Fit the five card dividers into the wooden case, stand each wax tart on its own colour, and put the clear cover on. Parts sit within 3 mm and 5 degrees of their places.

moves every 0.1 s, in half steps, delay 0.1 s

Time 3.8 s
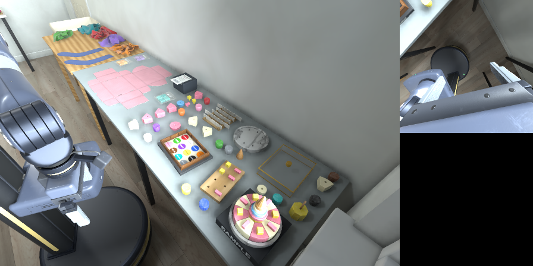C544 R435615313499600500532500405110e375542370

hold
R500496500
R500484500e500486500
R500470500e500468500
R500458500e500458500
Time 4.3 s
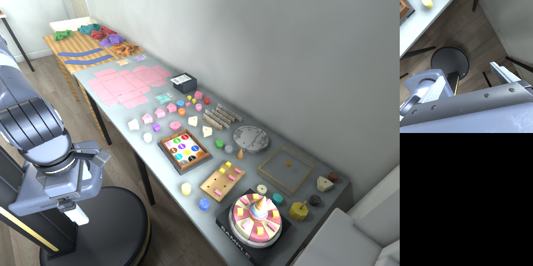C544 R435612313499600500532500405110e375539370

R500450500e499458502
R500450500e499458502
R500458500e500458500
R500458500e500458500
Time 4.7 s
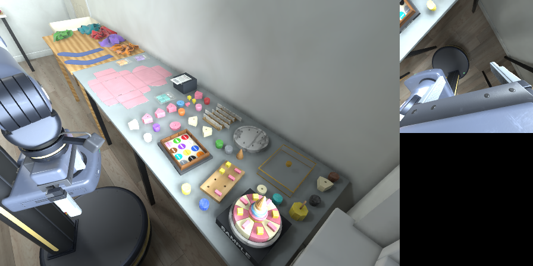C544 R435601312499600500532500405110e375530371

R500458500e500458500
R500460500e500460500
R500460500e500460500
R500462500e500460500
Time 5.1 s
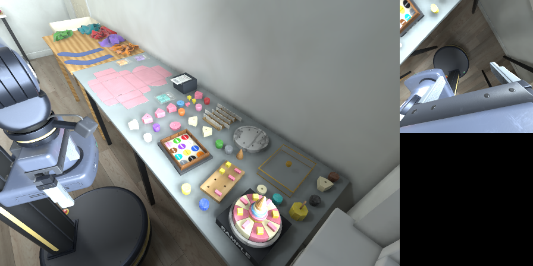C544 R435592312499600500532500405110e375521371

R499460502e500460500
R499464502e500460500
R500476500e501462498
R500490500
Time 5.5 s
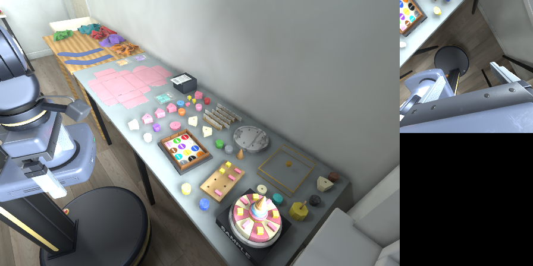C544 R435585313499600500532500405110e375512370

hold
hold
hold
hold
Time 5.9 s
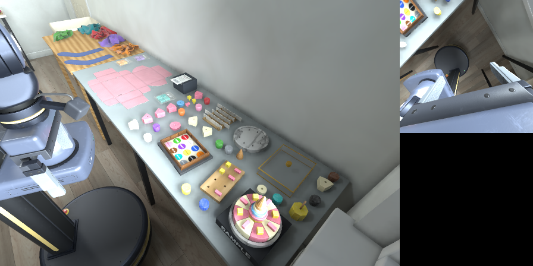C544 R435585313499600500532500405110e375511370

R500498500
B505496500
B515490500
B526483500
B535477500
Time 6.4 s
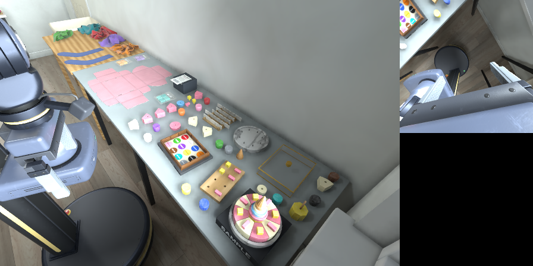C544 R441584311500600500532500405110e382511369

B542471500
B547467500
B550465500
B552464500
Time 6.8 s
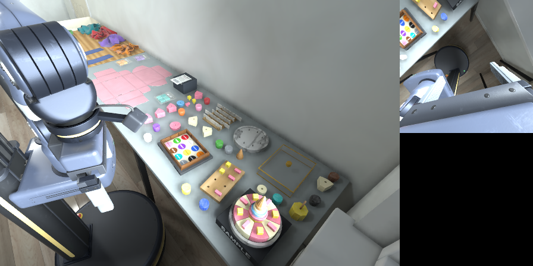C544 R465584304500600500532500405110e405511362

B551466500
B547468500
B543471500
B535476500
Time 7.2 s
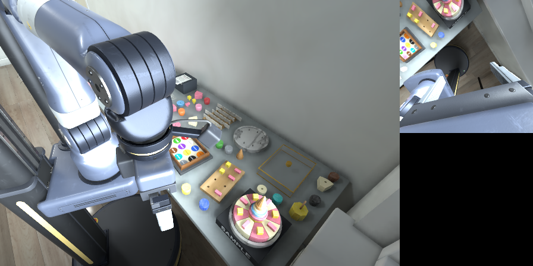C544 R490585297499600500532501405110e430511355

B525483499
B515489499
B506496500
hold
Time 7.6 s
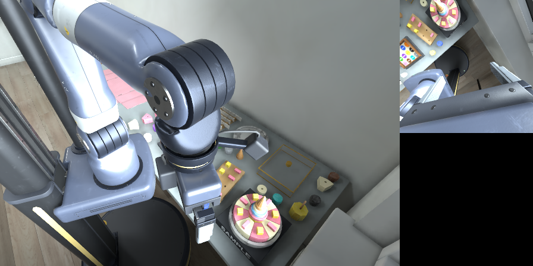C544 R499585294499600500532501405110e439511352

hold
hold
hold
R505508519500502500460
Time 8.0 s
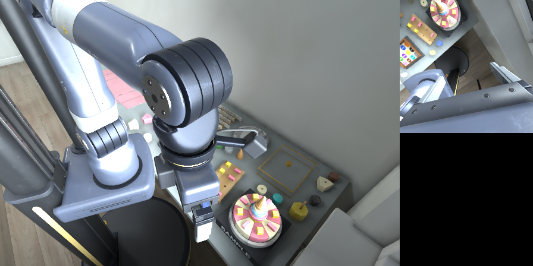C544 R499584295499600500532500405110e439511353

R508516541500504500460
R516526564500508500460
R521534583500512500460
R523540593500514500460
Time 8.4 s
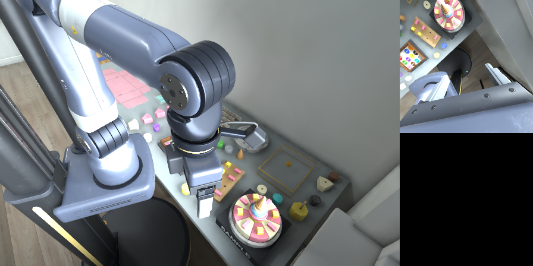C544 R502590308499600500526500403079e436511356

R523540597501514498460
R522542599503516499460
R522542599503518499460
R525542598502518501465
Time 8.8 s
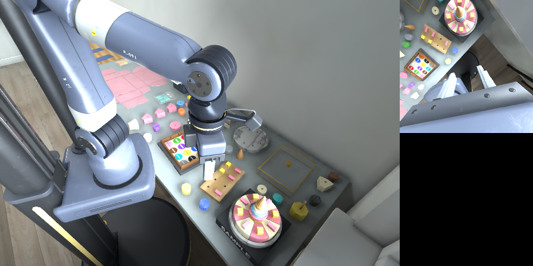C544 R507599329499600500514500401043e433511358

R525540598500518500500
R525540598501518498500
R525540598503518499500
R525542598503520499500
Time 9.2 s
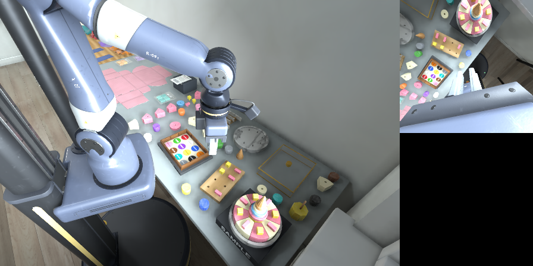C544 R512608351499600499501499400017e437511358

R525542598503520499500
R525542598503520499500
R527542599503520499500
R526540596502520501500
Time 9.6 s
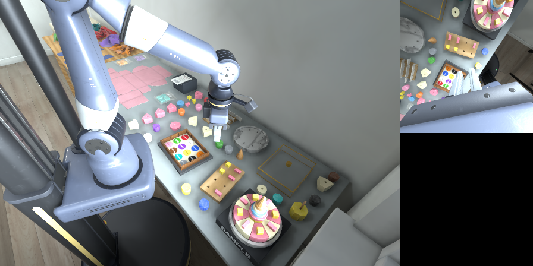C544 R517618373500600500485500401017e448512361

R525540598502520501500
R525540598501520498500
R525542598501520498500
R525542598503520499500
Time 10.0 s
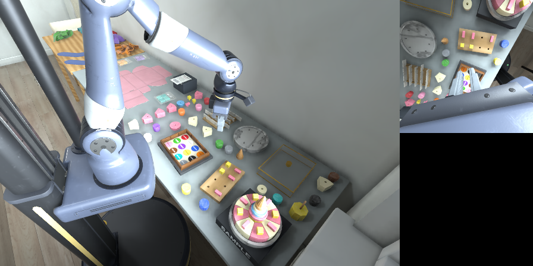C544 R522627394500600499471499404017e460516369

R527540599503520499500
R525540598502520501500
R526540596502520501500
R525540598503520499500
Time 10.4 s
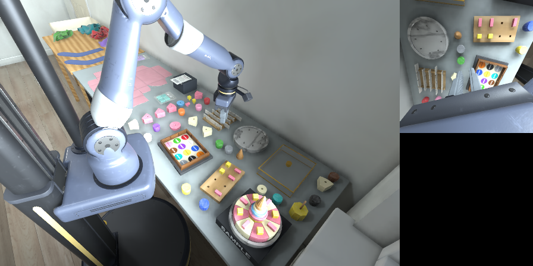C544 R528636416499600499456499410017e472523382

R525542598501520498500
R525542598501520498500
R525540598502518501500
R523540597502518501500
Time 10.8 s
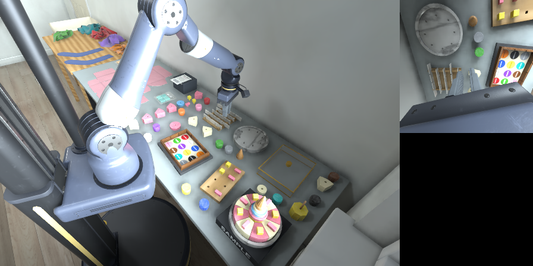C544 R533646438500600499443499418017e481535396

R524540595503518499500
R523540597501516498500
R524538595501516498500
R523540597502516501500
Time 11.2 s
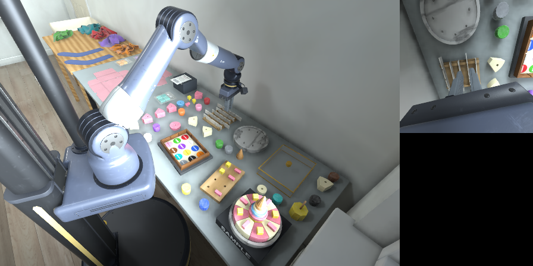C544 R538655460500600499433499426017e487550410

R525540594502516501500
R521536583501514498500
R517530571501510498500
R512520549503506499500
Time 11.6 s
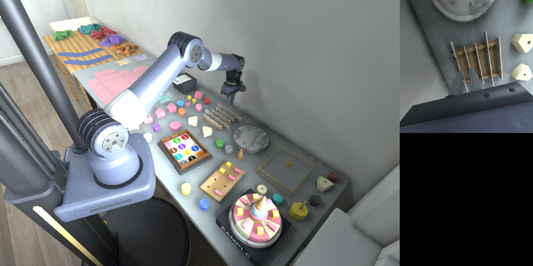C544 R543663479500600499426499433017e490570421

R507516529
R504514515
R503514508
R501508503
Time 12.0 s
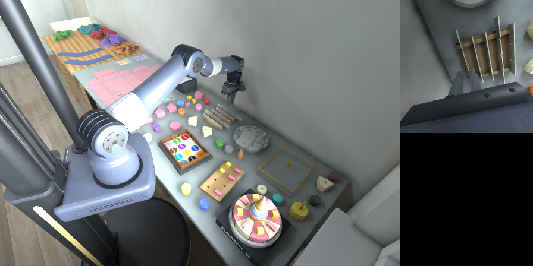C544 R544667484500600500425500434017e491578424

hold
hold
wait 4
R497496497
hold
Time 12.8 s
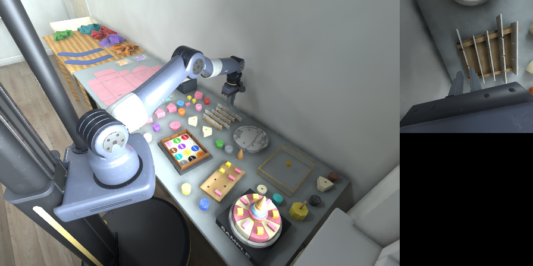C544 R544667484500600500425500434017e491578424

R499496497
hold
hold
R499514493
R498530490
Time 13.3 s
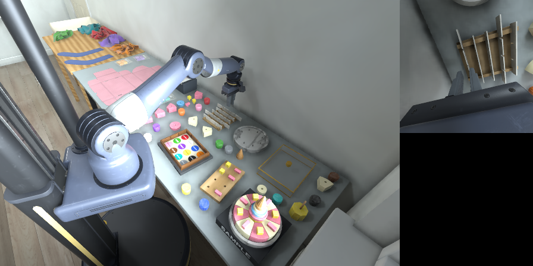C544 R544668483500600500425500434017e491578424

R498540490
R499542493
R498536495
R499522497
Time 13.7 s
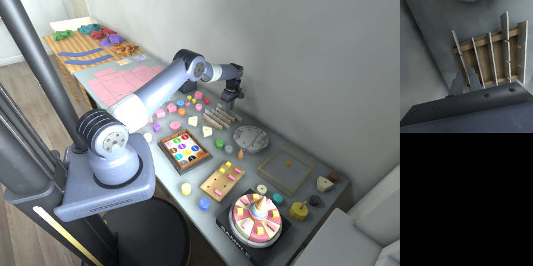C544 R544677482500600500425500434017e492582425

R499510497
hold
hold
hold
R498498499500500500483
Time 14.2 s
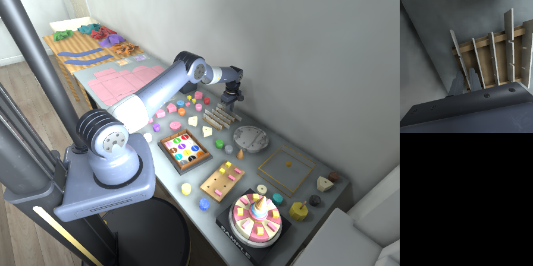C544 R544679482500600500425500434017e492583425

hold
R499498497
hold
R499486497
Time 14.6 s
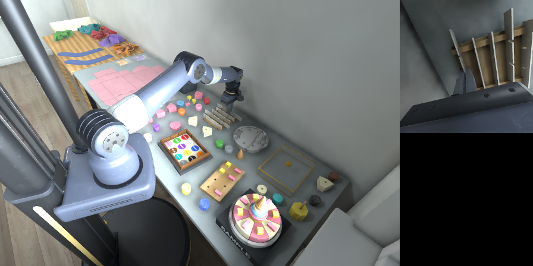C544 R544679482500600500425500434002e492584425

R499470497
R489452486500502500500
R472442464
R457444444500502500500
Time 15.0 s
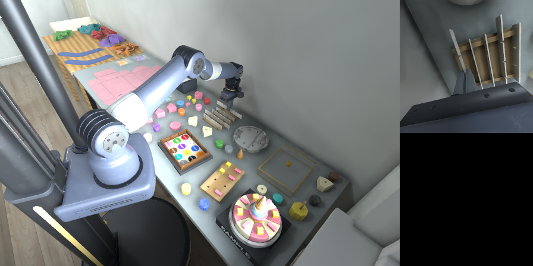C544 R541670479500600500424500434002e490572422

R444460428498504499500
R437478418498504499500
R433490414498504499500
R435496415497504501500
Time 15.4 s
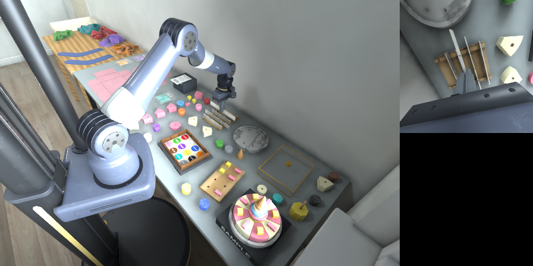C544 R528664462501600500423501437002e484551414

R433498414497504501500
R435500415498504499500
R435500415498504499500
R435500415497504501500
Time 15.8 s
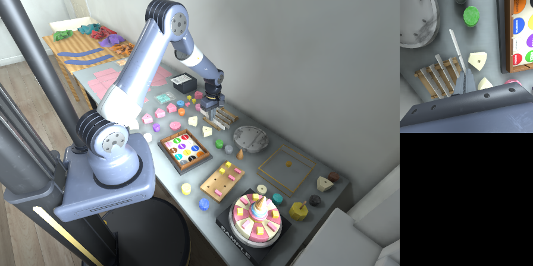C544 R514664444502600499421501439002e477538406

R433500414497504501500
R434500417498504499500
R435500415498504499500
R440500422
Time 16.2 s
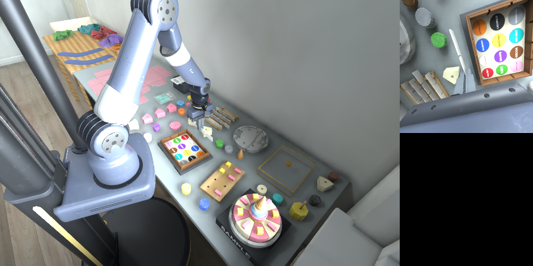C544 R500664426502600497419500441002e471530399

R448500434498502499500
R461502450
R475504467
R486510481
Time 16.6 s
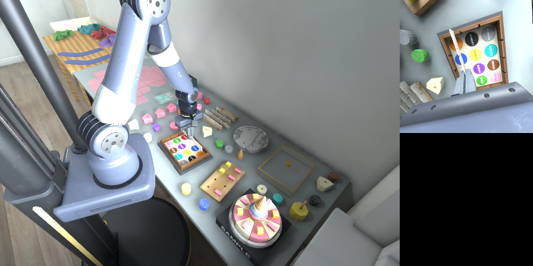C544 R491665414503600497419500442002e468527395

R495516491
R499516497
hold
hold
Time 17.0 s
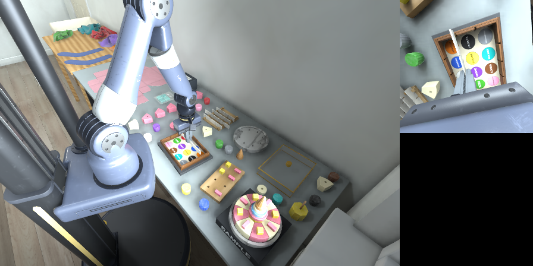C544 R490668414502600496418500442002e470528396

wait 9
R501500498
hold
R500500500
hold
hold
hold
R498504499
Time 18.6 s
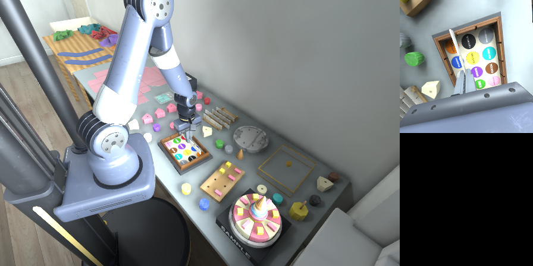C544 R490668414503600496419500442002e470528397

R496508500499502502500
R497508501
R498504499
R498504499
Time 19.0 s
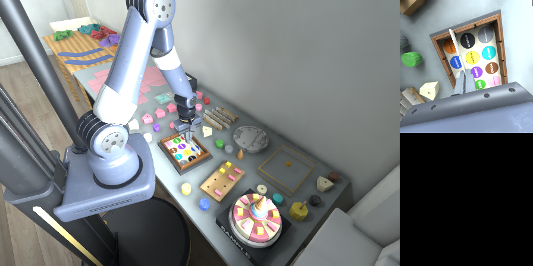C544 R490669414502600496418499443002e471530398

R499508497
R500508500
R497506501
R497506501
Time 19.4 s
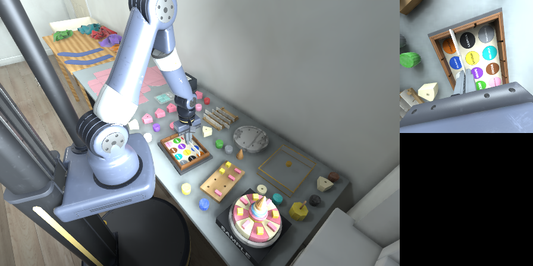C544 R489671414502600496418499443002e472531399

R500506500
R500508500502500501500
R500510500504500502500
R501512498504500502500
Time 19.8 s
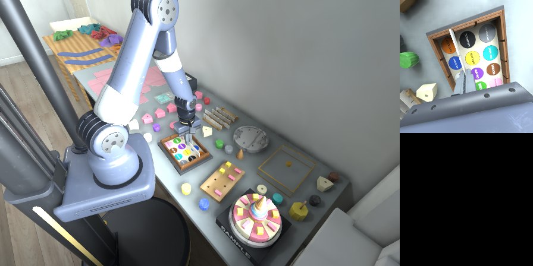C544 R489673414501600497418499443002e474532400

R501512498504500502500
R501510498504500502500
R501510498
R501510498
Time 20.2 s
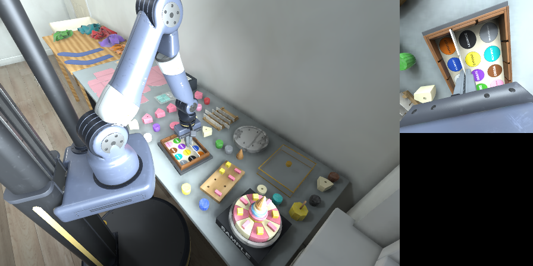C544 R489676414500600499418499443002e476534401

R500508500
R500506500
hold
hold
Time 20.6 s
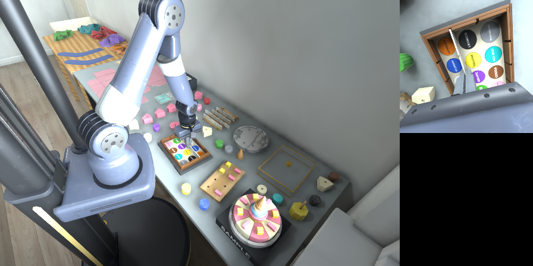C544 R489677414500600499418499443002e477535402

R501500498
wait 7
R501500498500500500515
hold
hold
R498498499
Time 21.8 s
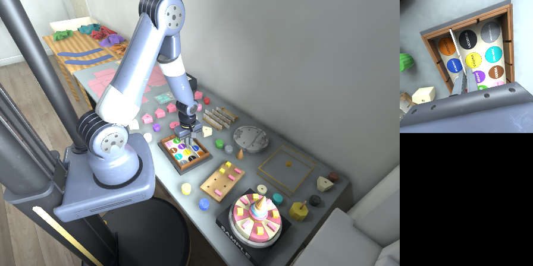C544 R490677414500600499418499443016e477535402

hold
R499486497
R500470500
R509458515
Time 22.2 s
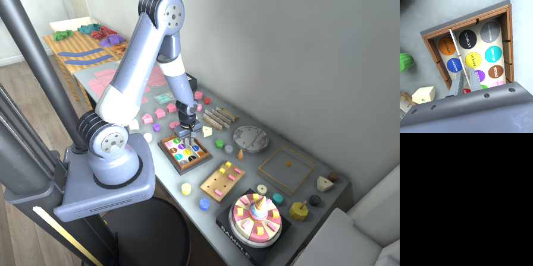C544 R490675414500600499418499443017e475533400

R522456534502498501500
R541466557502496501500
R552478575500494500500
R559488585500494500500
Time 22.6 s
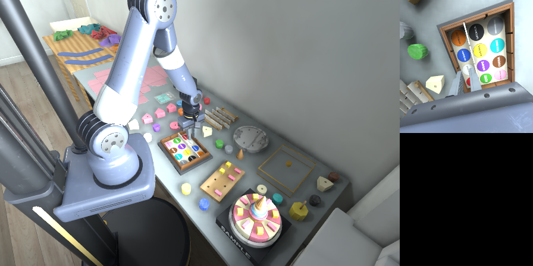C544 R496667424500600500419500441017e472531400

R561494585500494500500
R558498582500494500500
R559498585503494499500
R559500585503494499500
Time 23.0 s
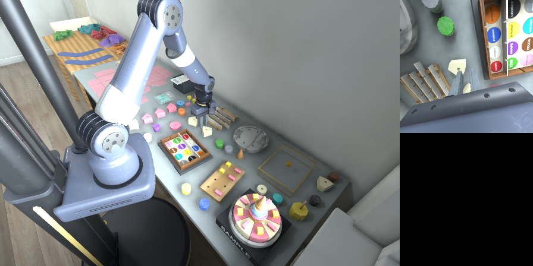C544 R509666443499600499422499437017e477539407

R558500582501494498500
R551502573
R544506560503496499500
R530506541
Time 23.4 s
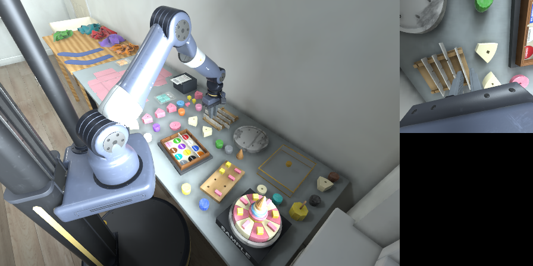C544 R521667460500600499424499435017e482550415

R520508528
R511510516500500500500
R504516506
R502510501
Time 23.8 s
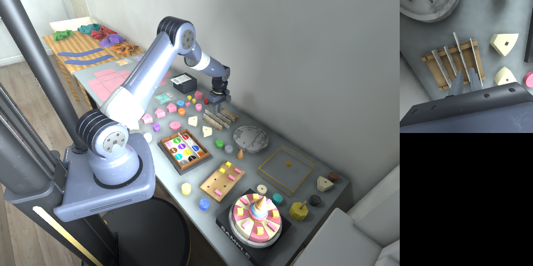C544 R526670466500600500425499434017e484556418

R499504497
hold
hold
hold
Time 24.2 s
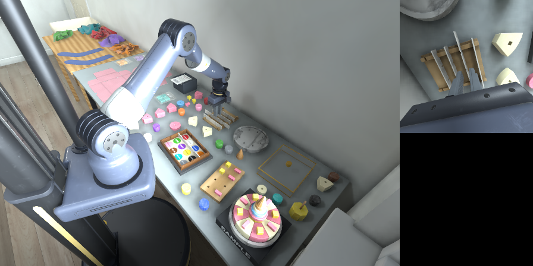C544 R526671466500600500425500434017e484556418

hold
hold
R499496497
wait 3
R499518497
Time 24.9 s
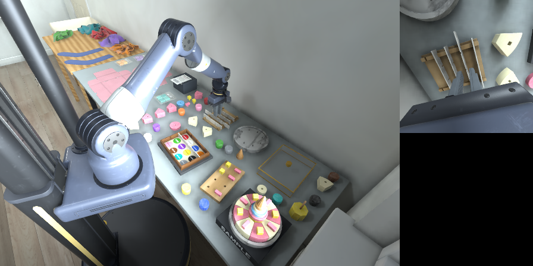C544 R526671466500600500425500434017e484556418

R497534497
R499536497
R499526497
R499514497
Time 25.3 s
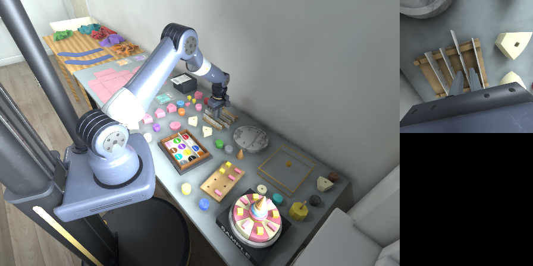C544 R526678466500600500425500434017e486560420

hold
hold
hold
R499498497500500500483
hold
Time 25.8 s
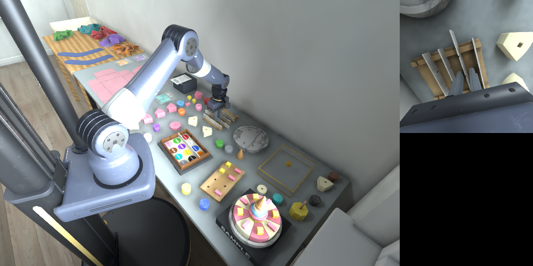C544 R526679466500600500425500434014e486560420

hold
hold
R498488499
R499470497
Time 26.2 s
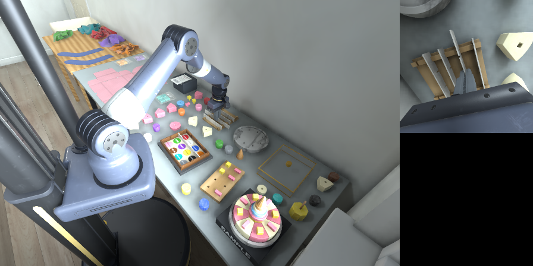C544 R526678466500600500425499434002e486560420

R489452484
R474442465501502498500
R458446447501504498500
R445462430498504499500
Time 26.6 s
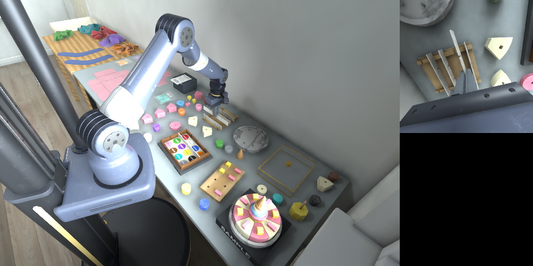C544 R520667459501600500424501435002e481548414

R441480420497506501500
R436488416498506499500
R436494416498504499500
R436498416498504499500
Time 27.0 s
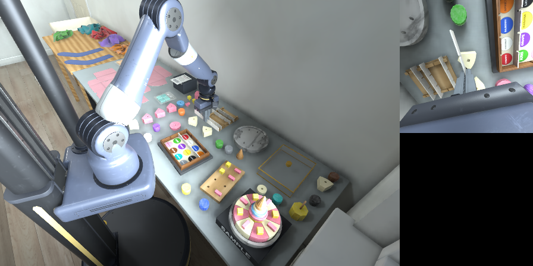C544 R507664442501600499422501438002e474536405

R435500415498506499500
R436500417
R438500416497504501500
R438502416498504499500
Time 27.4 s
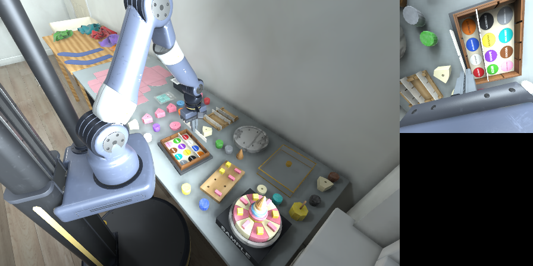C544 R493664424502600498420500440002e468528398

R440502422498504499500
R450504435
R464506452497502501500
R478510471
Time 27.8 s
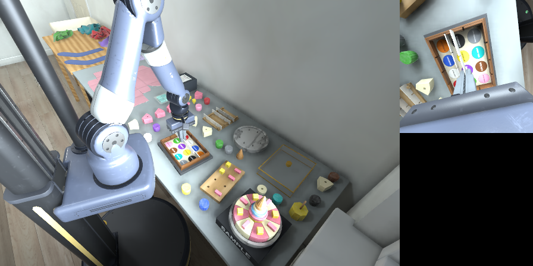C544 R482665409502600497418500442002e465525394

R489514484
R496518494
R499516497
hold
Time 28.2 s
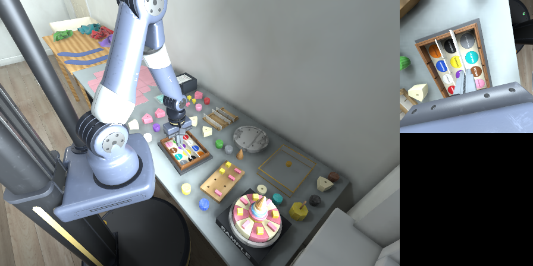C544 R480669407502600496418499442002e467527396

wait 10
R501500498
hold
R500500500
R500500500
hold
hold
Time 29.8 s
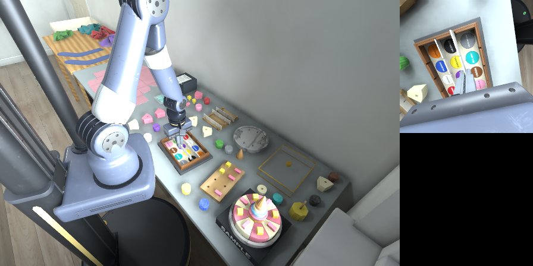C544 R480669408502600496418499442002e468527397

R501502498
R501504498
R501508498
R499510497
R497508501
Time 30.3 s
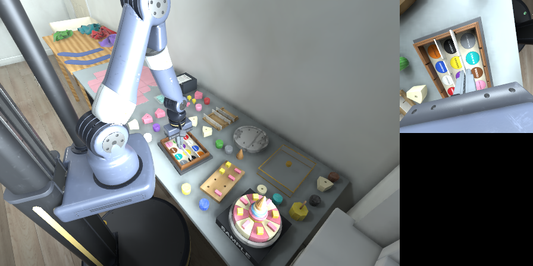C544 R481670407502600496418499442002e469528398

R497506503
R497504501
R498506499
R501510498502500501500
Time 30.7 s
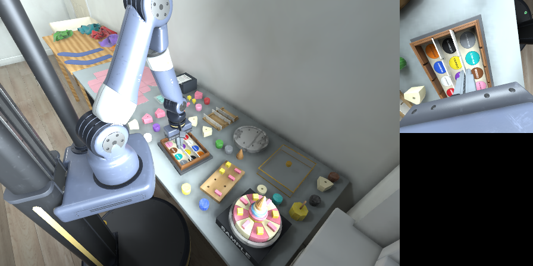C544 R480672408502600496418500442002e470530399

R501510498504500502500
R501510498503500503500
R501510498503500503500
R501510498
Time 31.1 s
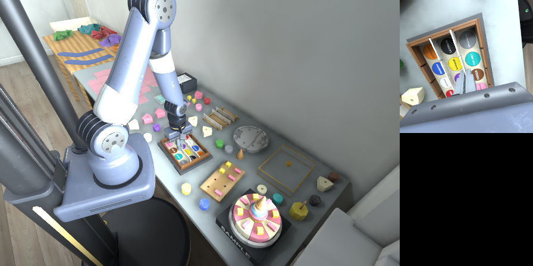C544 R480674408500600498418499443002e473532400

R501510498
R501510498502500501500
R501510498
hold
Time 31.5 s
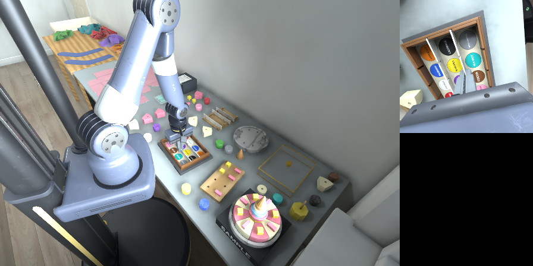C544 R480677408499600499418499443002e475533401

hold
R501500498
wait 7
R501500498500500500515
hold
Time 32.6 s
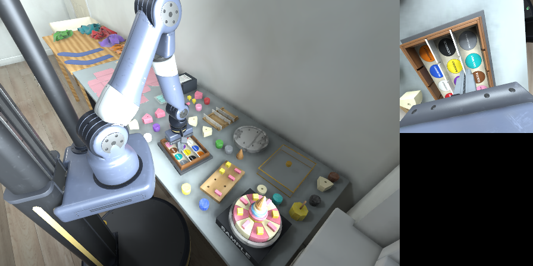C544 R481677408499600500418499443006e475533401

hold
R498498499
hold
R499488497
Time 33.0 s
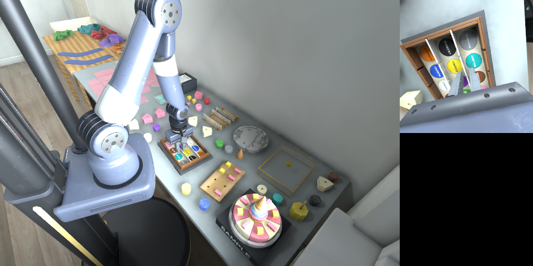C544 R481677408499600499418499443017e475533401

R498474499
R508462512
R526458531
R545464552500498500500
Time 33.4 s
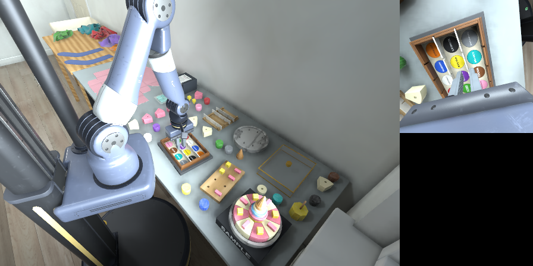C544 R483669411499600499418499443017e470528397

R559476569500496500500
R568488580500496500500
R568494580501496498500
R567496582501496498500
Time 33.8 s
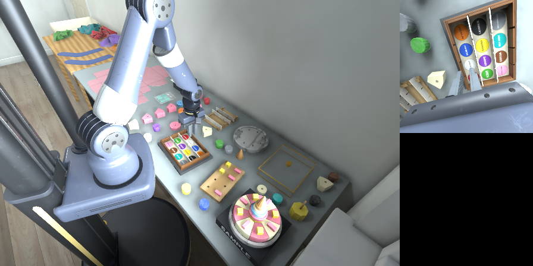C544 R497666428500600499420499440017e472531400

R567498582502496501500
R568500580502494501500
R570498580
R569498582501496498500
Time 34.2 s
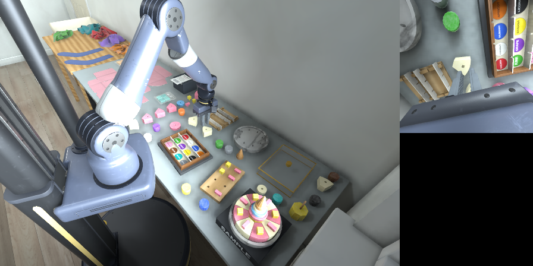C544 R512666446499600499422499438017e478540408

R568498580501496498500
R568498580503496499500
R568498580503496499500
R561502575501496498500
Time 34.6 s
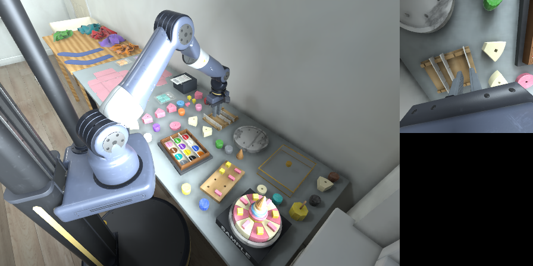C544 R528666464499600500424499435017e484553416

R553504563501496498500
R540506548
R528506532
R516510518
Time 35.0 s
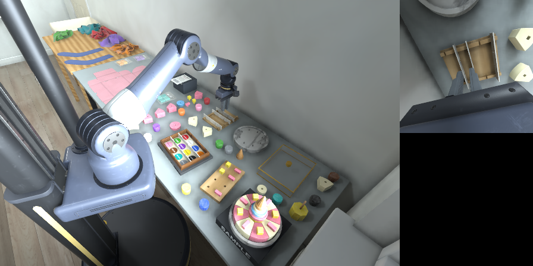C544 R537668476500600499425499434017e488566421

R508514508
R502512501
hold
hold
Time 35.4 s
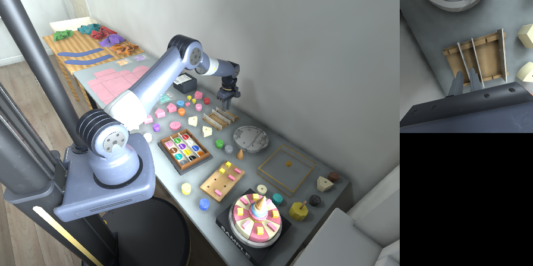C544 R538671477500600500425500434017e489569422

hold
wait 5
R499516497
R499534497
R498536499
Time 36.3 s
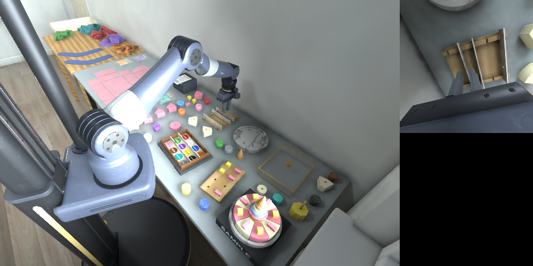C544 R538675477500600500425500434017e490571422

R498528499
R499514497
R499502497
hold
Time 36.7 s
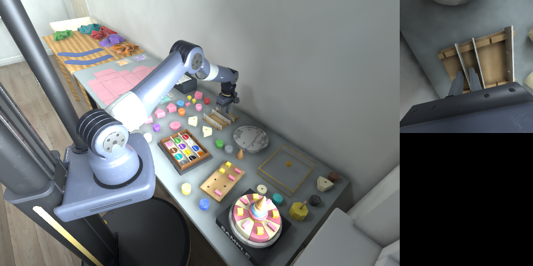C544 R538679477500600500425500434017e490573423

hold
R499498497500500500483
hold
hold
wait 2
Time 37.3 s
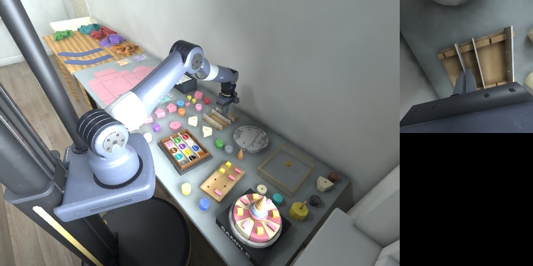C544 R538679477500600500425500434002e490574423

hold
R498488499
R499470497
R491454485500492500500
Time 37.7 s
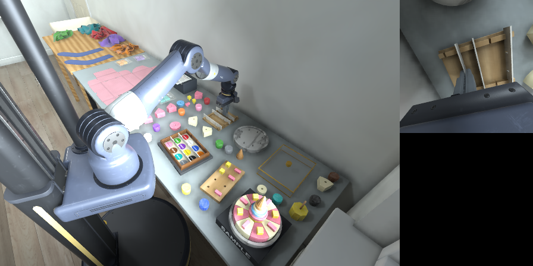C544 R538676477500600500425500434002e490572423

R480442465500480500500
R470446450500470500500
R462462438498466499500
R459480434498464499500
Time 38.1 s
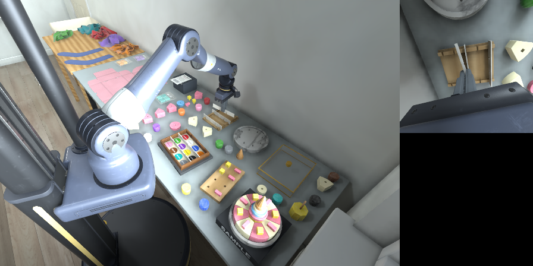C544 R532666467501600500440500420002e486556416

R461486435498464499500
R464492438498464499500
R463496440499464497500
R462498438501464498500
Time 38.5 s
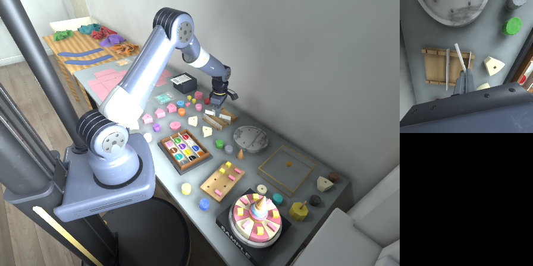C544 R523664453502600499465500406002e481545410

R465498441500466500500
R465498441498464499500
R465500441498464499500
R465500441501464498500
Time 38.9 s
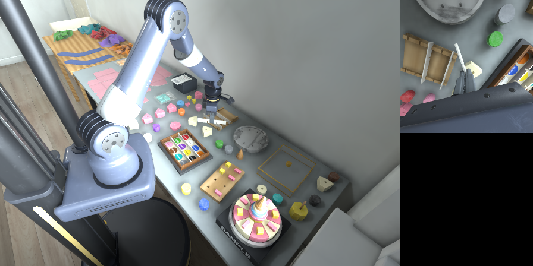C544 R515664441503600500491500400002e478537404

R464498443501464498500
R463498440498464499500
R465500441498466499500
R464500438501466498500
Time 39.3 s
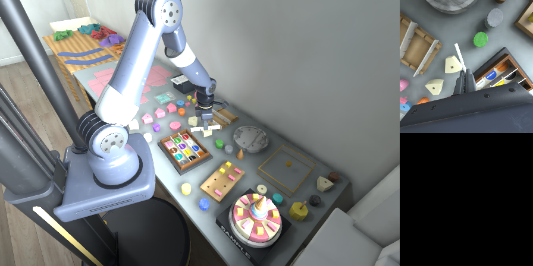C544 R508664428504600501519500402002e475532398

R460498437501464498500
R459500434500464500500
R458502431498464499500
R458502431499466497500
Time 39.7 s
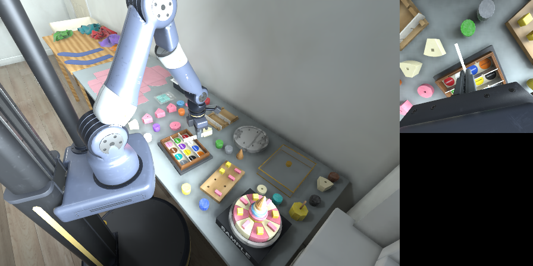C544 R499664414504600502545500411002e472527392

R461502435501472498500
R469504447500482500500
R480508465
R488514482500498500500
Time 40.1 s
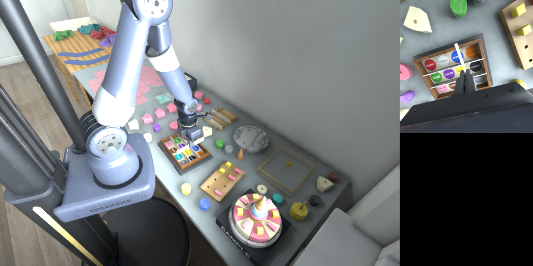C544 R492665403505600503557500418002e471525387

R495518491
R499516497
hold
hold
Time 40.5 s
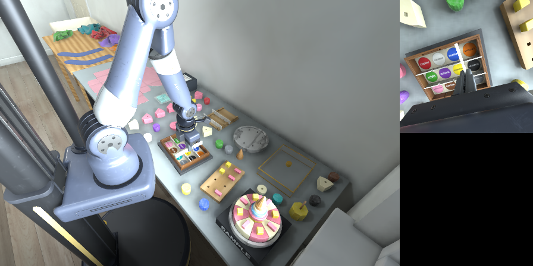C544 R491668402504600503558500418002e474527389

hold
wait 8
R500502500
hold
hold
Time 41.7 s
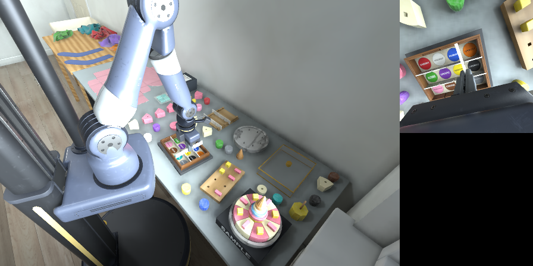C544 R491669402504600503558500418002e474527389

R501498498
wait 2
R500502500
R500506500497500501500
R500508500
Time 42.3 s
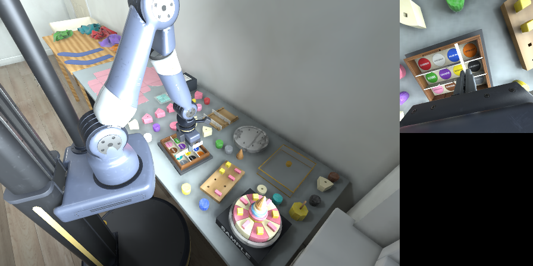C544 R492669402504600503557500418002e475528390

R498508499500500500500
R497508497
R495506496
R497506497
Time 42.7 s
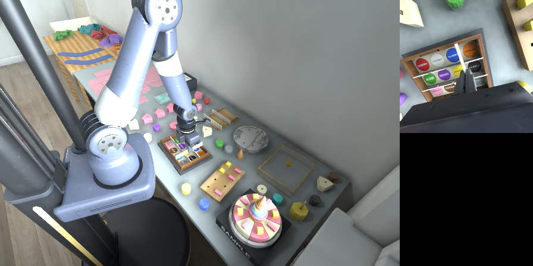C544 R491671402504600502557500418002e476529391

R499506497499500502500
R501508498498500504500
R500510500498500504500
R500510500497500503500
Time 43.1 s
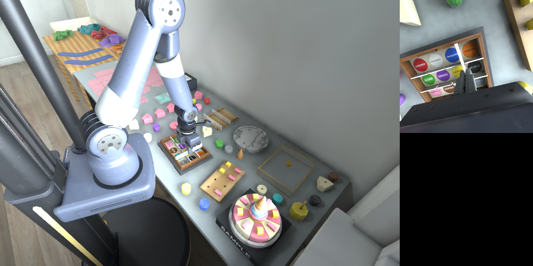C544 R491673402502600501557500418002e478531392

R502510501497500503500
R500510500498500504500
R501510498
R501510498
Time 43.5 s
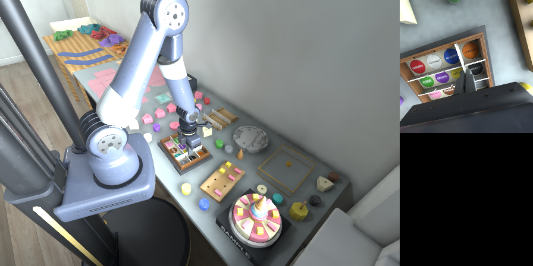C544 R491675402500600500557500418002e480533394

R500508500
R498504499
hold
hold
R499502497500500500515
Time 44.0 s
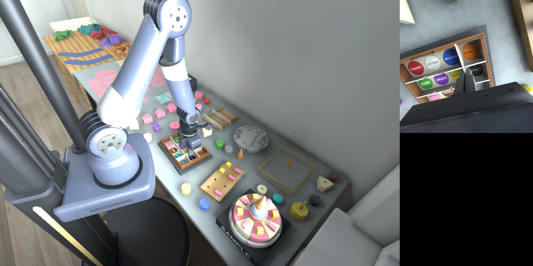C544 R491677402500600500557500418002e481534394

hold
hold
R500498500
R500490500
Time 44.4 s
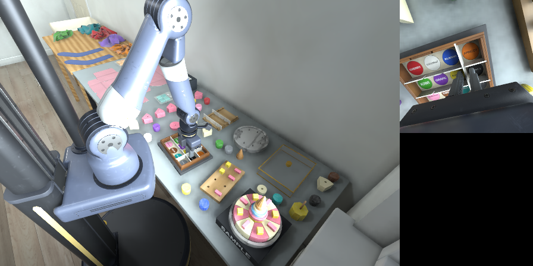C544 R491677402500600500557500418017e481534395

R501474498
R504462506500504500500
R517458527500512500500
R526464546500522500500
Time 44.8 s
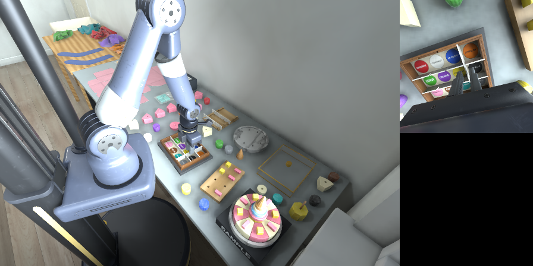C544 R493670405500600500554500416017e476529392

R531476555500530500500
R534486558502534501500
R534494556502536501500
R533496556500538500500
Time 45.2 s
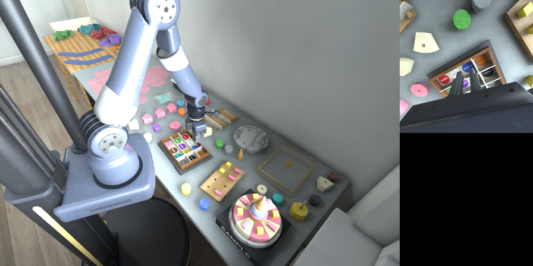C544 R501666418500600500531500405017e475530395

R530496552500536500500
R530498552502536501500
R530498550502536501500
R529498550500536500500
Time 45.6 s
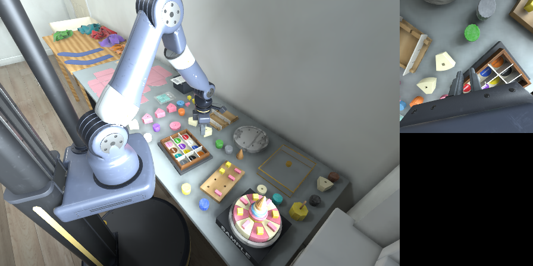C544 R507666430499600500503500400017e477534400

R527498549501534498500
R529498550501534498500
R529498548502536501500
R529498550502536501500
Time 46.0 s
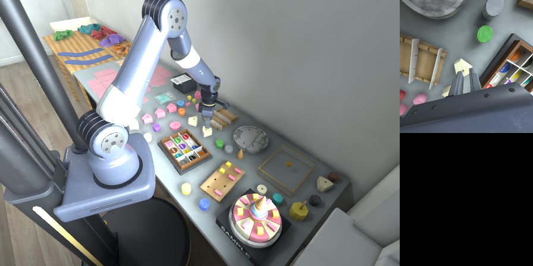C544 R514666441499600500476500403017e479539405

R530498550500536500500
R530500550500536500500
R531500553501536498500
R531498553501536498500
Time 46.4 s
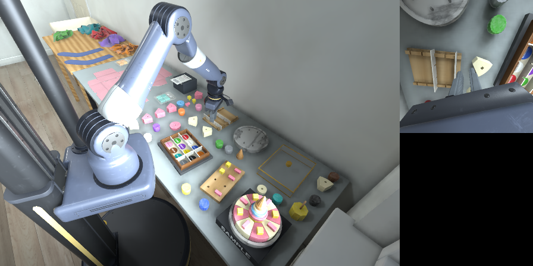C544 R521666453500600500450499413017e481545410

R533498556502536501500
R534502558502536501500
R533506556500532500500
R529506548501524498500
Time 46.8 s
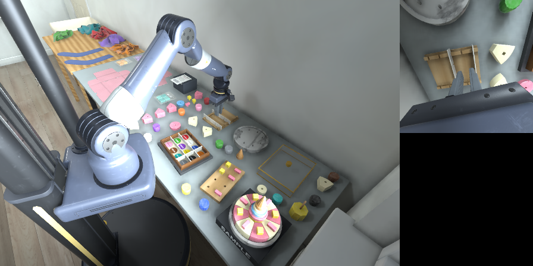C544 R528667466499600499429499430017e485555416

R522506536501512498500
R511508520
R505514509
R503514503
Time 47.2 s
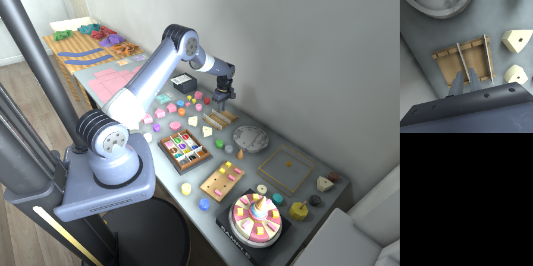C544 R532670471500600499425500434017e486561419

hold
hold
hold
hold
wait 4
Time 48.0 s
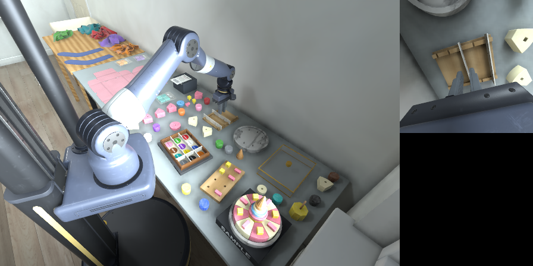C544 R532671472500600500425500433017e487562420

R497496497
hold
R499498497
hold
R499500497
R497514497500502500500
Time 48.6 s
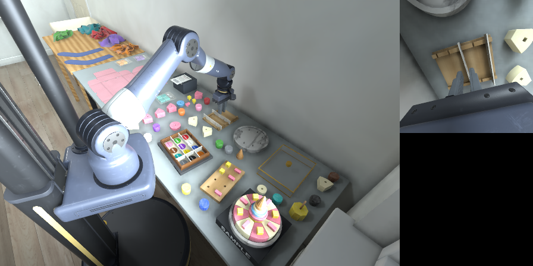C544 R532671471500600500425500433017e486561420

R497532497
R499536497
R499530497
R499516497
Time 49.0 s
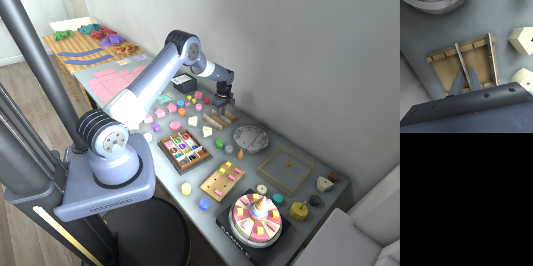C544 R531678471500600499425500434017e488566421

hold
hold
R498498499502500501483
hold
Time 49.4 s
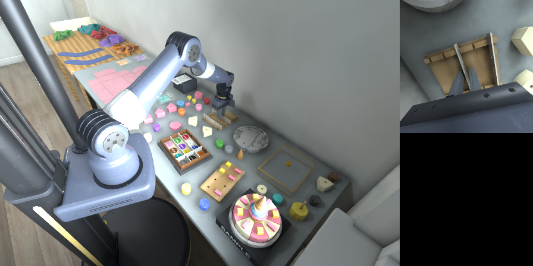C544 R531679471500600500425500434012e488566421

hold
hold
R499496497
R499480497
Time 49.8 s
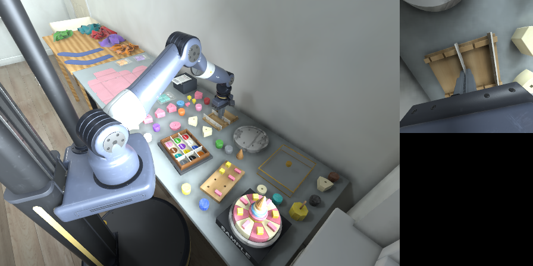C544 R531679471500600500425500434002e488566421

R498462495500498500500
R486450481498486499500
R475448467498474499500
R466456457501468498500
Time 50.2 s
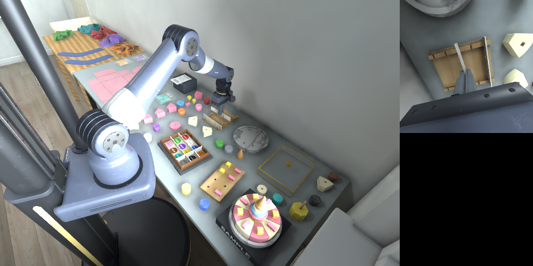C544 R529669468500600500432500427002e485557418

R463470449499466497500
R460482448498464499500
R461488450498464499500
R463492449498464499500
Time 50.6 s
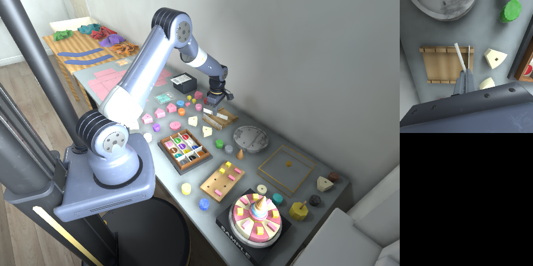C544 R521665457502600500454500411002e480545412

R463496449498464499500
R464498452500466500500
R463498454500466500500
R465498454499464497500
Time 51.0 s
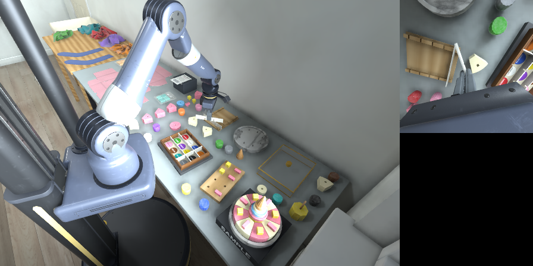C544 R513664447502600500480500402002e476539407

R466498453499464497500
R465498454500466500500
R464500452500464500500
R464500452500464500500
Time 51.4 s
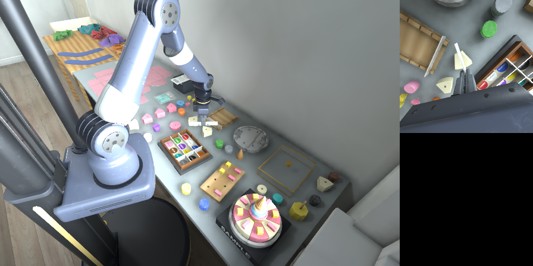C544 R505664437503600501508500400002e473533403

R464498452499466497500
R462498451499464497500
R461500450500464500500
R460502448500466500500
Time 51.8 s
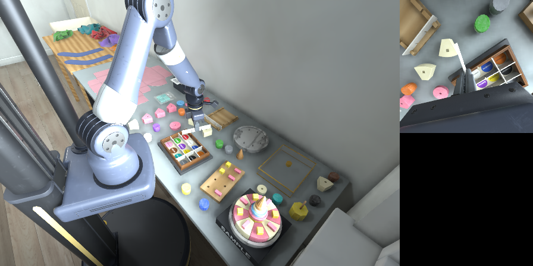C544 R497664426504600501534500406002e469529398

R459502445501466498500
R457502444501468498500
R460504448500474500500
R469506460500484500500
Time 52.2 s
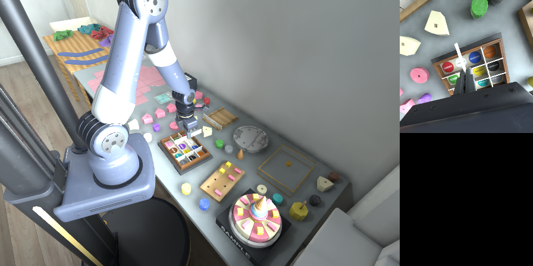C544 R488665415504600503555500417002e467525394

R481510474
R492516488
R498518495
R501512498
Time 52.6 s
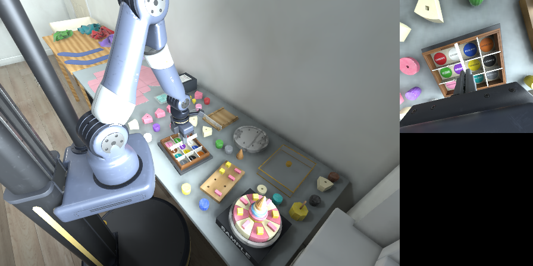C544 R485668411504600503558500418002e469527395

hold
R500500500
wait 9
R500500500
hold
hold
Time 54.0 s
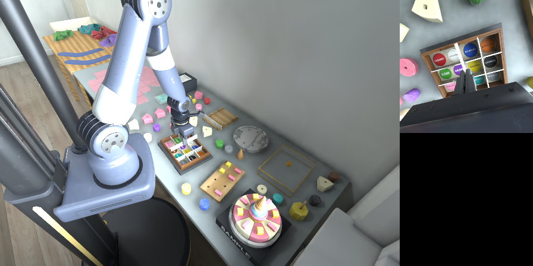C544 R485669412504600503558500418002e469527396

hold
R501502498
R501506498
R499510497499500502500
R499510497
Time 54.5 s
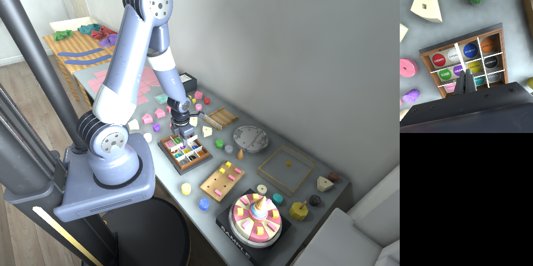C544 R485670411504600503558500418002e470528397

R499508497500500500500
R497506497
R495506496
R497506497499500502500
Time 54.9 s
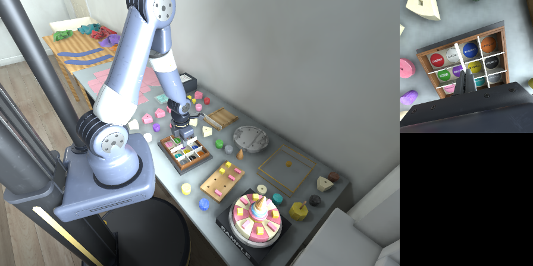C544 R485672411504600503558500418002e471530398

R501508498
R502510501497500503500
R500510500496500505500
R500508500
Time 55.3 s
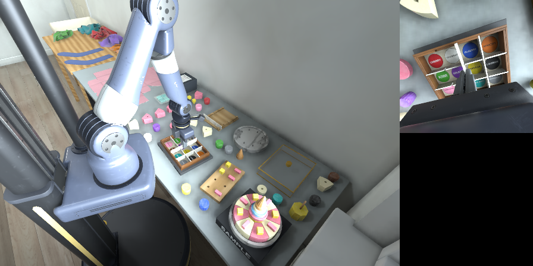C544 R485674411501600500557500418002e473532400

R501510498498500504500
R501510498
R501510498
R500510500
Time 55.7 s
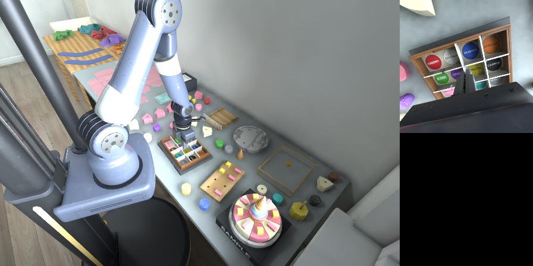C544 R485676411499600500557500418002e475534401

hold
hold
R501500498
hold
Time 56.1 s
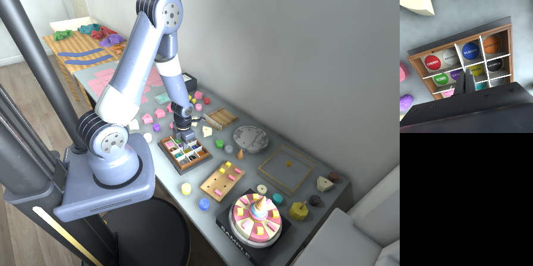C544 R485677411499600499558500418002e475534401

hold
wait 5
R500500500500500500515
hold
hold
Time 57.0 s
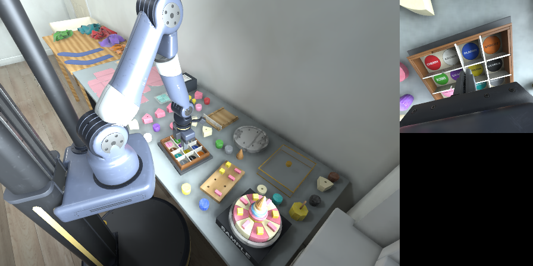C544 R485677411499600499557500418011e476534401

R499498497
R499496497
R499486497
R500472500
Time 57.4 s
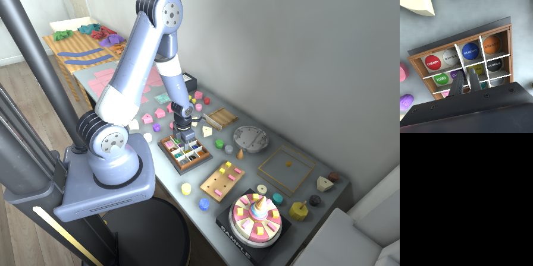C544 R485675411499600499557500418017e475533400

R508462512500508500500
R517460525500518500500
R524470535500526500500
R528480541500534500500
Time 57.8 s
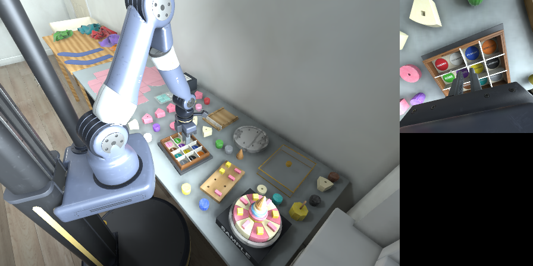C544 R488668416499600499547500412017e470529397

R528488541502536501500
R529494539502536501500
R528496536500536500500
R526496535500536500500
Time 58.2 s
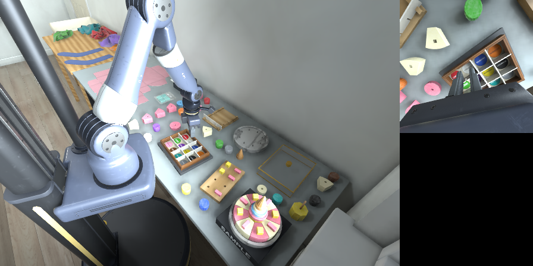C544 R495666425499600500521500402017e471530399

R524496535500536500500
R524498535501534498500
R524498535501534498500
R524498535502536501500
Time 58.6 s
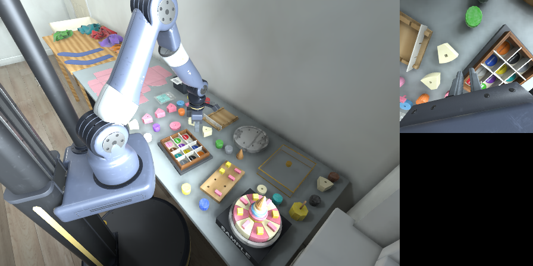C544 R500666433500600500494500400017e473533402

R524498535502536501500
R525500533500536500500
R526498535501536498500
R524498535501534498500
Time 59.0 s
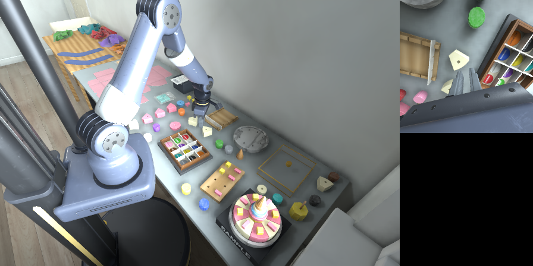C544 R506666441500600500466500406017e475537406

R524498535500534500500
R526500535500536500500
R527502538502536501500
R528502541502536501500
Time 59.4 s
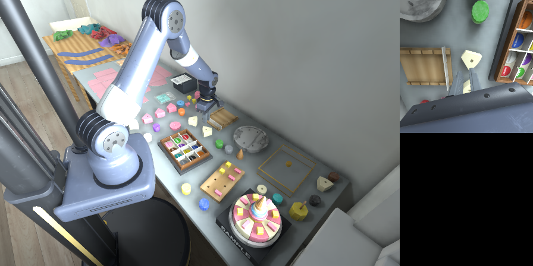C544 R512666450500600500442500418017e477541409

R530502541500534500500
R528504541500532500500
R522506534501520498500
R516508522501508498500
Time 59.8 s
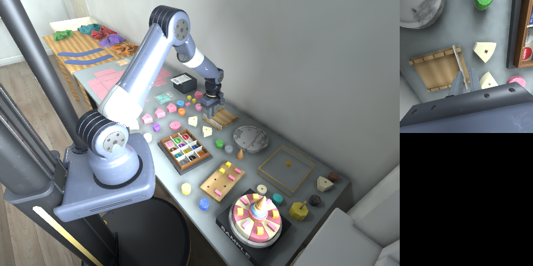C544 R518668459500600500426500433017e480547414

R510510513
R505514504
R502510501
hold
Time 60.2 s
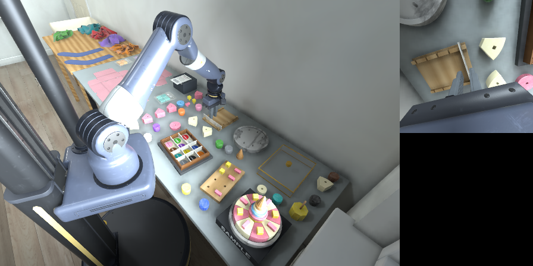C544 R520671461500600500425500434017e481551416

hold
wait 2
R499518497
R497536497
R499538497
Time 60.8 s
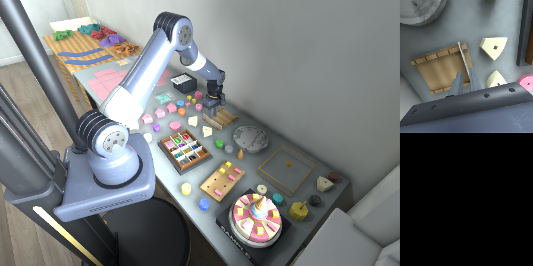C544 R520674461500600500425500434017e482553417

R499526497
R499514497
hold
hold
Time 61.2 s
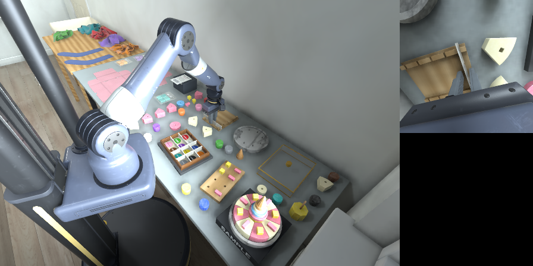C544 R519679461500600500425500434017e483556418

hold
hold
R499498497500500500483
hold
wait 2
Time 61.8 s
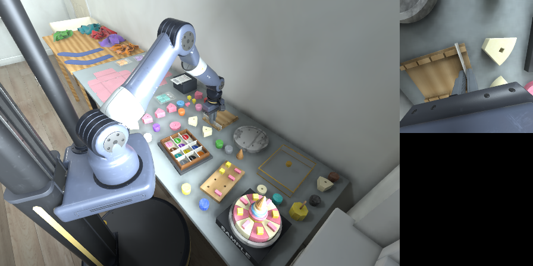C544 R519679461500600500425500434002e483556418

R499494497
R499478497
R496460494500498500500
R487450485500484500500
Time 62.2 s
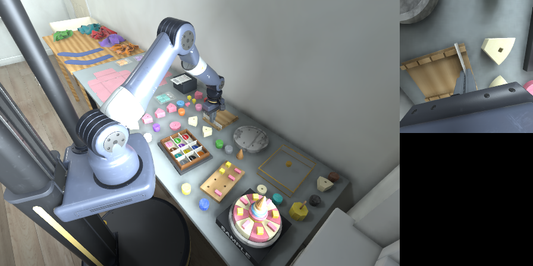C544 R519676461500600500425500434002e482552417

R476452474500468500500
R468462469498462499500
R465474465498462499500
R464482463499462497500
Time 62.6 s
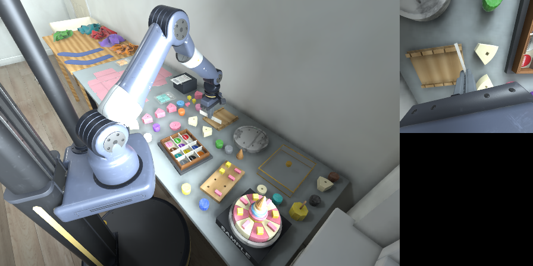C544 R514667455501600499442500418002e477543412

R464488463501462498500
R465492465498462499500
R465494465498462499500
R467496466500462500500
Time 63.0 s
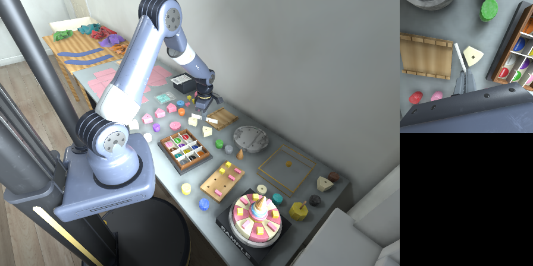C544 R506664448502600499469500405002e473537408

R468498464500462500500
R468498464499462497500
R467498466499462497500
R467498466500462500500
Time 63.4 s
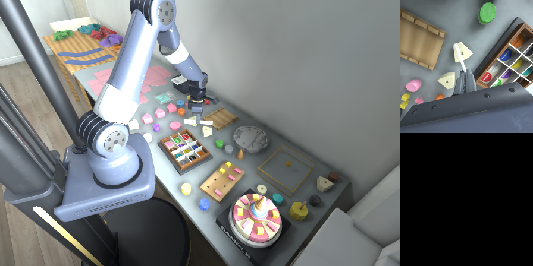C544 R499664440503600500498500400002e469533405

R465500465500462500500
R465500465501464498500
R465500465501462498500
R462500462501462498500
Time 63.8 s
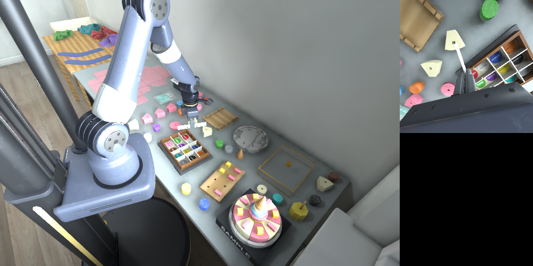C544 R492664433504600501527500404002e466529402

R460500461501464498500
R459502458501464498500
R459504458500466500500
R467506466500480500500
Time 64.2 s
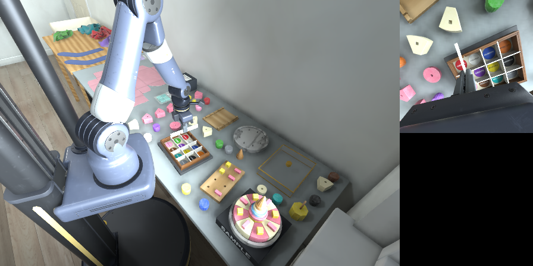C544 R483665425505600503553500415002e462526399

R478510475
R489516486
R495520496
R500514500
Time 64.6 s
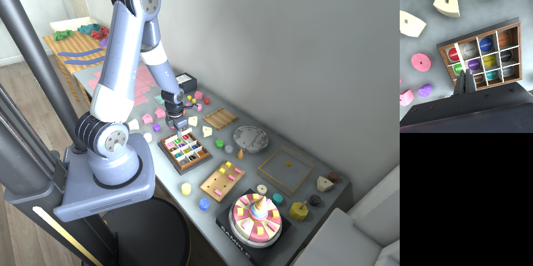C544 R479668420504600503557500418002e463527401

hold
hold
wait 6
R499500497
R502502496
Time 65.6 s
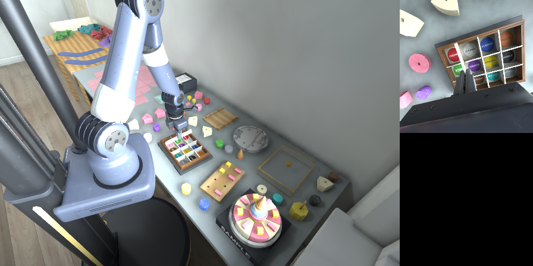C544 R479669421504600503557500418002e464528401

R502506496
R501508498
R499508497
R497506497
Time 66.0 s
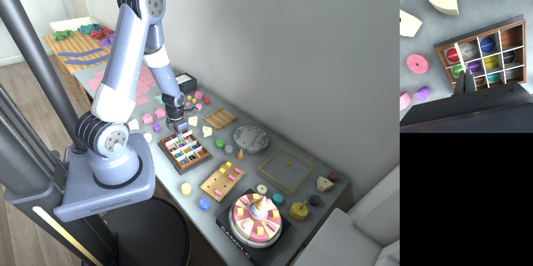C544 R479671420504600503557500418002e465529402

R497506497
R497506497497500501500
R499508497497500503500
R500510500498500504500
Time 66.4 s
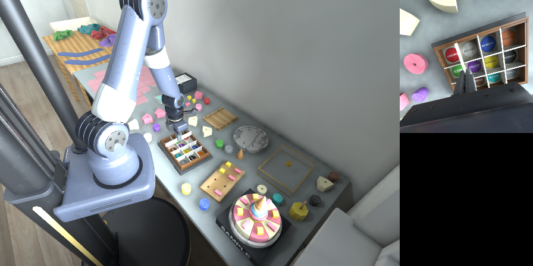C544 R478672420503600502557500418002e466531404

R500510500498500504500
R501510498498500504500
R501510498498500504500
R501510498498500504500
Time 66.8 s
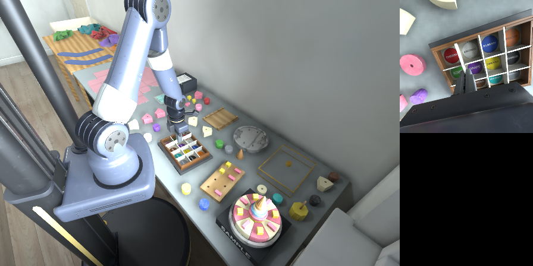C544 R478675420500600500557500418002e468533406

R501510498
R501508498
R500506500
hold
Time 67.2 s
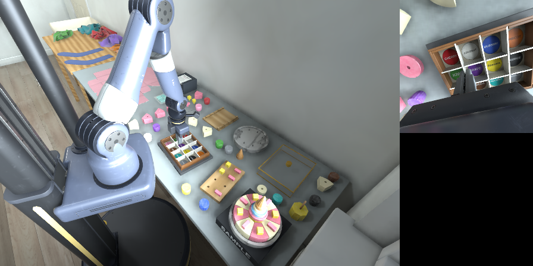C544 R479677420499600500557500418002e469535407

R499500497
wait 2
R499500497500500500540
R499500497500500500540
R501500498500500500540
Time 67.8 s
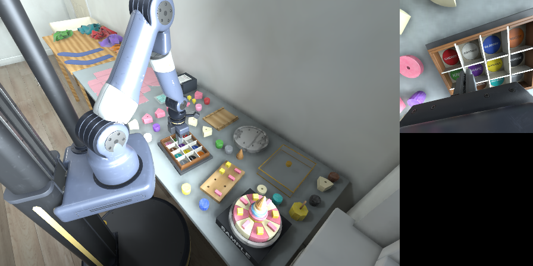C544 R479677420499600500557500418011e469535407

hold
hold
hold
hold
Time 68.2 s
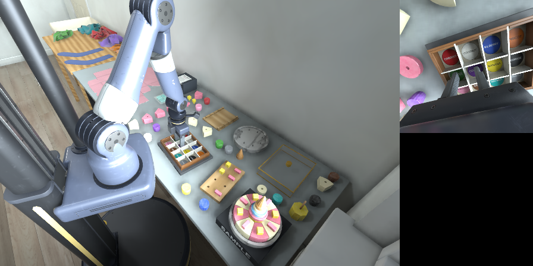C544 R479677420499600500557500418047e470535407

hold
R498490499
R498472499
R504460511500502500500
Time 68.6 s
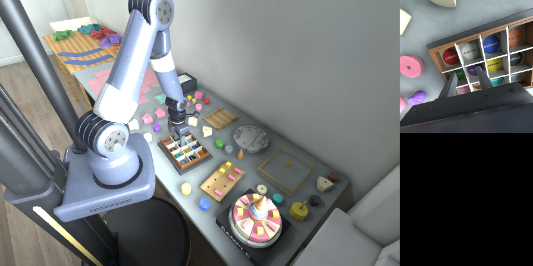C544 R479674420499600500557500418047e468533405

R515456535500506500500
R525462563500510500500
R534474587500514500500
R538486597500516500500
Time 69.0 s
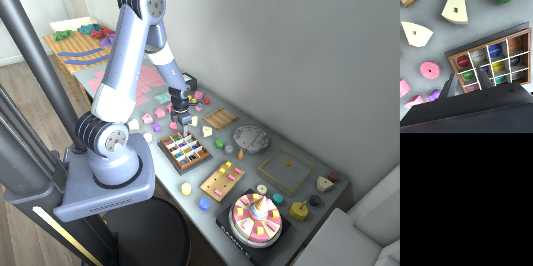C544 R484667433500600500551500414047e464530405

R540494603500518500500
R539498600500520500500
R539498600502522501500
R539498602503520499500
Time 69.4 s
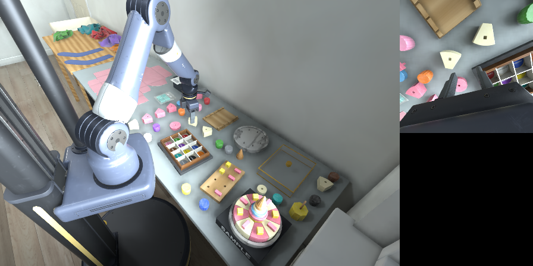C544 R493666456499600499538500407047e467538414

R539498600503520499500
R541498601503520499500
R540496598500520500500
R539498602500520500500
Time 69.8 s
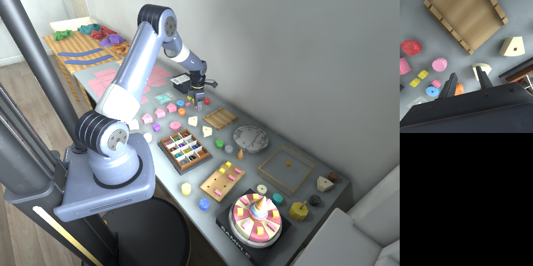C544 R502666479499600499523499403047e470551424

R539500602503520499500
R538500597503518499500
R535502585503514499500
R527504568503510499500
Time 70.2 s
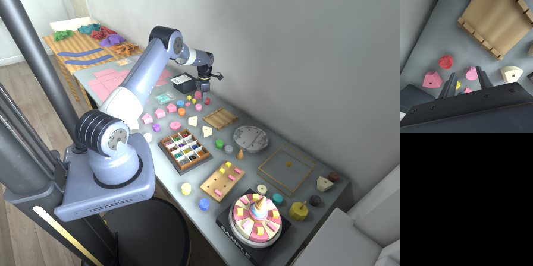C544 R510667500500600499510499400047e474570433

R519506547503506499500
R511506529
R507510518
R503510512
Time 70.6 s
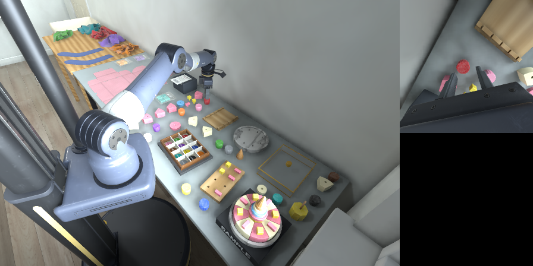C544 R513669508500600500507500400047e475582437

hold
hold
hold
hold
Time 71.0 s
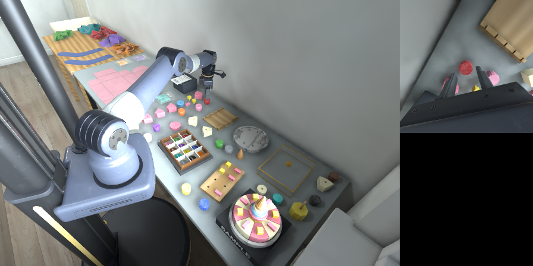C544 R513670508500600500507500400047e475584437

hold
hold
hold
R499496497
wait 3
R501512498
R501528498
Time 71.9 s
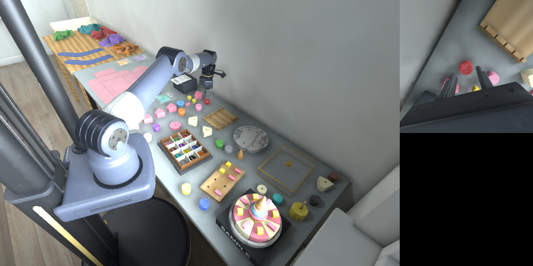C544 R513671508500600500507500400047e475585437

R501530498
R500520500
R498510499
R499502497
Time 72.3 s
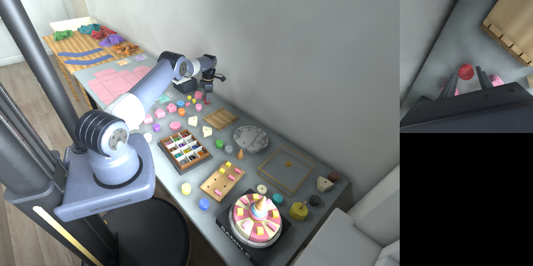C544 R513676509500600500507500400047e475589438

hold
hold
R499498497500500500485
hold
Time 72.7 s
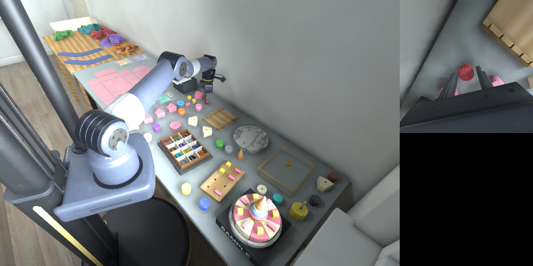C544 R513676508500600500507500400042e476589438

hold
hold
R498494499
R498480499
R499462497
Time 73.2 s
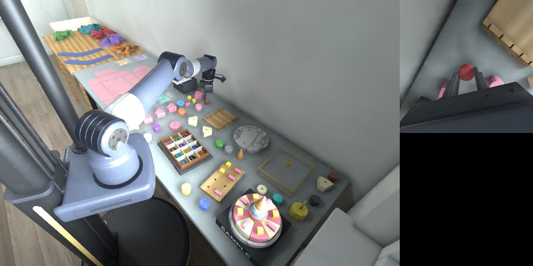C544 R513676509500600500507500400035e475588438

R498450495
R495446487500502500500
R485450463500504500500
R475458437500506500500
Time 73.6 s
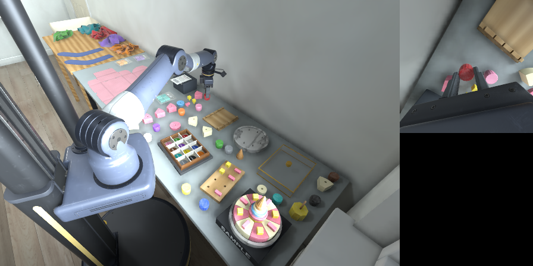C544 R513665507500600500506500400035e474575435

R469470415500506500500
R464482402499508502500
R460492396497510501500
R460496396498510499500
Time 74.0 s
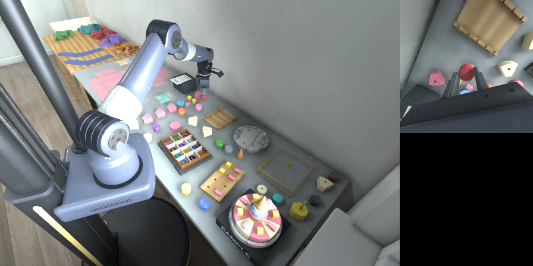C544 R506660488500600501500501400035e470552424

R460498396500510500500
R460500396499510502500
R460500396497510501500
R461500394497510501500
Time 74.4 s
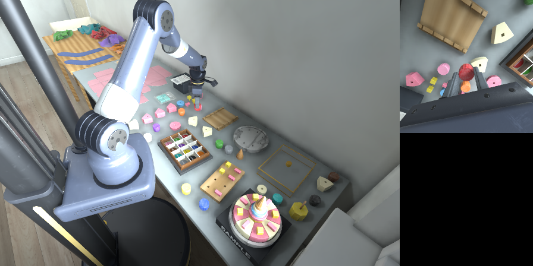C544 R497660466500600501493501400035e466538413

R460500396500510500500
R461502398500510500500
R465502406497508501500
R472502420497506501500
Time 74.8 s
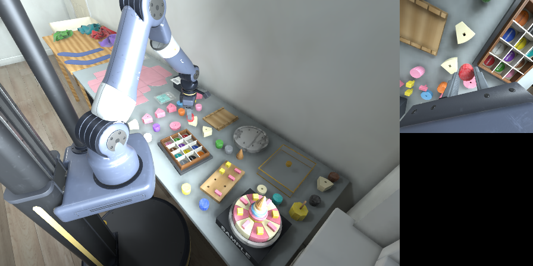C544 R489660444500600501485501401035e463529403

R478502440500504500500
R485502459
R493506477
R495512487
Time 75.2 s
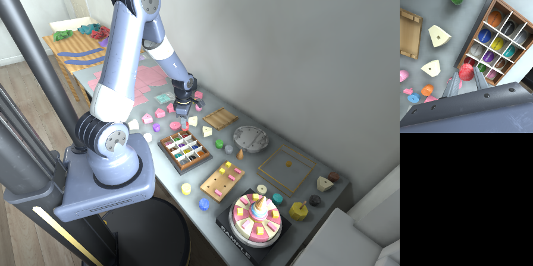C544 R485661432500600501483501401035e462527400

R497510492
hold
R501500498
hold
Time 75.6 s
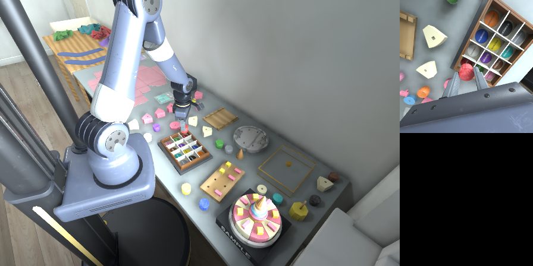C544 R484662431500600500483500401035e463527400

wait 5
R500500500
hold
hold
hold
R501512498
R503526499
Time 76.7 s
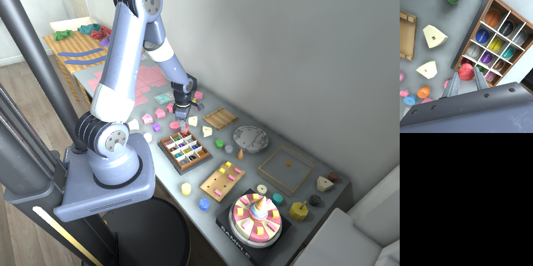C544 R485663431500600500483500401035e463528401

R503536499
R501536498
R499530497
R499518497
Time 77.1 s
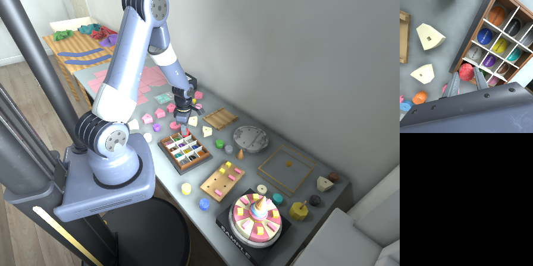C544 R485671431500600500483500401035e467533407

R501508498
hold
R499502497
hold
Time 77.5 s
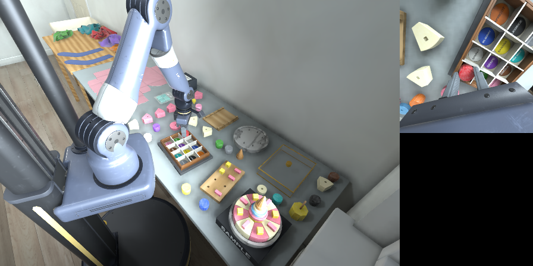C544 R485672431500600500483500401035e468534407

R501498498
hold
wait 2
R499500497500500500512
hold
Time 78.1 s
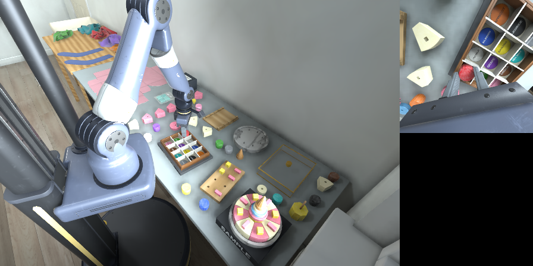C544 R485672432500600500483500401035e468534407

hold
hold
hold
R499484502
R496470509
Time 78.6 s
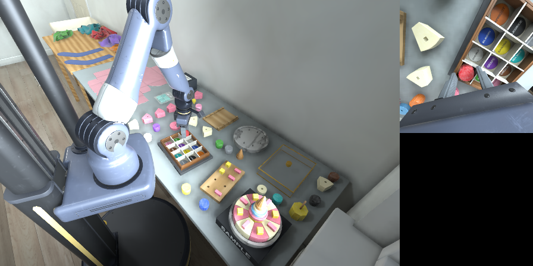C544 R485672431500600500483500401047e467533407

R491468540
R487476575
R483486595500502500500
R481494603
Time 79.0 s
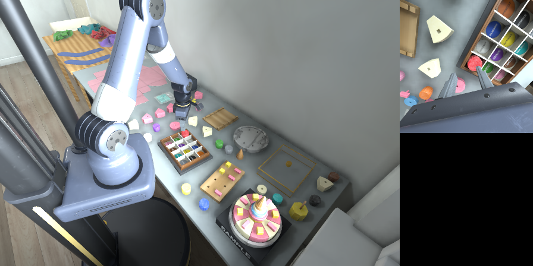C544 R483666443500600500483500402047e462533410

R483496604500502500500
R482498606
R484502598502502501500
R486506581
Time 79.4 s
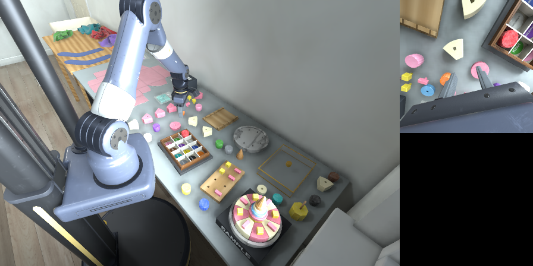C544 R479666467500600499481499402047e458541420

R490508559
R492508538
R496510524
R497512516
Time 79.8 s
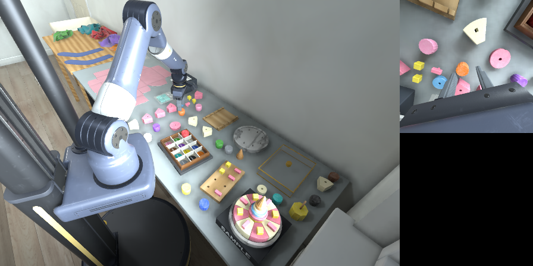C544 R477668479500600500481500402047e457546426

R498510506
R499502502
hold
hold
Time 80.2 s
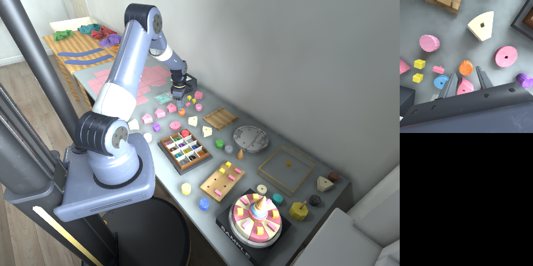C544 R477670481500600500481500402047e457548427

hold
R501512498
R503528499
R503530499
R500522500
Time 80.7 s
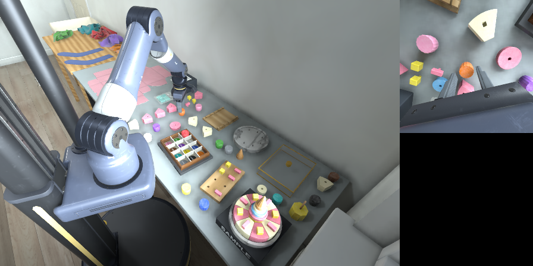C544 R477675481500600500481500402047e458551429

hold
R499502497
hold
hold
R501498498500500500485
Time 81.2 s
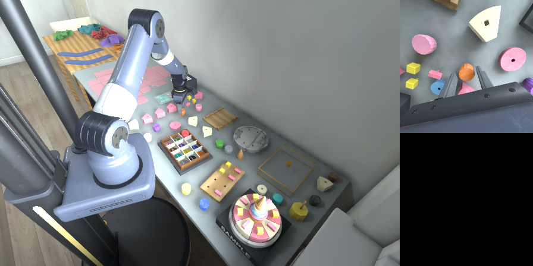C544 R477676481500600500481500402047e459552430

hold
hold
hold
R498496499
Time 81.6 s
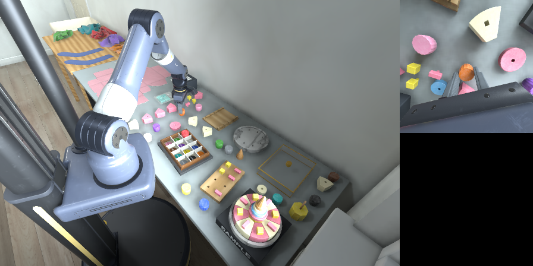C544 R477676481500600500481500402036e459552430

R499480497
R499464497
R500452496
R503446488
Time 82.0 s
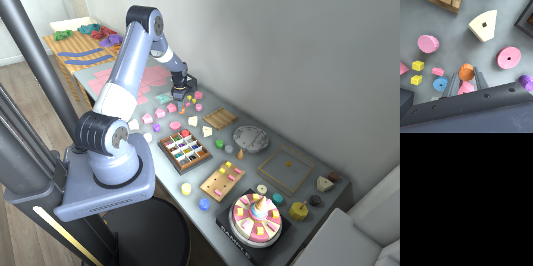C544 R477670481500600500481500402035e458547427

R513448460
R524458430
R531472409
R534486401
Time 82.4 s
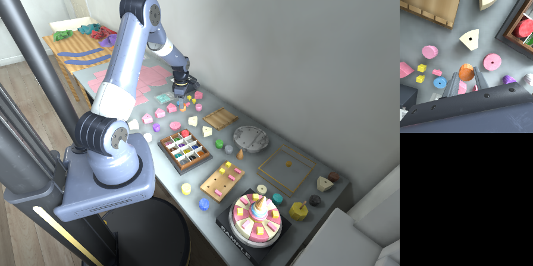C544 R482661468500600500481500402035e459537417

R535494400
R536496398498498499500
R537498396
R534500397
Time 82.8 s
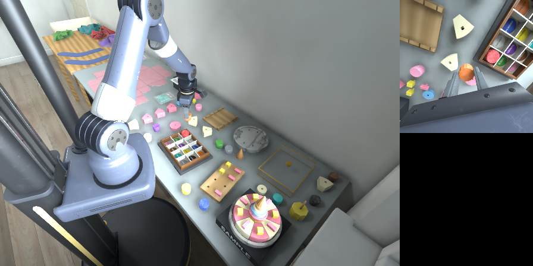C544 R490660445500600500482500402035e464530405

R534500397
R537498396500498500500
R536500398
R535500400
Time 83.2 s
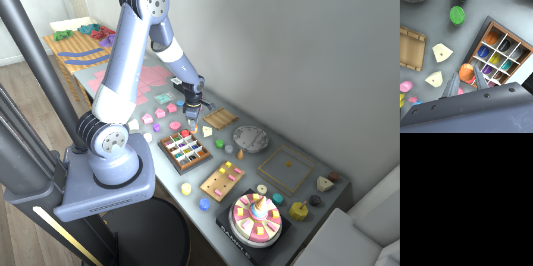C544 R498660423500600501483501402035e469526394

R530502411
R525502423
R518504444
R513506466
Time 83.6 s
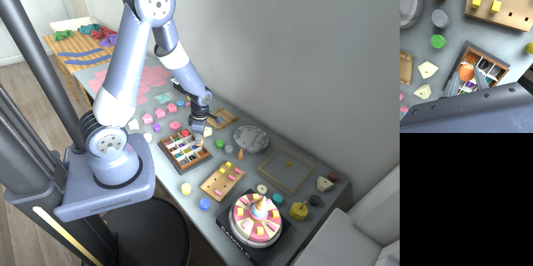C544 R503661407500600501482501402035e473525386

R507510479
R503512488
R502510496
R501502498
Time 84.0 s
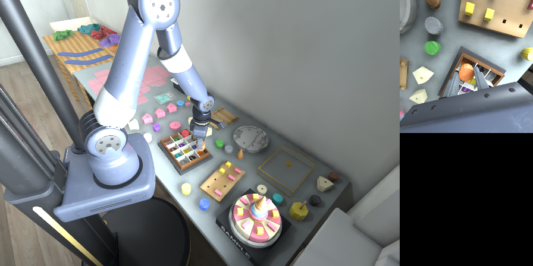C544 R504663404500600500483500402035e476526385

hold
hold
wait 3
R498514499
R498528499
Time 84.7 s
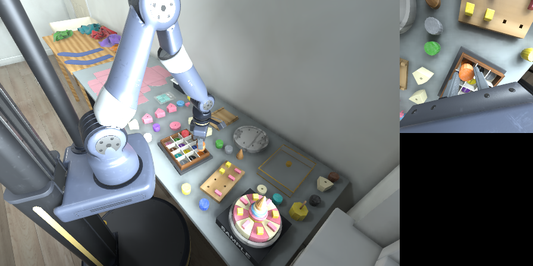C544 R504663404500600500483500402035e476527386

R499534497
R501534498
R500528500
R498518499
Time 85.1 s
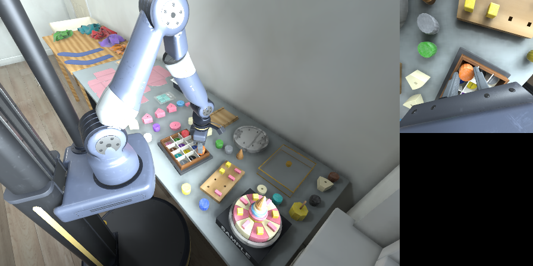C544 R504671404499600500483500402035e482532389

R499508497
hold
hold
R499500497
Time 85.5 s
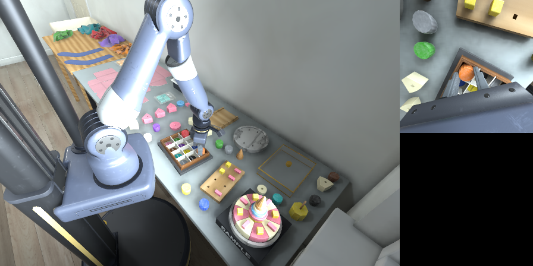C544 R504672404500600500483500402035e483533390

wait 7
R500500500500500500512
hold
hold
R499498497
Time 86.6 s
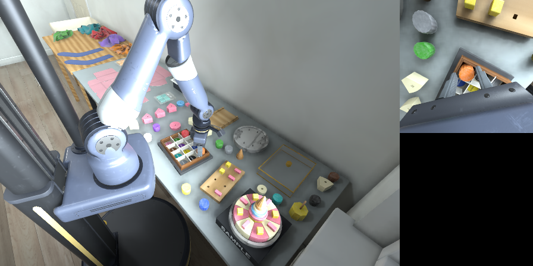C544 R504673404500600500483500402047e483533390

R499494497
R498480495
R495470482
R485470450500504500500
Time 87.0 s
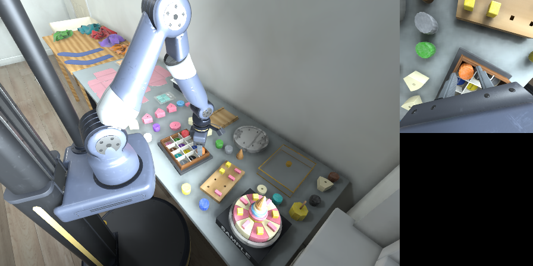C544 R504669402500600500483500402047e480530387

R476478420500508500500
R472488405500510500500
R470496400498510499500
R469500397498512499500
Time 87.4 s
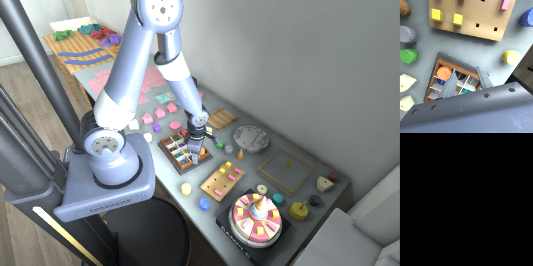C544 R498666383500600500476500403047e478525375

R468502399498512499500
R473504412500510500500
R477508427500508500500
R486510448
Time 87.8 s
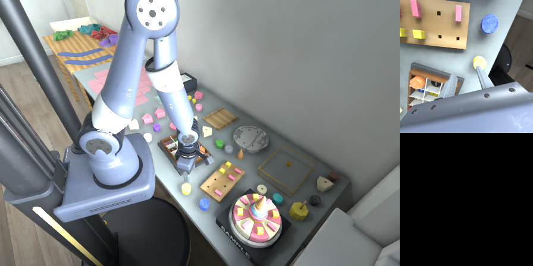C544 R492667364500600501468501405047e479524362

R491510466
R494512480497500501500
R496514485
R497508492
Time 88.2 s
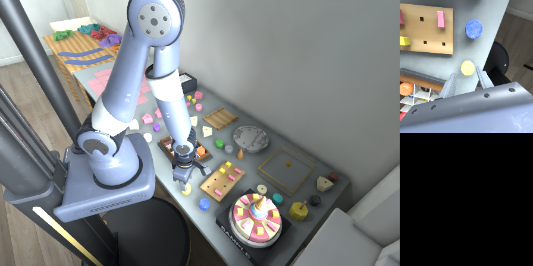C544 R490669359500600500468500405047e483526358

R499502497
hold
hold
hold
R497514501
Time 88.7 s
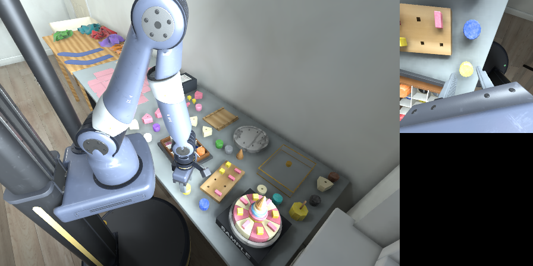C544 R490670358500600500468500405047e483526358

R497528503
R497530501
R500522500
R500512500
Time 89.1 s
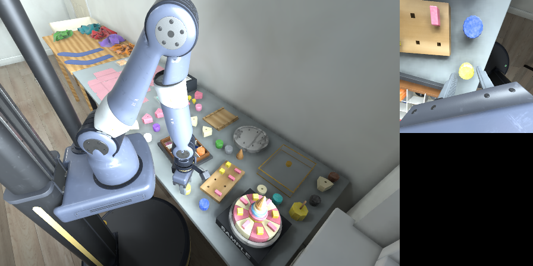C544 R490675359500600500468500405047e491532359

hold
hold
hold
R498498499500500500485
hold
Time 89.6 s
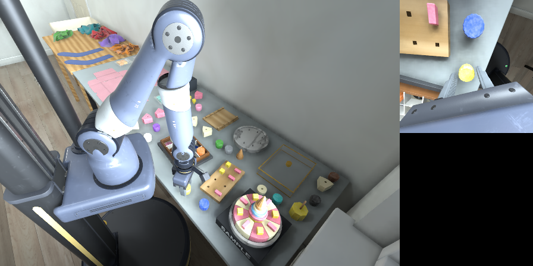C544 R490676359500600500468500405047e491532359

hold
R501500498
R500490500
R500474500500500500497
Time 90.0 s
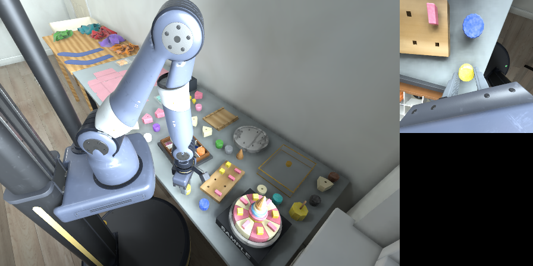C544 R490676359500600500468500405035e490532359

R498456510
R498440525500496500500
R496440549500494500500
R495452576500492500500
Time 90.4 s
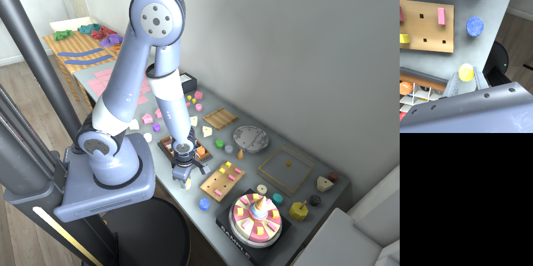C544 R490665363500600500470500405035e475521363

R496472594502490501500
R497486601502490501500
R497496603502490501500
R495500602502490501500
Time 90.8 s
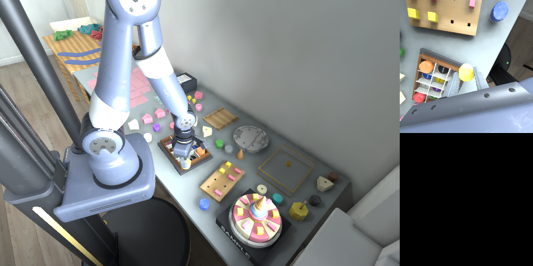C544 R489660383500600499476499403035e467520375

R495502592502492501500
R497504577502494501500
R499506558502496501500
R498506539
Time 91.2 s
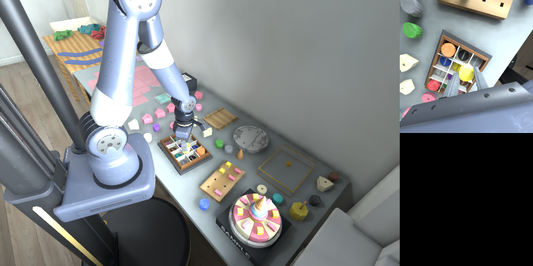C544 R488660402500600499482499402035e466522385

R499506523
R499512513
R500512504
R500506500
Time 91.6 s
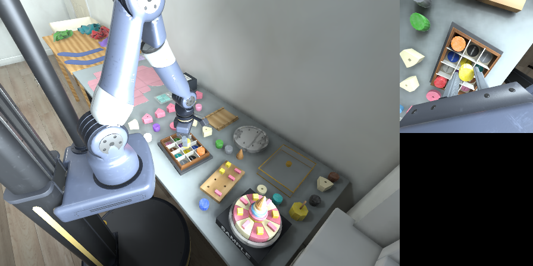C544 R488662406499600500482500402035e468524388

hold
hold
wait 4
R501512498
R502526496
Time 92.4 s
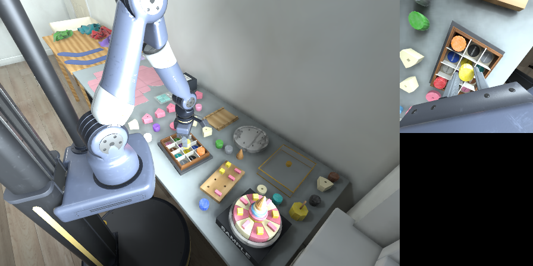C544 R488663407500600500482500402035e469524389

R501536498
R501536498
R501528498
R501518498
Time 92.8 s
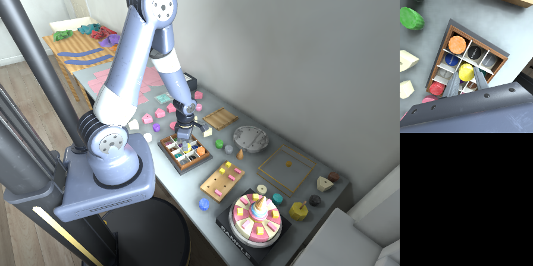C544 R488671406499600500482500402035e475530394

R498508499
hold
hold
hold
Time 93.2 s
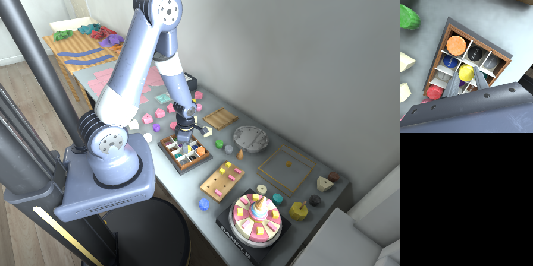C544 R488673406499600500482500402035e475531395

R501500498500498500512
hold
hold
hold
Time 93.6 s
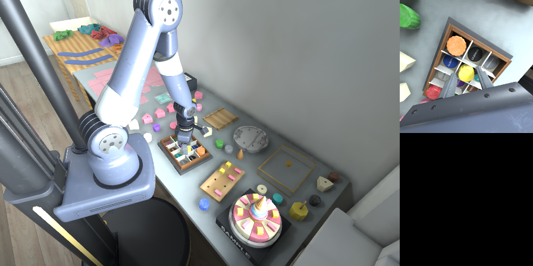C544 R488673406499600500483500401047e476531395

R500490500
R502474501
R519468506
R548472514500502500500
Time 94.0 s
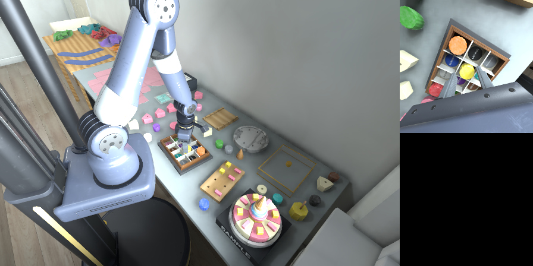C544 R490668407500600500483500401047e473528392

R573482523
R587490527500502500500
R592496529
R588498529501502498500
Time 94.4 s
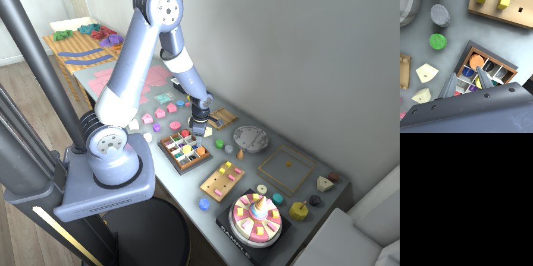C544 R508666413499600500482500402047e478531391

R580502526
R563506521
R547508516
R533506510
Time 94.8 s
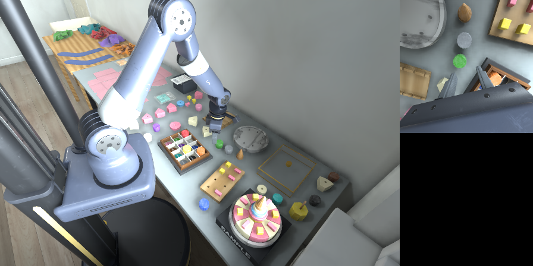C544 R523667418500600500481500402047e485536393

R520508504
R512512503
R506512501
hold
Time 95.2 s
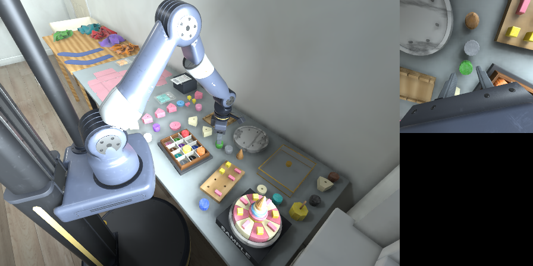C544 R526670419500600500481500402047e488539394

R500500500
R498498499500502500500
hold
hold
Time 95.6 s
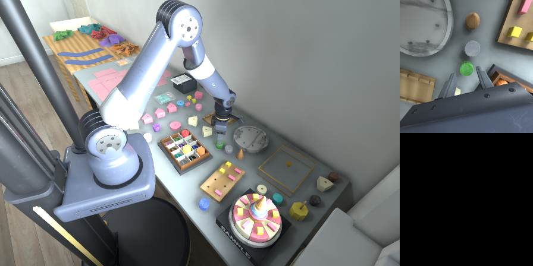C544 R526670419500600500480500402047e488539394

hold
R500514500
R500528500
R498530499
R498520499
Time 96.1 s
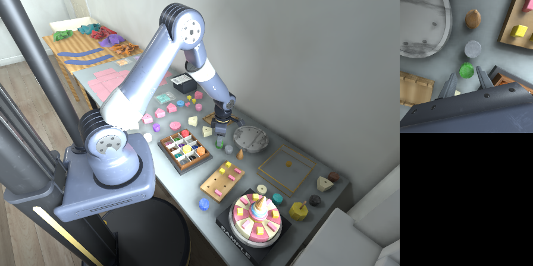C544 R526675420500600500480500402047e490542396

R499510497
hold
hold
R498500499
R498500499500500500485
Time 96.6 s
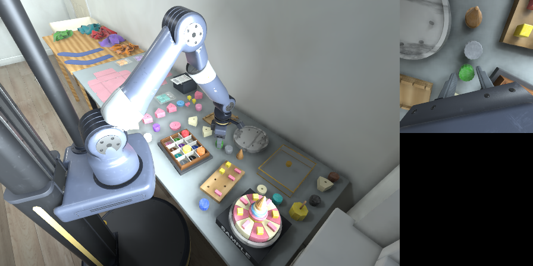C544 R526676419500600500480500402047e491543396

hold
hold
hold
R499496497
R499482497
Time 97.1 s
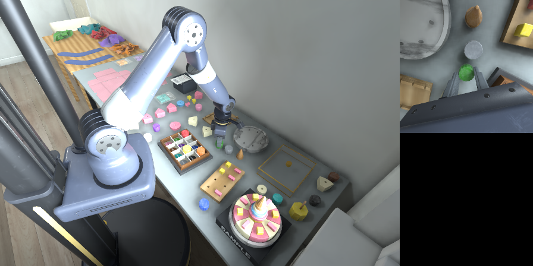C544 R526676419500600500480500402035e491543396

R498466499
R498454499
R492450499
R470450500
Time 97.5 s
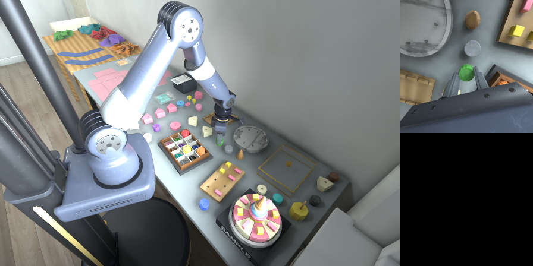C544 R526669420500600500480500402035e486537394

R444454504500498500500
R421468507
R406482509
R400492509500498500500
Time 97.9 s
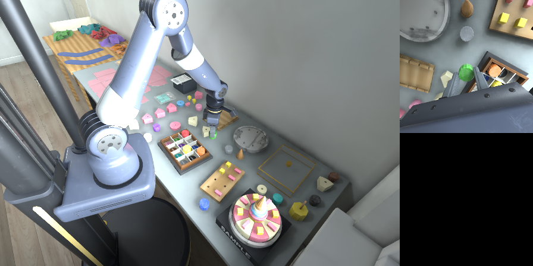C544 R512660421500600500481500402035e475529393

R398498508
R400500509
R405500509501498503500
R418502508
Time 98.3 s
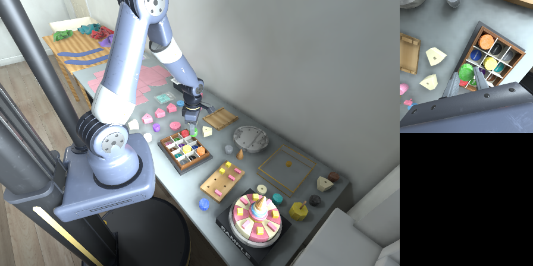C544 R490660423501600500482500402035e464525395

R432502505
R453502503
R471504502
R483510499
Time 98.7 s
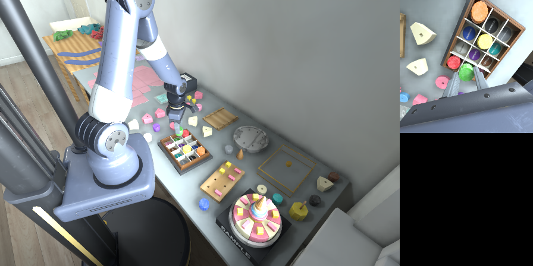C544 R477661425500600500483500402035e458524397

R492514499
hold
hold
hold
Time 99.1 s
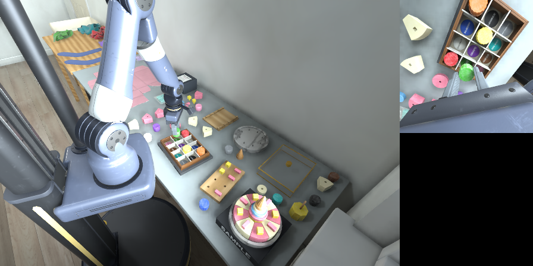C544 R475663425500600500483500402035e459525399

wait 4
R500514500
R500528500
R500534500
R499536497
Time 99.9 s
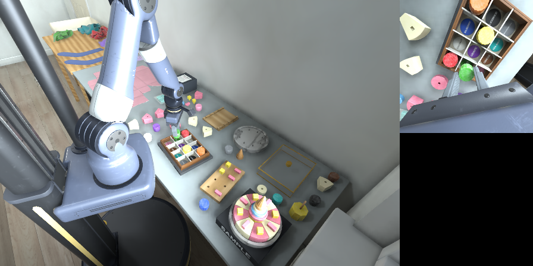C544 R475667425499600500483500402035e462528403

R501528498
R501518498
R501508498
hold
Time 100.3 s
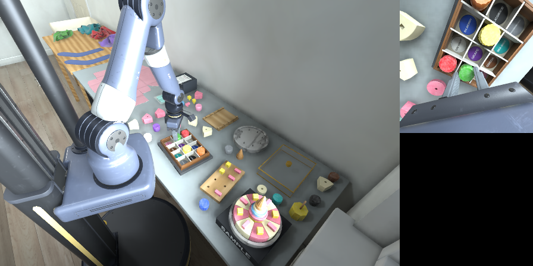C544 R475672425499600500483500402035e464532407

hold
R499500497500500500512
hold
hold
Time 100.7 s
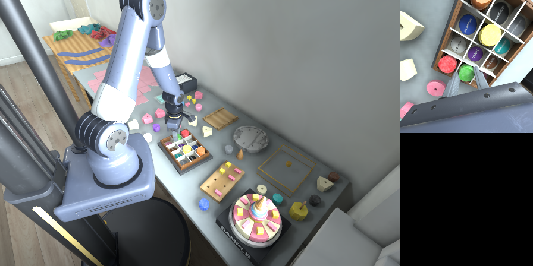C544 R475673425499600500483500402045e464532407

hold
R503490497
R509472495
R530466482501498498500
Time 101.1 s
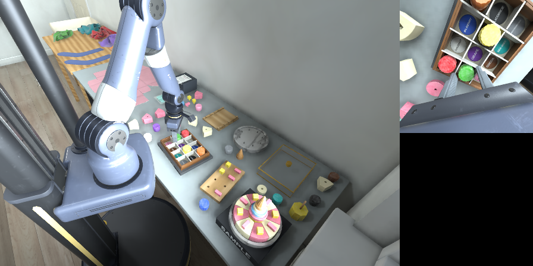C544 R476671425499600500483500402047e463530404

R562474464501496498500
R587484451500494500500
R597490446500492500500
R598496445500490500500
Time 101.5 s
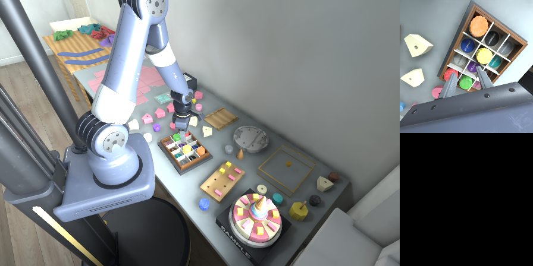C544 R490666417500600500486500401047e471528394

R601498444498490499500
R597500442498490499500
R596500439499488497500
R598498436499488497500
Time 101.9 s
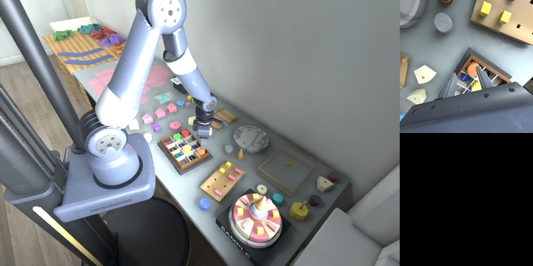C544 R512666405499600500494500400047e482531385

R594498434498490499500
R590500432500490500500
R589500430500488500500
R587498426499488497500
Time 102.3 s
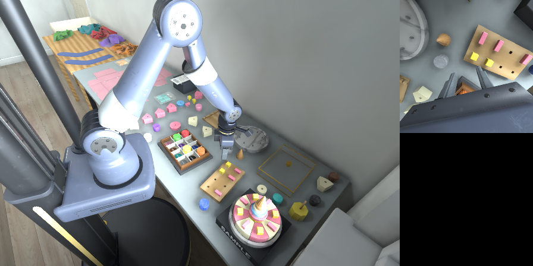C544 R532666391499600500502500400047e492535376

R585498426499490497500
R581498424498490499500
R580500421500490500500
R579500419501490498500
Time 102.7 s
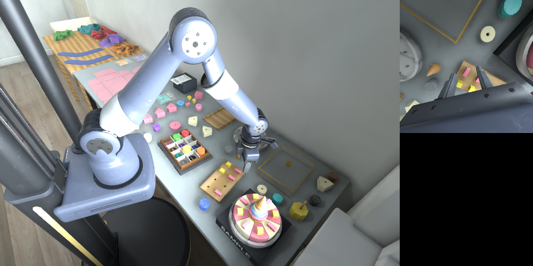C544 R551666374499600500511500401047e500541366

R577500418499490497500
R572502424498492499500
R564504432498494499500
R551506444500494500500
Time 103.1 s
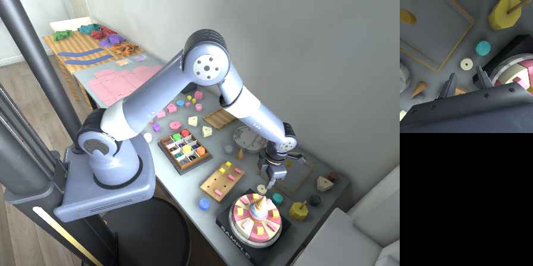C544 R568667357500600500517500401047e508550357

R533506464
R521510476
R513512486499500497500
R507510490
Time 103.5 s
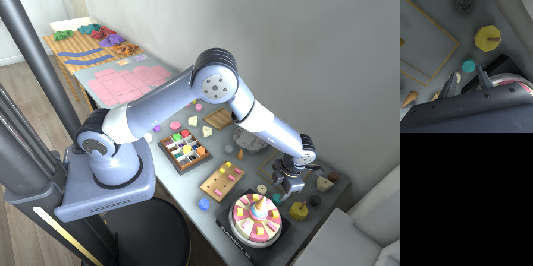C544 R575669349499600500519501402047e511555353

hold
hold
hold
hold
hold
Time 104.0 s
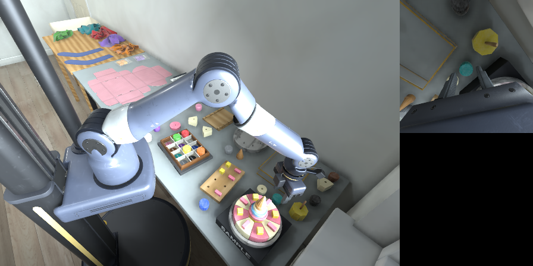C544 R576670349500600500519500402047e511556353

hold
hold
R497498501
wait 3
R496514500
R496528500
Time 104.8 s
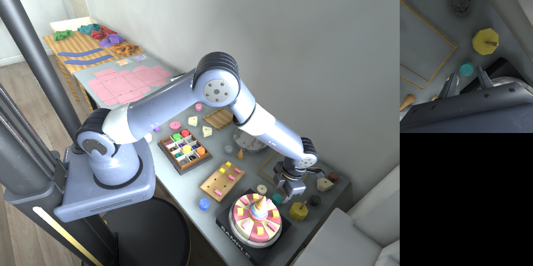C544 R576671349500600500519500402047e511556353

R496530500
R497520501
R497512501
hold
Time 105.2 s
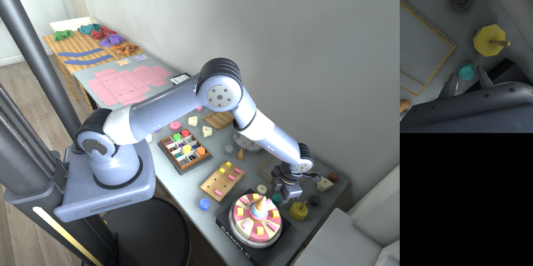C544 R575676349500600500519500402047e513559353

hold
hold
R498498499500500500485
hold
hold
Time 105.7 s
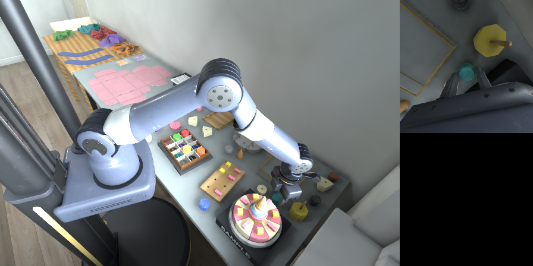C544 R575676349500600500519500402036e513559353

hold
R498488499
R498470499
R489446504500502500500
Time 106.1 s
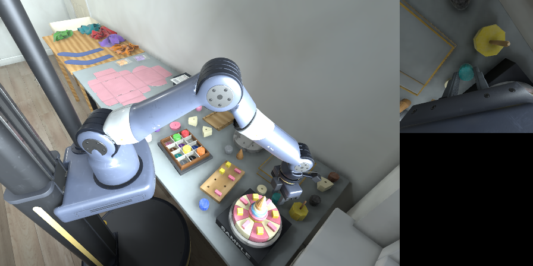C544 R575674349500600500519500402035e512557353

R476428511500504500500
R455426524500506500500
R432440536500508500500
R415460544500510500500
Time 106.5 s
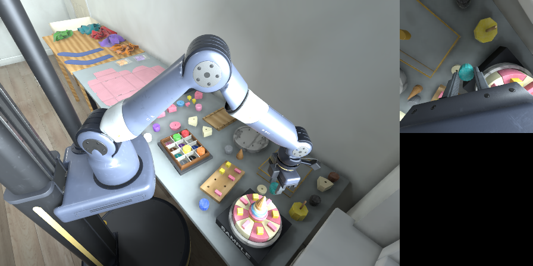C544 R566659354500600500515500401035e502543356

R408476547500510500500
R404488550502510501500
R402496551501510503500
R405500548499510502500
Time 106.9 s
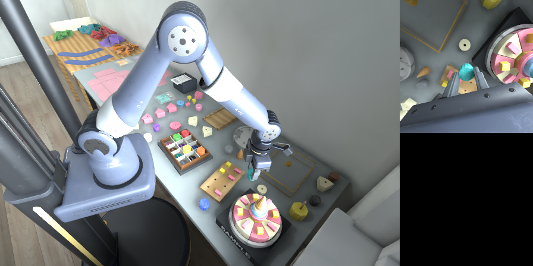C544 R545656365500600500507500400035e491532362

R404500550500512500500
R406500551502512501500
R406500551502510501500
R404500550500510500500
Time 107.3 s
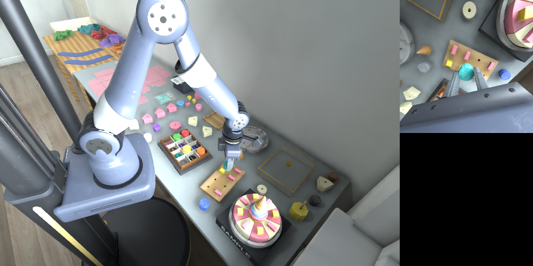C544 R525656376501600500499500400035e480525367

R404498550500512500500
R404498550502512501500
R405500548502510501500
R404502550501508503500
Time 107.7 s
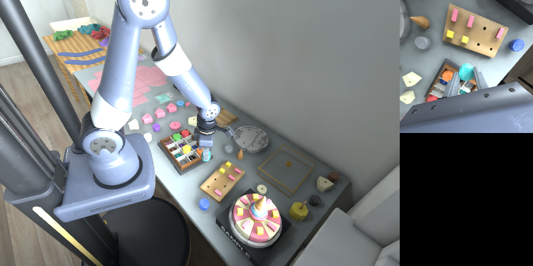C544 R503656387501600500490500401035e470520373

R406504551501508503500
R413508545502508501500
R424512539502508501500
R443516530
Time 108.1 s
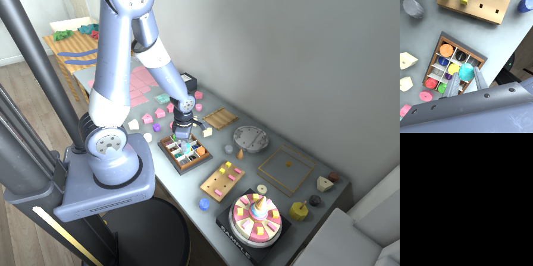C544 R484658397501600500484500401035e462519380

R464518522
R482518512
R492520503
R497516501500502500500
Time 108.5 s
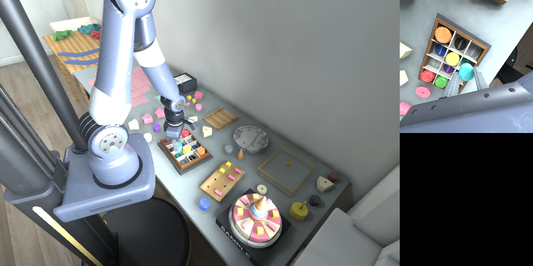C544 R479662400500600500483500401035e463521386

R500508500
hold
hold
hold
hold
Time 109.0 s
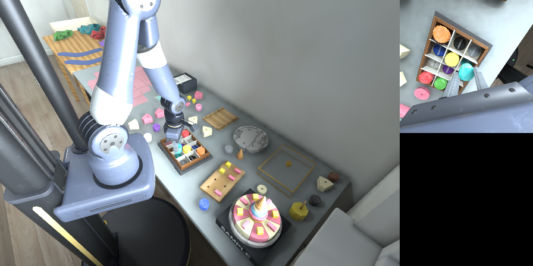C544 R479663400500600500483500402035e464522387

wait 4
R501500498
hold
R501500498
hold
hold
R499512497
R499526497
R501536498
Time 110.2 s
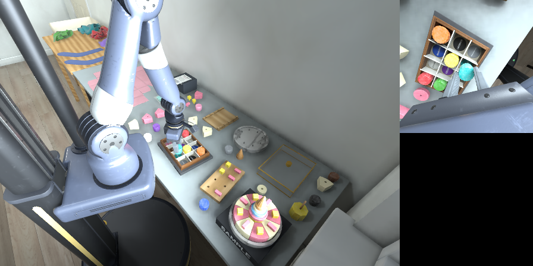C544 R479666400500600500483500402035e467524389

R501536498
R501528498
R498518499
R498508499
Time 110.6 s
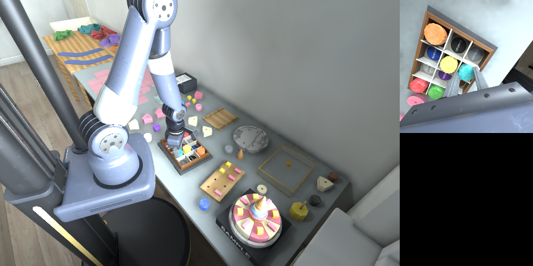C544 R479672400500600500482500402036e473529395

hold
hold
R499502497500500500512
hold
hold
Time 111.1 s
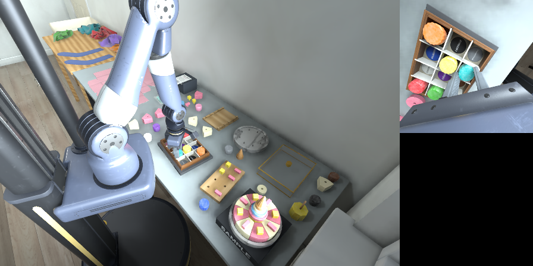C544 R479673400500600500483500402042e474530395

R500498500
R502488496
R504472491
R514466469500496500500
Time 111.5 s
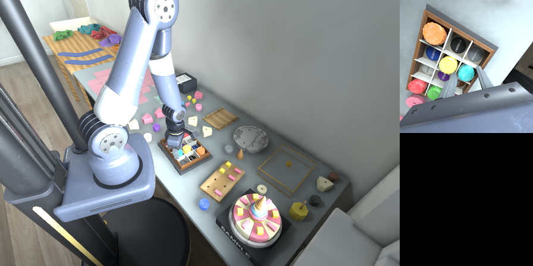C544 R479671399500600500483500402047e472527392

R530474437500490500500
R543482412500484500500
R547490403500480500500
R548496399500480500500
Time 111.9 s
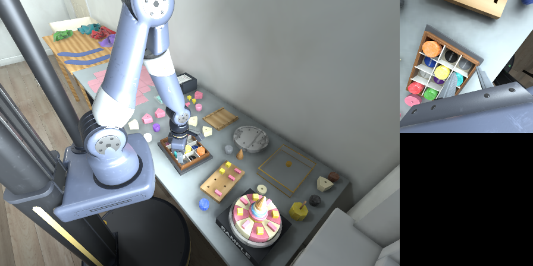C544 R486666385500600500492500400047e475523376

R549498397498480499500
R550500395498478499500
R548502399498478499500
R547504403498480499500
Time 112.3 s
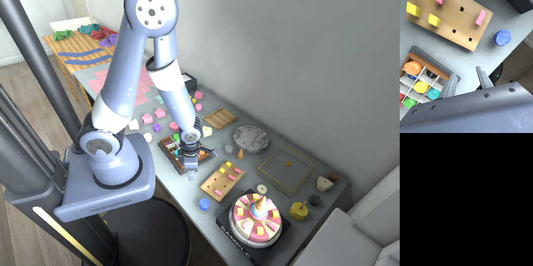C544 R497666363500600501508501400047e480524359

R541506411498484499500
R532508431498488499500
R523510453498492499500
R515510471
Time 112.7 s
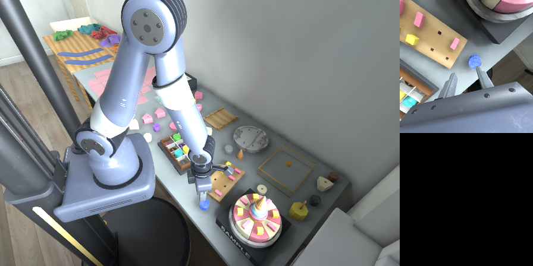C544 R505667346500600501519501402047e483527349

R509514480
R506512487
R502506494
hold
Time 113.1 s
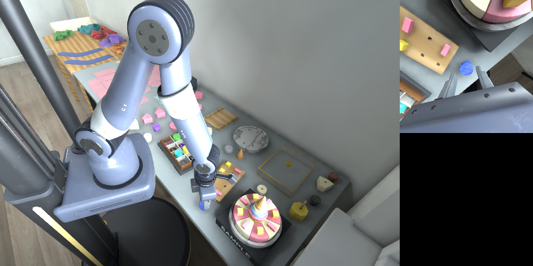C544 R507670342500600500519500402047e486529347

hold
hold
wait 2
R499514502
R497528501
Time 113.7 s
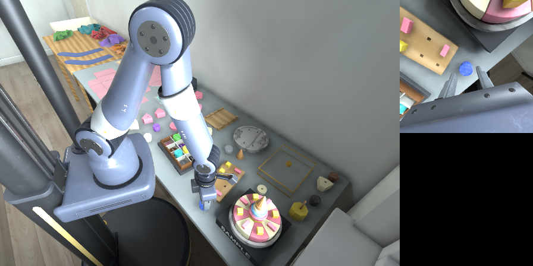C544 R507671343500600500519500402047e487530347

R498528499
R500522500
R500512500
hold
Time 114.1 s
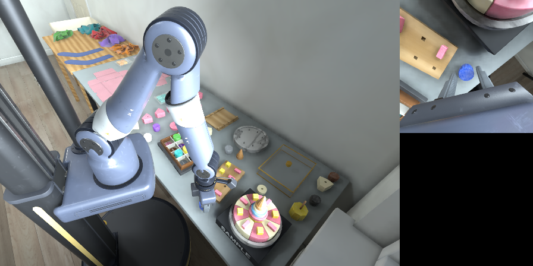C544 R507676343500600500519500402047e492534346

hold
R498500499500500500485
hold
hold
R500498500
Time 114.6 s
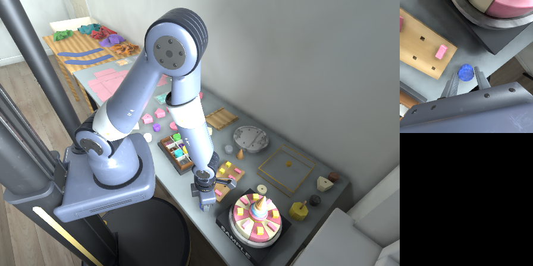C544 R507676343500600500519500402035e492534346

R500496500
R500482500
R499464502
R498452504
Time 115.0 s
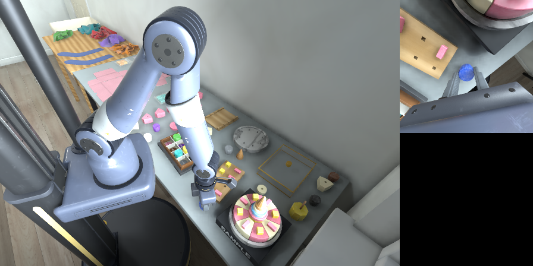C544 R507673343500600500519500402035e488531347

R495448511
R493452541500506500500
R490460572500512500500
R487474595500514500500
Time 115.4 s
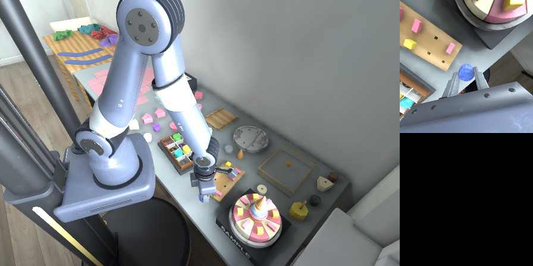C544 R506663349500600500516500401035e478523354

R485486605502516501500
R484494607502518501500
R483498608502518501500
R484500607502518501500
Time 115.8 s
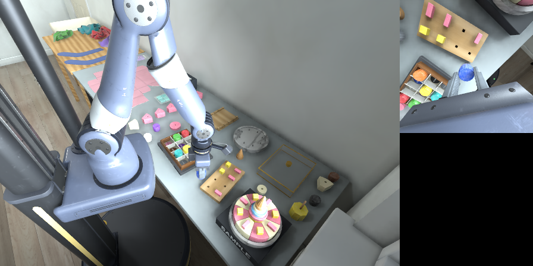C544 R503660372500600499504499400035e474521368

R485500609502520501500
R487500610503518499500
R485502605503516499500
R485502594502514501500
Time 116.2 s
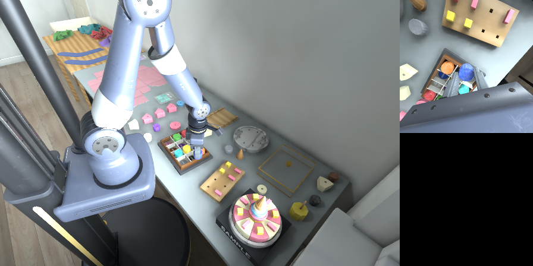C544 R500660395501600499490499400035e471523381

R488504582502512501500
R493504556
R496506535502502501500
R498510521
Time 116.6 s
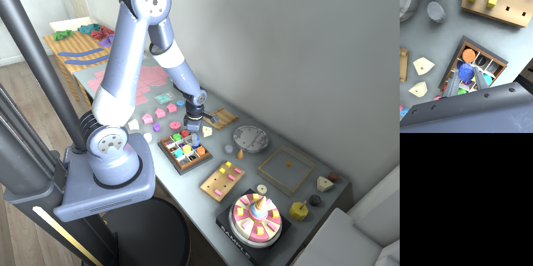C544 R498661410501600499483499401035e470525389

R498514510
R500510504
hold
hold
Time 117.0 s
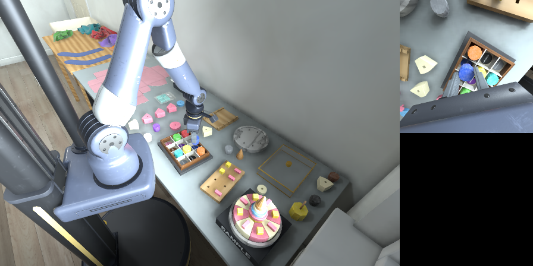C544 R498663413500600500483500401035e471526391

R499498497
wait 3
R498512499
R498526499
R498534499
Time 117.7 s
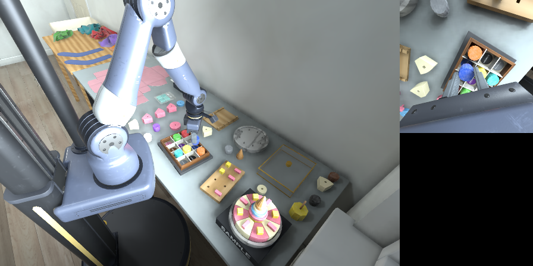C544 R497665413500600500483500401035e473528393

R499536497
R501530498
R501518498
R498506499
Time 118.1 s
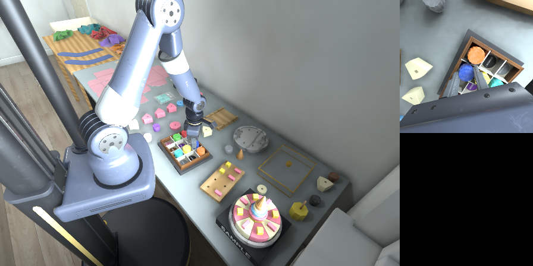C544 R497672413500600500483500401035e478532396

hold
hold
R501500498
R501500498500500500512
hold
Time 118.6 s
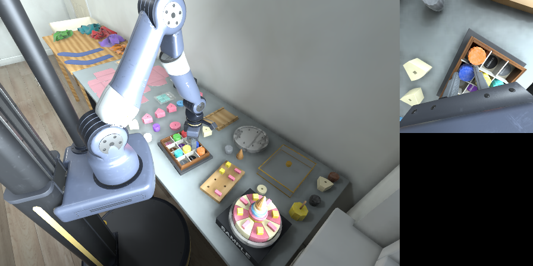C544 R497673413500600500483500401035e478533396

hold
hold
R498496499
R495482502
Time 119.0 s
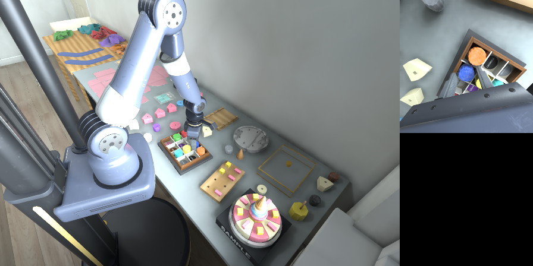C544 R497673413500600500483500401047e478533396

R486468507
R459470524
R433478543500502500500
R415486555
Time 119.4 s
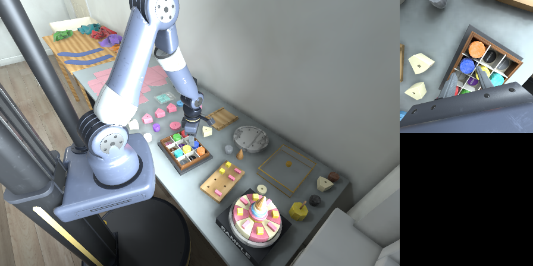C544 R491667417500600500483500401047e469528397

R409492559
R410496561502502501500
R408500560
R410502561
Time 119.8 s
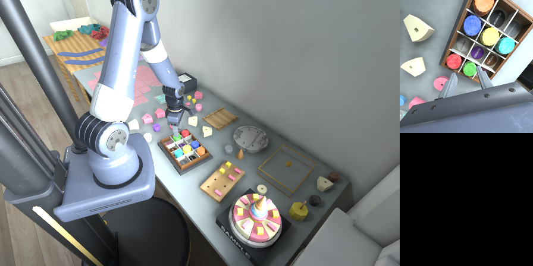C544 R472666430501600500482500402047e456527405

R411502559501502503500
R420504553
R433506543
R454508530
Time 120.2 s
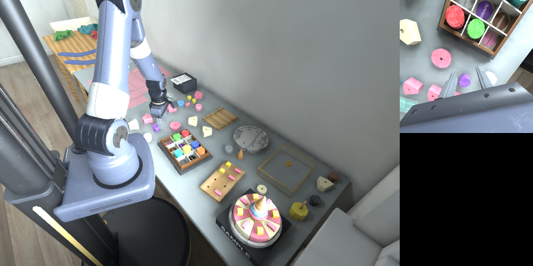C544 R454667442501600500481500402047e445529412

R472508520
R482512512
R485512509
R493508506
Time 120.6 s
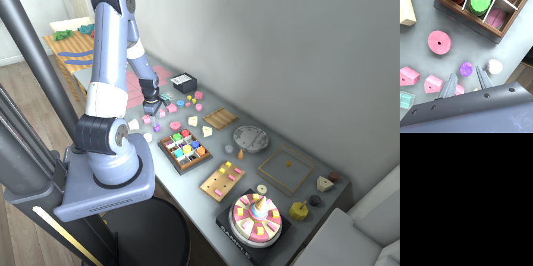C544 R448669447500600500481500402047e442532415

hold
hold
hold
hold
R502514496
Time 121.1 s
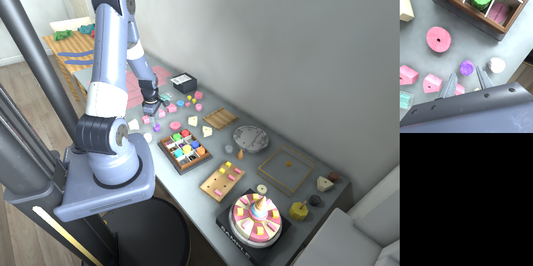C544 R447670447500600500481500402047e442532416

R503528497
R503528499
R501522498
hold
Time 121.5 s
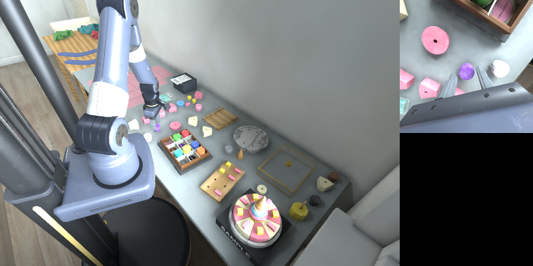C544 R447676447500600500481500402047e443536420

hold
hold
R501500498
R501500498500500500485
hold
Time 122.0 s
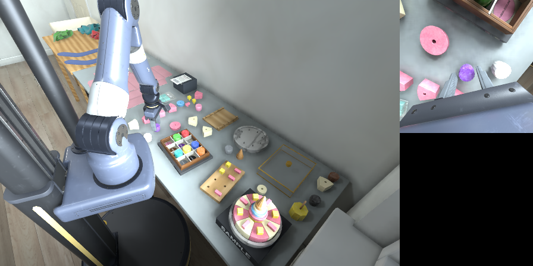C544 R448676447500600500481500402045e443537421

hold
hold
R498496499
R498482499
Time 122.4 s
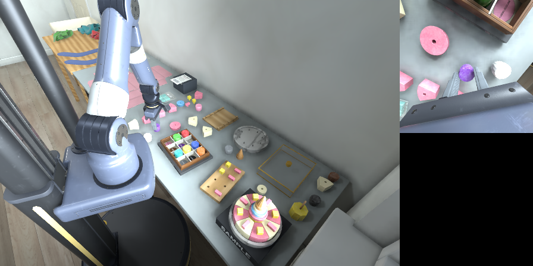C544 R447676447500600500481500402035e443536421

R502464496
R513446486
R526436474
R545444456
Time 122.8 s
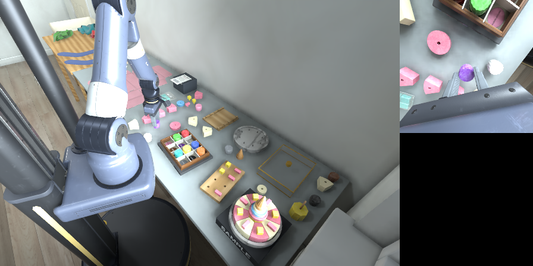C544 R450665445500600500481500402035e444528411

R560462441500498500500
R573478433
R573492432
R573498432498498499500
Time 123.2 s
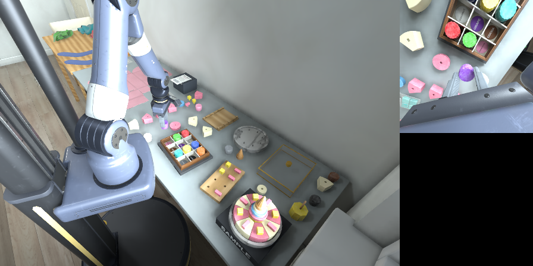C544 R465660431499600500481500402035e451523400

R571500433
R560502441
R551504452501498498500
R536504468
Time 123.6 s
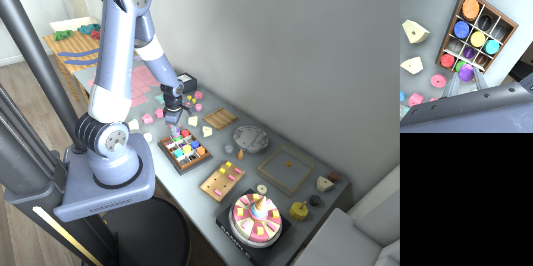C544 R478660419499600500483500401035e459522393

R523504477
R513508486
R508512492
R503510497
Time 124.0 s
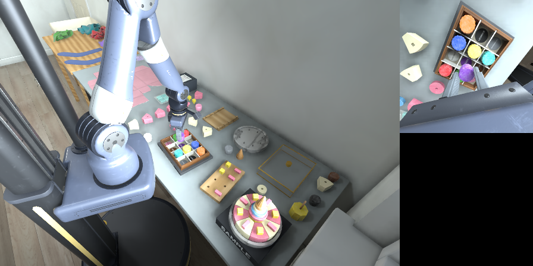C544 R482662415500600500483500401035e463523393

hold
hold
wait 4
R501512498
R503526499
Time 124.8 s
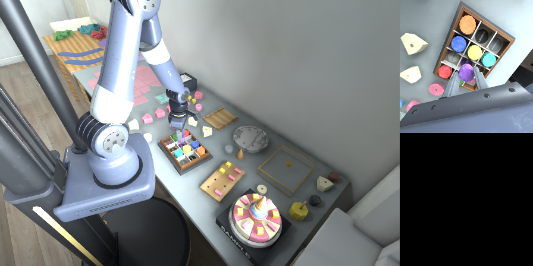C544 R482663415500600500483500401035e464525394

R502534501
R500536500
R499530497
R499518497
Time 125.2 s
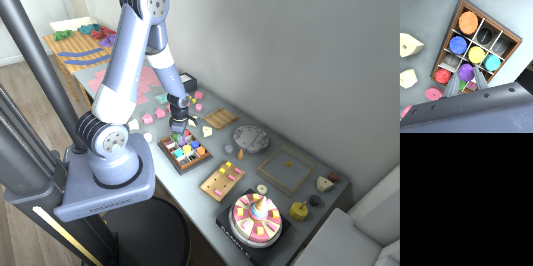C544 R482670416500600500483500401035e469530400

R499508497
hold
hold
R500498500500500500512
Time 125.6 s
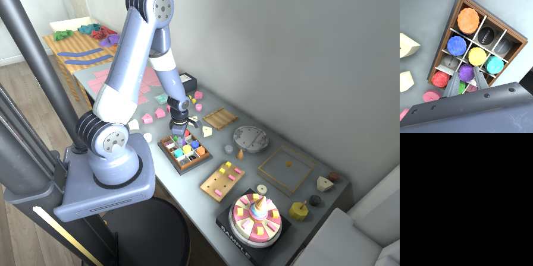C544 R482672415500600500483500401035e470531401

hold
hold
R499500497
R501498498
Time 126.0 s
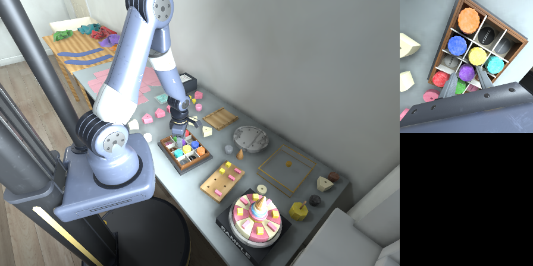C544 R482672416500600500483500401047e470531401

R501484503
R502470512
R509470539
R518480569
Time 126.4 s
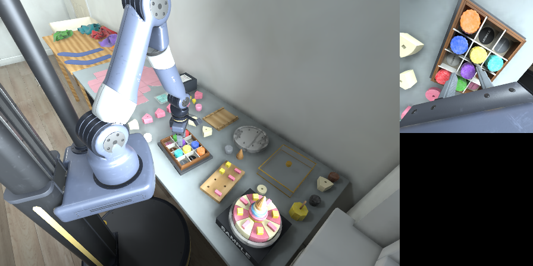C544 R482668418500600500483500401047e466528399

R522488590
R523492597500502500500
R525496598
R525498598
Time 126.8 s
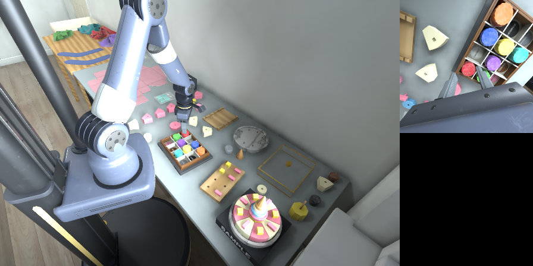C544 R487666438500600500482500402047e465532407

R525498598
R524498595502502501500
R523498597
R524498595
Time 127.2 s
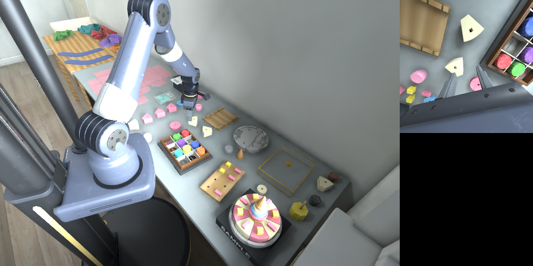C544 R493666460500600500481500402047e467541417

R524500595
R523502593
R521504581501502498500
R517506566
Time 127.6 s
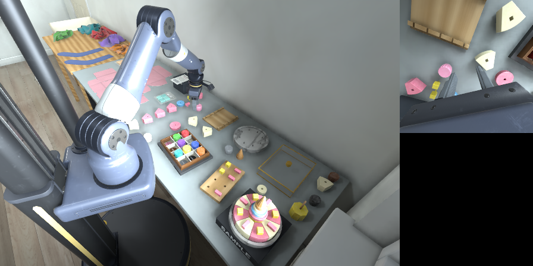C544 R498667481500600500481499402047e468553426

R511506546
R508506527502500501500
R505508518
R503512512
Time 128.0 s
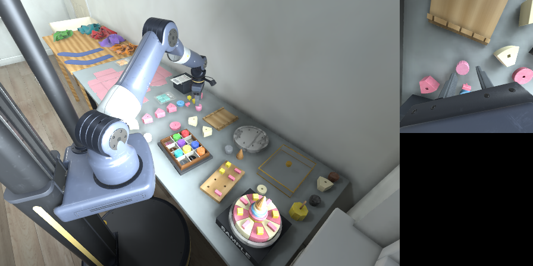C544 R501669491500600500480500402047e470560430

hold
hold
R499498497
hold
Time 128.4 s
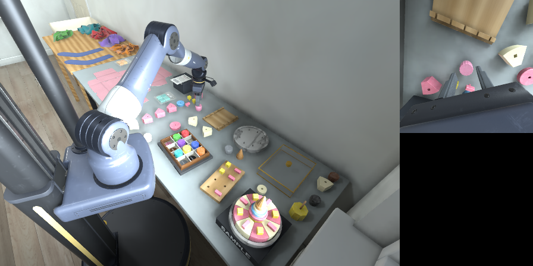C544 R501670492500600500480500402047e470561431

hold
R498512499
R499526497
R499530497
R501520498
R501510498
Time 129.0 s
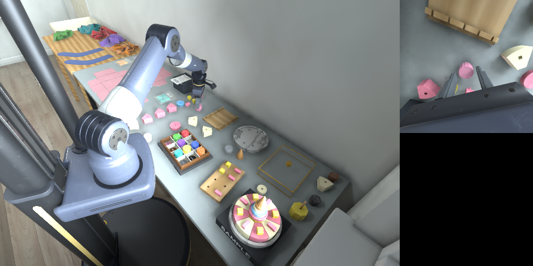C544 R501675492500600500480500402047e471564432

hold
R498498499
hold
hold
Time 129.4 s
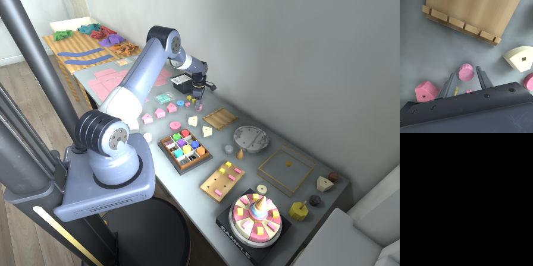C544 R501676492500600500480500402047e471565432

hold
hold
R499496497
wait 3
R499498497500500500485
hold
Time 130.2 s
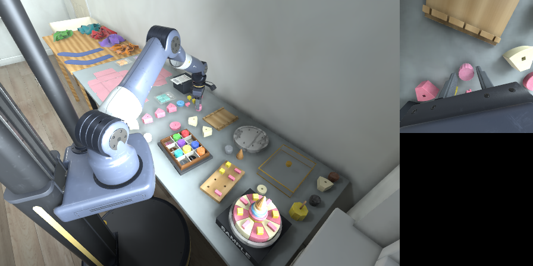C544 R501676492500600500480500402047e471565432

hold
hold
hold
hold
R499488497
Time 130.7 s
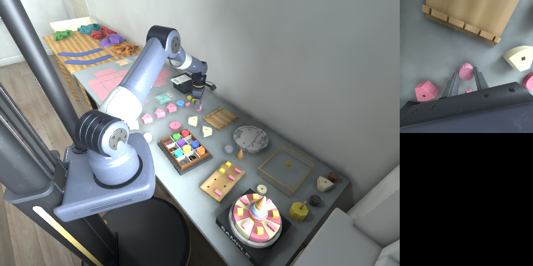C544 R501676492500600500480500402035e471565432

R499468497
R492448483
R482436462
R471436437
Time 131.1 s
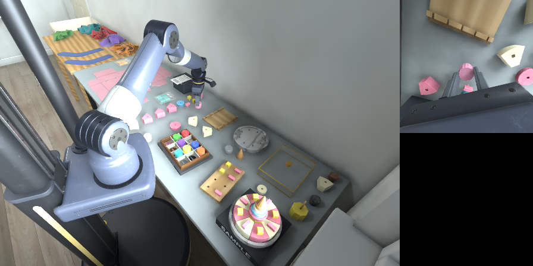C544 R499666488500600500480500402035e468555428

R461456415500498500500
R455476404
R451488398
R451494396
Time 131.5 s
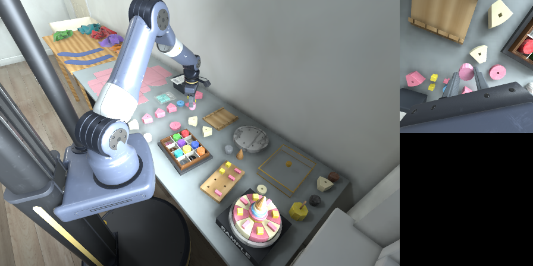C544 R490660469500600501481501402035e463539416

R451498396
R452500399497498501500
R452500399
R453500397
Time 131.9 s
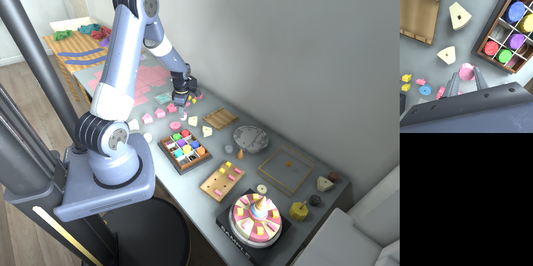C544 R479660447500600500482500402035e458529406

R451500396
R455500404
R460502413500498500500
R469504430
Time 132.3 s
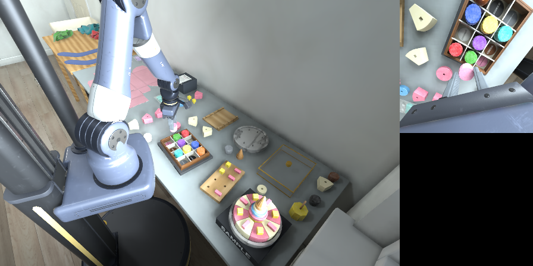C544 R469660426500600500483500401035e454523397

R479502454
R486506472
R494512484
R498512490
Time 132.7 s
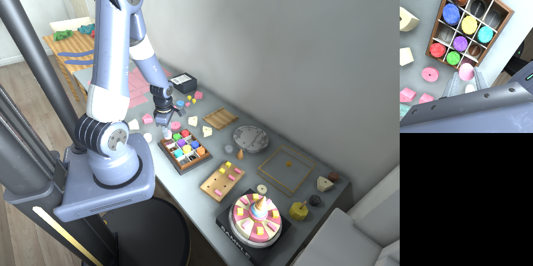C544 R466662419500600500483500401035e454522396

hold
hold
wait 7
R500502500
hold
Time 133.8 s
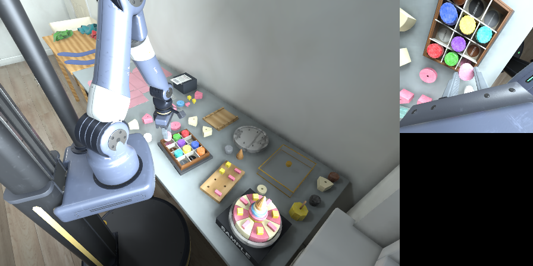C544 R466663418500600500483500401035e454522397

R501500498
hold
hold
R501512498
R501526498
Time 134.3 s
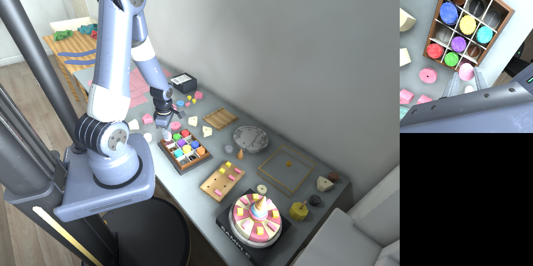C544 R466664418500600500483500401035e455523398

R503534499
R501534498
R501528498
R500518500
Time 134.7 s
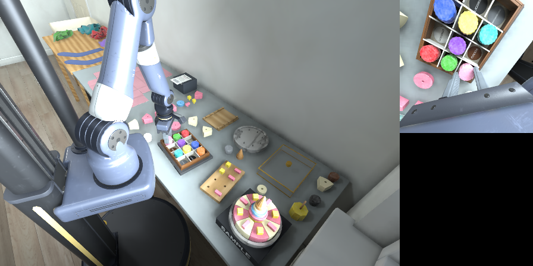C544 R466671418500600500483500401035e459529405

R500508500
hold
R499500497
hold
R499500497500500500512
hold
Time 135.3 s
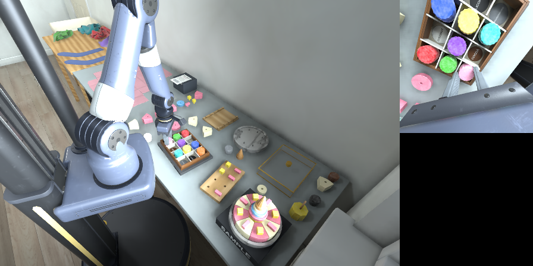C544 R466672418500600500483500401035e460529406

hold
R501500498
R501498498
R505482498
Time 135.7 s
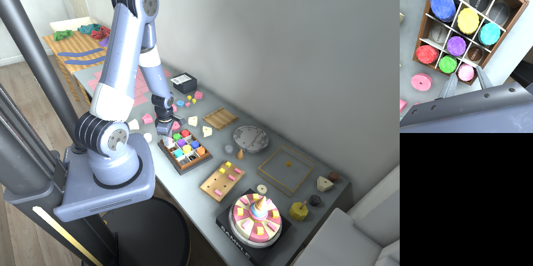C544 R466672418500600500483500401047e460530406

R514468497
R546472494
R578482490
R595488487
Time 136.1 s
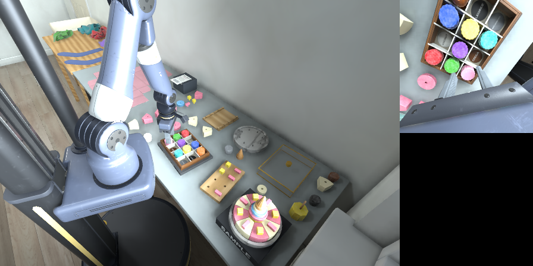C544 R473667417500600500483500401047e463526399

R604492486500502500500
R605496485
R605498485
R606498487499502497500
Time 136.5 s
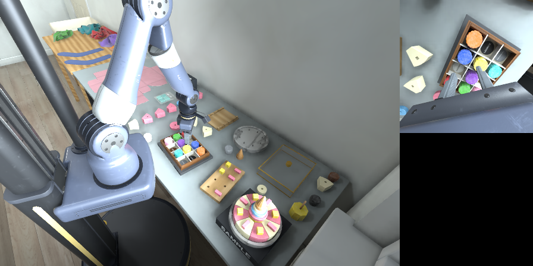C544 R496666415499600500482500402047e474529393

R604500486
R602500486
R600502487
R588504488501502498500
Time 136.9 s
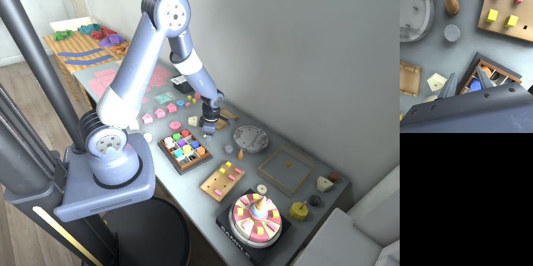C544 R519666412499600500481500402047e485534390

R571506492
R551508494
R533508495
R519510495
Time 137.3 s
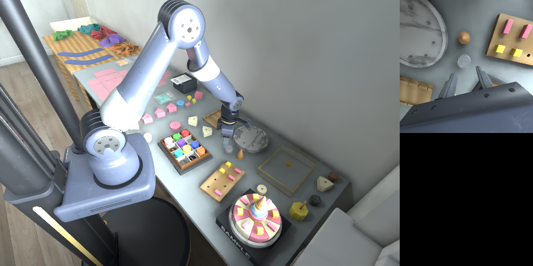C544 R533668411500600500480500402047e491539388

R514510497
R507508499
hold
hold
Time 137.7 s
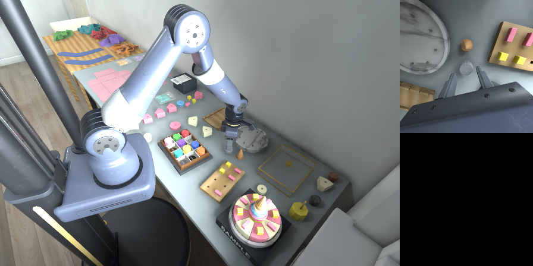C544 R536670410500600500480500402047e493541389

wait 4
R496496498
hold
R498498499
hold
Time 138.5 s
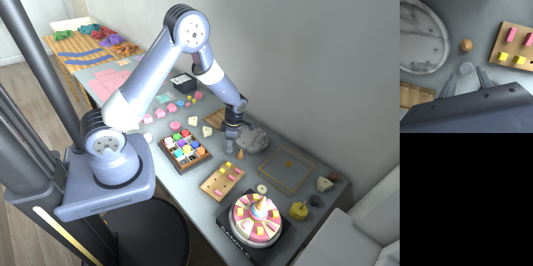C544 R536670410500600500480500402047e493541389

hold
R499514497
R501528498
R501530498
R500522500
R498510499
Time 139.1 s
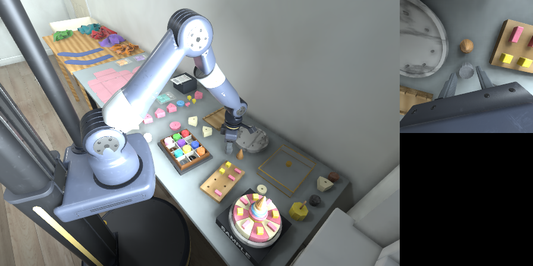C544 R536675410500600500480500402047e496544390

hold
hold
hold
R499500497500500500485
hold
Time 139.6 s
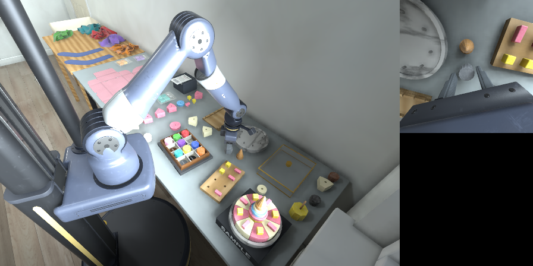C544 R536676410500600500480500402047e496545390

hold
hold
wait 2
R498488499
R498472499
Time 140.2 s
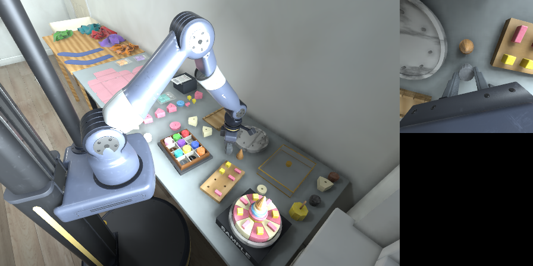C544 R536676410500600500480500402035e496544390

R498458499
R496452498
R480450491
R454452480
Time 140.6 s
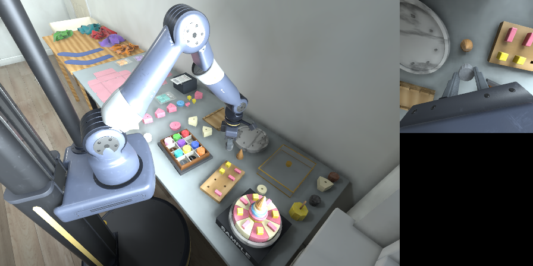C544 R535667410500600500480500402035e490538387

R428460471500498500500
R413476464
R406490461
R401496461499498502500
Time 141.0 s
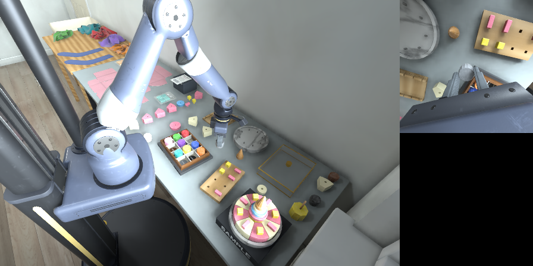C544 R519660404500600500481500402035e479527383

R401498461
R402500460500498500500
R411502464
R424502469
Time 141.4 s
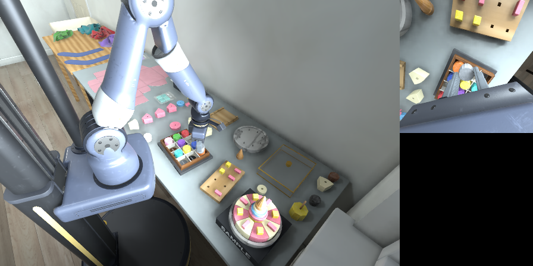C544 R498660395501600500483500402035e469522379

R442504477
R461504485
R478506490
R487512494
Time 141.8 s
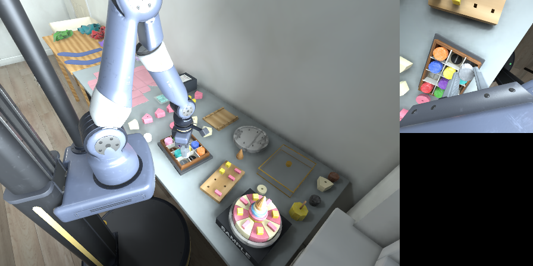C544 R487661391500600500483500401035e467520379

R494512498
R499506497
hold
hold
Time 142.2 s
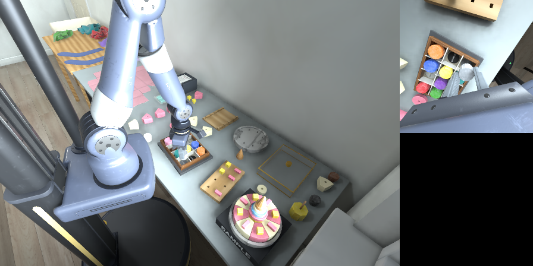C544 R486663390500600500483500401035e469521380

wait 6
R500500500
hold
hold
hold
R498514499
R496528500
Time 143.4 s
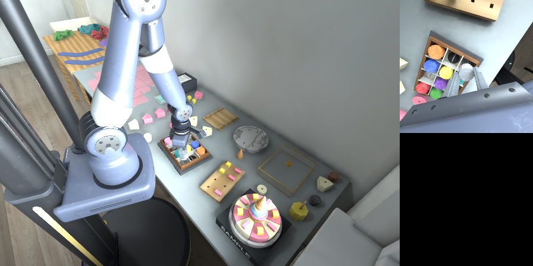C544 R486663391500600500483500401035e470522381

R496534500
R498536499
R500528500
R501520498
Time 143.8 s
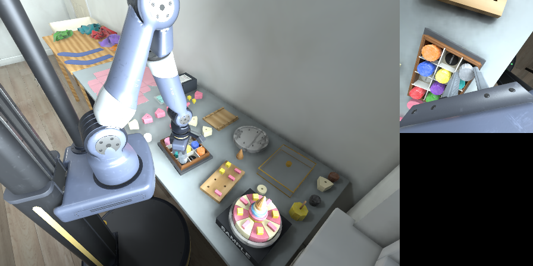C544 R485671391500600500483500401035e478528386

hold
hold
R498500499
hold
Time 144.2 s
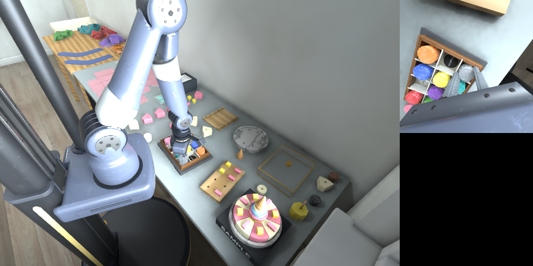C544 R485672391500600500483500401035e479529387

R498500499500500500512
hold
hold
hold
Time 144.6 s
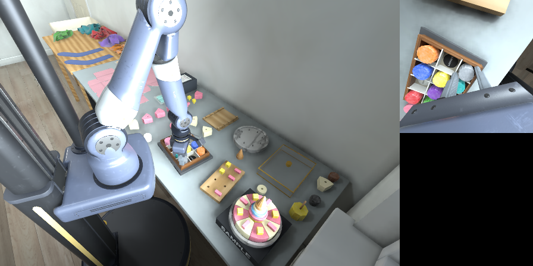C544 R485672391500600500483500401047e479529387

R500496500
R499482502
R495468511
R481470538
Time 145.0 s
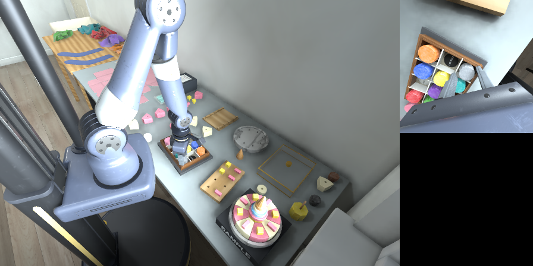C544 R485670391500600500483500402047e475526386

R467478566
R459488585
R456494592
R453498593502502501500
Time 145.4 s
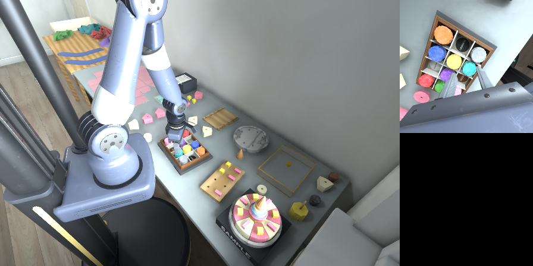C544 R478666407501600499483499401047e464524395

R446498588
R436500581501502503500
R426500570
R412500547502502501500
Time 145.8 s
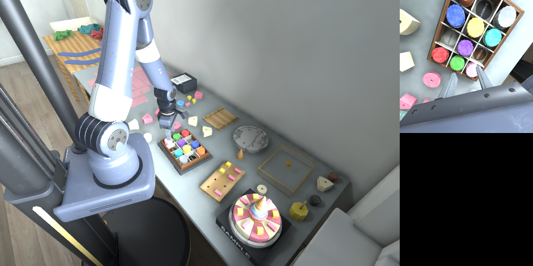C544 R465666425500600499482499402047e453526404

R405500524
R413502504
R426506494
R452508490
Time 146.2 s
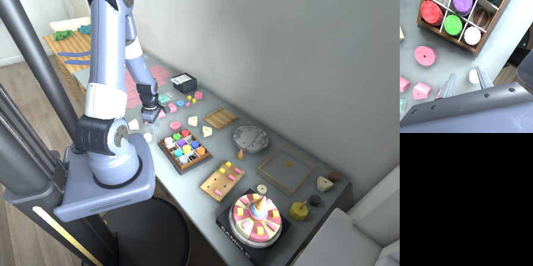C544 R446666430501600500481500402047e441526407

R468510493
R483514495
R489516495
R494510498
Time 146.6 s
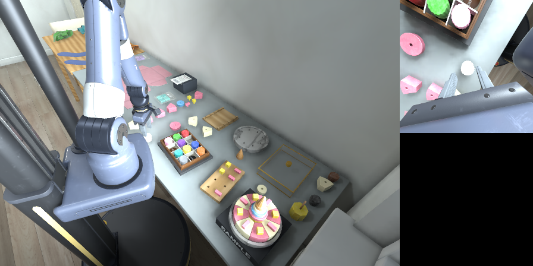C544 R440669429501600500481500402047e438528411

hold
hold
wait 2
R501514498
R501528498
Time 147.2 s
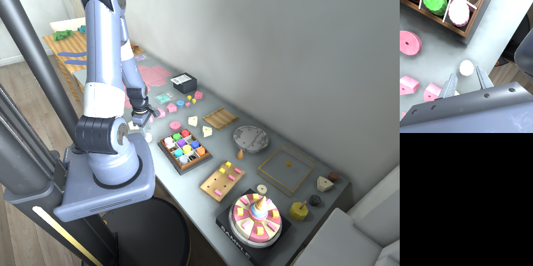C544 R440670429500600500481500402047e438529412

R501530498
R501522498
hold
R501502498
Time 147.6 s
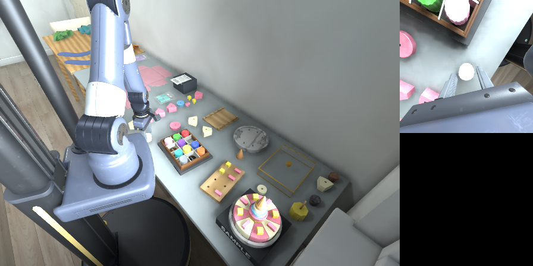C544 R440676429500600500481500402047e438533417

hold
hold
R501500498500500500485
hold
hold
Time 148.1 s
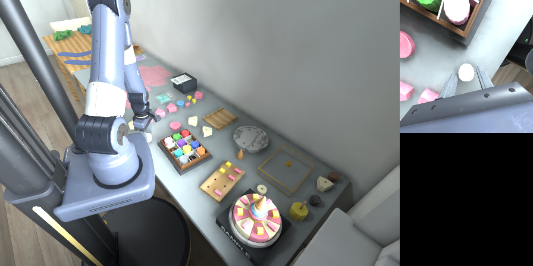C544 R440676429500600500481500402039e438533417

hold
R499494497
R501478498
R504460500
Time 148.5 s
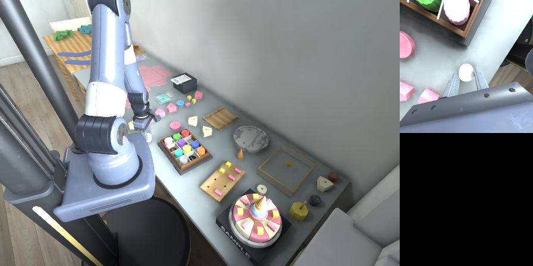C544 R440675428500600500481500402035e438531415

R518440504
R536426507
R566444513
R594472519500498500500
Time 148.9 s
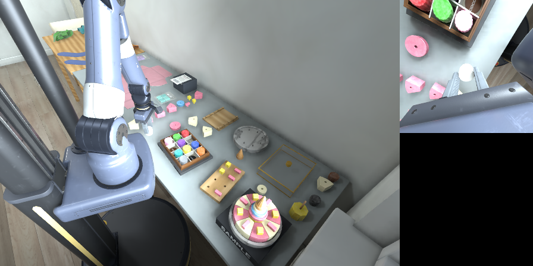C544 R445662430500600500481500402035e442523402

R608490512
R607496499
R608500484
R605502469501498498500
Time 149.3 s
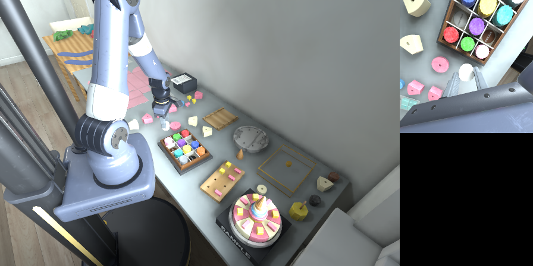C544 R468660432500600500482500402035e455524399

R591502461
R574502460499498497500
R553504469
R533506479
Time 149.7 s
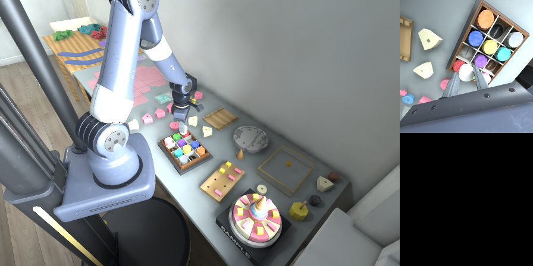C544 R487660424500600500483500401035e464525395

R518512488
R509516493
hold
hold
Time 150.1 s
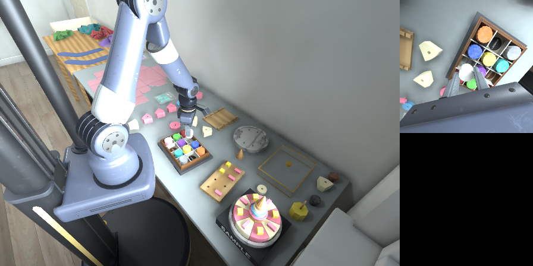C544 R491663422500600500483500401035e467527396

hold
R499500497
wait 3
R501512498
R502528496
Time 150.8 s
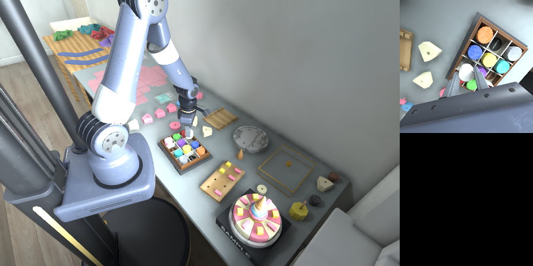C544 R491663422501600500483500401035e468527397

R502536496
R501538498
R500530500
R500518500
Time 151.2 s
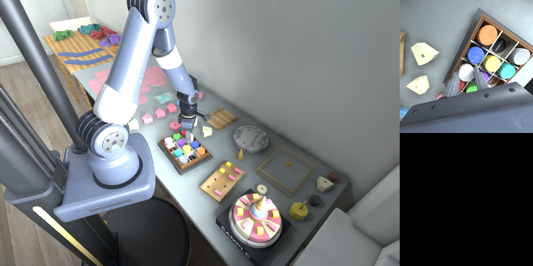C544 R491671422500600500483500401035e472533402

R500508500
R499502497
hold
hold
R501498498
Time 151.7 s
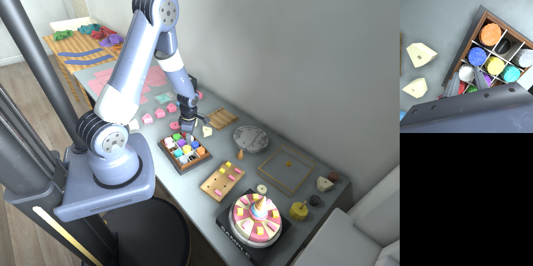C544 R491673422501600500483500401035e473533402

hold
hold
R498500499
R498500499500500500512
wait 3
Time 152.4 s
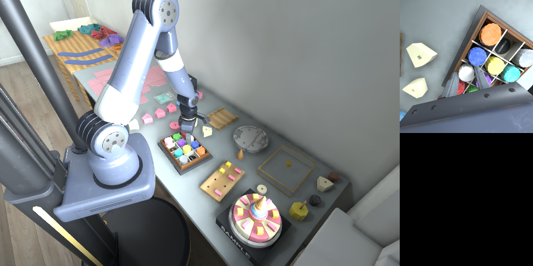C544 R491673422501600500483500401047e473533403

R499498497
R499488497
R499474497
R499466497
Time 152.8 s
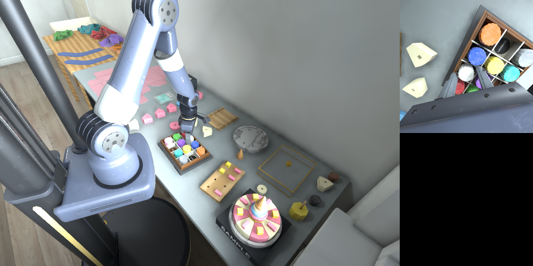C544 R491671422500600500483500401047e471531401

R499468497
R501478498
hold
hold
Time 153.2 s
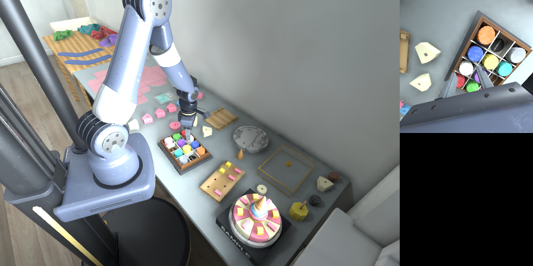C544 R491666422501600500483500401047e469528398

hold
B504496494
B512488480
B522477464
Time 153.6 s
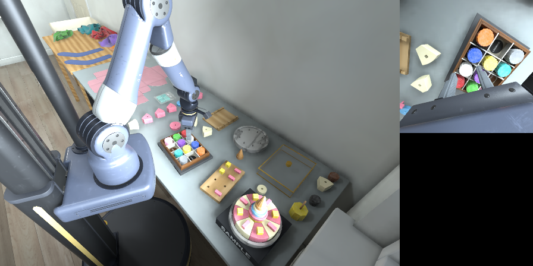C544 R495666419501600500481500402047e473528395

B531467450
B536460439
B538458435
B537459437
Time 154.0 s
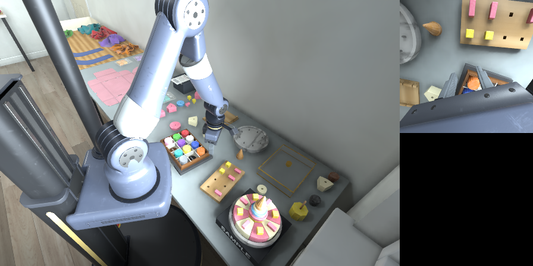C544 R525666393500600500464500407047e498528373

B533464444
B526471454
B518480468
B508491486
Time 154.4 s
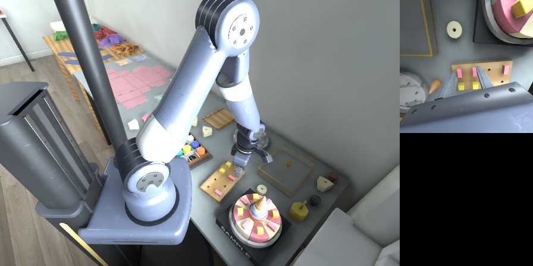C544 R545666368500600500451500413047e516528353

hold
hold
hold
hold
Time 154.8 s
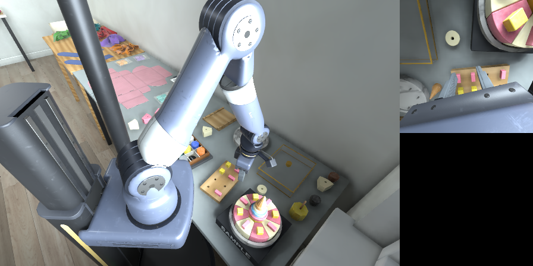C544 R545666368500600500450500413047e516528353

hold
hold
R515490500
R534482502500498500500
R562482503499492497500
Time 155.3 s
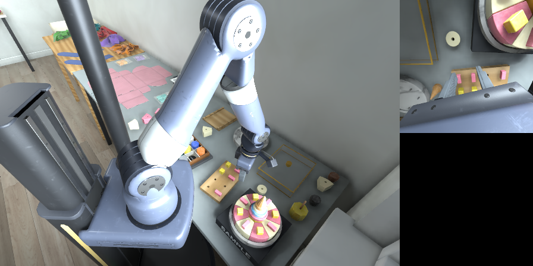C544 R548664368500600500451500413047e516528352

R583486504499490497500
R601490504499488497500
R604494506499486497500
R606498507498484495500
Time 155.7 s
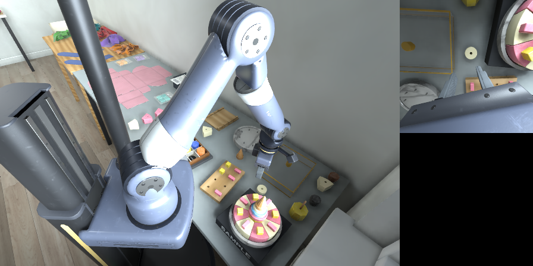C544 R567662369502600499458500409047e524533351

R606498507498484495500
R604498506498484495500
R602498505500484496500
R604498506501484494500
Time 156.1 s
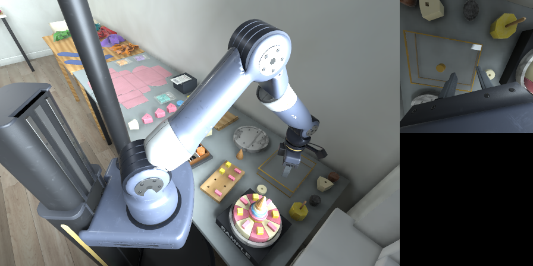C544 R590662371505600498470499405047e534543351

R604498506499484493500
R606498507498484495500
R606498507500484496500
R604500506501484494500
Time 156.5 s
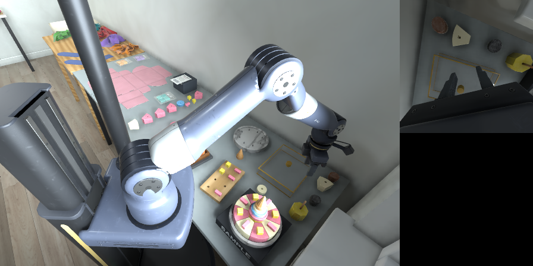C544 R614662373508600498481499402047e544557352

R602504507501486494500
R589510506500488496500
R575516504500490496500
R549516504
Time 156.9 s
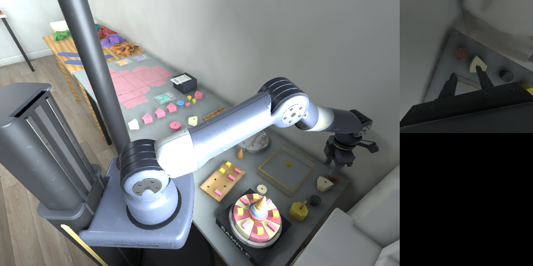C544 R635665374510599499492500400047e553578352

R528516501
R515516500
R509516500501498498500
R503508499
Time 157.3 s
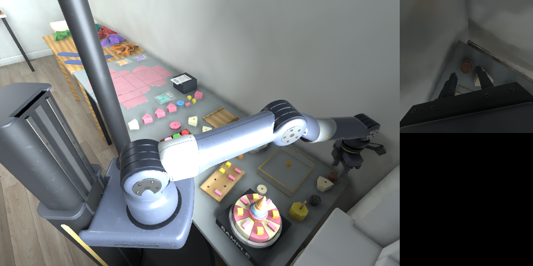C544 R641669375512599499493500400047e555588353

hold
R498498499
hold
hold
hold
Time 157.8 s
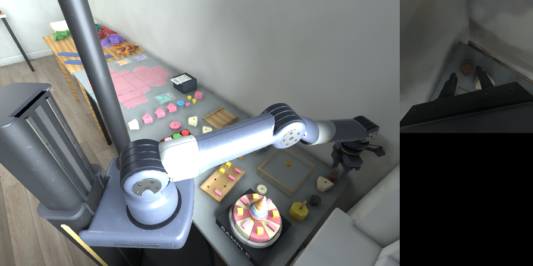C544 R641670375512599499494500400047e555588353

hold
hold
R496496498
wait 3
R497514497
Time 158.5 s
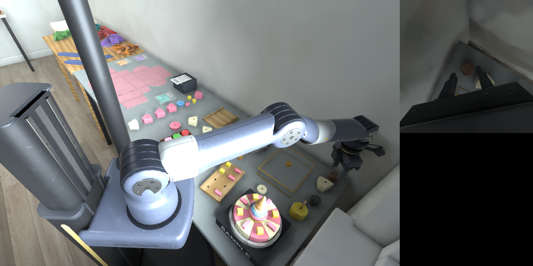C544 R641670375512599499494500400047e555588353

R498528495
R498530495
R499520497
R499512497
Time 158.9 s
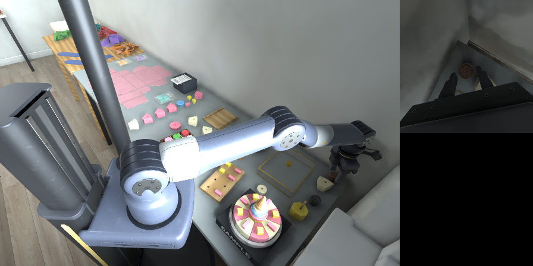C544 R641676374512599499494500400047e556591352

hold
hold
hold
R498496499500502500485
hold
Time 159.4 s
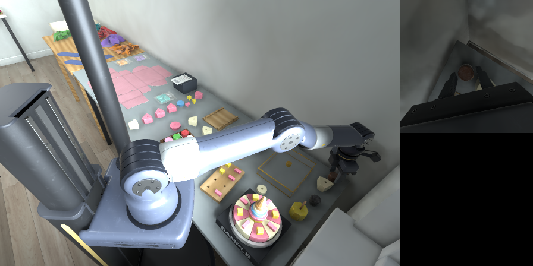C544 R641676374512599499493500400044e556592352

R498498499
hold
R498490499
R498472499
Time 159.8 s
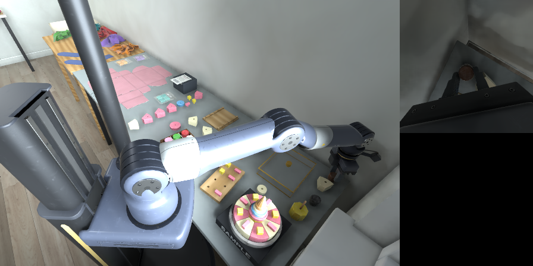C544 R641676374512599499493500400035e556592352

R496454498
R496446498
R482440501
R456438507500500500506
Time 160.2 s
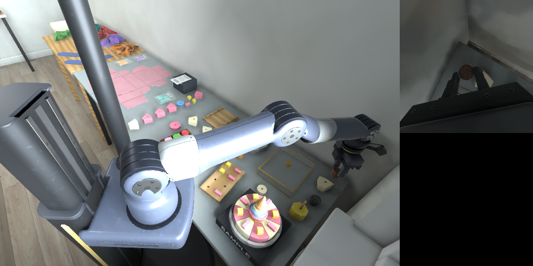C544 R639665375512599499493500400034e554582352

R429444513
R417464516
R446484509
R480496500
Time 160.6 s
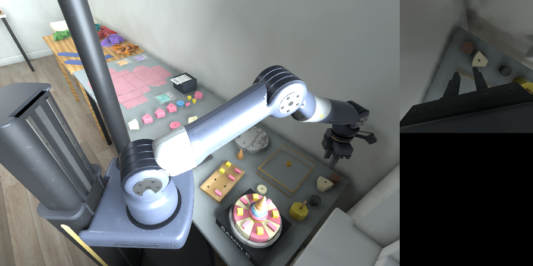C544 R626656378513599499493500400032e546561354

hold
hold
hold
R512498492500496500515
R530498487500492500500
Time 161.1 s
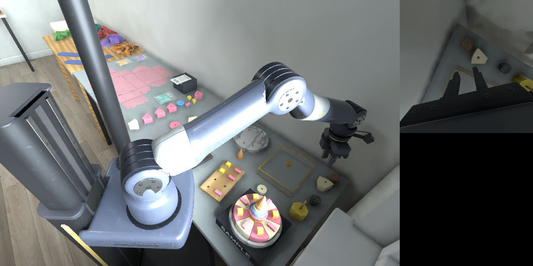C544 R626657377512599499493500400033e546562353

R543498482500482500500
R546500481501472498500
R541510481501468498500
R535522485500468500500
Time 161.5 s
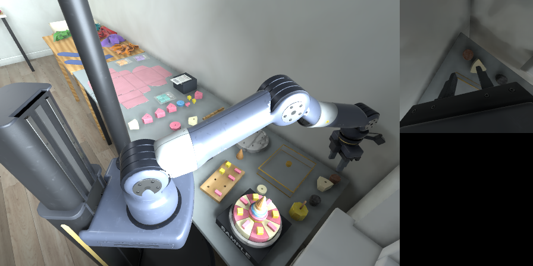C544 R635657374512599501509500400047e552572351

R526534490500470500500
R517540492501474498500
R506534496501484498500
R501524498500492500500
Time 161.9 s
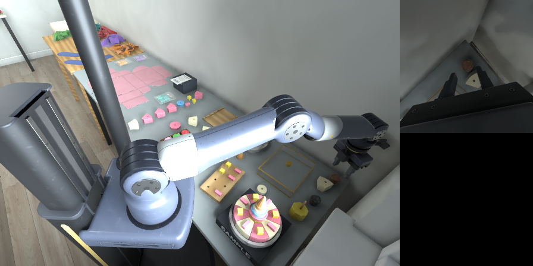C544 R640665372512599504530500405047e555582349

R501520498
R501518498
hold
R498502499
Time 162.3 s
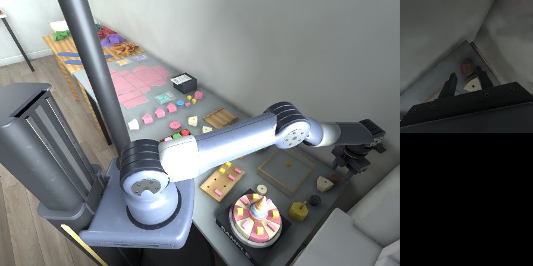C544 R641670372511599504532500405047e556586350

hold
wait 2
R496512498
R496528498
R499530497
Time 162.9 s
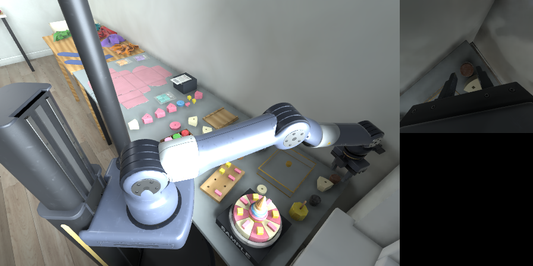C544 R641672372511599504532500405047e556587350

R501520498
R500510500
hold
hold
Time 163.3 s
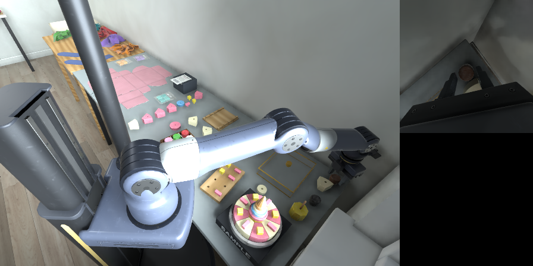C544 R641676372511599504532500405047e556590350

hold
R499498497500500500485
hold
hold
hold
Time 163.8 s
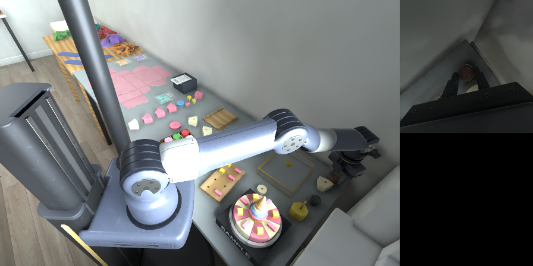C544 R641676372511599504532500405036e556591350

R496488498
R496472498
R498456499
R496446498
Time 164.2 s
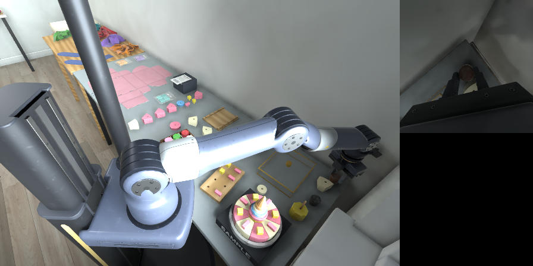C544 R641673372511599504532500405035e556587350

R481440503
R455436509500504500500
R428446515500506500500
R409462519500506500500
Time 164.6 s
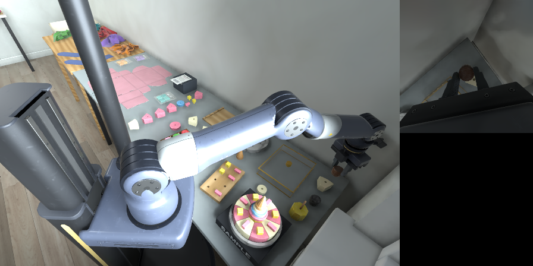C544 R635660373512599504530500405035e550567350

R397478521500508500500
R393490521500510500500
R394496519499508502500
R393500521501508503500
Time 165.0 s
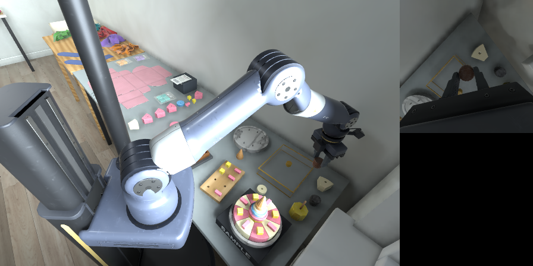C544 R613656378513599503524500403035e537548353

R393500521501510503500
R393500521499510502500
R393500521500508500500
R395500522500508500500
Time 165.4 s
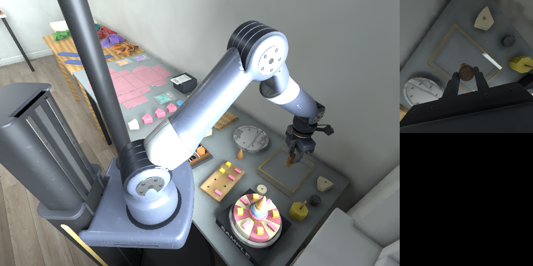C544 R589656383512599502517500402035e526537356

R395498522502510501500
R393498521501510503500
R395500520499510502500
R395500522500510500500
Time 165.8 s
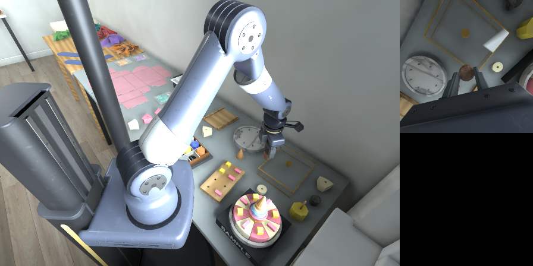C544 R566656388512599501510500401035e514530359

R393500521502510501500
R395500520501510503500
R395500522499510502500
R392500523500510500500
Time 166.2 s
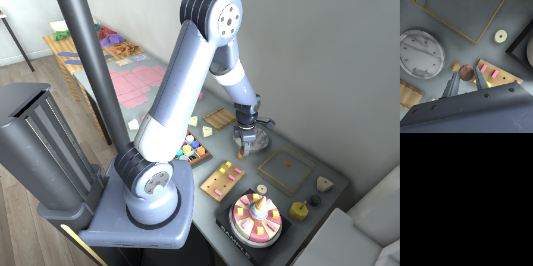C544 R543656393512599500502500400035e502525362

R395500522502510501500
R395498522502510501500
R397498521501508503500
R395500522501508503500
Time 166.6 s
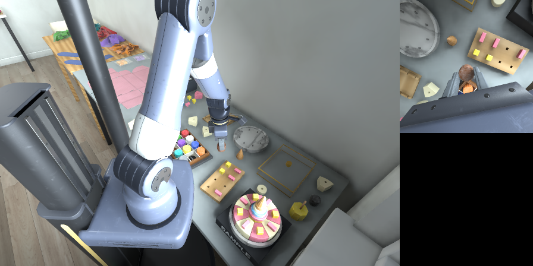C544 R520656398513599499495500400035e490522365

R395502522499510502500
R395500522500510500500
R392500523502508501500
R395502522501508503500
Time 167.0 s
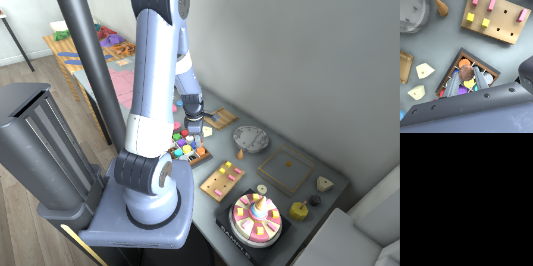C544 R497656403513599498488500401035e478521369

R404508521501508503500
R416512518501506503500
R437514514
R458516510
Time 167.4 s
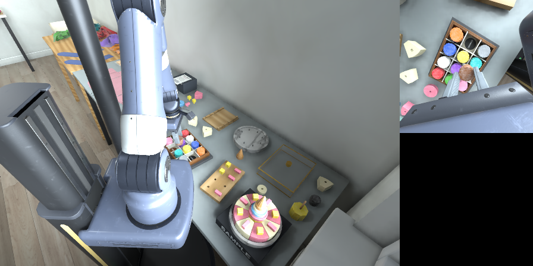C544 R477658407513599498484500401035e468523373

R478518506
R490520502
R498516499
hold
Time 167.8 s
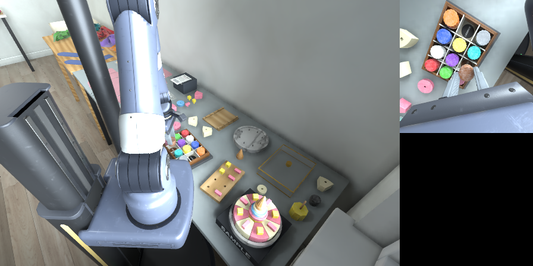C544 R472663409512599498484500401035e466526377

R501500498500502500500
hold
hold
hold
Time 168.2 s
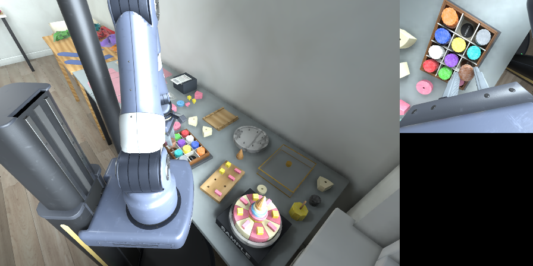C544 R472663409512599498483500401035e466526378

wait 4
R503500499
hold
hold
hold
R504520500
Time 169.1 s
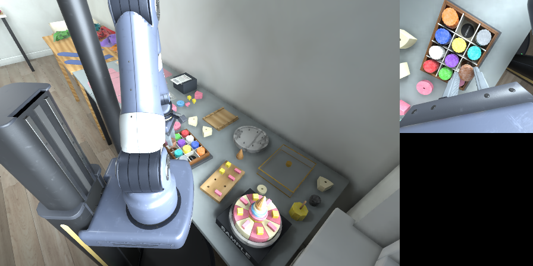C544 R472663409512599498483500402035e467526378

R506540502
R504542502
R501530498
R501516498
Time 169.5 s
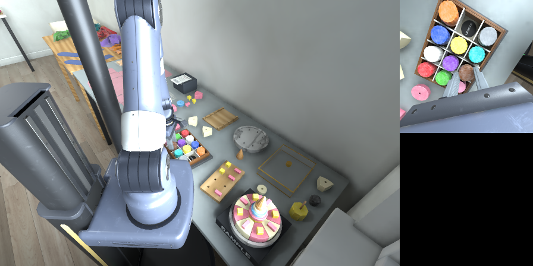C544 R473671409512599498483500402035e467532385

R501504498
hold
hold
R501500498500498500512
hold
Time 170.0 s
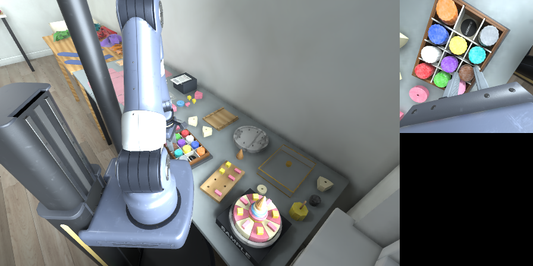C544 R473672409512599498483500401035e467532386

hold
hold
R501496498
R503480497
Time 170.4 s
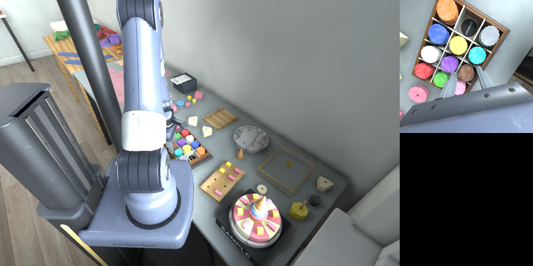C544 R473672409512599498484500401047e467532386

R509464493
R537460481
R568464469501502503500
R587476460
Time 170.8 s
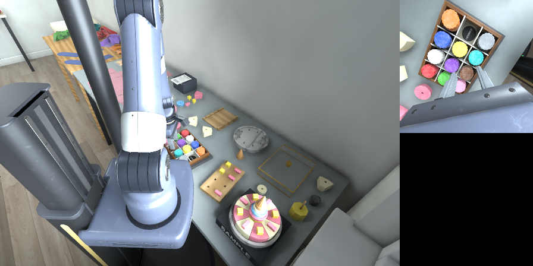C544 R479665407512599498483500401047e472526377

R595486456
R597494457500500500500
R601496454499500502500
R599498454
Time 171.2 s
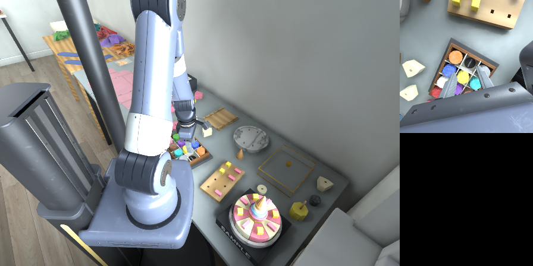C544 R499662398510600498483500402047e486524370

R601500454502500501500
R600500456502500501500
R598500455499502502500
R599500454
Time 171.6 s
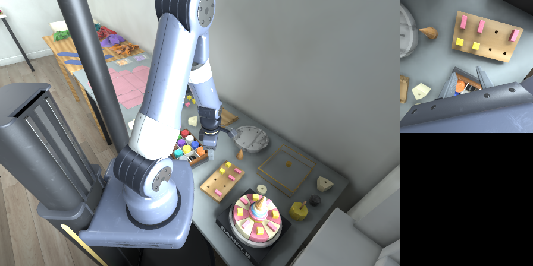C544 R521662388507600499482501402047e499524364

R600500456500500500500
R598498455499500502500
R598498455499500502500
R598500455
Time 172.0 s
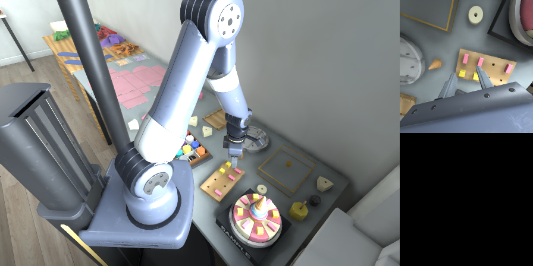C544 R543662378505600499482500402047e511527356

R596500455499500502500
R598498455501502503500
R598498455
R598498455500500500500
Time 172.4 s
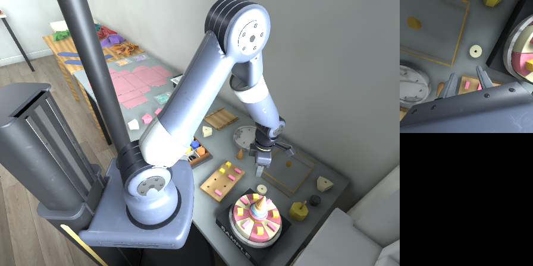C544 R564662369503600500481500402047e522532350

R595498456499500502500
R596498455
R595500456499500502500
R595502456
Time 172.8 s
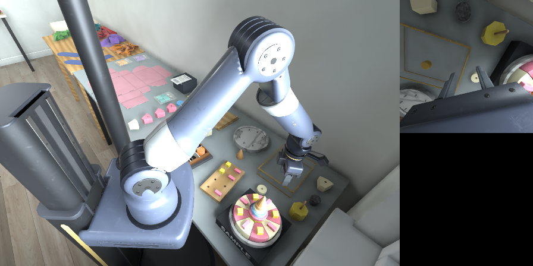C544 R586662359502600500481500402047e533540344

R593506457500502500500
R582512462502502501500
R566518468
R545518478
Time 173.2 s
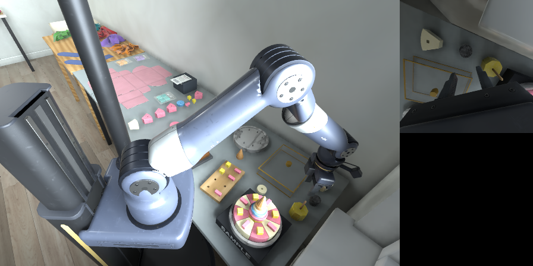C544 R605665351500600500480500402047e543551339

R525516487
R512518492
R506518496
R503510499
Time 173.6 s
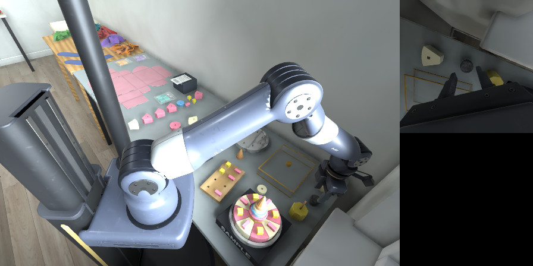C544 R611669348500600500480500402047e546556339

hold
hold
hold
hold
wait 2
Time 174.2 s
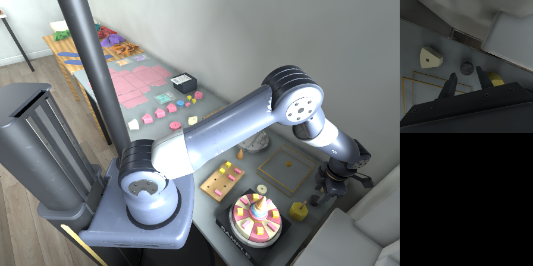C544 R611670348500600500480500402047e547556339

R496498498
hold
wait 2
R499514497
R497528497
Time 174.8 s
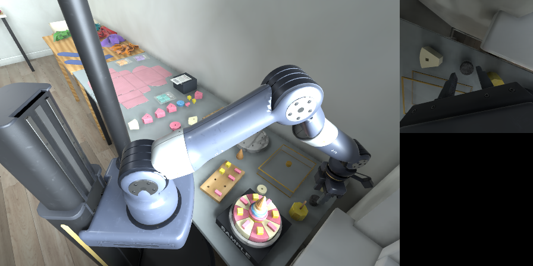C544 R611671348500600500480500402047e547557339

R497530497
R498522499
R498512499
hold
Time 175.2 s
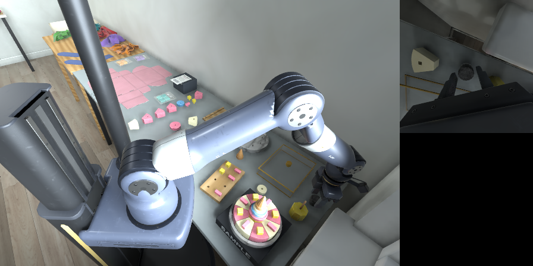C544 R611677348500600500480500402047e549560339

hold
hold
R498498499500500500485
hold
hold
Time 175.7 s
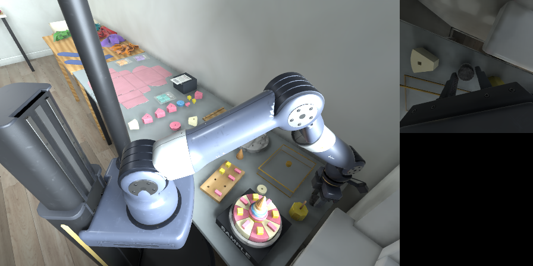C544 R611677348500600500480500402036e549560339

hold
R498488499
R498470499
R488450503
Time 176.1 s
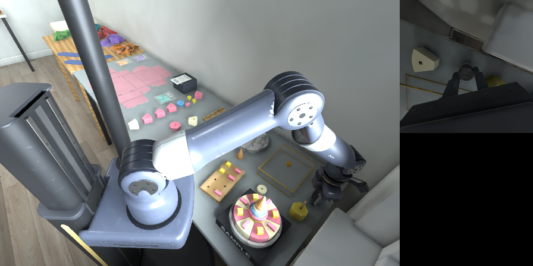C544 R611674348500600500480500402035e548558339

R467436512
R441436525
R418452534
R404472539
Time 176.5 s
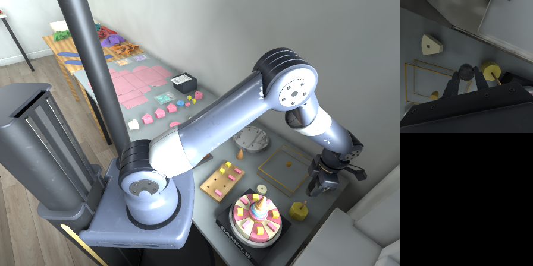C544 R599662353501600500480500402035e538544341

R400486539499498502500
R401494542
R401498542
R399498541
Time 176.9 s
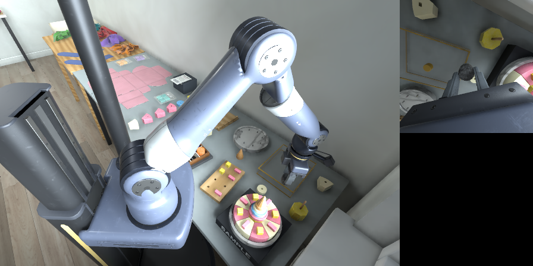C544 R577660362500600500481500402035e527534346

R399498541
R399500541502498501500
R399500541
R398498543
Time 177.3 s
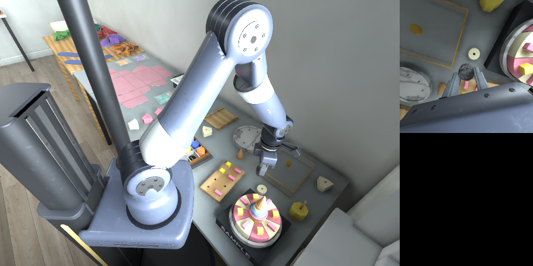C544 R555660372500600500482500402035e516528352

R399498541
R399500541
R399500541
R399500541
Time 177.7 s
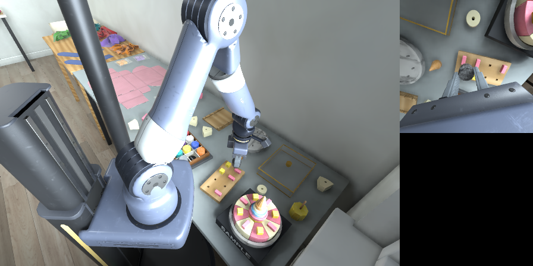C544 R533660381500600500482500402035e505524358

R401498542502498501500
R401500542
R398500543
R406500540
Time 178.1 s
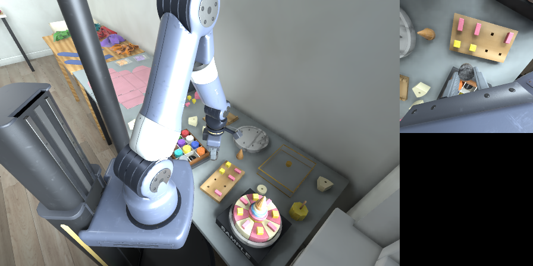C544 R511660390501600500483500401035e493522364

R418502534
R436504527
R459504519
R476508511
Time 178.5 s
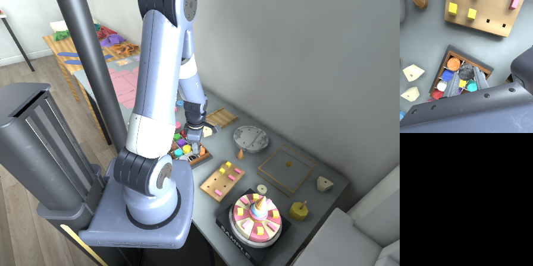C544 R497660396501600500483500401035e485522368

R486512507
R493512501
hold
hold
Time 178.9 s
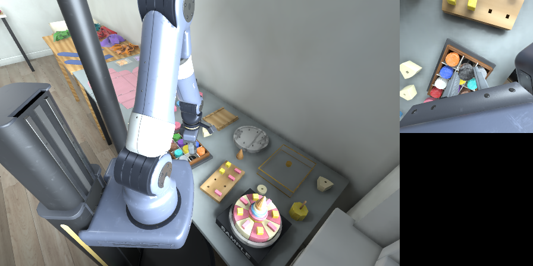C544 R495663397500600500483500401035e485524371

R500500500
hold
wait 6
R502500496
hold
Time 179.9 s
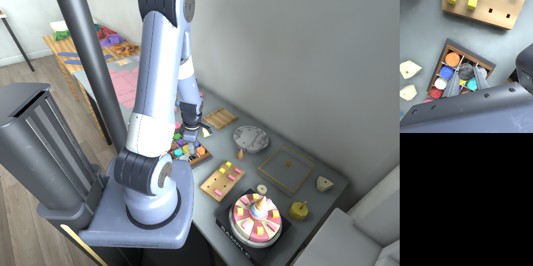C544 R495663397500600500483500401035e485524371

R501498498
hold
R500502500
R499512497
R495524496
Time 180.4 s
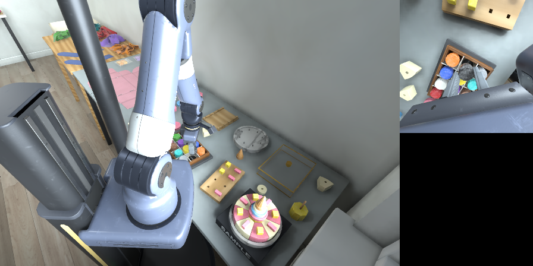C544 R495664397500600500483500401035e486525372

R495532496
R499536497
R501530498
R501518498
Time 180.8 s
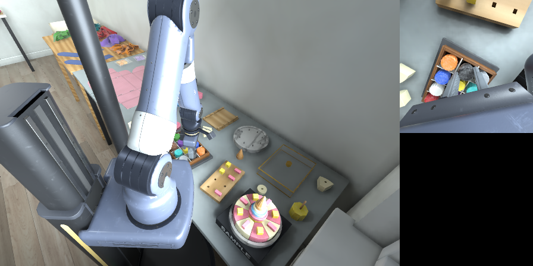C544 R495671397500600500483500401035e488530379

R501508498
hold
hold
R500500500500500500509
hold
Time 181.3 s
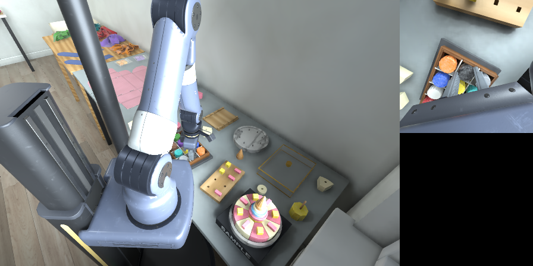C544 R495672397500600500483500401035e489531380

hold
hold
R501494498
R503478497
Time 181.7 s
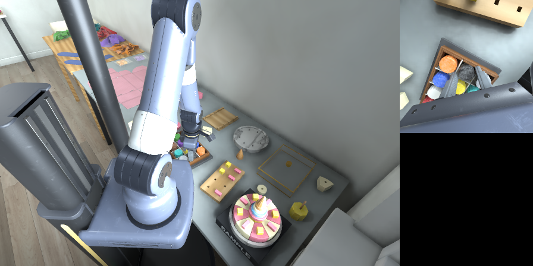C544 R495672397500600500483500401044e488530380

R512462497
R543458491500506500500
R577466488500514500500
R600478485500518500500
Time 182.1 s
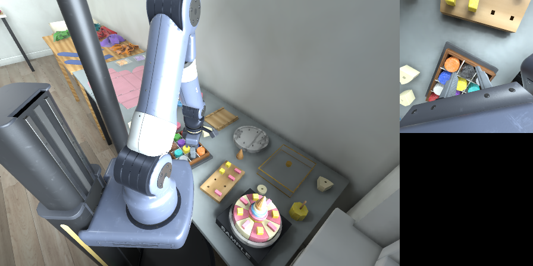C544 R502665396500600500480500402044e491525371

R609486484500520500500
R612494483498522499500
R612498483498522499500
R611500485500522500500
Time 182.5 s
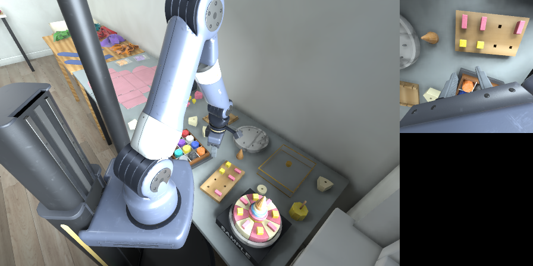C544 R525663393500600500465500406044e504527366

R614500484501522498500
R612498483499522497500
R608498484498522499500
R609500484500524500500
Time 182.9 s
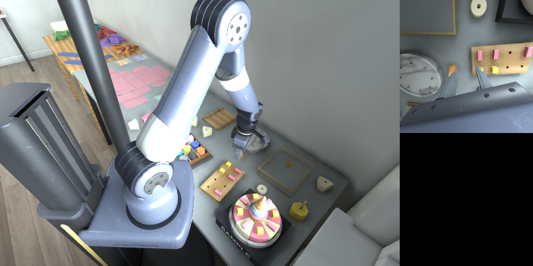C544 R550663390500600500449500414044e516532362

R609500484501524498500
R612498483501522498500
R609498484500520500500
R600498487500516500500
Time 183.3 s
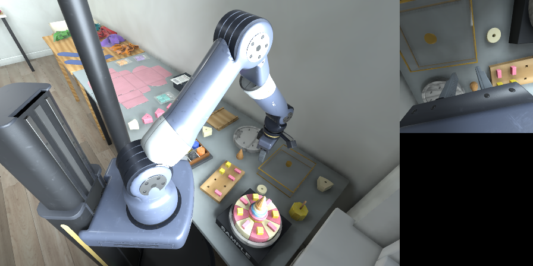C544 R575663387499600500435500424044e528541359

R584498488499512497500
R560498491499510497500
R538498493
R527498494
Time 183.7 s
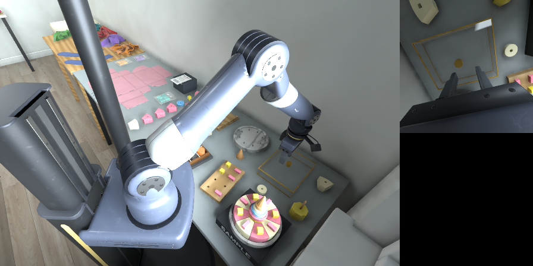C544 R591663385500600500428499430044e535547358

R521498496
R512498497
hold
hold
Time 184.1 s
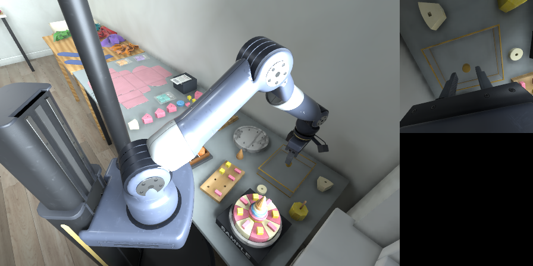C544 R595663384500600500429500430044e536549358

hold
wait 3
R496496498
hold
hold
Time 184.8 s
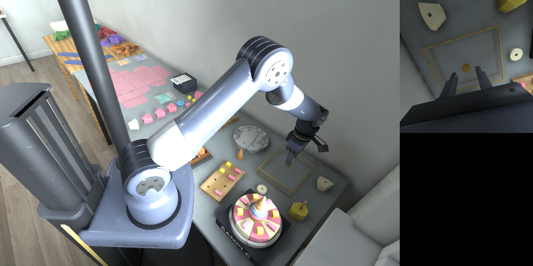C544 R595663384500600500429500430044e536549358

hold
R498518499
R499536497500502500500
R499538497
R499526497
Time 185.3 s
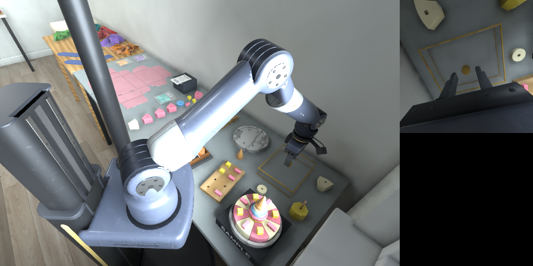C544 R595668384500600500428499431044e538552359

R498514499
hold
hold
hold
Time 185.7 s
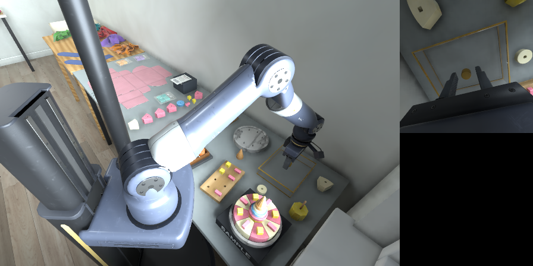C544 R595671385500600500428500431044e539553359

R499498497500500500472
hold
hold
hold
hold
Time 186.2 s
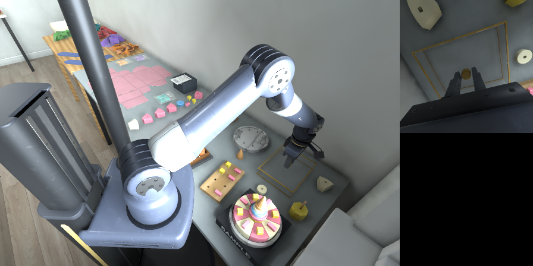C544 R595671384500600500428500431022e539553359

hold
R496488498
R496470498500500500494
R496452498
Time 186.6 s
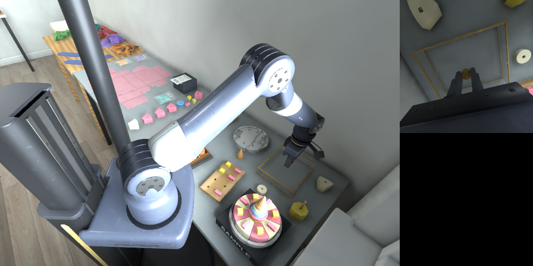C544 R595668384500600499428499431021e538552359

R494438499
R472434505
R441436511
R416448518
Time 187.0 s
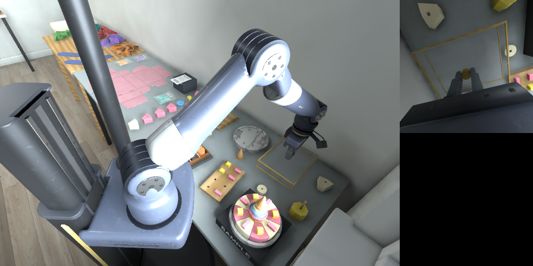C544 R589655386500600499428500431021e530542357

R403466523
R396482523502500501500
R395492522
R394496524
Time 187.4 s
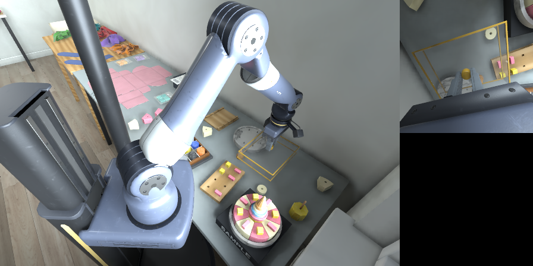C544 R566651391500600500428500431021e516531358

R400498524
R406498520500490500500
R421498516500476500500
R431498514499466502500
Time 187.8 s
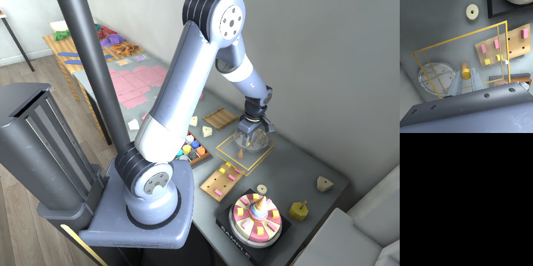C544 R546651396501600500434500425021e506526360

R435498513499462502500
R440498513500464500500
R442496512502464501500
R445496511502464501500
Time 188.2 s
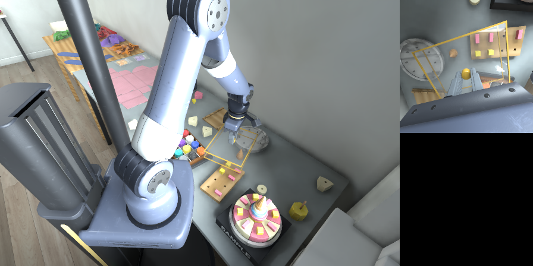C544 R533651399500600500458500409021e499523361

R448498510500464500500
R447498512500464500500
R447498512500464500500
R448498510500464500500
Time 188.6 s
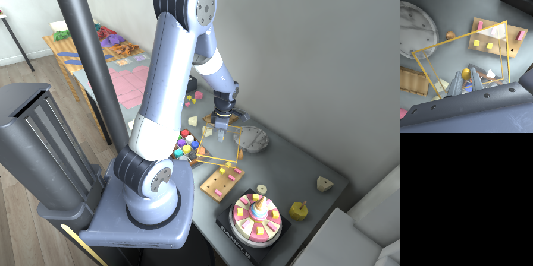C544 R521651402500600500485500401021e493522362

R448498510500464500500
R448498510500464500500
R447498512500464500500
R445498511500462500500
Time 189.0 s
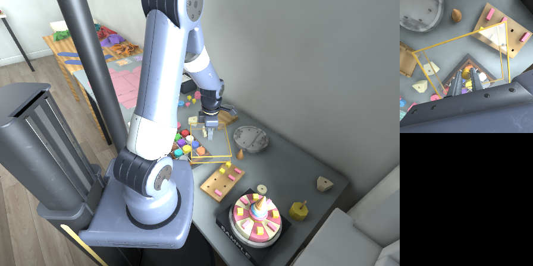C544 R510651405501600500513500401021e488521363

R445500511499464502500
R444500513499464502500
R442502512500464500500
R441504511502464501500
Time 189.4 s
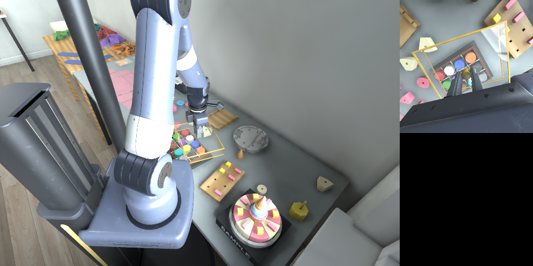C544 R497651408501600499541499409021e482520365

R441508511502466501500
R448512510500474500500
R462514507
R481516505500496500500
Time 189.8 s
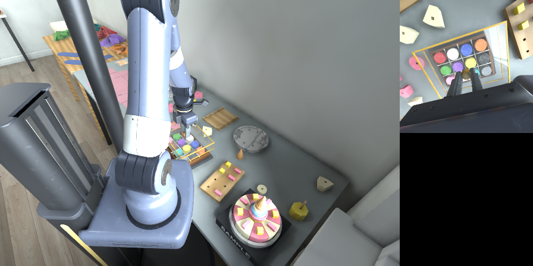C544 R486654410501600500557499418021e477521369

R493518501
R498514499
R499506497
hold
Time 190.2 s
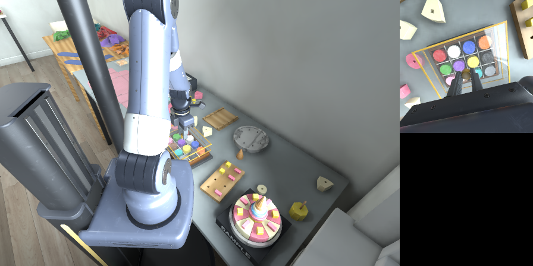C544 R485657411501600500558499418021e477523372

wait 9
R503498499
hold
hold
hold
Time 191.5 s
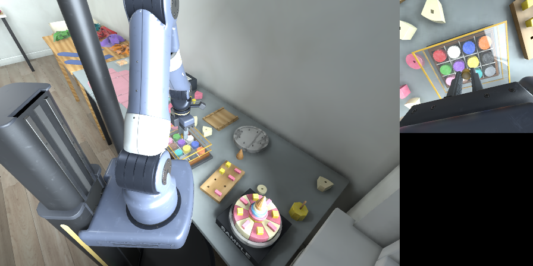C544 R485657411501600500558499418021e477523372

R500500500
R502504501
R502508501
R500508500
R500508500
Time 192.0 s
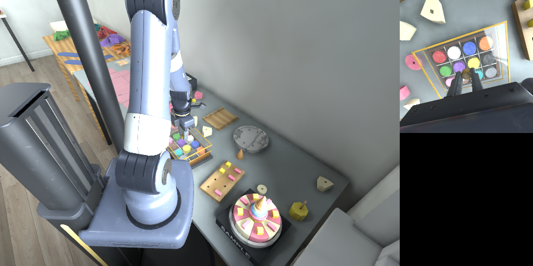C544 R485659411501600500558499418021e478524374

R501508498
R501508498
R499508497
R499508497
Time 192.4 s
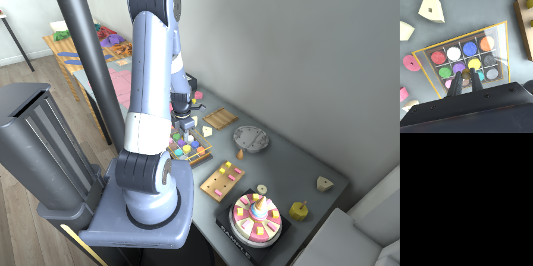C544 R485661411501600500558499418021e478526376

R501508498
R501508498
R501506498
R501508498
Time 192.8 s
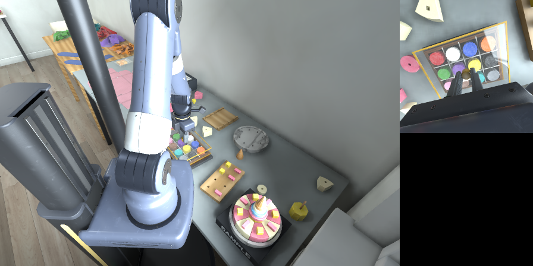C544 R485664411501600500558499418021e478527378

R501508498
R500508500
R500508500
R501508498
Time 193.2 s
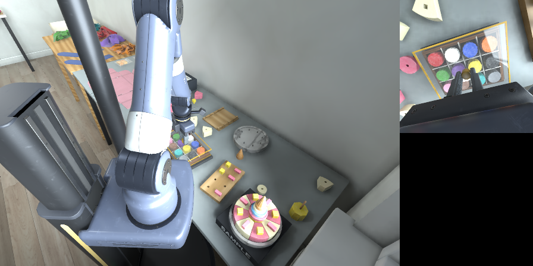C544 R485666411501600500558499418021e479528380

R501508498
hold
R501502498
hold
hold
R501498498
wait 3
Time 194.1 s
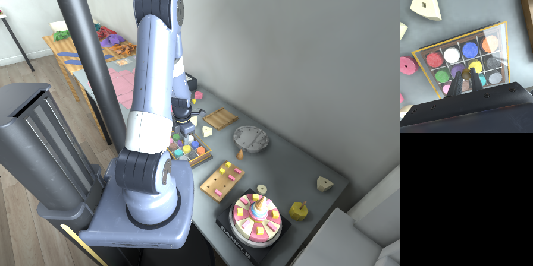C544 R485667411501600500558499418021e479529381

R501500498500500500523
hold
hold
hold
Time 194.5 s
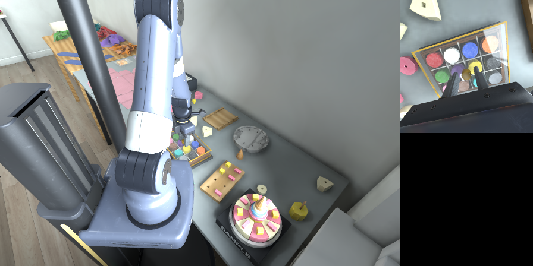C544 R485667411501600500558499418044e479529381

hold
hold
R501492498
R501480498
R499464497
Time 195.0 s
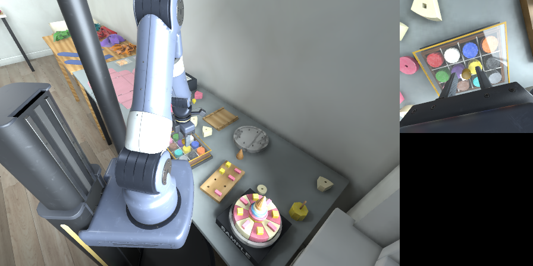C544 R486665411501600500558499418044e479528379

R499444497
R499428497
R501420498
R501426498
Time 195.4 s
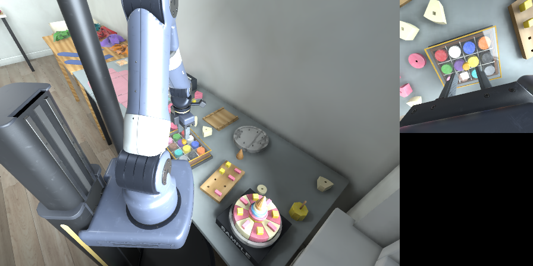C544 R485650411501600500558500418044e476520366

R501446498
R500466500
hold
R499498497
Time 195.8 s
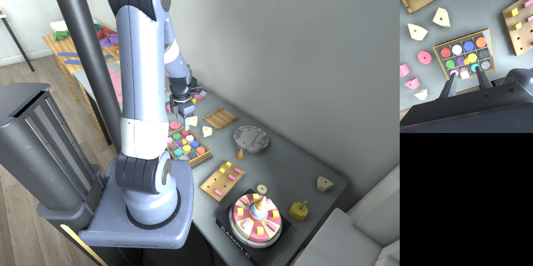C544 R485642411501600500558499418044e475517359

hold
hold
R501498498
hold
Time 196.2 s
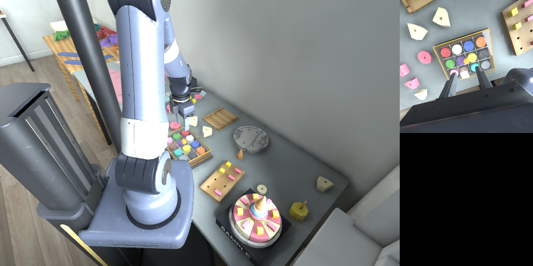C544 R485643411501600500558499418044e475517359

hold
hold
hold
hold
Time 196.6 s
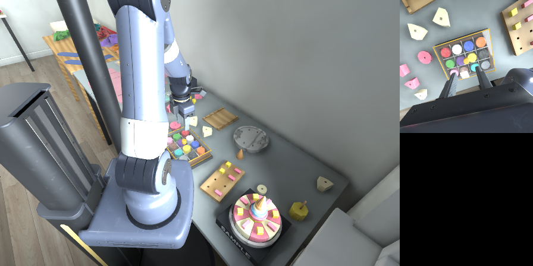C544 R485642411501600500558499418044e475517359

done
